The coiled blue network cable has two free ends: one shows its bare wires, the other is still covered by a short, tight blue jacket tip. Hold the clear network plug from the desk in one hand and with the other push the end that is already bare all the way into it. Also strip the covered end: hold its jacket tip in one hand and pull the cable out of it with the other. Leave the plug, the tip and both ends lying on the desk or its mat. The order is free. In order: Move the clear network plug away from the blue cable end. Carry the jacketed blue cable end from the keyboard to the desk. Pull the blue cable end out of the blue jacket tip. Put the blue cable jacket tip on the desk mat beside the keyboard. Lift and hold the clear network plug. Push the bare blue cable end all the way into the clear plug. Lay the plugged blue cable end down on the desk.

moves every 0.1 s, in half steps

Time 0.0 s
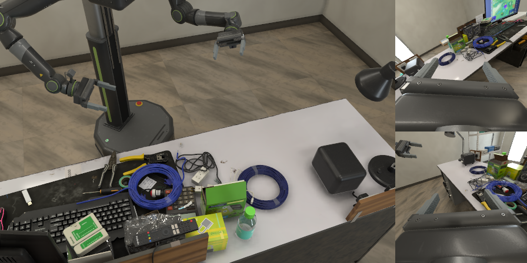C548 R422733505597523488487503401110e326668537 L540719560484522404410538523110e488719652

R499498502 L499498502500500500496
R505498503498496506500 L500494507
R515498503493488514500 L502486511499502497488
R528496502487480527500 L503480517500504493500
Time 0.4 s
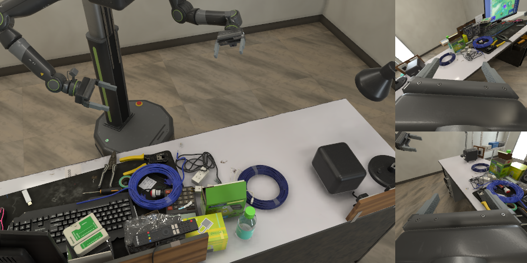C548 R425733505595530493494498400110e327666534 L540717561484522404411539524099e489719653

R540494501481474538500 L504472522500506490485
R557492498473478540500 L507468526500508490500
R573486492467492535500 L508466527498508492492
R576482488472512520500 L505466528498506492500
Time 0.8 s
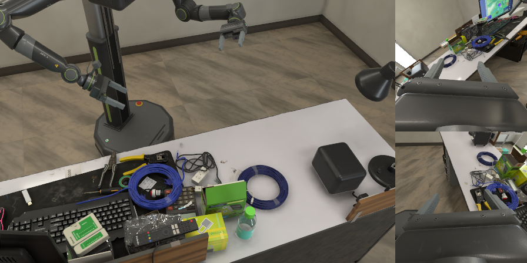C548 R439731503584554494507478403110e335657518 L542710566480523405416545529082e493718656

R568478485484536499500 L504466527500506490500
R560474483491550484500 L503466528498506489492
R556474482500554478500 L504466527498506489500
R552480484508554477496 L507468526500508490492
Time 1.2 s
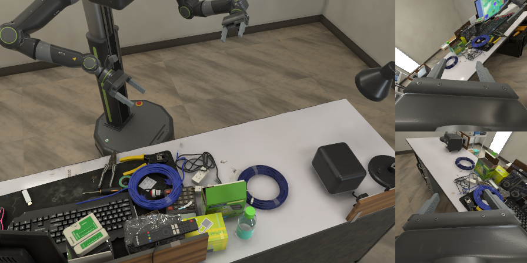C548 R452727499581544462469476408110e337681530 L543703572478524406421552532067e497716660

R549482485513554477500 L508468524498508492500
R548484486516554477488 L508466527498506492492
R548484489519552479500 L505466528500506490500
R548484489522552481487 L504466527500508490492
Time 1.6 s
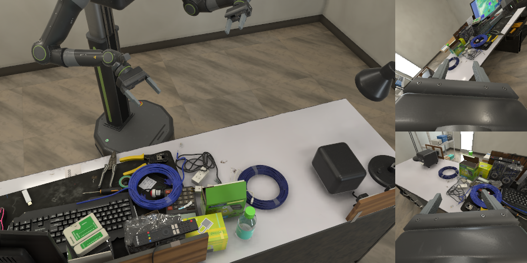C548 R463723495567538436433496426092e353710547 L545696577475526407427558536051e503714664

R551484489524552482500 L505466525500508490500
R554486488526552486484 L507466526500508490492
R557486490529552493500 L505468528500506490500
R559486491530550499482 L505466528498506489492
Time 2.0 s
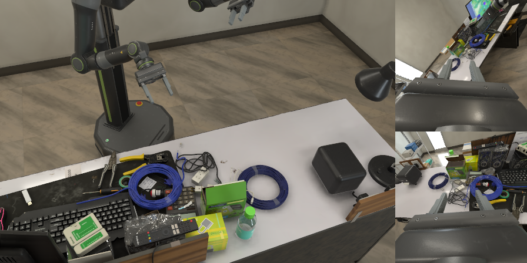C548 R476720492542548423410515459062e386726556 L547689583472528408433563539035e509710668

R561486493531550504500 L507466526498508489500
R559486494531550511483 L505466525500508490492
R554488495528550519500 L505466525500506490500
R543488497523544523493 L503470524498506492496
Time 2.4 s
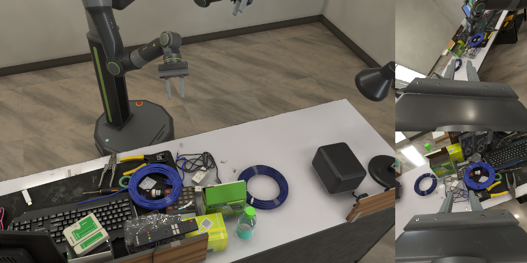C548 R489718491508567426401510498033e424724551 L549682588469529409440568542022e515706673

R529488500517532521500 L501476520499506494500
R514492500510520517500 L498482513501504496500
R503496499504510508500
hold
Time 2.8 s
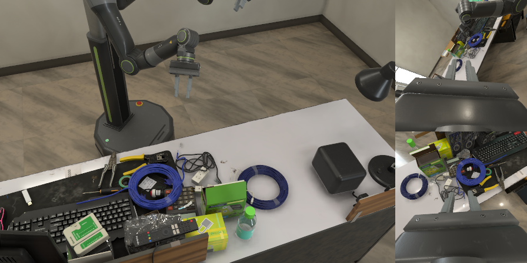C548 R493717491492572431401500512032e439718547 L549679590468530410443570544022e517704675

hold
hold
hold
hold
R496498502
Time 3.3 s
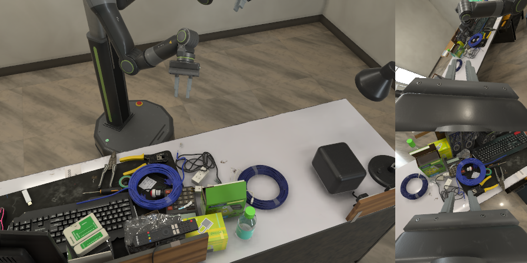C548 R492717491492572431401500512032e439718547 L549679590468530410443570544022e517704675

hold
hold
hold
R497500501 L497500501
R497506501e505508496 L497506501e502508497
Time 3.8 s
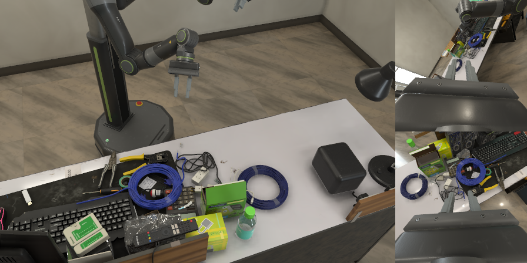C548 R492717491492572431401500512032e439719547 L549680590468530410443570544022e517704675

R497516501e505518496 L497516501e502520497
R498526499e505528496 L497524501e502528497
R500534500e504534498 L499532502e502534497
R499542502e503540499 L499542502e499540497
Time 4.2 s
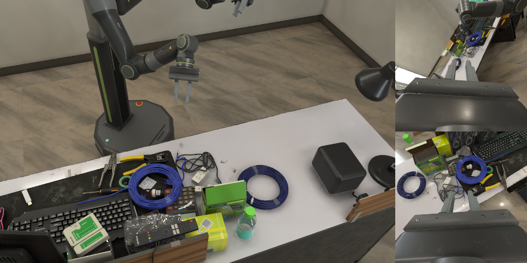C548 R492724491492572431401500512032e439725547 L549686590468530410443570544022e517710675

R497548501e499542502 L497550501e497544498
R497548501e499542502 L497548501e495544497
R497542501e503540499 L497542501e499540497
R499538502e504538498 L497538501e502538497
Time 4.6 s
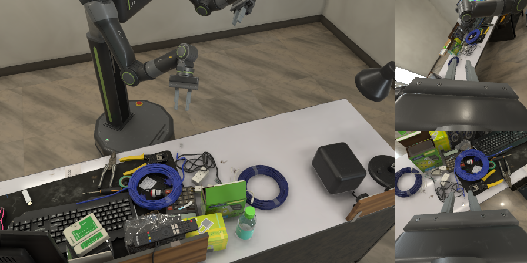C548 R492735491492572431401500512032e438734547 L549697590468530410443570544022e517720675

R499538502e504538498 L497538501e502540497
R497540501e503540499 L497540501e502540497
R497538501e504540498 L497538501e502540497
R497538501e504540498 L497538501e502540497
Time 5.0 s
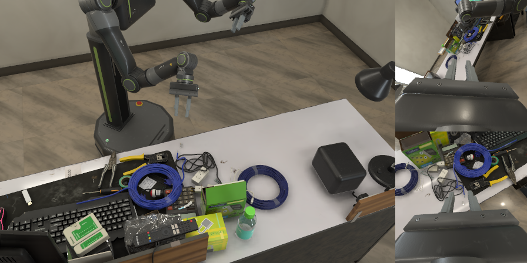C548 R492744491492572431401500512032e438743547 L549706590468530410443570544022e517729675

R498540499e504540498 L497540501e502540497
R498542499e503540499 L499542502e499540497
R499540502e503538499 L499540502e501540498
R499536502e504538498 L497534501e502538497
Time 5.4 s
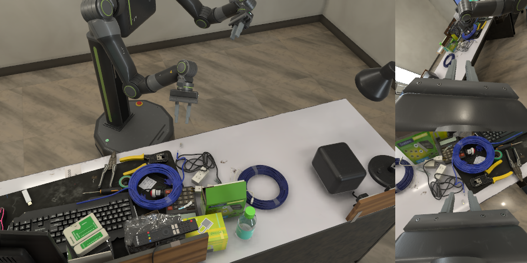C548 R492753491492572431401500512032e438752547 L549715590468530410443570544022e517738675

R497536501e504538498 L497536501e502538497
R497538501e503538499 L497538501e501540498
R497540501e503538499 L497540501e501540498
R499538502e503540499 L497538501e502540497
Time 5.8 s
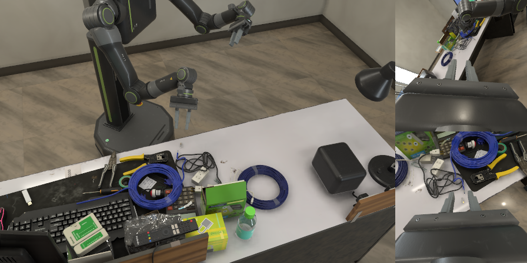C548 R492762491492572431401500512032e438761547 L549724590468530410443570544022e517747675

R499540502e503540499 L500540500e501540498
R499540502e503540499 L499540502e501540498
R497540501e501540498 L497538501e501540498
R497538501e502540497 L497538501e501540498
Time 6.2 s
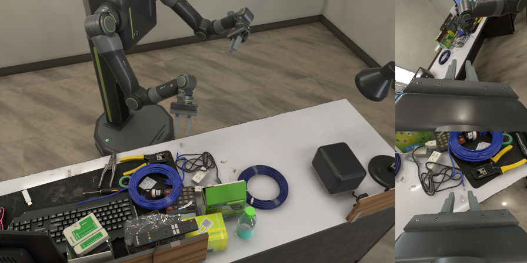C548 R492771491492572431401500512032e438770547 L549733590468530410443570544022e517756675

R498536499e505538496 L497536501e502540497
R500528500e508536496 L497528501e507536497
R499518502e508526496 L499518502e507524497
R497508501 L499508502
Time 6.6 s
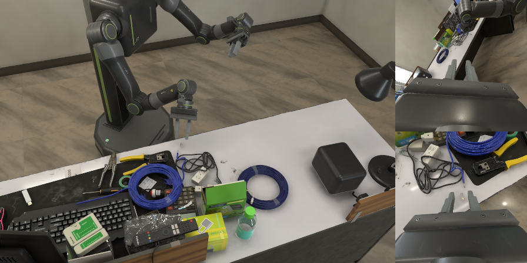C548 R492776491492572431401500511032e439778547 L549739590468530410443570544022e518763675

L497502501
hold
hold
hold
R500502500
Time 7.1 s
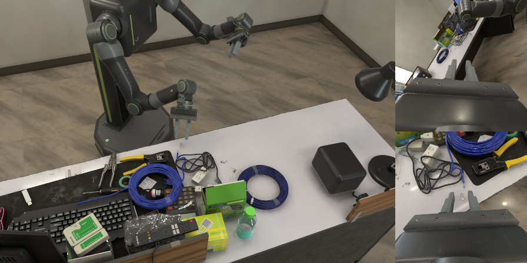C548 R492776491492572431401500512032e439778547 L549739590468530410443570544022e517764675

R499512494500502500500
R498522489500504500500
R497524491500504500500
R498520496
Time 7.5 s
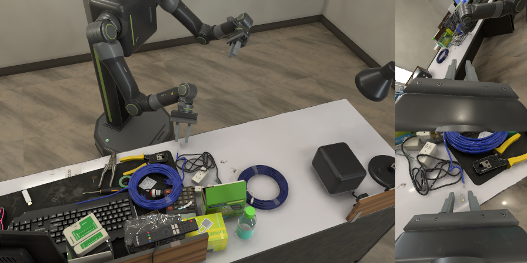C548 R492780489490572431401500514032e438779546 L549739590468530410443570544022e517764675

R498512499
R499504502
hold
hold
hold
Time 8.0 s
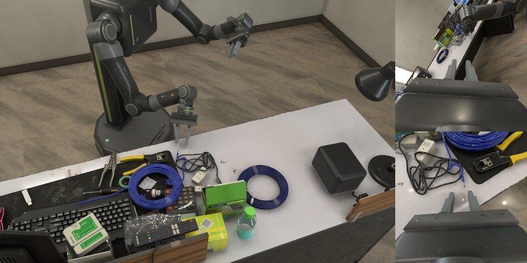C548 R492782489490572431401500514032e437779547 L549739590468530410443570544022e517764675

R498502499
R498504499
R497506501
R499506502
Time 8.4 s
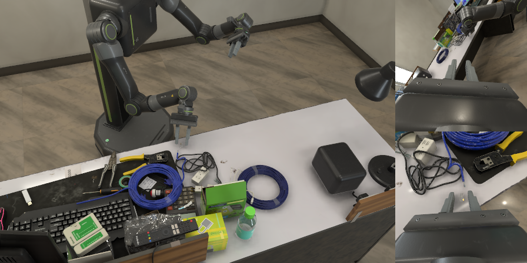C548 R492783489490572431401500514032e437779547 L549739590468530410443570544022e517764675

R499506502
R497506501
R497508501
R499506502
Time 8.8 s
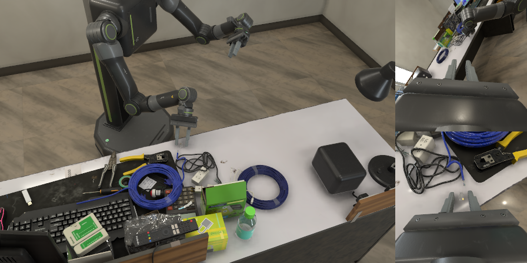C548 R492785489490572431401500514032e436780547 L549739590468530410443570544022e517764675

R499506502
R500508500
R500500500500500500500
hold
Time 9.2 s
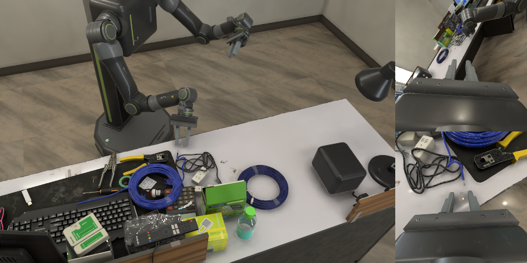C548 R492785489490571431401500514032e436780548 L549739590468530410443570544022e517764675

R497500501
hold
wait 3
R498498499503500499500
R498498499503500499493
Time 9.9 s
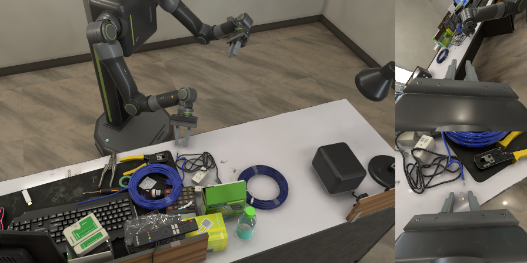C548 R492785489490572431401500514032e436780547 L549739590468530410443570544022e517764675

hold
hold
hold
R497498501500500500493
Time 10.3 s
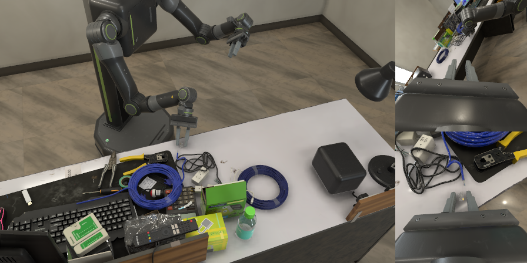C548 R492785489490572432401500514025e436780547 L549739590468530410443570544022e517764675

hold
R497498501500500500493
hold
R499498502500500500496
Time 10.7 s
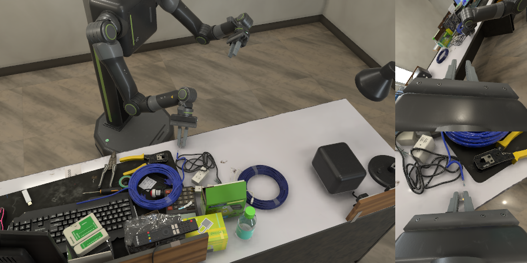C548 R492785489490572432401500514012e436780547 L549739590468530410443570544022e517764675

hold
hold
hold
R508478503500500500497
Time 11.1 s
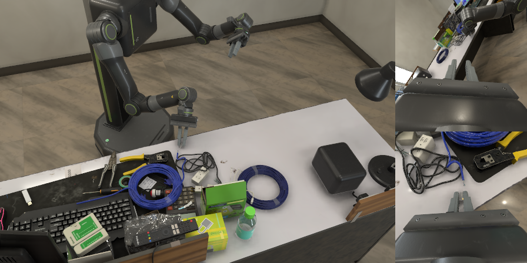C548 R492785489490572432401500514010e436779547 L549739590468530410443570544022e517764675

R522460507500500500497
R551460520500496500497
R581470530501490498500
R596482536503486499500
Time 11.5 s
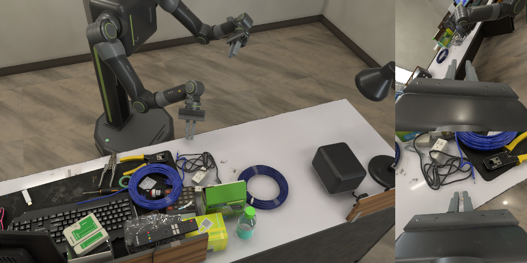C548 R503778492493573432401500510010e447775549 L549739590468530410443570544022e517764675

R601494537503484499497
R601498537501484498500
R600498538501484498500
R600498538503484499500
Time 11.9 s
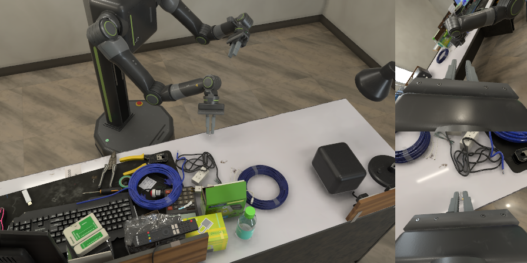C548 R526777500500574432400500499010e461767554 L549739590468530410443570544022e517764675

R600500538503484499500
R595504535501486498500
R582512532501488498500
R556526521501492498500
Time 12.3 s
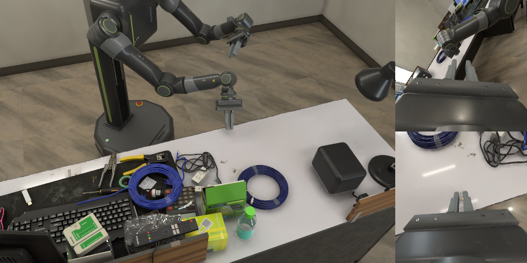C548 R547778508507574434401499489010e473756557 L549739590468530410443570544022e517764675

R530536513
R511530505
R500518500
R497508498
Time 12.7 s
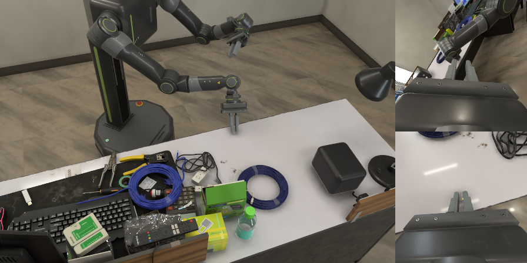C548 R551784510508574434401500488010e475754558 L549739590468530410443570544022e517764675

hold
hold
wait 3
R496496499
hold
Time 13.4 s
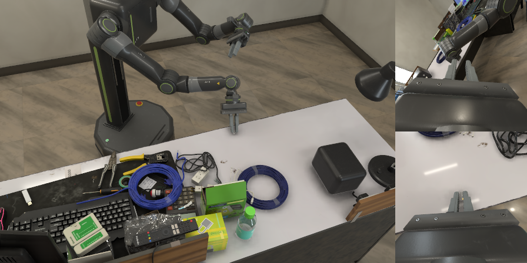C548 R551785510508575434401500487010e475754558 L549739590468530410443570544022e517764675

R496498499
hold
hold
R498498499501500498514
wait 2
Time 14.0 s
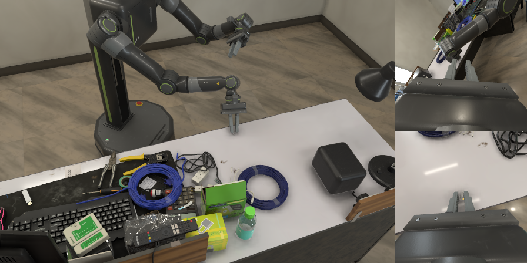C548 R551785509509575434401500488014e475754558 L549739590468530410443570544022e517764675

hold
hold
hold
R496476499
R492454497502502497500
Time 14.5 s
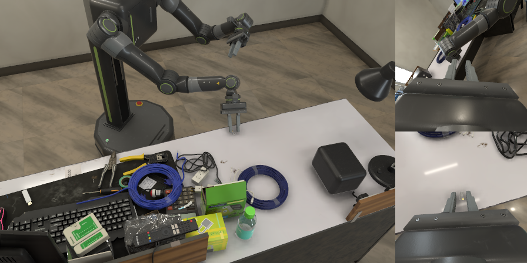C548 R551783509509575434401501488024e475754558 L549739590468530410443570544022e517764675

R474444478506506480500
R451446458509510465500
R432458440508512460500
R425470432507510461500
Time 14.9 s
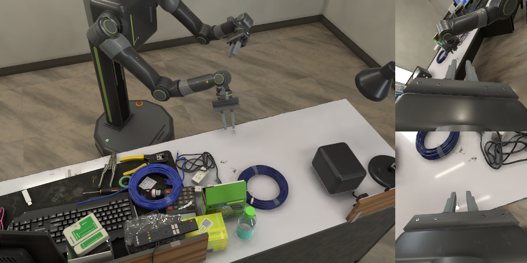C548 R542772502521575437403523494024e466762551 L549739590468530410443570544022e517764675

R423476429502508468500
R423474429498506474500
R422474430497506479500
R421474432496504485500
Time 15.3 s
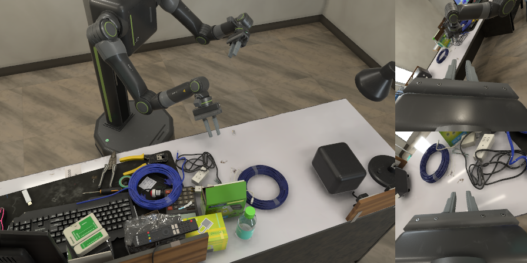C548 R525766486534569436410543499024e449770537 L549739590468530410443570544022e517764675

R419474431494502491500
R418476428493502496500
R417478430493502500500
R416478431492502504500
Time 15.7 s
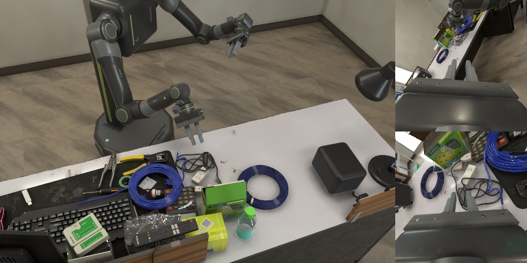C548 R507761471535565433411546498024e430768520 L549739590468530410443570544022e517764675

R415480433494502508500
R411484435497502512500
R408488436498504513500
R407492437500506514500
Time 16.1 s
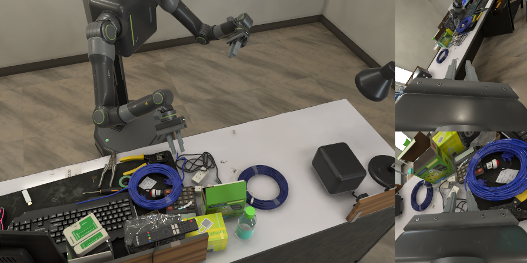C548 R488758456529565430408539498024e410758505 L549739590468530410443570544022e517764675

R405496441505508518500
R403500444507512519500
R400504447509514518500
R401508450514516519500
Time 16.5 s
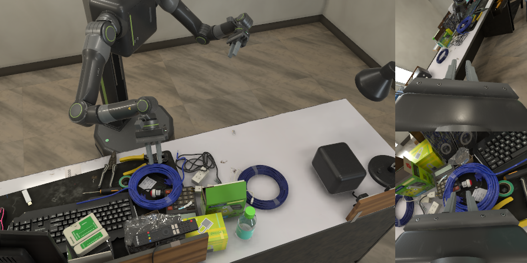C548 R470759444516570431404528506024e392744495 L549739590468530410443570544022e517764675

R400510452515520517500
R399514453517524514500
R398516455521528512500
R398516458523532508500
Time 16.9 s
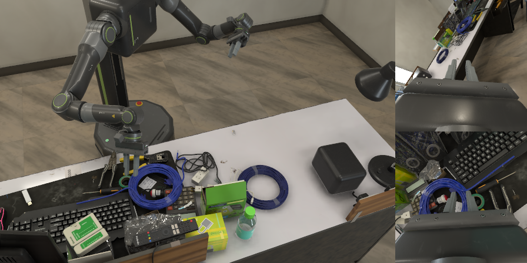C548 R445762432494581442405513527024e381730492 L549739590468530410443570544022e517764675

R399516461524538504500
R399518463524544500500
R402518463524548492500
R408518465525552488497
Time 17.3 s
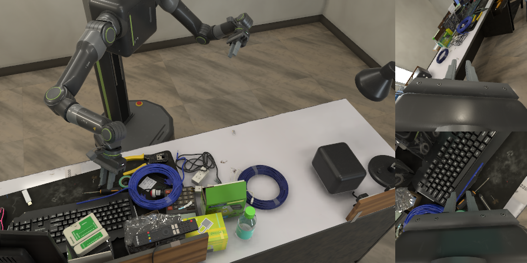C548 R426766424481589460416506554024e378722490 L549739590468530410443570544022e517764675

R421522473524552482500
R436526481522552478500
R450528485520552477500
R462530491520550477496
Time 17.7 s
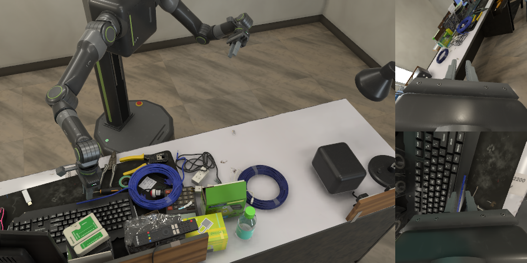C548 R410772417483597485445503583021e382720489 L549739590468530410443570544022e517764675

R475524498516540480500
R484514499510530485500
R492504502504516493500
R498498503501504498500
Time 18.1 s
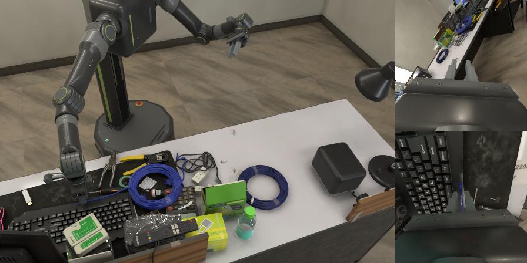C548 R405777416495600499470499595017e388720487 L549739590468530410443570544022e517764675

R498496503
hold
hold
hold
R500496507
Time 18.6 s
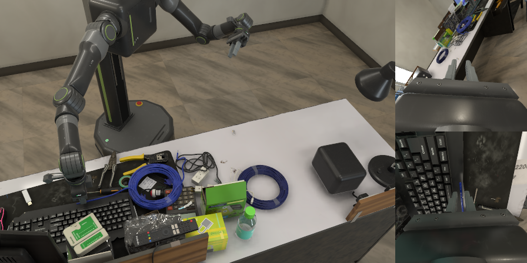C548 R405777416495600499470499595017e388720487 L549739590468530410443570544022e517764675

R502496508
R500496507
hold
hold
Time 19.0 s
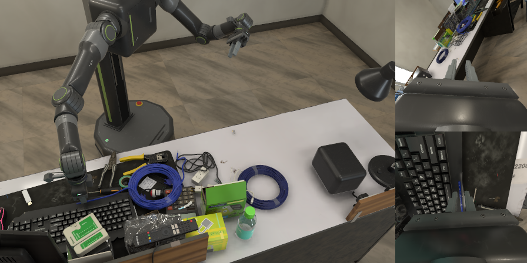C548 R405777416495600499470499595017e387720487 L549739590468530410443570544022e517764675

R498500503
R494506501499504497500
R491514499501506496500
R493518500502506497500
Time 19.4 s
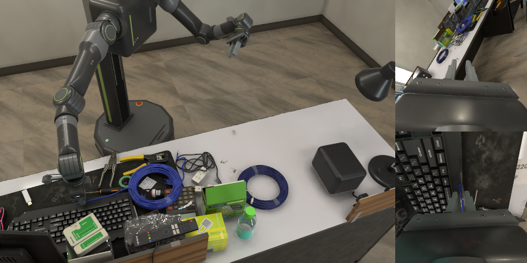C548 R404779416497600500473499596017e388721487 L549739590468530410443570544022e517764675

R496516502
R498508503
R498500503498500499500
hold
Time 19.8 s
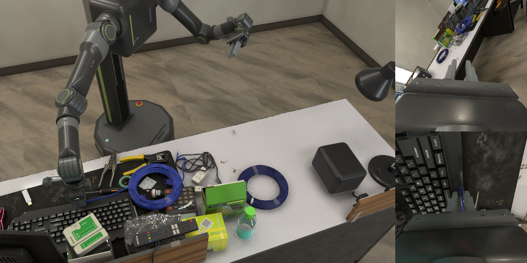C548 R404781416498600500474499596017e389722487 L549739590468530410443570544022e517764675

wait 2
R499498504
R499500504
R499502504
R499502504
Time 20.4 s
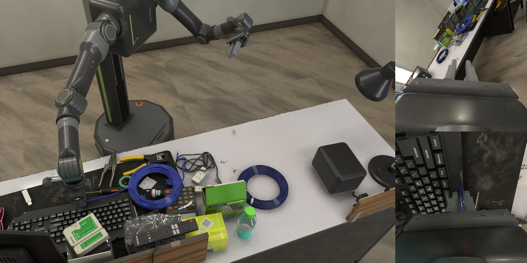C548 R404782416498600500474499596017e389722487 L549739590468530410443570544022e517764675

R499502504
R499504504
R499506504
R499498504
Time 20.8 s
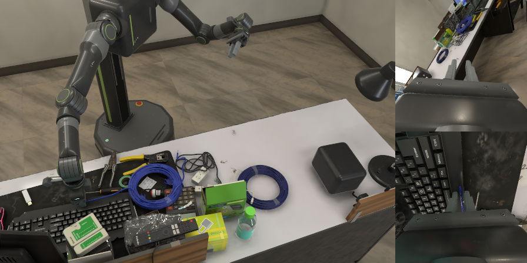C548 R404782416498600500474500596017e390722487 L549739590468530410443570544022e517764675

hold
hold
hold
hold
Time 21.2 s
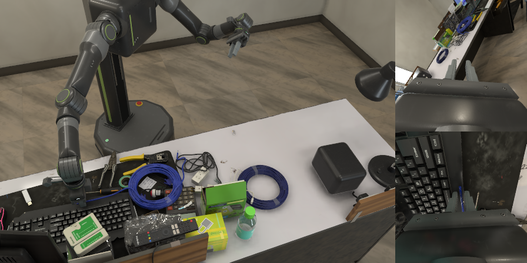C548 R404782416498600500474499596017e389722487 L549739590468530410443570544022e517764675

hold
hold
hold
R499498504499500502483
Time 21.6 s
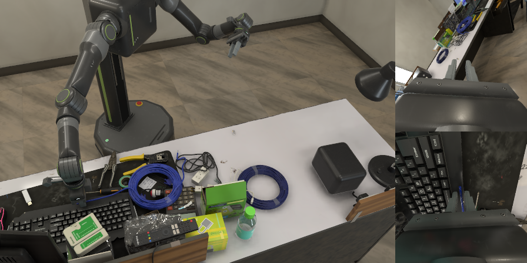C548 R404782416498600500474499596017e389722487 L549739590468530410443570544022e517764675

hold
hold
hold
hold
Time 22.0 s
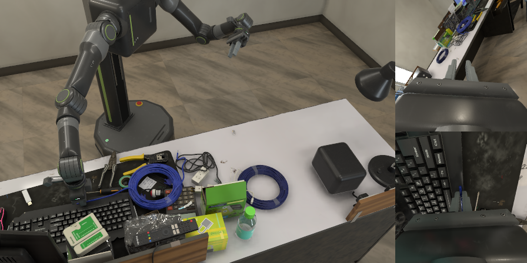C548 R404782416497600500474499596005e389722487 L549739590468530410443570544022e517764675

hold
hold
hold
hold
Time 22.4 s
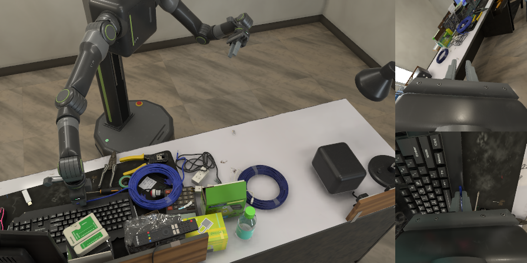C548 R404782416497600500474499596005e389722487 L549739590468530410443570544022e517764675

hold
hold
hold
hold
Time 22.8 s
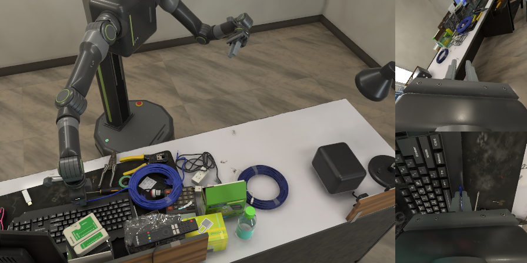C548 R404782416497600500474499596005e389722487 L549739590468530410443570544022e517764675

hold
hold
hold
hold
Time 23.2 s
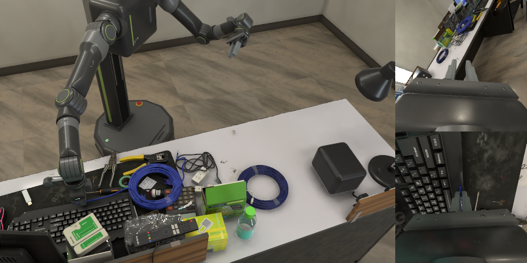C548 R404782416497600500474499596005e389722487 L549739590468530410443570544022e517764675

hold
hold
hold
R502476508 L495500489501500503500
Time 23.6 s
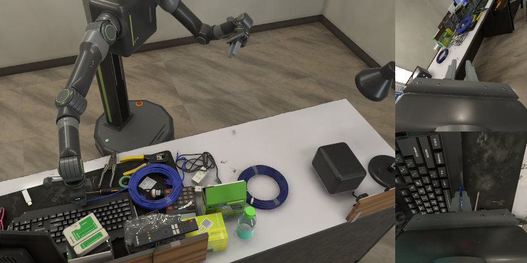C548 R404782416497600500474499596005e389722487 L549739590468530410443570544022e517764675

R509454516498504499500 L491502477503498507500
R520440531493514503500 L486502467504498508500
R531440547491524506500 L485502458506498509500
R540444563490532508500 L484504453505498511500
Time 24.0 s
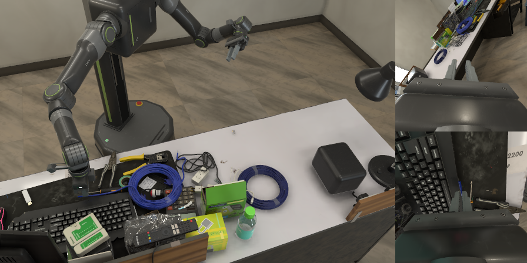C548 R408771421494600495483503599006e378717489 L546740582467531411439565545022e516764667

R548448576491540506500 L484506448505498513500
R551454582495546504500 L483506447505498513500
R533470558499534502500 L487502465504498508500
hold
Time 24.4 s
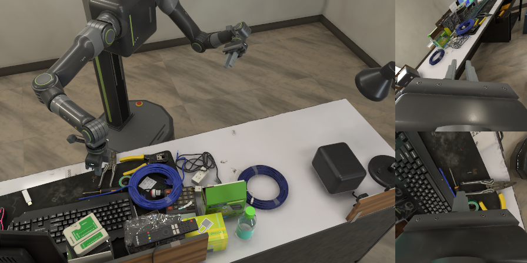C548 R418763436488599493511509599000e371708490 L543741572466532412433557547022e513764656

hold
R498498503500500500500 L498498503
R497500501500498500510
R491506489502488497507
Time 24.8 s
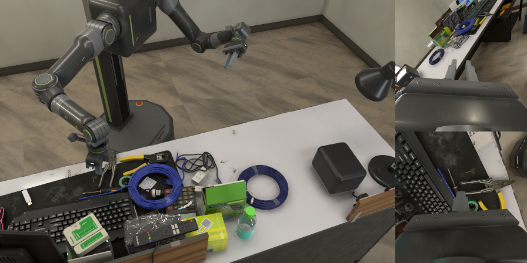C548 R418763436488599493512508599000e371708490 L543741571466532412433557547022e513765656

R484516474505476496511
R476528457507464493500
R473536450508458491512
R476538457507462493500
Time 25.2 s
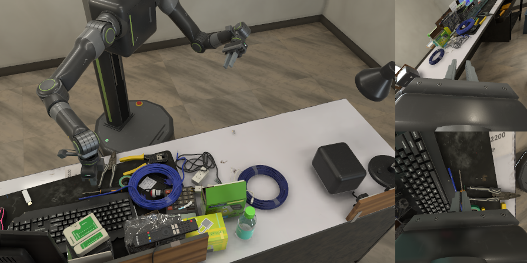C548 R413769427494600497488502599009e375715489 L543741571466532412433557547022e513765656

R482536469505472496500
R490532483501484498500
R495528497500494500500
R498520503
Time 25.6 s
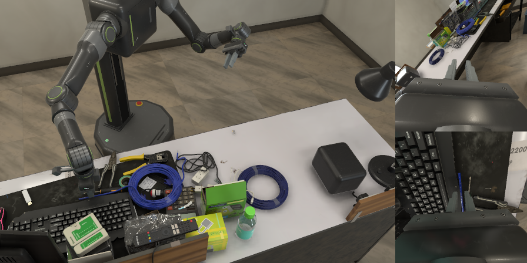C548 R411777422496600500474499597016e381721489 L543741571466532412433557547022e513765656

R498512503 L499498502
R498504503498500499500
hold
hold
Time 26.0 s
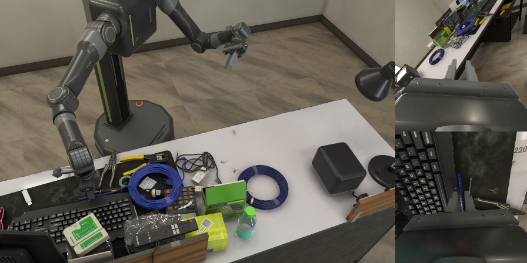C548 R411778422497600499474500597016e381722489 L543741571466532412433557547022e513764656

hold
hold
R499500502
R498502503
R499504504
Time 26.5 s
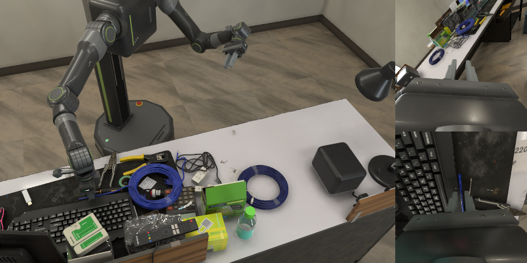C548 R411779422497600499474500597016e381722489 L543741571466532412433557547022e513764656

R499506504
R499506504
R498506503
R499504502
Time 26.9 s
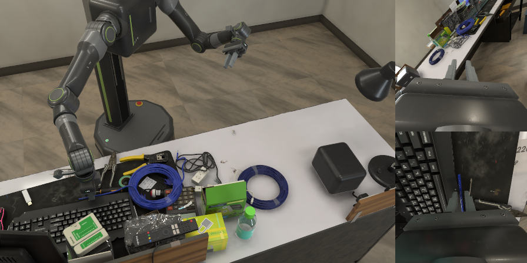C548 R411781422497600499474500597016e382723489 L543741571466532412433557547022e513764656

R501504503
R499502504
R498502503
R498502503
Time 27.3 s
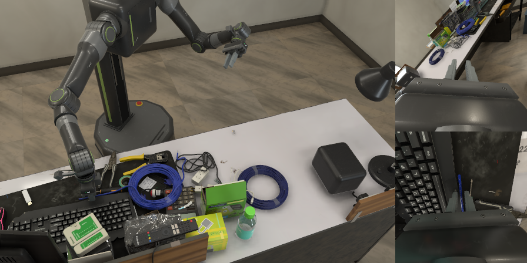C548 R411782422497600499474500597016e382724489 L543741571466532412433557547022e513764656

R499504504
R499506504
R498498503
hold
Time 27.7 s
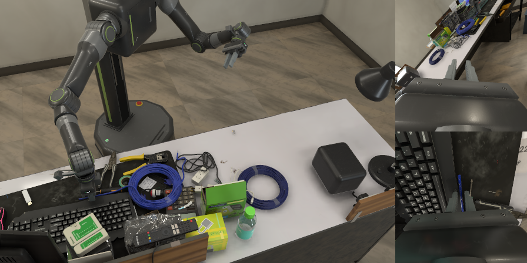C548 R411782422497600499474500597016e382724489 L543741571466532412433557547022e513764656

hold
R499498504
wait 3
R501498506500500500484
hold
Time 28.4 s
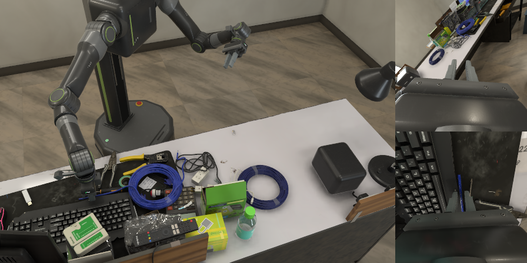C548 R411782422497600499474500597016e382724489 L543741571466532412433557547022e513764656

hold
hold
hold
hold
hold
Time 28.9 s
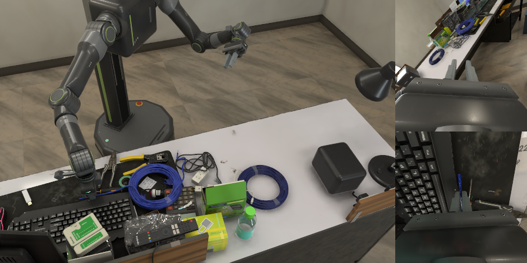C548 R411782422497600499474500597005e382724489 L543741571466532412433557547022e513764656

R499498502
hold
hold
hold
R499492504499498504500 L497500493501500503500
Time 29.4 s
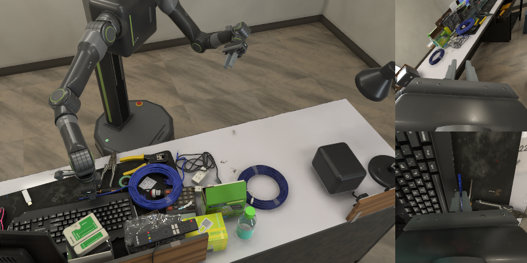C548 R411782422497600499474500597005e382724489 L543741571466532412433557547022e513764656

R501482506497498508500 L492500483502500504500
R503472509496500509500 L489502473503498507500
R503464517497502512500 L486502467504498508500
R506462531497508515500 L487502462504498508500
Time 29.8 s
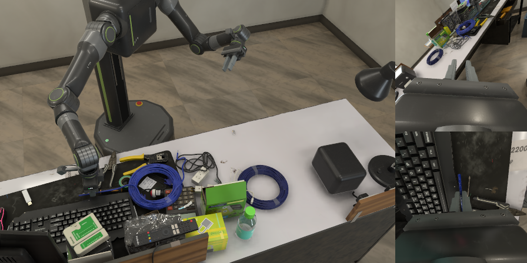C548 R412777423489599497474500596005e381722489 L541742565465533412430553548022e511764651

R508464542497514515500 L487502462503498509500
R510468550498522513500 L487502462505498511500
R514470555498528511500 L485502461506498509500
R516472559497534508500 L485504461504498508500
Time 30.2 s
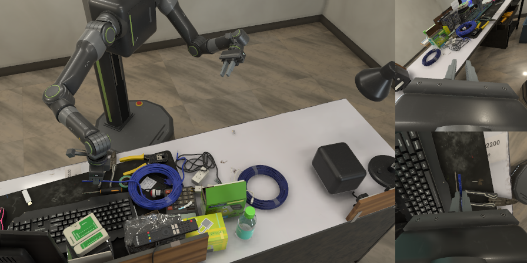C548 R415770433478598497489501599005e378719490 L538743556464533413426546549022e509762643

R520472564498542503500 L487502462503498509500
R523474566497548501500 L487502462503498509500
R526476568498554499500 L487504462504498508500
R535480570498558496500 L485502461504498508500
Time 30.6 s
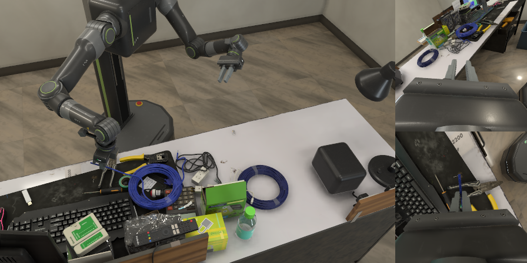C548 R420765447477597502524503597005e374715490 L535744547462533414422539549022e506760636

R541482568498560496500 L487502462505498511500
R546484567499560494500 L487502462505498511500
R555486566502560494500 L487502462504498508500
R561488563504560491500 L487502462504498508500
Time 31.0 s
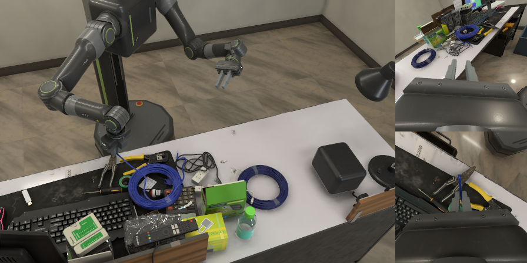C548 R431762461482598510564504577005e376716490 L533745538461534414419531549022e505757630

R566490559505560489500 L485502461503498509500
R571490555507558486500 L487502462503496509500
R576490551508556481500 L486502464506496509500
R581492545510554475500 L486502464506498509500
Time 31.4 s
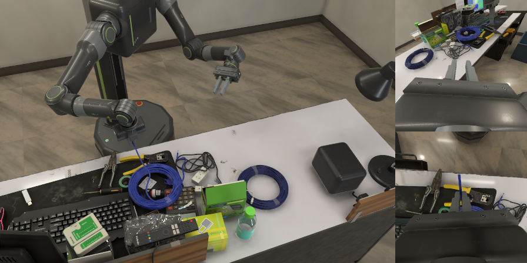C548 R444761471496598518588495547005e380721489 L530746530460534415416525549022e503754624

R585492538512552472500 L485502461503498509500
R587492532511550469500 L485502461503498509500
R587492525510550468500 L487502462504498508500
R584492518506546466500 L486502464504498508500
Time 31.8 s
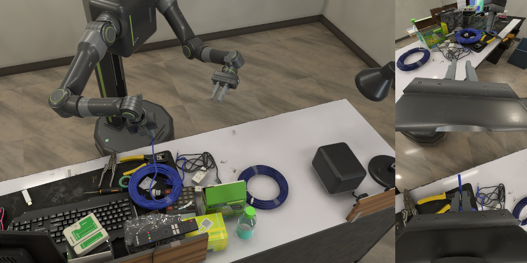C548 R465759479528594522595471505005e382725490 L527747519459534416414516549022e503748619

R583492513505544465500 L486502464503498509500
R582492507502542465500 L487502462503498509500
R575492503501538467500 L487502465504498508500
R562494501499530473500 L487500472504498508500
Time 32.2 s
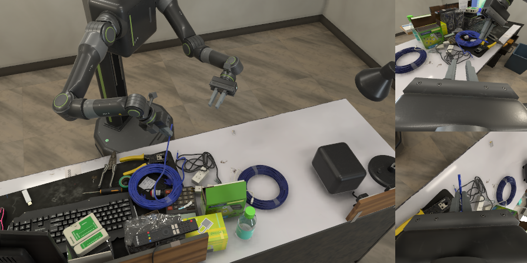C548 R483758481555583511582448475005e384731491 L524748511457534416413508548022e503742614

R543496500499522480500 L491500482504498505500
R522496503 L496498492
R505496503
hold
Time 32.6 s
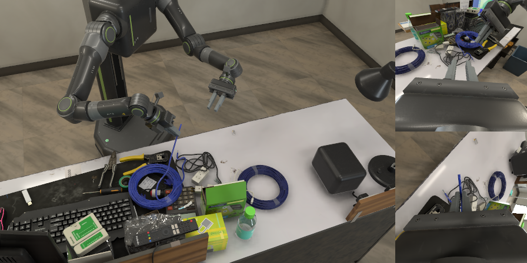C548 R489758481563578505575442468005e386736493 L523748508457535417412505547022e503739612

hold
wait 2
R499500502
R497500501 L496496507
hold
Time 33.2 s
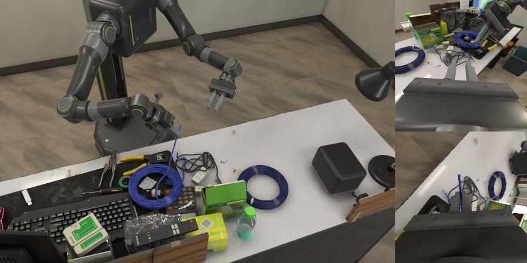C548 R489758480563578505575442468005e386736493 L523748508457535417412505547022e503739612

R499498502
hold
hold
R512496503499504497500
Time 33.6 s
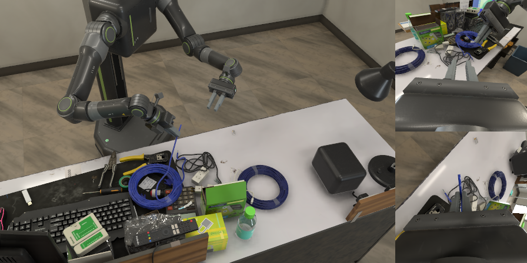C548 R489758480563578505574441468005e386736493 L523748508457535417412505547022e503740612

R529496507499508494500 L499498502
R547496510500512493500 L500498500498498499500
R558494508501514488500 L500498500
R561494510501516488500 L497498501
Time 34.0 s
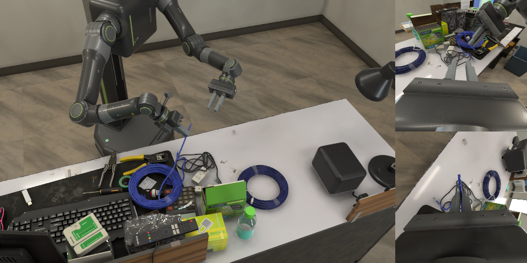C548 R500758481568573499567437461005e395744495 L523748507458534416412506547022e503740612

R560492511501516488500 L497498501498500499500
R554492517500512490500 L497498501
R546490521498510492500 L497498501498498499500
R535490523499508494500
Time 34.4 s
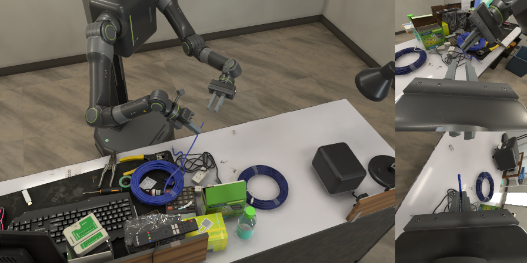C548 R511757484572569493560433455005e408753500 L523748506459534415412507546022e503739612

R525490527501506496500 L496498502
R520490528501506496500 L497498501498500499500
R518488527498504496500 L497498501
R514490522499502497500 L497498501498498499500
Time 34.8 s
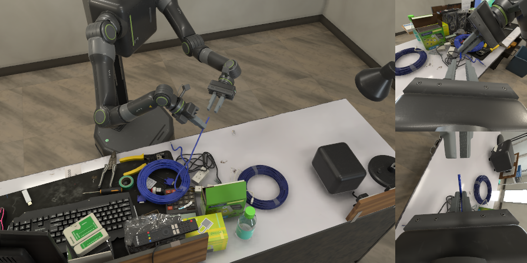C548 R516755489574567489555431453005e415757504 L523748506459533415411508546022e502739612

R509492516499502497500 L497498501
R502496511
hold
hold
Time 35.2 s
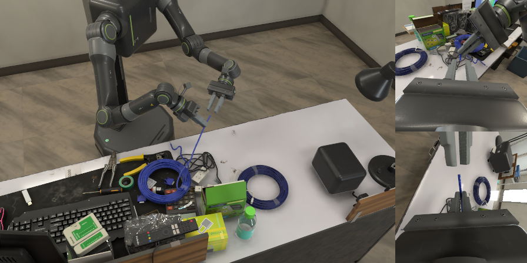C548 R517754491574566489554431453005e416759506 L523748505460533415411508545022e502740611

R499498502
L499498504
hold
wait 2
L496498499
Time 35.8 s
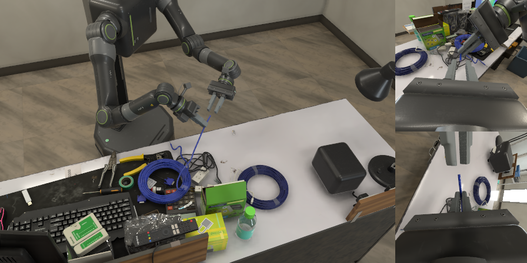C548 R517754491574566489554431453005e416759506 L523748505460533415411508545022e502739612

L493500496
L491502492
L491504489
L491504489
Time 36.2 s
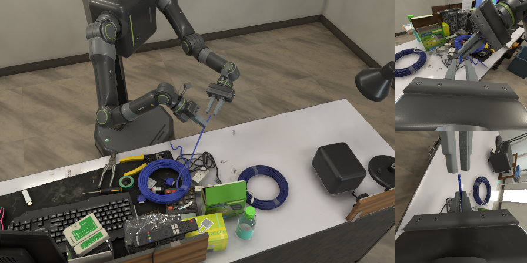C548 R517754491574566489554431453005e416759506 L522750502460533415411508545022e502737610

L491504489
L491502492
L492500494
hold
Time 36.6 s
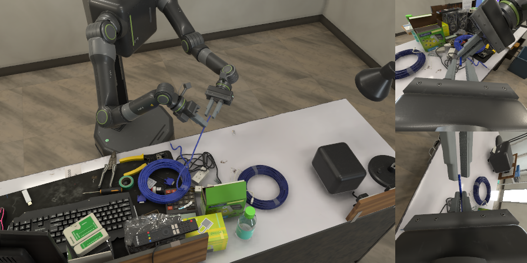C548 R517754491574566489554431453005e416759506 L521751500460533415411508545022e502734608

hold
hold
L497498505500500500478
hold
hold
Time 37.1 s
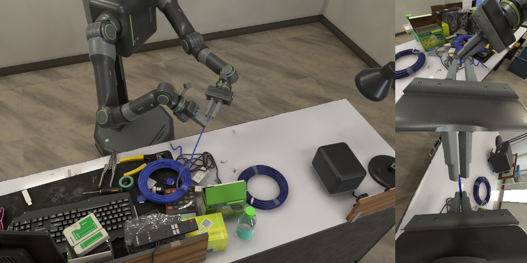C548 R517754491574566489554431453005e416759506 L521751500460533415411508545018e502734608

hold
hold
hold
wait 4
L496496507
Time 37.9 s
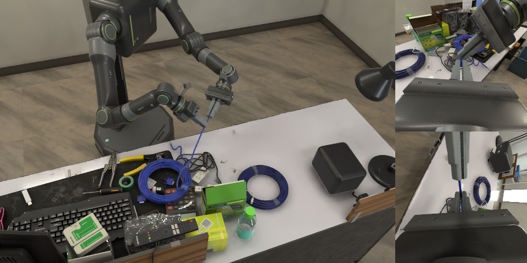C548 R517754491574566489554431453005e416759506 L521751500460533415411508545005e502734608

hold
hold
hold
R498500499
R496500495
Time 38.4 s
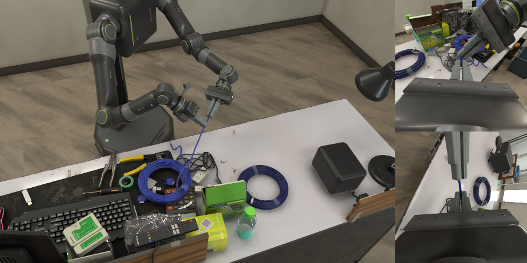C548 R517754491574566489555431453005e416758505 L520751499460533415411508545005e502734608

R493502488
R490504483
R489506481
R488506478
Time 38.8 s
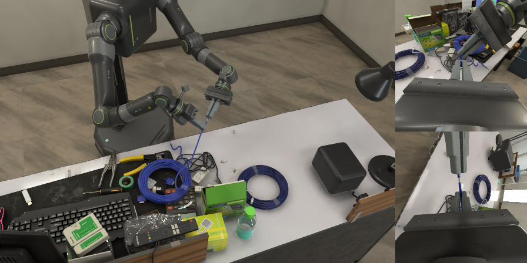C548 R515755488574566489554431453005e413757504 L520751499460533415411508545005e501734608

R491504482
R492502487
R492502490
R493500493
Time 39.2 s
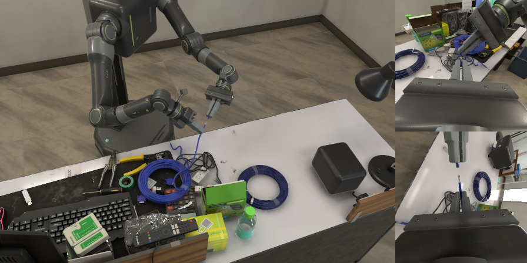C548 R514756484574566489554431453005e410756502 L520751500460533415411508545005e502734608

R497498498
R499498502
hold
hold
R506498502497502501500 L503492524
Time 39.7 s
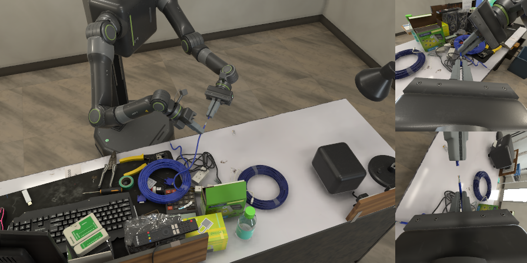C548 R514757483574566488554431453005e410755502 L520750500460533415411508545005e502734608

R514502500493506503500 L510484546
R529504496487514505500 L518478570
R543508490478520507500 L524474586
R558512486472526510500 L527474593
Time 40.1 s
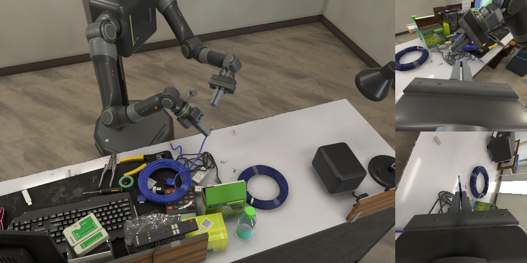C548 R520758482570567476553428455005e421760508 L525747513461534414411509544005e501746615

R567514480468532512500 L527474593
R570514475467534514500 L527472593
R568514471467532516500 L526472590
R562516465467532516500 L526472590
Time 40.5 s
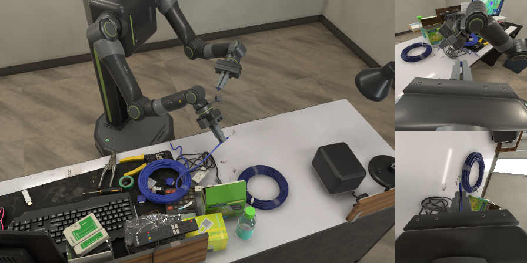C548 R535762476554564446551424460005e445764524 L531741533461534414411508544005e505754626

R556516460470530516500 L524472589
R549516456473526515500 L520476574
R544516453476524515500 L513484552
R539516454477520513500 L507490526
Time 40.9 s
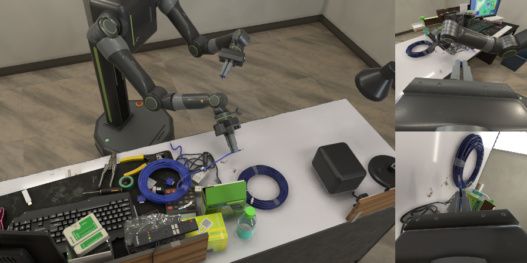C548 R547766466533557424552423465005e462756532 L536737548460534415411508545005e510757635

R535514456481518511500
R522516474491512510500
R506520506502502511500 L498498503
R488526533515494510500
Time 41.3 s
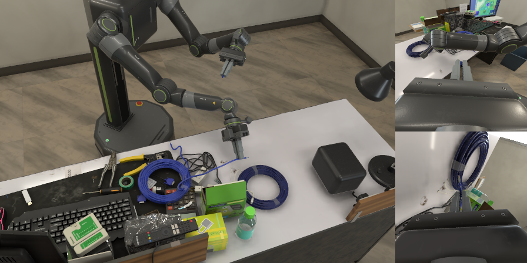C548 R552772462521555419557426465005e472745533 L536736549460533415411508545005e511757636

R476526549523488508500
R471526553527486506500
R471528550527488506500
R476530539524492507500
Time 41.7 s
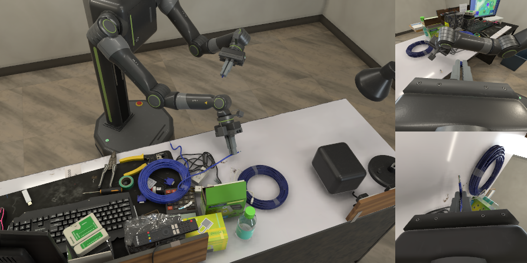C548 R546778473525570434564437457005e465754534 L536736549460533415411508545005e511757636

R483530525520496506500
R490526515517498504500
R493520510512500503500
R493512507506500502510
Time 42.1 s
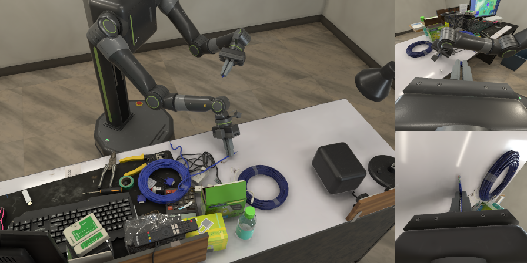C548 R544783475523578442567444452005e464755533 L536736549460533415411508545005e511757636

R497502505503500499508
R498500503
hold
L499498502
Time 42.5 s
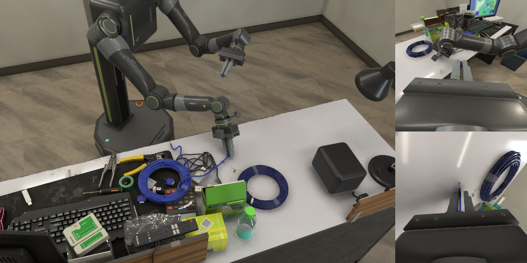C548 R544784475524578443567444451013e464755533 L536736549460533415411508545005e511757636

hold
hold
hold
hold
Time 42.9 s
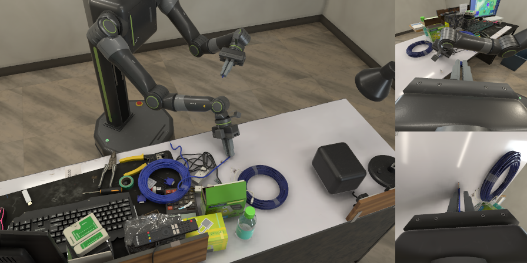C548 R544784475524578443567444451013e464755533 L536736549460533415411508545005e511757636

hold
L500500500
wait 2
L499498502
hold
R498498503
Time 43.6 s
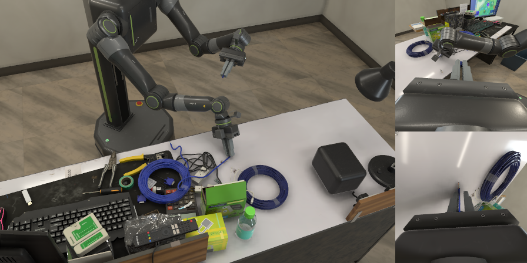C548 R544784475524578443567444451012e464755533 L536736549460533415411508545005e511757636

R494490508
R492478516
R488460525502498494500
R481448535503496488500 L497498501
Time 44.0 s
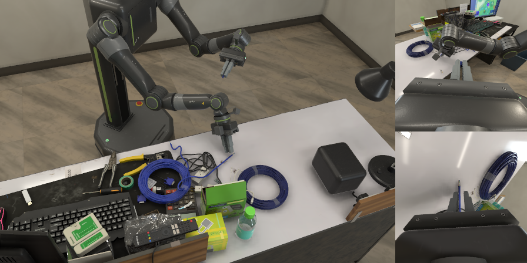C548 R543780479525578443566443451013e462757534 L537736549460533415411508545005e511757636

R466442543509494472500 L492504487
R454438551514488458500 L487510472
R443436556516482458500 L480516455
R441436559515478464500 L474520442
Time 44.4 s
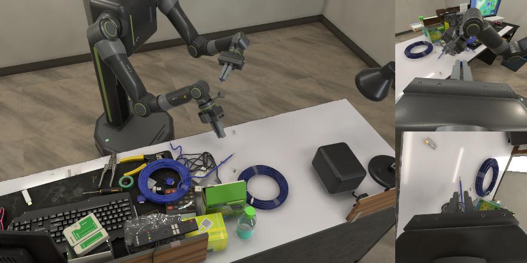C548 R533767489549573453554432451013e448767531 L534739543460533415411508545005e508756632

R446440558513476473500 L473524436
R454446558512476479503 L475526437
R468456558512478486500 L475524437
R482468555513480492500 L475522440
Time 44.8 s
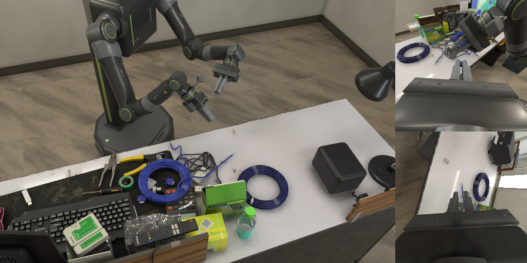C548 R523756502568567470551428453013e435770525 L528744528460533415411508545005e502753623

R494478549512482496500 L479518452
R500484546512486496504 L486512467
R503488536509490497500 L493506486
R501492527507492500500
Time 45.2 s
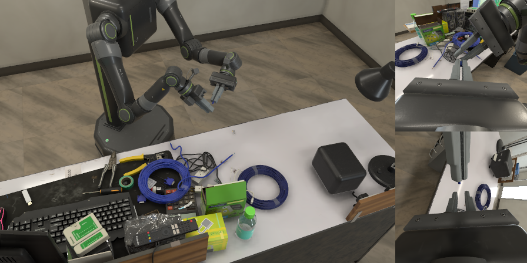C548 R523752511572567483554430453017e434769524 L525748519460534415411508545005e500751619

R502494516 L498496503
hold
hold
R498498503
hold
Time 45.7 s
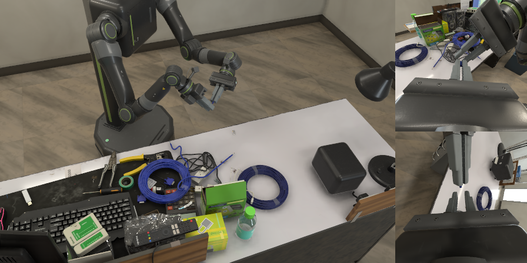C548 R523752512572568485555431453017e435769524 L525748519460533415411508545005e500751619

R500496507
R502494511
R506490516
R507490519
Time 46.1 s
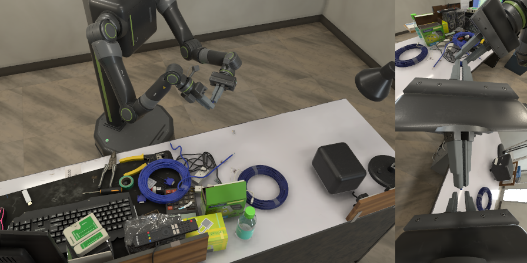C548 R524751514572568485555431452017e437769526 L525748519460533415411508545005e500751619

R506490516
R504492512
R500496507
hold
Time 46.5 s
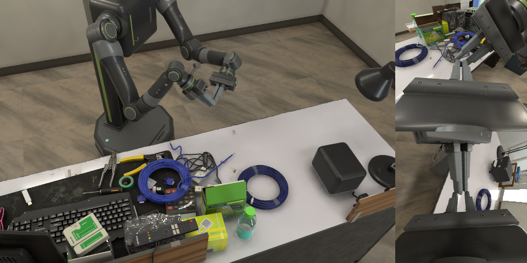C548 R525750516572568485555431453017e440769528 L525748520460533415411508545005e500751619

hold
R499498502500500500483
hold
hold
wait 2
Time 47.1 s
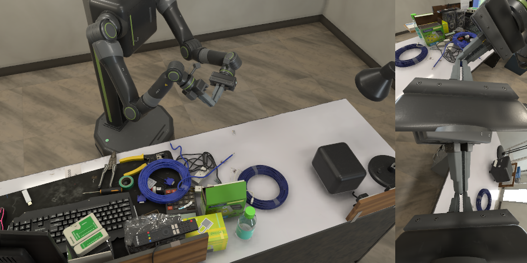C548 R525750516572568485555431452005e440769528 L525748519460533415411508545005e500751619

hold
hold
hold
L498498503500500500511
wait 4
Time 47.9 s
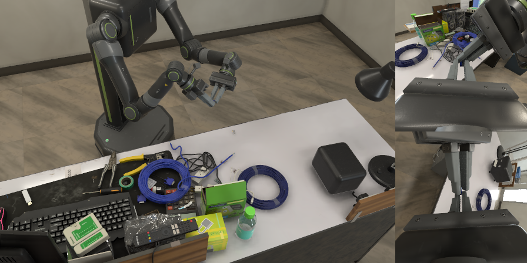C548 R525750516572568485555431452005e440769528 L525748519460533415411508545014e500751619

hold
R497500498
R492502490
R480506472496496499500 L499498502
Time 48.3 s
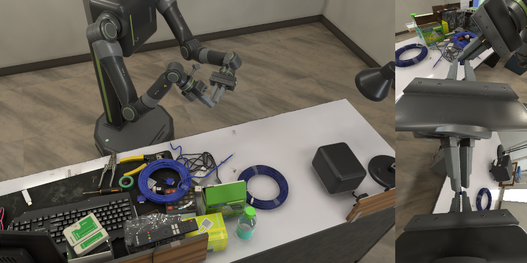C548 R524750514572568485555431453005e438769527 L525748520460533415411508545016e500751619

R467508456487490501500
R454508447476482508500
R446506447462476513500
R443502449454470517500 L508498506498496499500
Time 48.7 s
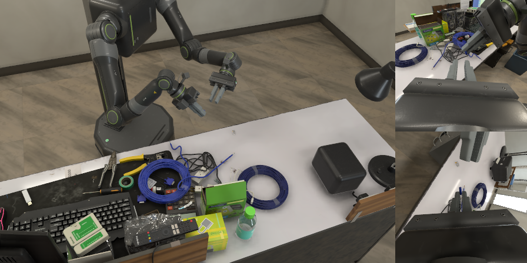C548 R513753503570569481565428478005e424766515 L525748519460533415411508545016e500751619

R443502452454468522500 L522502510499486497500
R441502451454470525500 L539514510501474498500
R441502451456470526500 L552532506503464502500
R440502450458468530500 L555548504507460504500
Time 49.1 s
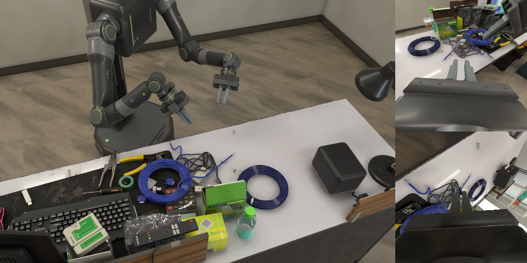C548 R501753491562573473578441519005e410758505 L535753520479535409403507525016e498754621

R438504449460468531500 L552562499512462508500
R438504449463468533500 L548568494513464509500
R437504447465468534500 L545570494515466506500
R435504449467468538500 L541566494515470503506
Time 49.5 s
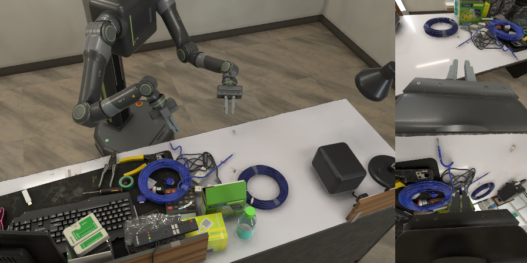C548 R487755479550579465581472551005e397747497 L545768519501544410400501500016e496757621

R433506450469466539500 L533560491515474503500
R431506449473466540500 L523548491513480502513
R429506447476466542500 L510530492512488501500
R427508448480466544500 L502516494
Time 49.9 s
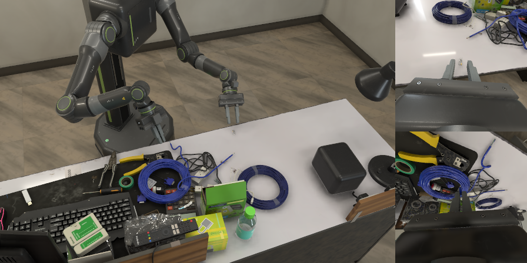C548 R472757468534585460567508574005e385735492 L550777516511552415401500487029e496754619

R422510447481466545500 L498504499503498499500
R420510446486466546500
R416510446490464547500
R413512446498464547500
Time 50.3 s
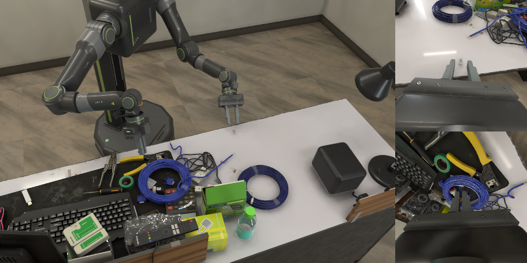C548 R457759457517590459542531585005e376722491 L550778516511553416401500487029e496753618

R410514444500466546500
R407514445504466544500
R408514447509468540500
R409514448513470535500
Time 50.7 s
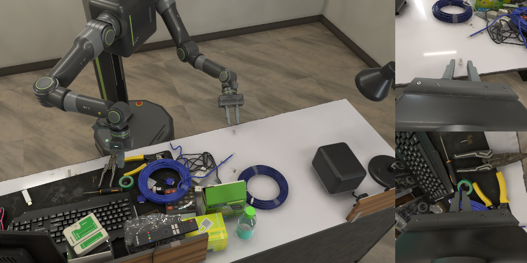C548 R437763444497593464507536593005e371712491 L550778516511553416401500487029e496753618

R409516448516472530500
R409516448518476524500
R410516451519478518500
R415518455520482509500
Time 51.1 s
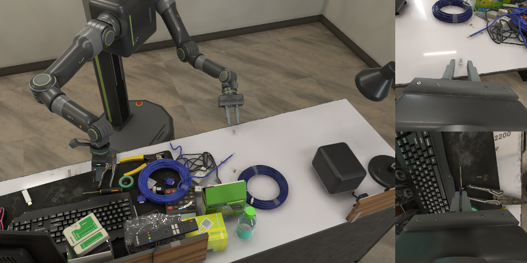C548 R415768431485596478482519596005e369709491 L550778516511553416401501487029e496753618

R421522459521486502500
R431530466519488496500
R441538472518492491500
R453542480512494486500
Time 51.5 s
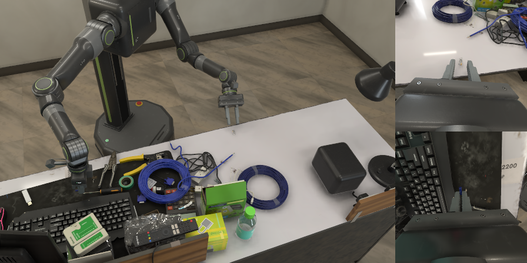C548 R401776423491599492475505597005e370713491 L550778516511553416401501487029e496753618

R468544486505494482500
R481538492500496483500
R493530500496498488500
R498520503
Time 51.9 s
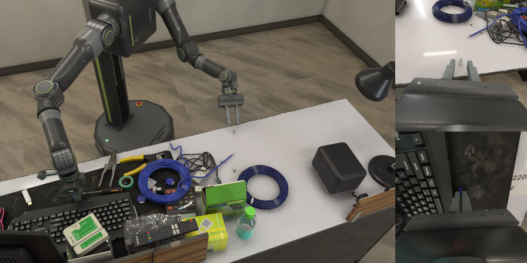C548 R398784421502600492473508596005e369717492 L550778516511553416401501487029e496753618

R501512503
R501508503
R499502504
hold
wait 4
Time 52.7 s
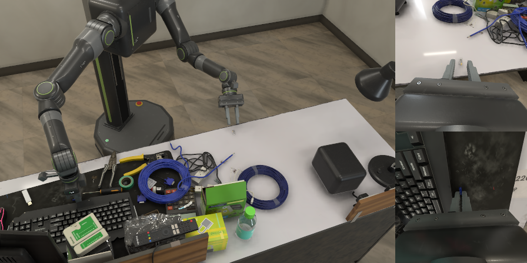C548 R398786421502600492473508596005e369718493 L550778516511553416401501487029e496753618

R498496506
hold
hold
hold
R499496504500502500510
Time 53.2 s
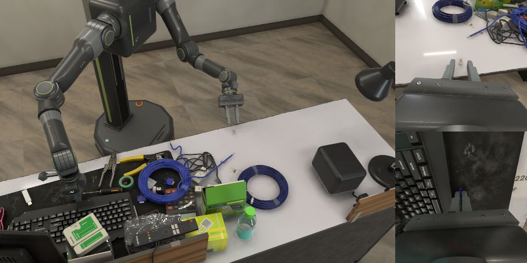C548 R398786421502600492473508596005e369718493 L550778516511553416401501487029e496753618

R499496504500502500507
R498498503498500499500
R498498503
hold
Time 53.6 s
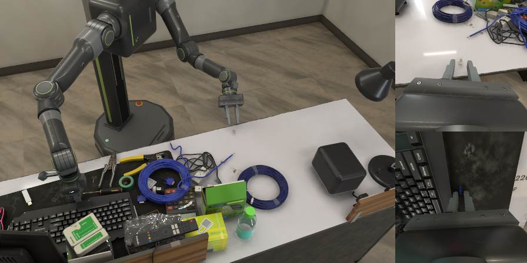C548 R398786421502600491474509596013e369718493 L550778516511553416401501487029e496753618

hold
R499496504 L500500500
R498492503502500501500 L502504494
R498486503502502504500 L502508487500502500500
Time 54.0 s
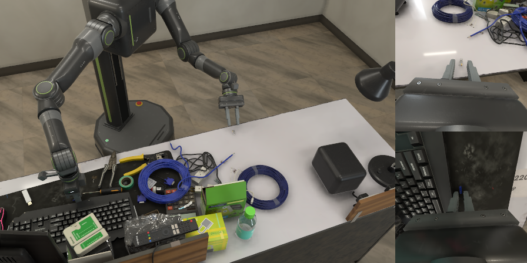C548 R398785421501600492474508596012e369718493 L550779514511553416401501487029e497752618

R498480503502502504500 L501514481
R498476503504502505500 L502514482500502500500
R498476503503504507500 L502514487
R499480504501504506500 L500512493
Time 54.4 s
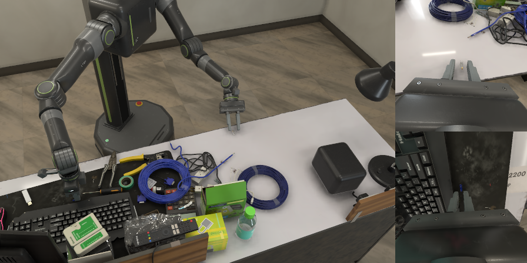C548 R398781421497600494476505597012e371717492 L551783510510553416401500488029e501746615

R498484503502502504500 L498510496
R497490505 L497504501
hold
hold
hold
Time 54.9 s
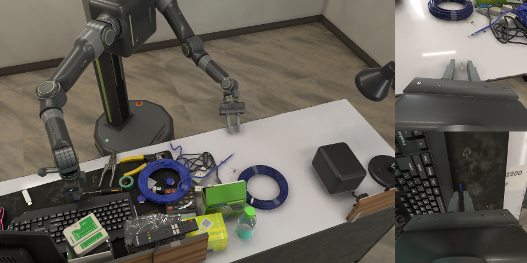C548 R398780421495600496476503597012e372716491 L551784509510553416401500488029e502743614

hold
hold
hold
L496496507
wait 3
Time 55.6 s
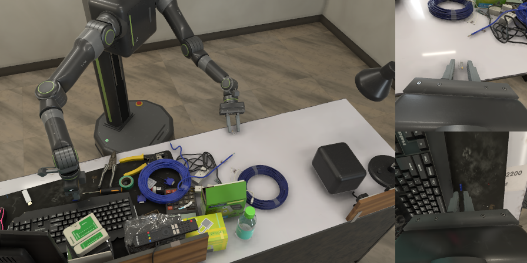C548 R398780421495600496476503597012e372716491 L551784510510553416401500488029e501744614

L498496503500500500471
hold
hold
L497496505
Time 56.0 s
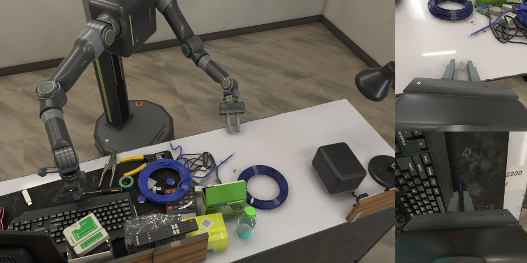C548 R398780421495600496476503597012e372716491 L551784509510553416401500488028e502744614

hold
hold
R498496503
hold
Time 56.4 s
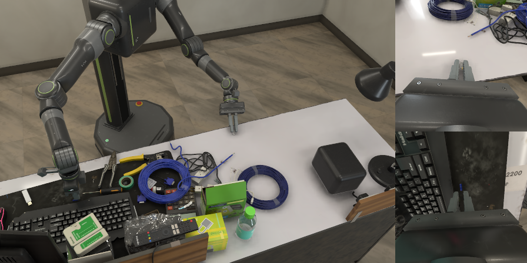C548 R398779421496600496477503597012e372716491 L551784509510553416401500488010e502744614

hold
hold
R499494504 L497494505
R499484504e508494498 L497484505e504478498
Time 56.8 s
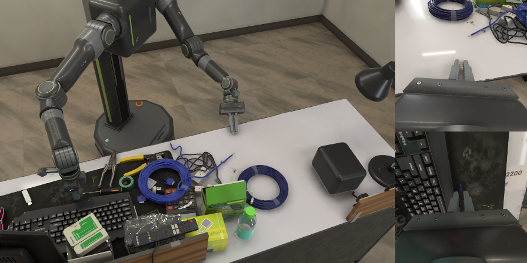C548 R398779421496600496476503597012e372716491 L551784510510553416401500488009e501744614

R498468503e508478498 L498468503e505460496
R497454505e507466497 L497454505e504452498
R498446506e506460499 L496446507e501454498
R498444506e507458497 L497444505e501452498
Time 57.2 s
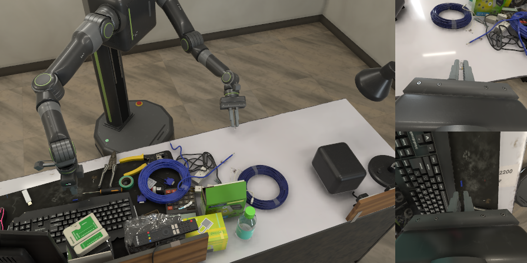C548 R398770421495600496476503597012e371708491 L551775509510553416401500488009e501736614

R499452504e508464498 L497450505e504452498
R499456504e508468498 L498454503e504450498
R499458504e508468498 L498458503e505450496
R497458505e508470498 L497458505e504452498
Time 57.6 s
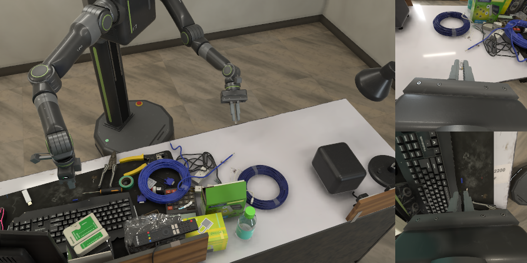C548 R398760421495600496476503597012e371698491 L551764509510553416401500488009e501727614

R497458505e508470498 L497458505e504452498
R498458506e508470498 L497458505e504452498
R499458504e508470498 L497458505e504452498
R498464503e511474498 L497462505e505450496
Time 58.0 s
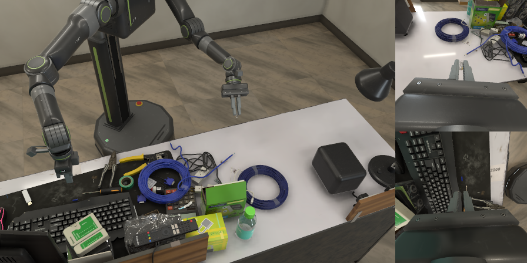C548 R398752421495600496477503597012e371689491 L551757509510553416401500488009e501719614

R498476503e513484499 L497476505e506452494
hold
hold
hold
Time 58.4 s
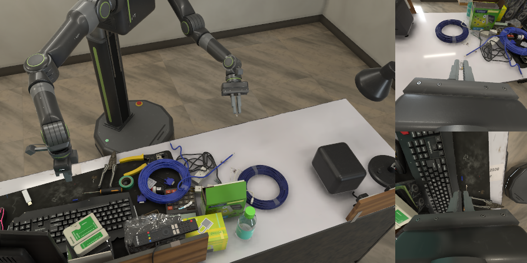C548 R398750421496600496477503597012e372687491 L551754509510553416401500488009e501714614

hold
R498496506
R505496511
R522498522498502503500
R541500535498504506500
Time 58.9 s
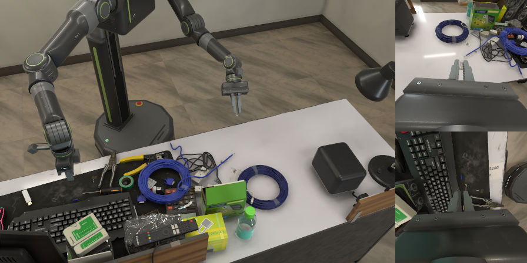C548 R400750422494600495477504597012e371686491 L551754509510553416401500488009e501714614

R563502550498508506500
R578504560499512504500
R585506564497516501500
R586506563497520498500
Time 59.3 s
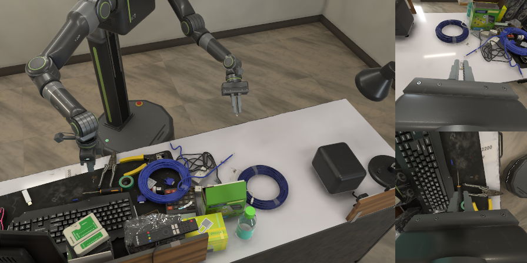C548 R416751434491599494485504599012e372691492 L551754509510553416401500488009e501714614

R586506563496522495500
R586508563497526493500
R587512561500530490500
R588514562501534488500
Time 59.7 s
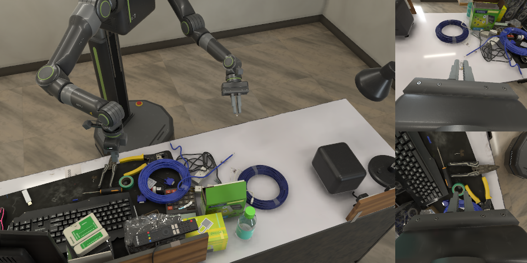C548 R436754447494600494505507600012e379701493 L551754509510553416401500488009e501714614

R588518562503538488500
R587522561507542490500
R585524560510546492500
R585528560512550493500
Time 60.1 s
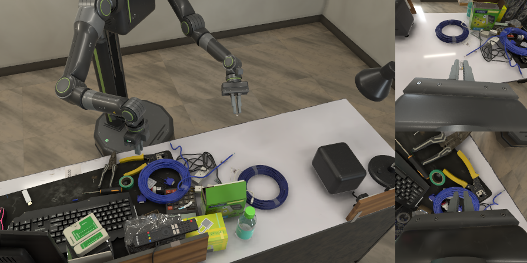C548 R455759460500600499537501593012e392715496 L551754509510553416401500488009e501714614

R582532560515552496500
R581536559519554501500
R577536557522556507500
R573534556523554513500
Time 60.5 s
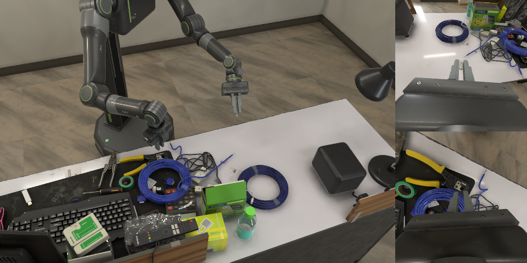C548 R473767472501599512571490570012e411726503 L551754509510553416401500488009e501714614

R561532556522552517500
R546532553518548520507
R521532548511538519500
R500526539508526517510
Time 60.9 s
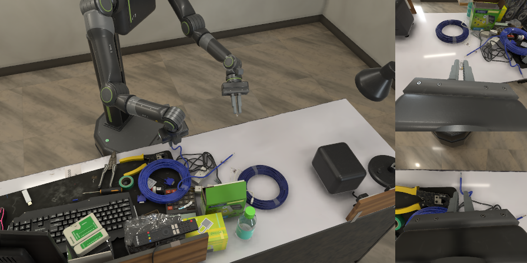C548 R484775483494596526592495540012e426730509 L551754509510553416401500488009e501714614

R491518528504516512500
R493512517502510508500
R496504509
hold
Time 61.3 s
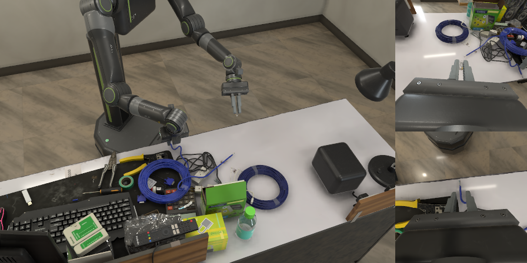C548 R483778487490595529595501531022e427732511 L551754509510553416401500488009e501714614

hold
hold
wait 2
R498504503
R496512502500502500500
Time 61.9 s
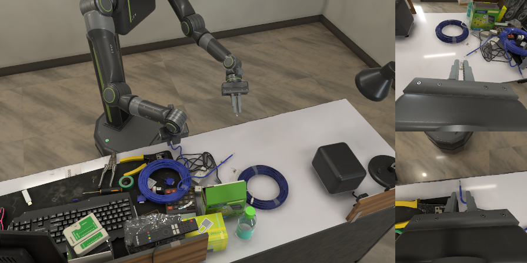C548 R482779487490595529595500531022e427732511 L551754509510553416401500488009e501714614

R495518504
R493520503498502499500
R495518504498502499500
R498514503
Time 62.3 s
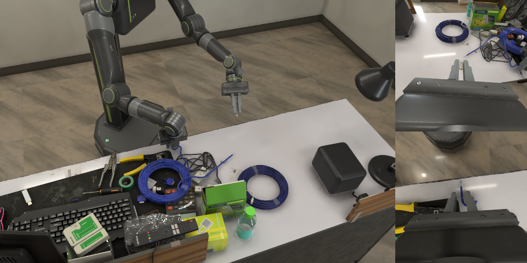C548 R482784487491595529595500530022e426733512 L551754509510553416401500488009e501714614

R501510503
R501508503
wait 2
R498496503500500500478
hold
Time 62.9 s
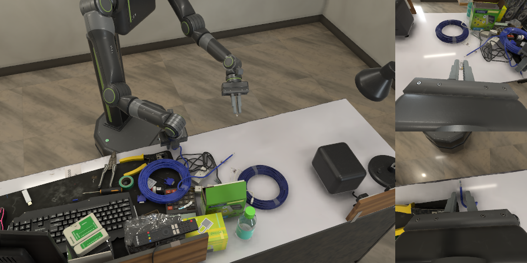C548 R482785487491595529595500530022e426733513 L551754509510553416401500488009e501714614

R499498502
R499498502
hold
hold
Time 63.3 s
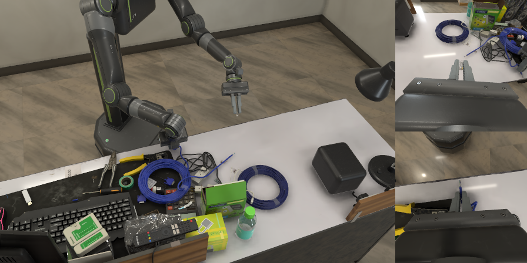C548 R482785487491595529595500530005e426733513 L551754509510553416401500488009e501714614

hold
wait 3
R504480501502510494500
R513462499502520487500
R523448498502532479500
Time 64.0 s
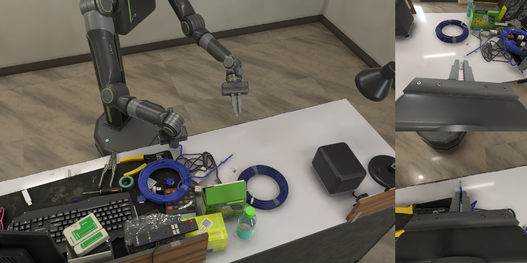C548 R483781487497595530597495523005e424733511 L551754509510553416401500488009e501714614

R534438499502540472500
R554438503504542469500
R569448505504542469500
R579454505503544471500
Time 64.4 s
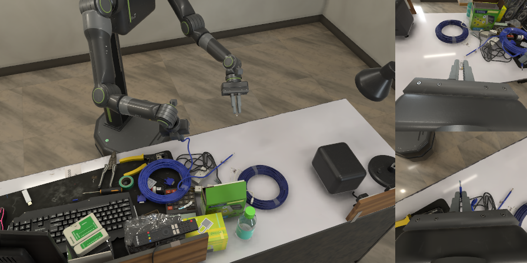C548 R494769486527592529596474492005e417731508 L551754509510553416401500488009e501714614

R584458504503544471500
R586458505504544469500
R582458507503542471500
R566466506501534477500
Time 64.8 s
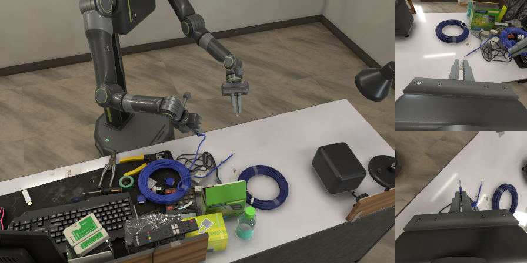C548 R513761487554582518581456461005e420732510 L551754509510553416401500488009e501714614

R545476504500524483500
R523486501500512490500
R506494502501504496500
hold
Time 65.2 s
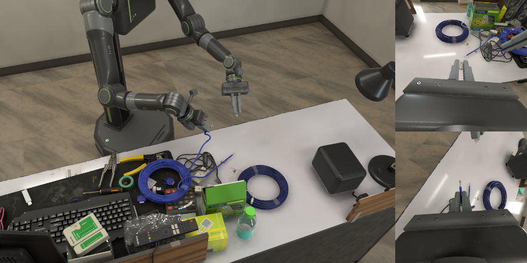C548 R520757487562578511572450452005e421734512 L551754509510553416401500488009e501714614

R498498503
hold
R499496504 L497494505
Re507504497 Le504502498
Re508510496 Le503514499
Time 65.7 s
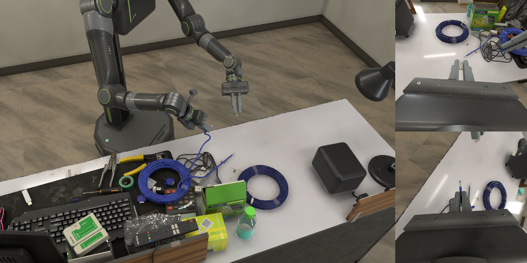C548 R520757487562578511572450452005e421734512 L551754509510553416401500488009e501714614

Re507512493 Le503520499
Re508514491 L497494505e503520499
Re509516490 Le503524499
R499494502e509518490 Le503528499
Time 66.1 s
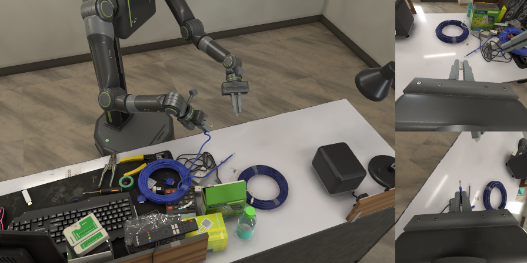C548 R519758487562578511572450452005e422738510 L551754509510553416401500488009e500721614

Re511520488 Le504530498
Re511522488 Le505530496
Re511524488 Le507530497
Re512522486 Le508530496
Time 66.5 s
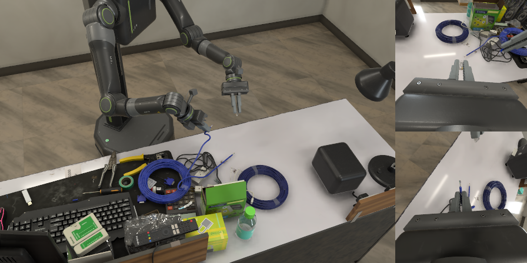C548 R519757487562578511572450452005e423743507 L551754510510553416401500488009e500729614

Re513524487 Le508530496
Re513524487 Le508528496
Re513522487 Le509526497
Re512520489 Le511524495
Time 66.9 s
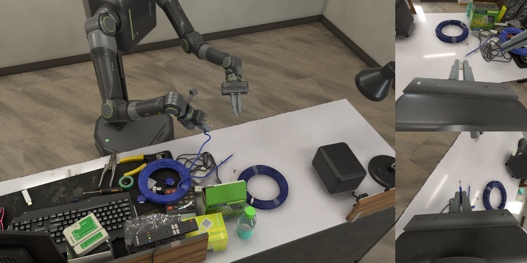C548 R519757487562578511572450452005e424748503 L551754510510553416401500488009e501737613

Re514520490 Le509520497
Re513518492 Le509518497
Re512516493 Le509514497
R499500504e511514495 L498498503e508510498
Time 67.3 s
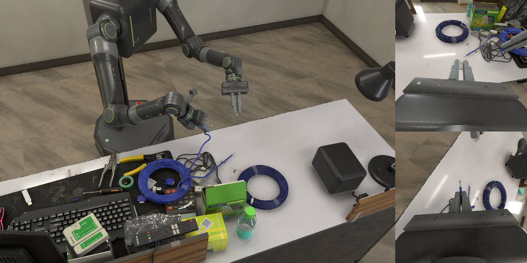C548 R520757487562578511572450452005e426752501 L551754510510553416401500488009e502743613

Re509512497 Le507508497
L498500503
R499498502
Re507502500 Le506498499
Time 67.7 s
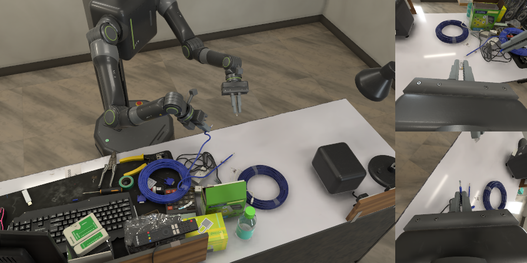C548 R520757487562578511572450452005e426753500 L551754509510553416401500488009e502745612

hold
hold
hold
hold
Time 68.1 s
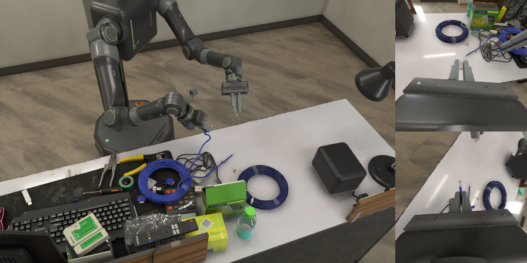C548 R520757487562578511572450452005e426753500 L551754510510553416401500488009e503745612

L489500502497510493500
L481500499495520487500
L471502497491530477500
L463504497490538472500
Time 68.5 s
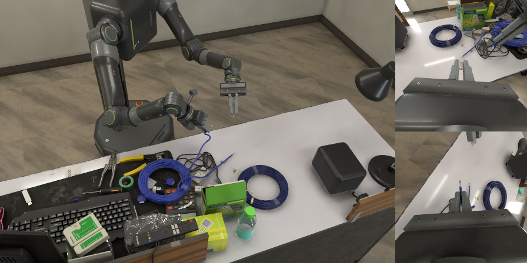C548 R520758487562578511572450452005e426753500 L546755509502549413401513505009e502747613

L459504496490542469500
L459504496490544469500
L459504496490544469500
L458502494490542469500
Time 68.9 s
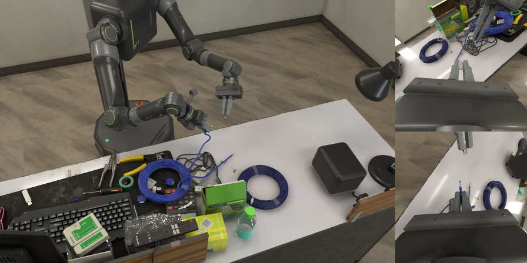C548 R520758487562578511572450452005e426753500 L539756507486544411411534531009e502747613

L454502486490538472500
L454502479491532477500
L462500474496520485500
L471498475499508494500
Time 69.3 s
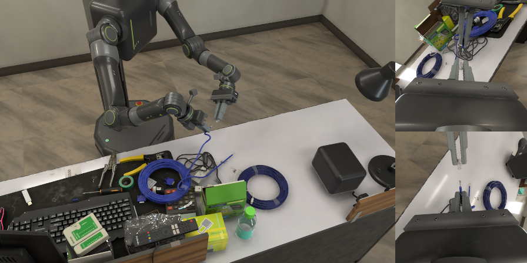C548 R520758487562578511572450452005e426753500 L529757501472543414428551548009e503741610

L479496481
L486496488
L491498496
hold
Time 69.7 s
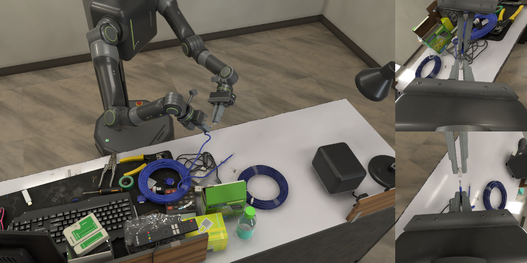C548 R520758487562578511572450452005e426753500 L527757498472543414428550548009e502737607

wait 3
R499498504
R503498507
R503498509
R503498509
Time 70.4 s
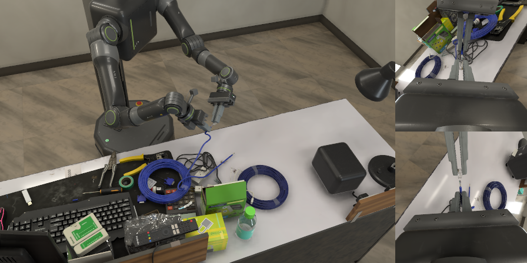C548 R520758488562578511572450452005e427754500 L527757498472543414428550548009e502737607

R503498509
R504498508
R504498508
R502500508
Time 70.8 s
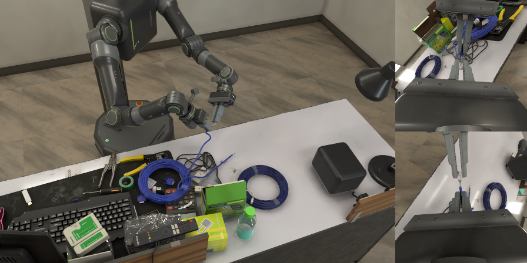C548 R521758489562578511572450452005e428754501 L527757498472543414428550548009e502737607

R502498508
R502498508
R502498508
R503498507
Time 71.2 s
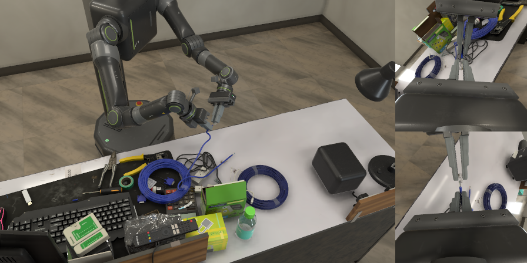C548 R522758490562578511572450452005e429755502 L527757498472543414428550548009e502737607

R501498506
hold
R499498504 L497496505
hold
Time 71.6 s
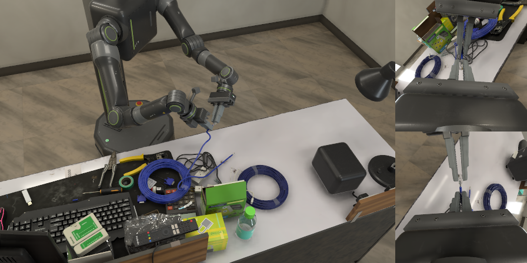C548 R522758490562578511572449452005e429755502 L527757498472543414428550548009e502737607

hold
R503498509
R507498514501498498500
R509498516
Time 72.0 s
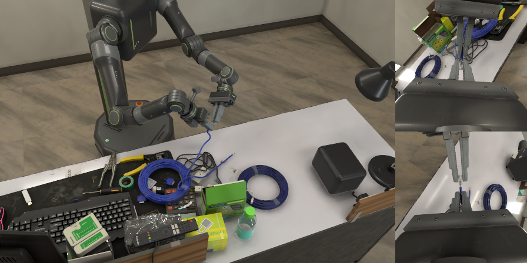C548 R523758491562577511572449452005e430756503 L527757498473543414428550548009e502737607

R508498517
R508498517504496498500
R508498517
R509498518504496498500
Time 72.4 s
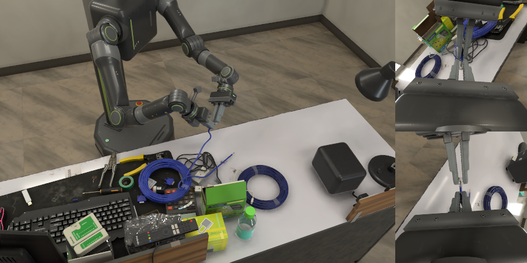C548 R524759493563577512572450452005e431756504 L528757499473543414428550548009e502738608

R510498521
R510496521504496498500
R510496521
R510498521
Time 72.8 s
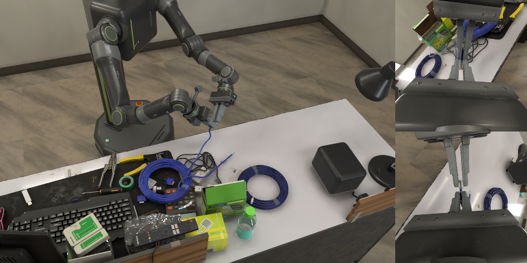C548 R525759494563577513572450452005e433757504 L528757499473544414428550548009e502738608

R509498518502496497500
hold
hold
R506496516504496498500
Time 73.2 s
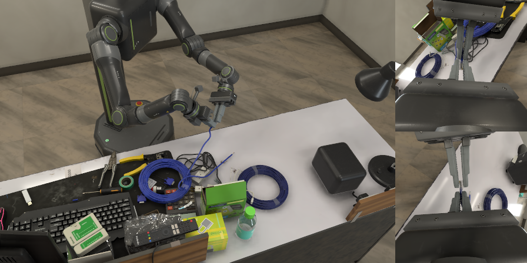C548 R526759495563577513571449452005e433757505 L528757499474544414428550548009e502738608

hold
hold
R505498513
R504498512
R502498508
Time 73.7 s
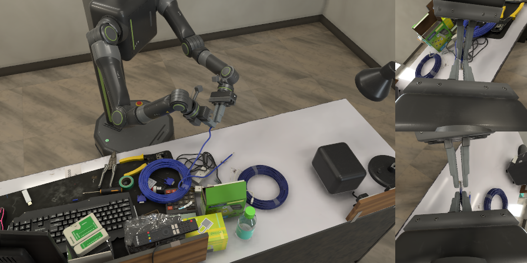C548 R525759494563576514572450452005e433757505 L528757499473544414428550548009e502738608

R499496504
R498498503
R499498502
R497498501
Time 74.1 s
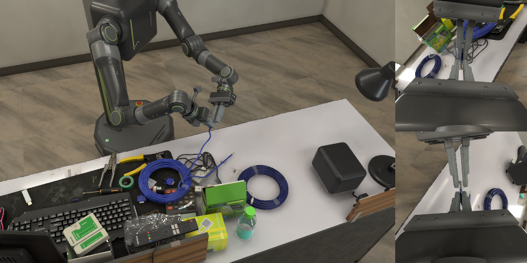C548 R525758494563576515572450452005e431756504 L527757498473543414428550548009e502737607

R497498498
R497498498
R497498498
hold
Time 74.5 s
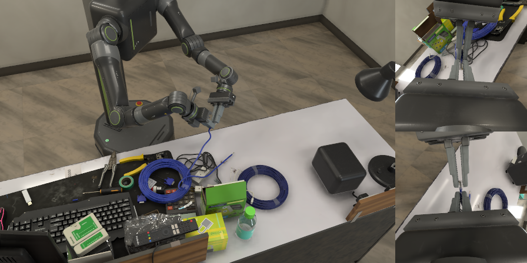C548 R524758493563576516572450452005e431756503 L527757498473543414428550548009e502737607

R497500501
hold
hold
L497496505
hold
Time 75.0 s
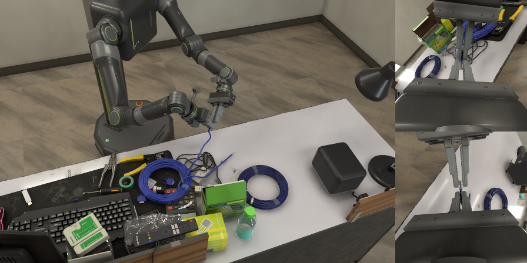C548 R524758493563576516572450452005e430756503 L526757497472543414428550548009e502737607

L498496506
hold
L498496506
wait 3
L497496505500500500521
hold
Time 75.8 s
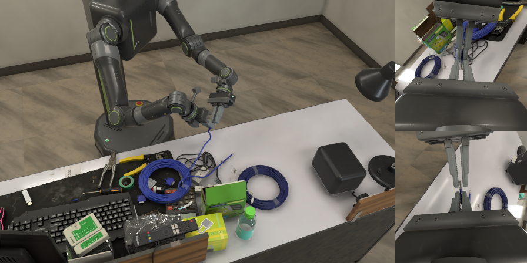C548 R524758493564576515572450452005e430756503 L526757497473543414428550548009e502736607

hold
R501498503 L496498507
hold
R493496493 L505494518
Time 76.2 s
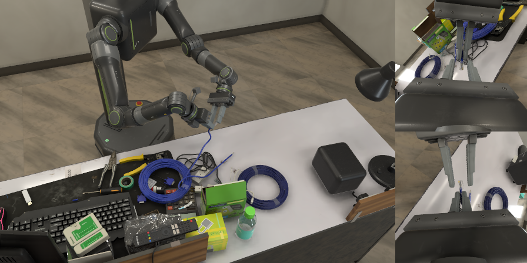C548 R524759492563576515572450452005e430756503 L526757497473543414428550548030e502737607

R479494474498498499500 L517484536
R455502463491490499500 L524476554504492508500
R432512461478478500500 L519470568513478521500
R418518464468468500500 L511470573520468528500
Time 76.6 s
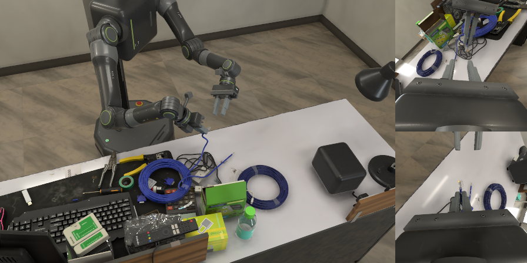C548 R515760485562577514576446463005e420753498 L531753508476545414421543544030e501746612

R414522466464464500500 L502470569522464532500
R413524468463464501500 L498472564524460536500
R415524469464464503500 L499474562524460536500
R417528473468466505500 L498476557522464532500
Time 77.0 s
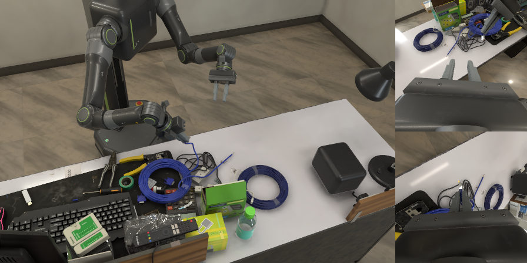C548 R496765477558581509581442500005e399747494 L532747522488555418404514523030e497754615

R422532479474470509500 L497480544516472526500
R447534496493482517500 L498488528510484517500
R484536516515500527500 L499494512504494508500
R512536532529514532500
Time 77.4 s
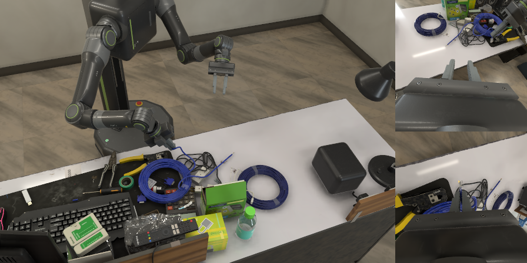C548 R485773476547588512587452514005e394746494 L531744528492561421401500510030e497754615

R518534538533518534500
R513530538530516530500 L498498503
R511530534526514525500
R508526524518510520500
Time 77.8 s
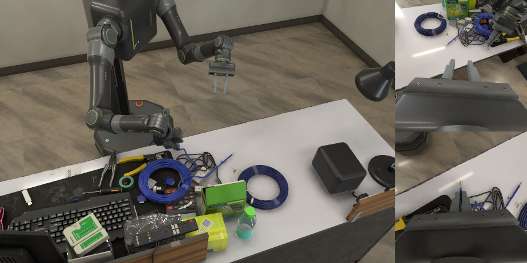C548 R488781483529592528596472494005e410754498 L532744528492561421401500510030e497754615

R504520512
R501512506502502501518
hold
hold
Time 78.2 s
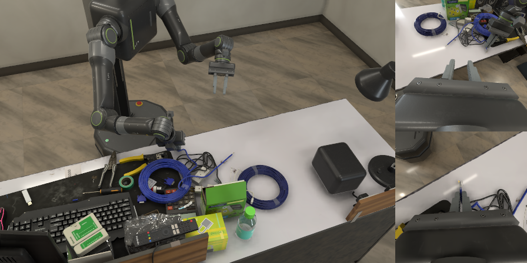C548 R489784484526592530597476491005e412756499 L532744528492561421401500510030e497754615

R499500502
hold
hold
hold
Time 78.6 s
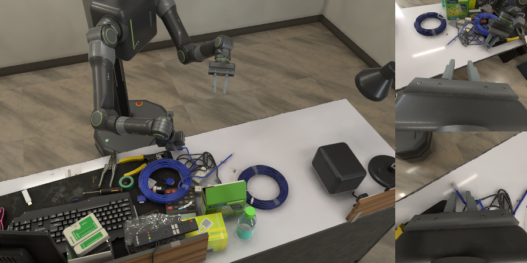C548 R489784484526592530597476491023e412756499 L532744528492561421401500510030e497754615

hold
hold
hold
R500498500 L499498502
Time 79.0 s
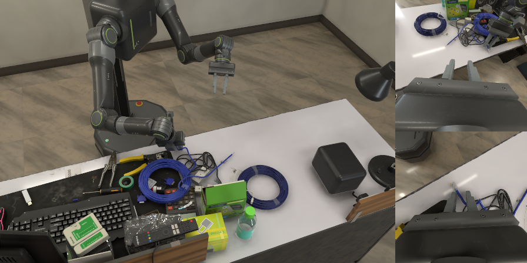C548 R489784484526592530597476491023e412756499 L532744528492561421401500510030e497754615

L500498500
hold
hold
hold
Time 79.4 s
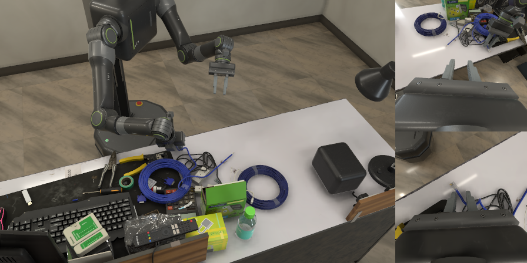C548 R489784484526592530597476491023e413756499 L532744528492561421401500510030e497754615

R497488501
R494478498
R489468495
R487460494
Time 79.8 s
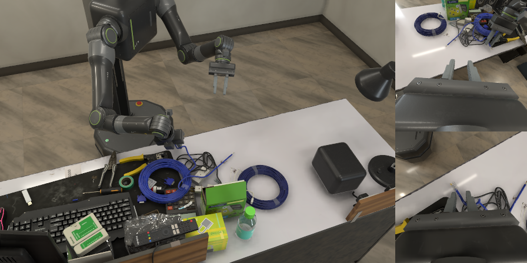C548 R488781483526592530597476491023e412754498 L532744528492561421401500510030e497754615

R487454491499500497500
R483450489500500493500
R475442488497500479500
R468436486495500468500 L498498503
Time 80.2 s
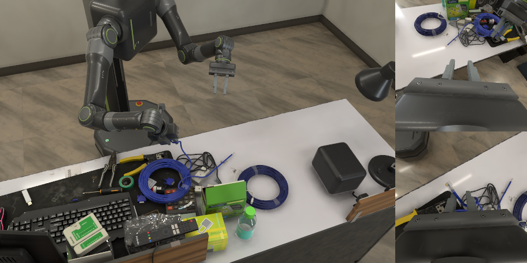C548 R483768480536589529593465491023e404746493 L532744528492561421401500510030e497754615

R471442490497500469500
R479456495497500476500
R489476498497500486500
hold
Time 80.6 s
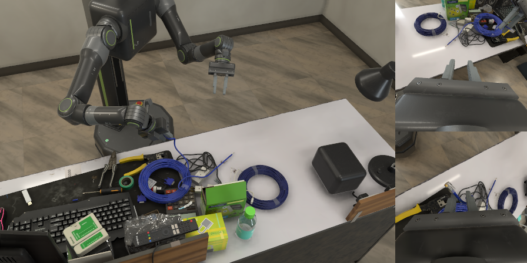C548 R480761478548583527587452492023e388735490 L532744528492561421401500510030e497754615

hold
hold
hold
R498498503
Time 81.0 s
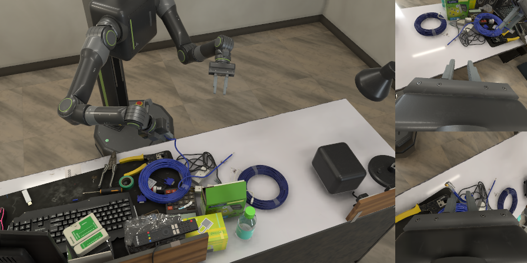C548 R480761478548583527587452492023e388735490 L532744528492561421401500510030e497754615

R498498503
R498498503
hold
R498498503
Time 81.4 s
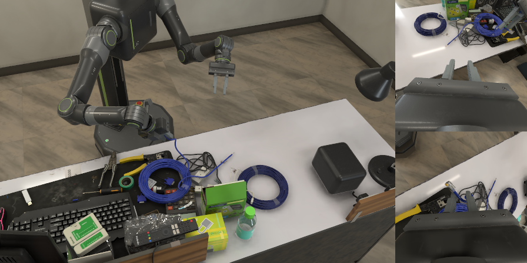C548 R480761478548583527587452492023e388735490 L532744528492561421401500510030e497754615

hold
hold
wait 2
R498498503500500500477
hold
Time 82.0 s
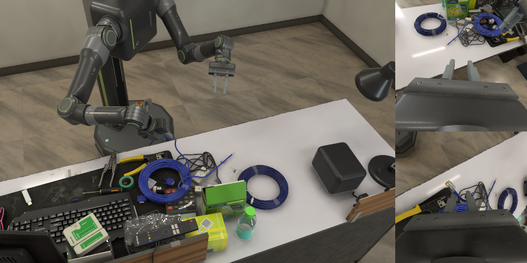C548 R480761478548583527587452492023e387735490 L532744528492561421401500510030e497754615

hold
hold
hold
hold
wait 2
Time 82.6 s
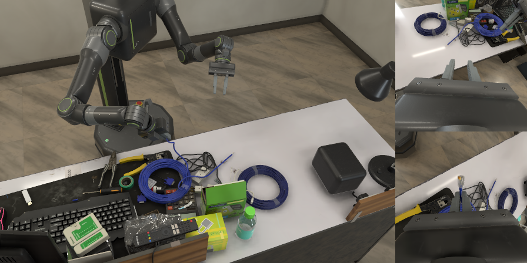C548 R479761479548583527587452492005e387735490 L532744528492561421401500510030e497754615

R509502497494506498500
R521506490486516495500
R532512485479526495500
R538516480473532494500
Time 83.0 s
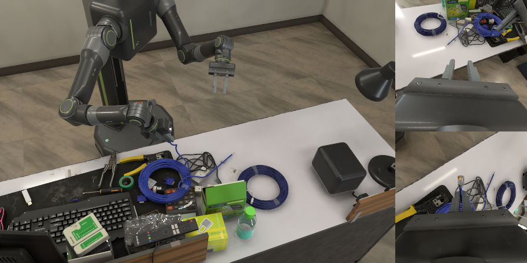C548 R484763476552584514585449487005e389738491 L532744528492561421401500510030e497754615

R543516476470536492500
R541516475470536492500
R541516475470536492500
R540514476468536493500
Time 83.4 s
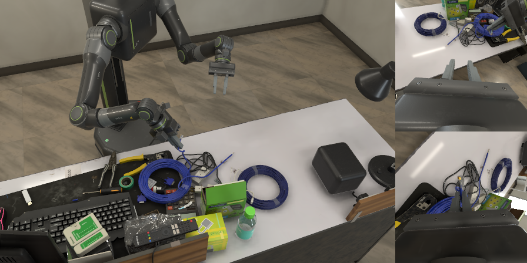C548 R493767470556580481577440477005e396750495 L532744528492561421401500510030e497754615

R540514476468536493500
R537512477471536493500
R528510483476530496500
R518508491481520499500
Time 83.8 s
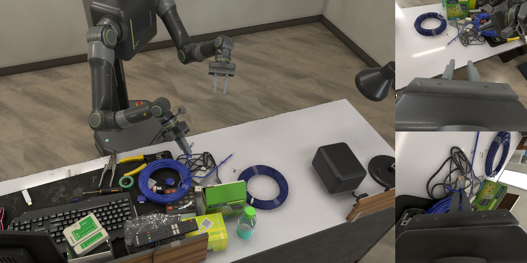C548 R501770466552572454568432472005e410765506 L532744528492561421401500510030e497754615

R504506501487506505500
R491508513491494513500
R480514525490486525500
R476518532489482534500
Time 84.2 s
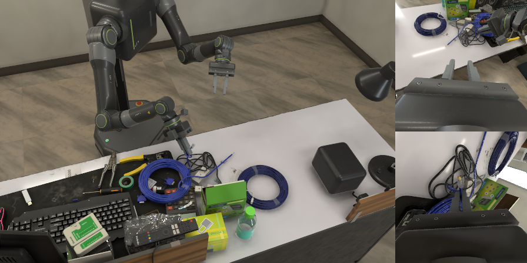C548 R500773467545571446575437479005e413769510 L532744528492561421401500510030e497754615

R477520538490480537500
R475520536490480537500
R474518535490480537500
R475518534489482534500
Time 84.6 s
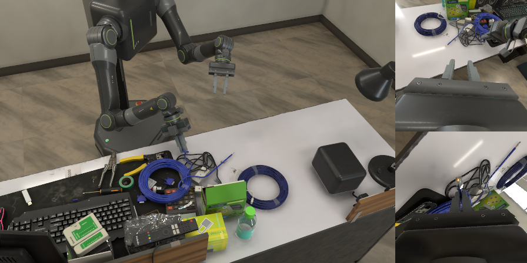C548 R496777474535577447590456495005e416773515 L532744528492561421401500510030e497754615

R479522527491484528500
R484524520493488522500
R489518509
R496514499497500505527
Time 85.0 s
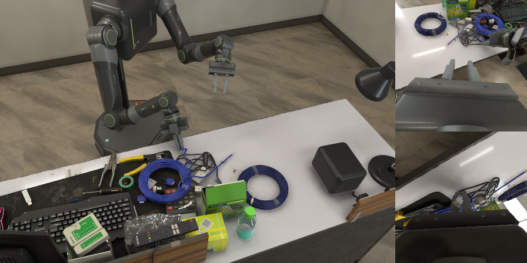C548 R492782480526580446596474508005e417778522 L532744528492561421401500510030e497754615

R496506495499502502500
L499500502
R498498496
hold
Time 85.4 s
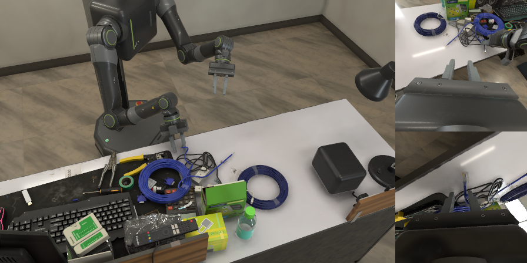C548 R491783479525580445596475507032e417778522 L532744527492561421401500511030e497754615

L499498504
hold
R499498502
hold
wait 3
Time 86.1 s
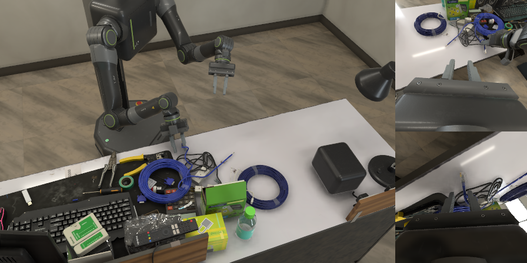C548 R492783479525580445596474507032e417778522 L532744528492561421401500510030e497754615

hold
R500498500
hold
L499498504
hold
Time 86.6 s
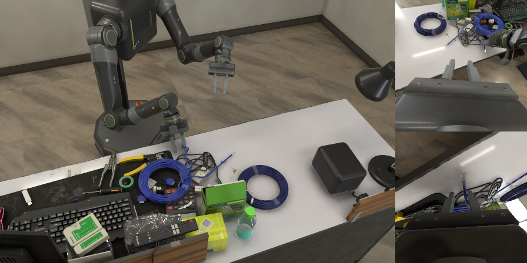C548 R492783479525580445596474507032e418778522 L532744528492561421401500510030e497754615

hold
R499490509 L499498502
R496484517
R492474526
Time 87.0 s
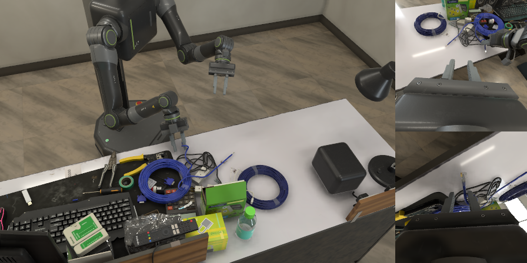C548 R492782480525580445596474507032e418778522 L532744528492561421401500510030e497754615

R490464532494500498500
R483440537478500490500
R474422535462500481500
R473426530461500483500
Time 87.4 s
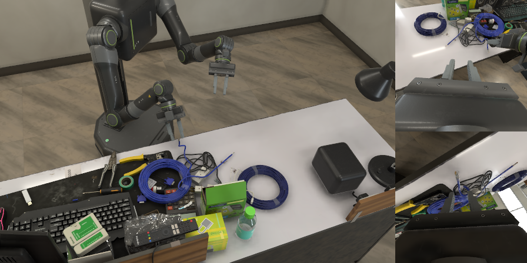C548 R488770488531568434594469512032e419782529 L532744528492561421401500510030e497754615

R479444520468500486500
R489470509481502492500
R495488504
hold
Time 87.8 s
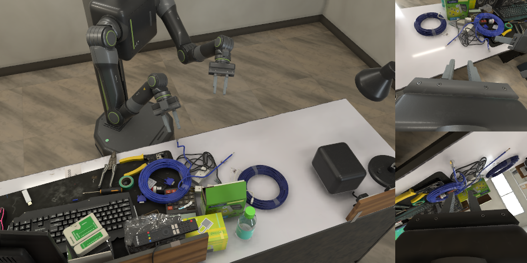C548 R485762490535556425592465516032e418786537 L532744528492561421401500510030e497754615

R499498502
hold
hold
hold
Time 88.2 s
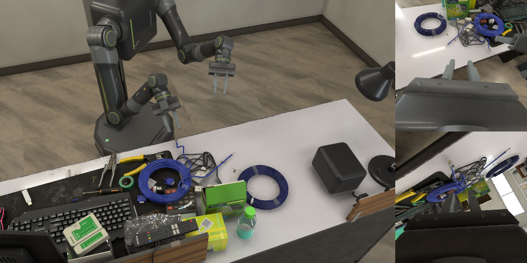C548 R485762490534556424592465516032e418786537 L532744528492561421401500510030e497754615

hold
hold
hold
hold
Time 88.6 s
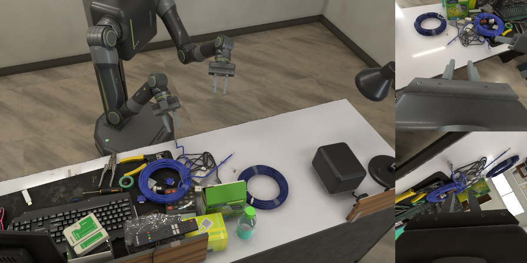C548 R485762490534556424592465516032e418786537 L532744528492561421401500510030e497754615

hold
R500504500511496502500
R502512497523492506497
R503520492537486510500
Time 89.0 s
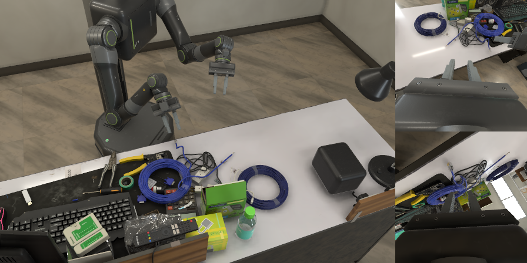C548 R486764489535562430592466516032e417783530 L532744528492561421401500510030e497754615

R502524494547484512500
R499524494552482516500
R499524494553482514497
R499522494553482514500
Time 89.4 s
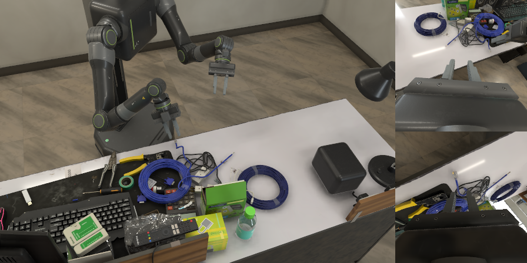C548 R486769488534584457594470516026e409766507 L532744528492561421401500510030e497754615

R499522497552484513500
R502526497550484512500
R503532495544486510500
R507534497525492505500
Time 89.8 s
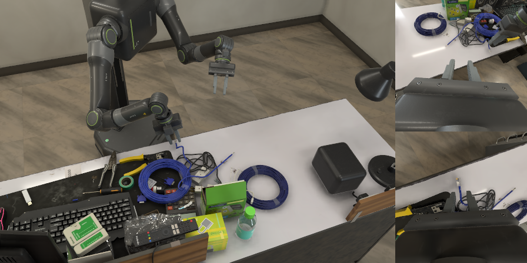C548 R486776486527596500595473516026e408757500 L532744528492561421401500510030e497754615

R508532498508496503497
R507526500
R506518502
R501508503498500499497
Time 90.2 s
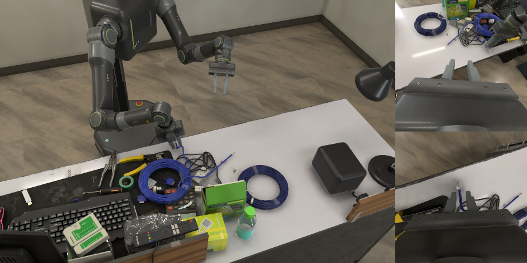C548 R488782485526596504595474517023e410760502 L532744528492561421401500510030e497754615

hold
hold
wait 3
R499498502500500500477
hold
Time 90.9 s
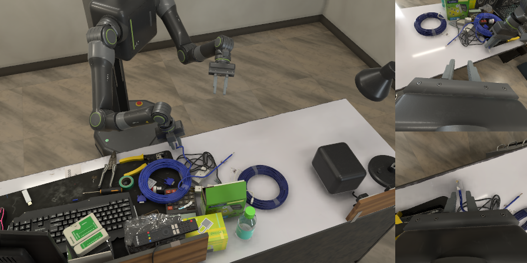C548 R488783485526596504595473517023e410760502 L532744528492561421401500510030e497754615

hold
hold
hold
hold
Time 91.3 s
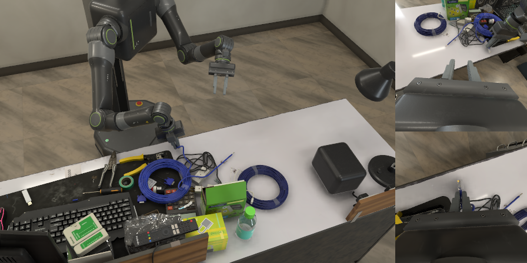C548 R488783485526596504595473517005e410760502 L532744528492561421401500510030e497754615

R502494497495504497500
R505486489486512493500
R507478478474522485500
R511470466463530480500
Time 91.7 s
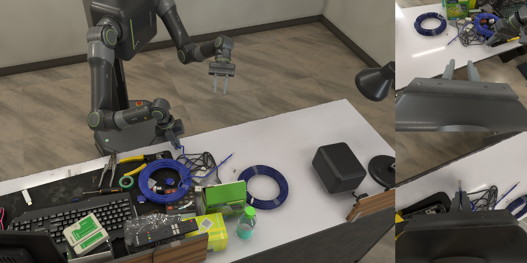C548 R489780481533593486594468509005e408761502 L532744528492561421401500510030e497754615

R511466459455534477500
R512464457454536476500
R511462459455538474500
R510460461455538474500
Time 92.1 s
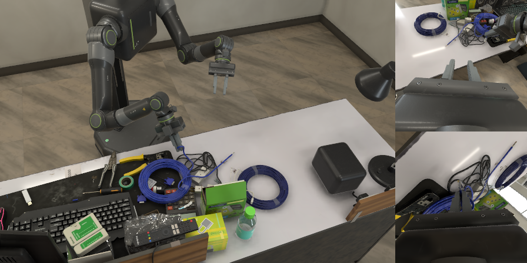C548 R492773473540578452589454499005e408767507 L532744528492561421401500510030e497754615

R506464466459532479500
R503470473467526485500
R502486489482512490500
R500504510502496501500
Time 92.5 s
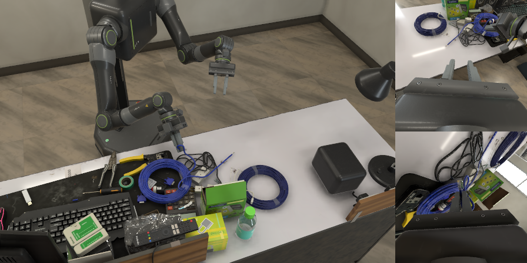C548 R493768467538560430582443495005e411773515 L532744528492561421401500510030e497754615

R498520528519482511500
R498530542530470516500
R496536548537464520500
R496536553539462521500
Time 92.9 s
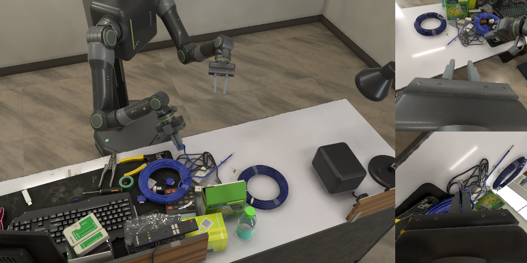C548 R493774474542576450588452501005e408769510 L532744528492561421401500510030e497754615

R496534553540464520500
R494534549538466519500
R494528537529474515500
R497520519514486507500
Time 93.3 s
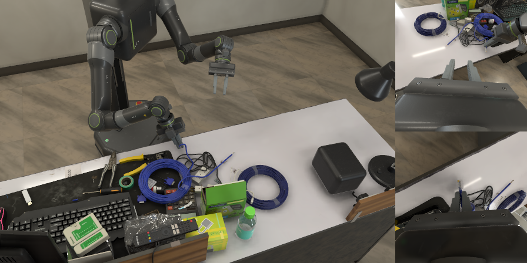C548 R492782484539591483592463512005e407765506 L532744528492561421401500510030e497754615

R499510509503496502523
R498504503
hold
hold
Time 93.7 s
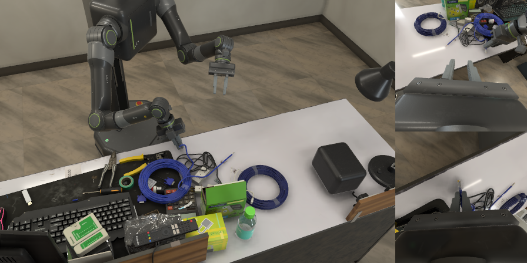C548 R492783485539591484592463512005e407766507 L532744528492561421401500510030e497754615

hold
hold
hold
hold
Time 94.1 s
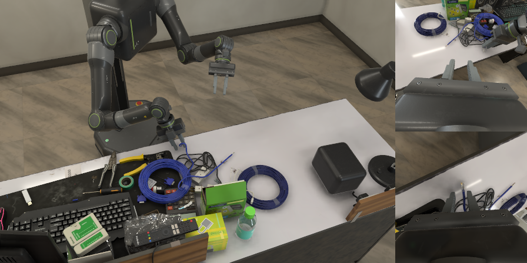C548 R492783485539591484592463512028e407766507 L532744528492561421401500510030e497754615

hold
hold
R503496499495500487500
R505494496491498474494
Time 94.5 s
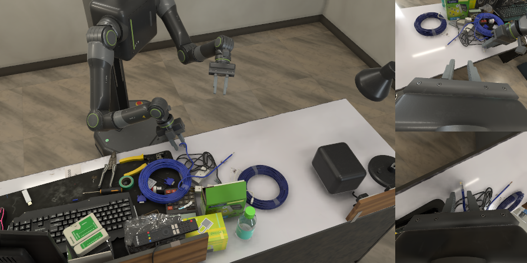C548 R492783484544588482590458513028e405766507 L532744528492561421401500510030e497754615

R503494495489498471500
R505494496489500473500
R503494499492500483500
hold
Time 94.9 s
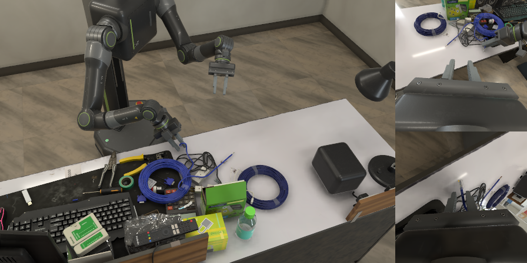C548 R493782483557579477582445517022e395766508 L532744528492561421401500510030e497754615

hold
R499498502500500500478
R499498502
hold
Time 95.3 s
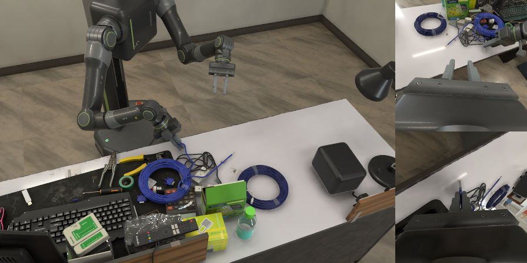C548 R493782483558578477582445517005e395766508 L532744528492561421401500510030e497754615

hold
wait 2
R505496503511506502500
R512496503525512505500
R519496501539520510500
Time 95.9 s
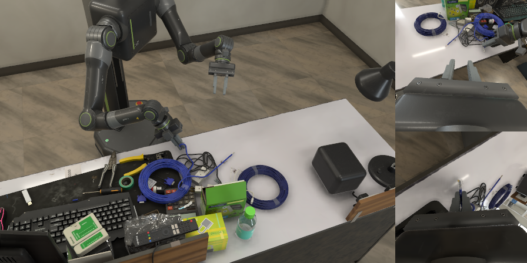C548 R495782483555581481583445508005e398765507 L532744528492561421401500510030e497754615

R523494501550526512500
R525492505554528513500
R527490506556528514500
R528490505554528513500
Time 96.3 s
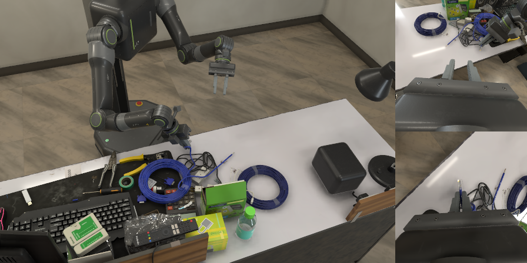C548 R500781483546589506586458471005e412761502 L532744528492561421401500510030e497754615

R528488505554528513500
R528488505554526513500
R528488505554526513500
R528488505553528514500
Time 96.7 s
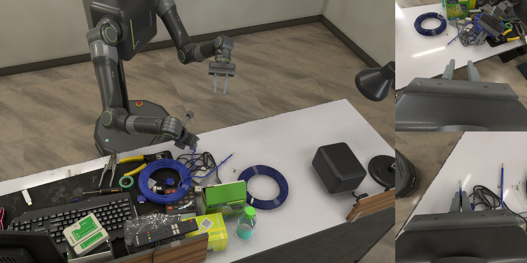C548 R507779484541585534579485441005e424755500 L532744528492561421401500510030e497754615

R529486503553528514500
R531484504554528513500
R531484504553528511500
R525486502541522511500
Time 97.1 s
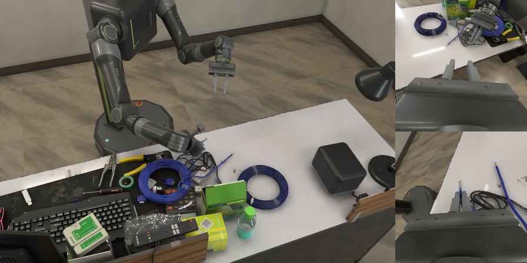C548 R514776484543569558565521427005e435749500 L532744528492561421401500510030e497754615

R515488503526516508500
R498496503504502501500
R482504505483488496500
R468508505464476493500
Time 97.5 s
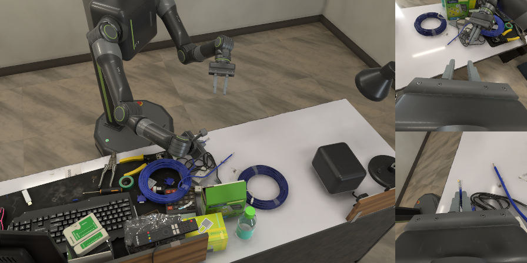C548 R514776484543567561563527427005e437748500 L532744528492561421401500510030e497754615

R461510505453470490500
R459512504451466491500
R459514504450466492500
R460512502451466491500
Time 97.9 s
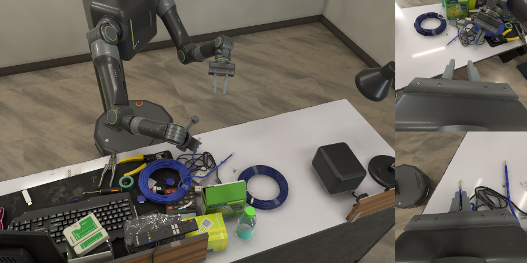C548 R507778485536582545578500438005e428753500 L532744528492561421401500510030e497754615

R460510502451466491500
R462510503451466491500
R462510503451466491500
R463510501452466492500
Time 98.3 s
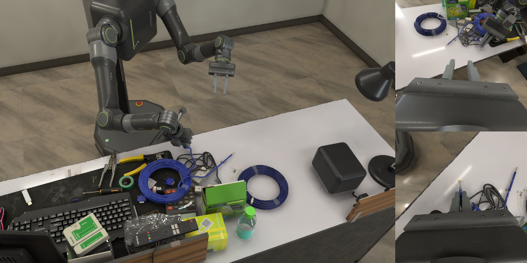C548 R498782485534593517591473469005e417759501 L532744528492561421401500510030e497754615

R466508501454468493500
R477510502470480494500
R491510503487492498518
R498506503496498499500
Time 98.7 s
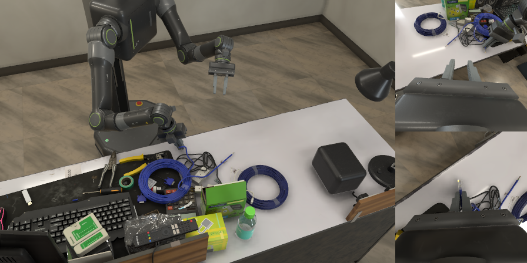C548 R493784485536593500593464491005e409762503 L532744528492561421401500510030e497754615

R499502502
hold
hold
hold
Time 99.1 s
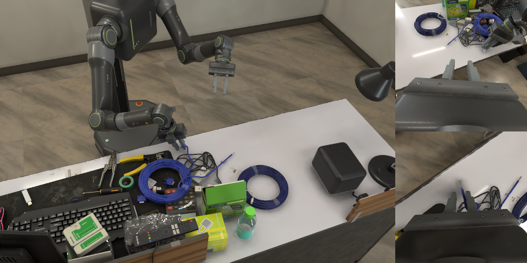C548 R493785485536593500593464491023e409762504 L532744528492561421401500510030e497754615

hold
hold
hold
hold
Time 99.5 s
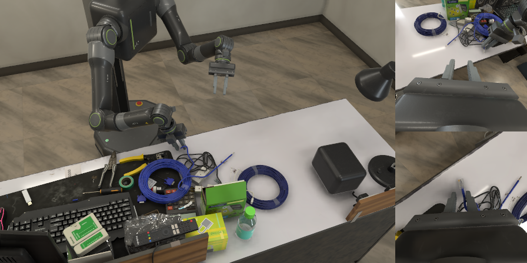C548 R493785485536593500593464491023e409762504 L532744528492561421401500510030e497754615

hold
R497488505500500500503
R494478506500500500506
R489466505
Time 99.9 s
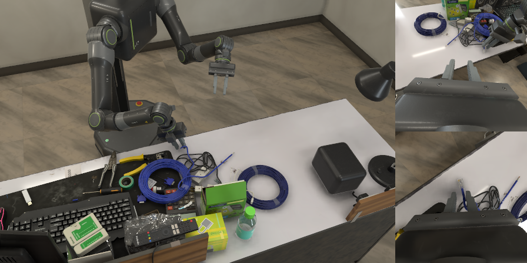C548 R492782485536593500593464491023e408761503 L532744528492561421401500510030e497754615

R487454505501504498511
R482434495503520495500
R478420485508534491500
R480428484508536491500
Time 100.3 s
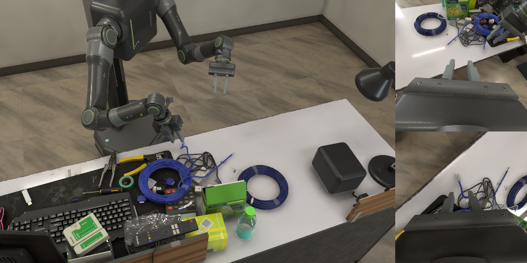C548 R488769484539592498590462477034e403752496 L532744528492561421401500510030e497754615

R485446487507528493500
R492470494503516495500
R497490501501506498503
R499498502500500500500
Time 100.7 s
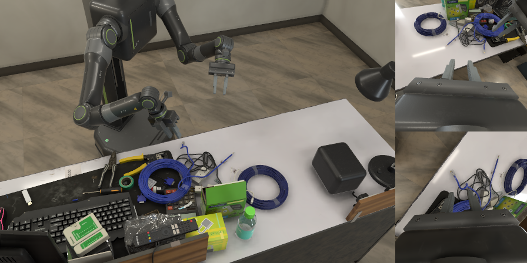C548 R486762482542591495584460464034e399745493 L532744528492561421401500510030e497754615

hold
R499498502
hold
hold
hold
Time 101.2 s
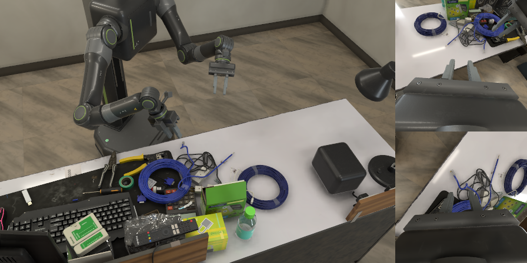C548 R487762481542591495584460464037e399745493 L532744528492561421401500510030e497754615

R490498486502512497500
R482500466504528493500
R471502447509542490503
R464504432512552486504
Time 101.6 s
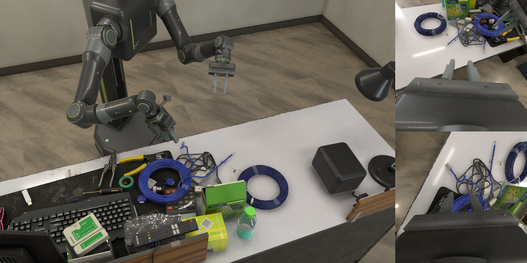C548 R483763474544589491574458448037e392741491 L532744528492561421401500510030e497754615

R461504425512558486500
R462502424512558486506
R461502423513558485500
R459504424511558483500
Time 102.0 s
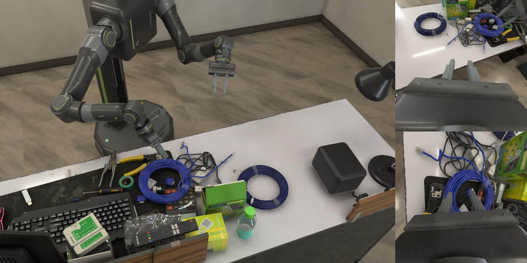C548 R475764457547586479539459418043e380731490 L532744528492561421401500510030e497754615

R458504423510558485500
R458502426512556486503
R467502442509546490500
R476502460506534492500
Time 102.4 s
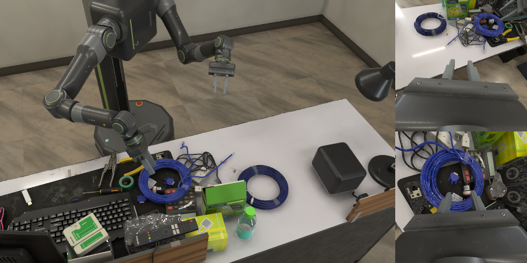C548 R467765441545583468499464407046e376726491 L532744528492561421401500510030e497754615

R486498481502518497500
R493496496
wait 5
R499496504
hold
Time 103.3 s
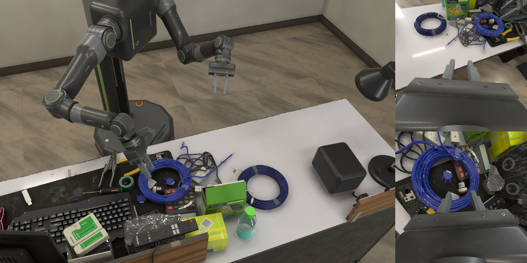C548 R465766438543583465491466407046e376726491 L532744528492561421401500510030e497754615

hold
R498498503
hold
R501500503498500503497
R509506501491500513500
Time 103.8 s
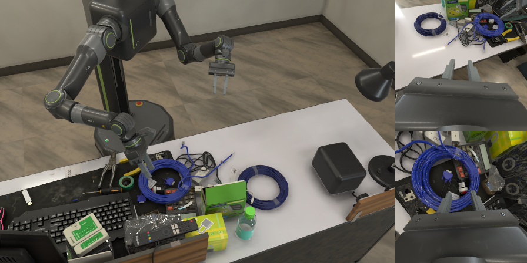C548 R465766438541584464492464407046e376727491 L532744528492561421401500510030e497754615

R518514498486500524500
R527522496479500534500
R527528492479500534500
R522534488486500524500
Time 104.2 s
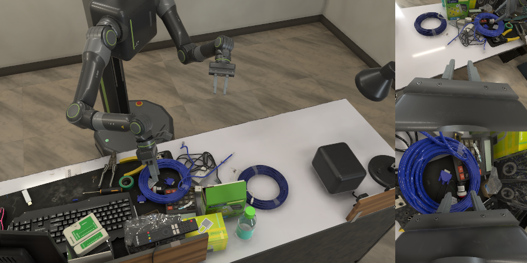C548 R471772436523585453502452412046e393743492 L532744528492561421401500510030e497754615

R513532487492500512500
R506524487
R503514492499500502500
R500504500500500500488
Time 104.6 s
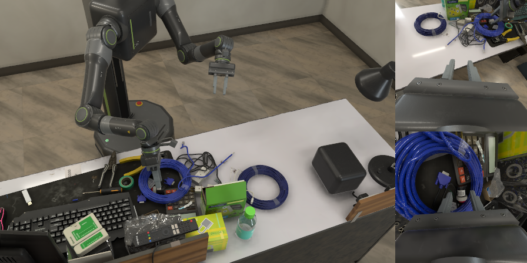C548 R473777434519585452504450413036e400749494 L532744528492561421401500510030e497754615

hold
hold
hold
R499498502
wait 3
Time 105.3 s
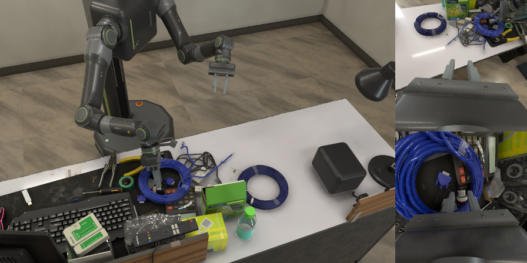C548 R473777434520585452504450413031e400749494 L532744528492561421401500510030e497754615

R502506497
R504516491
R504518491
R503514492
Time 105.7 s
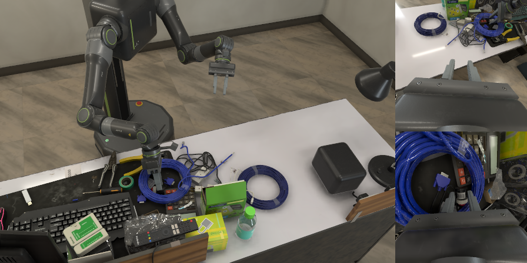C548 R474780432520585452504450413031e401750495 L532744528492561421401500510030e497754615

R501508496
R499504497
hold
hold
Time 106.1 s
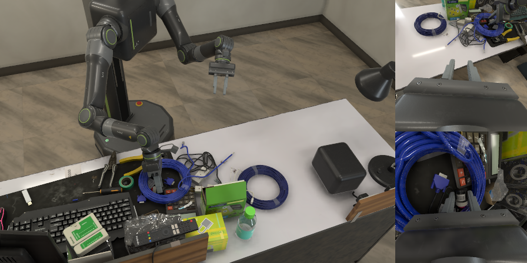C548 R474782431520585452504450413031e402751495 L532744528492561421401500510030e497754615

R501498503500500500496
hold
hold
hold
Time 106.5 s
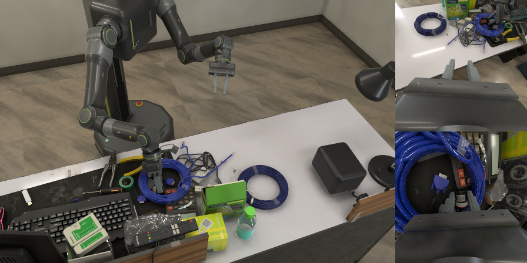C548 R474782431520585452504450414029e402751495 L532744528492561421401500510030e497754615

hold
R496500502500500500496
L499498502
R499500502500500500496
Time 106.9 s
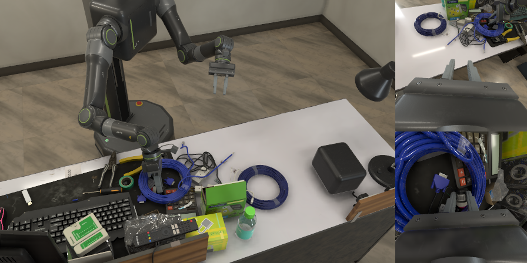C548 R474782431520585452504450414023e402751495 L532744528492561421401500510030e497754615

hold
R499496504500500500496
hold
hold
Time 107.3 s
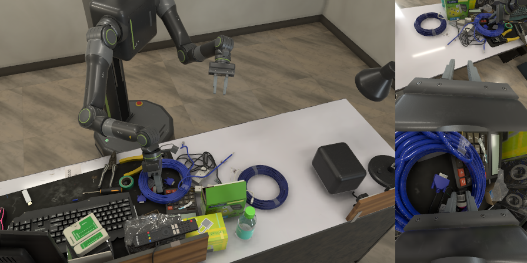C548 R474782431520585452504450413022e402751495 L532744528492561421401500510030e497754615

R499496502507500500500
R498496503514500500500
R499496504522500500500
R499496504528500502500
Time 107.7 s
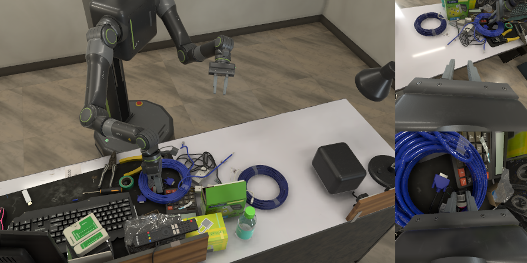C548 R474782431519591463504462408022e404748494 L532744528492561421401500510030e497754615

R499496504531500501500
R499496504531500501500
R499496504531500501500
R499496504532500502500
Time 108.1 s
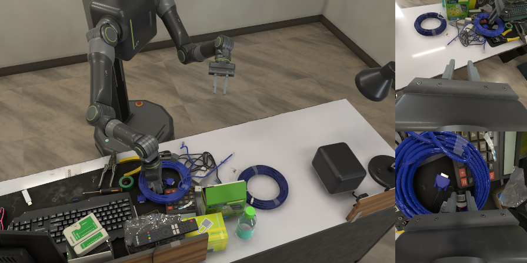C548 R474782431518597486504485401022e412742491 L532744528492561421401500510030e497754615

R498496506532500502500
R498496506529500500500
R498496503523500501500
R499496504519500501510
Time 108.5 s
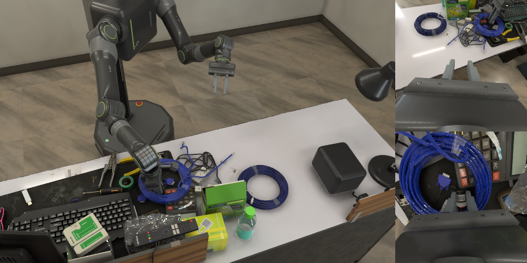C548 R474782431517598507504506400022e423734490 L532744528492561421401500510030e497754615

R498496506509500501507
hold
hold
hold
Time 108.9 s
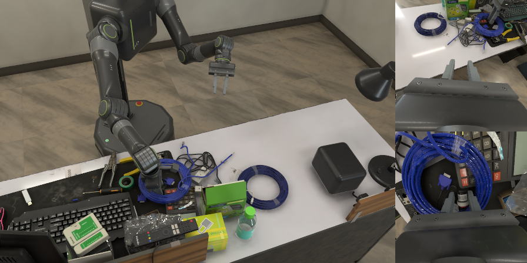C548 R474782431517598509505509400030e426732489 L532744528492561421401500510030e497754615

hold
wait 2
R498498506
hold
R499490504
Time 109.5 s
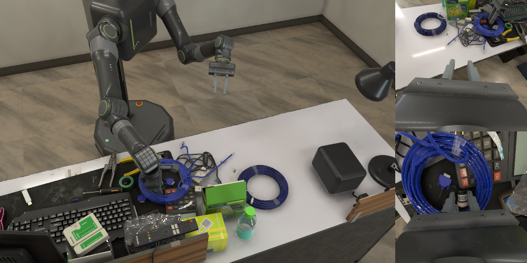C548 R474782432517598509504508400029e426732489 L532744528492561421401500510030e497754615

R498478503
R497462505
R498450506
R494448513496502495500
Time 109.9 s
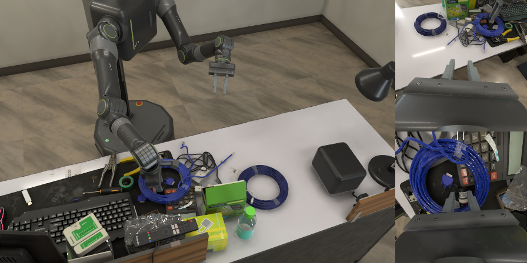C548 R474775432517598509504508400029e425730489 L532744528492561421401500510030e497754615

R489452527491502489500
R483460537486502485500
R480460544482502483500
R477458555480502479500
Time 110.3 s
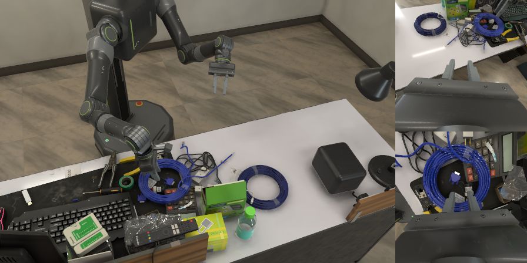C548 R471766438526597498503497400029e405734488 L532744528492561421401500510030e497754615

R476456561477504477500
R477460559478502478500
R481468553483500482500
R489480534492500487500
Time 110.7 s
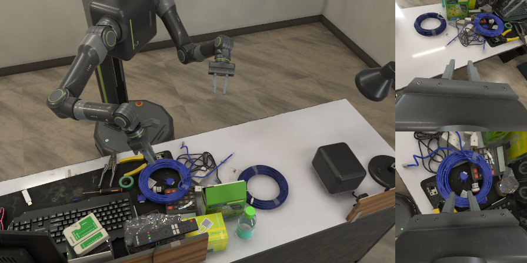C548 R467759449539591484500482402029e379722489 L532744528492561421401500510030e497754615

hold
R501498503
hold
hold
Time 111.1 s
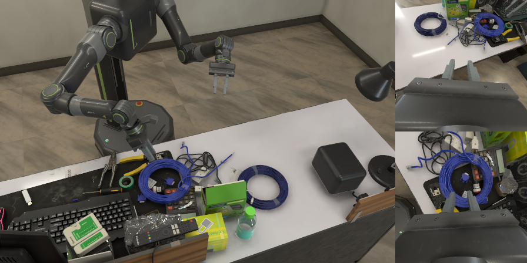C548 R467757451542589482499480402029e376719489 L532744528492561421401500510030e497754615

hold
hold
hold
hold
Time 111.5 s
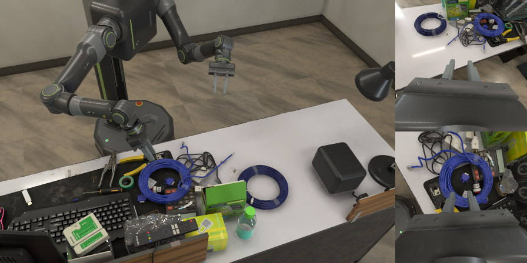C548 R467757452542589482500480402029e376719489 L532744528492561421401500510030e497754615

hold
hold
hold
hold
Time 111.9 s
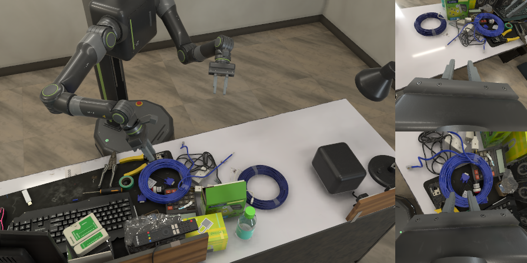C548 R467757452542589482500480402029e376719489 L532744528492561421401500510030e497754615

done
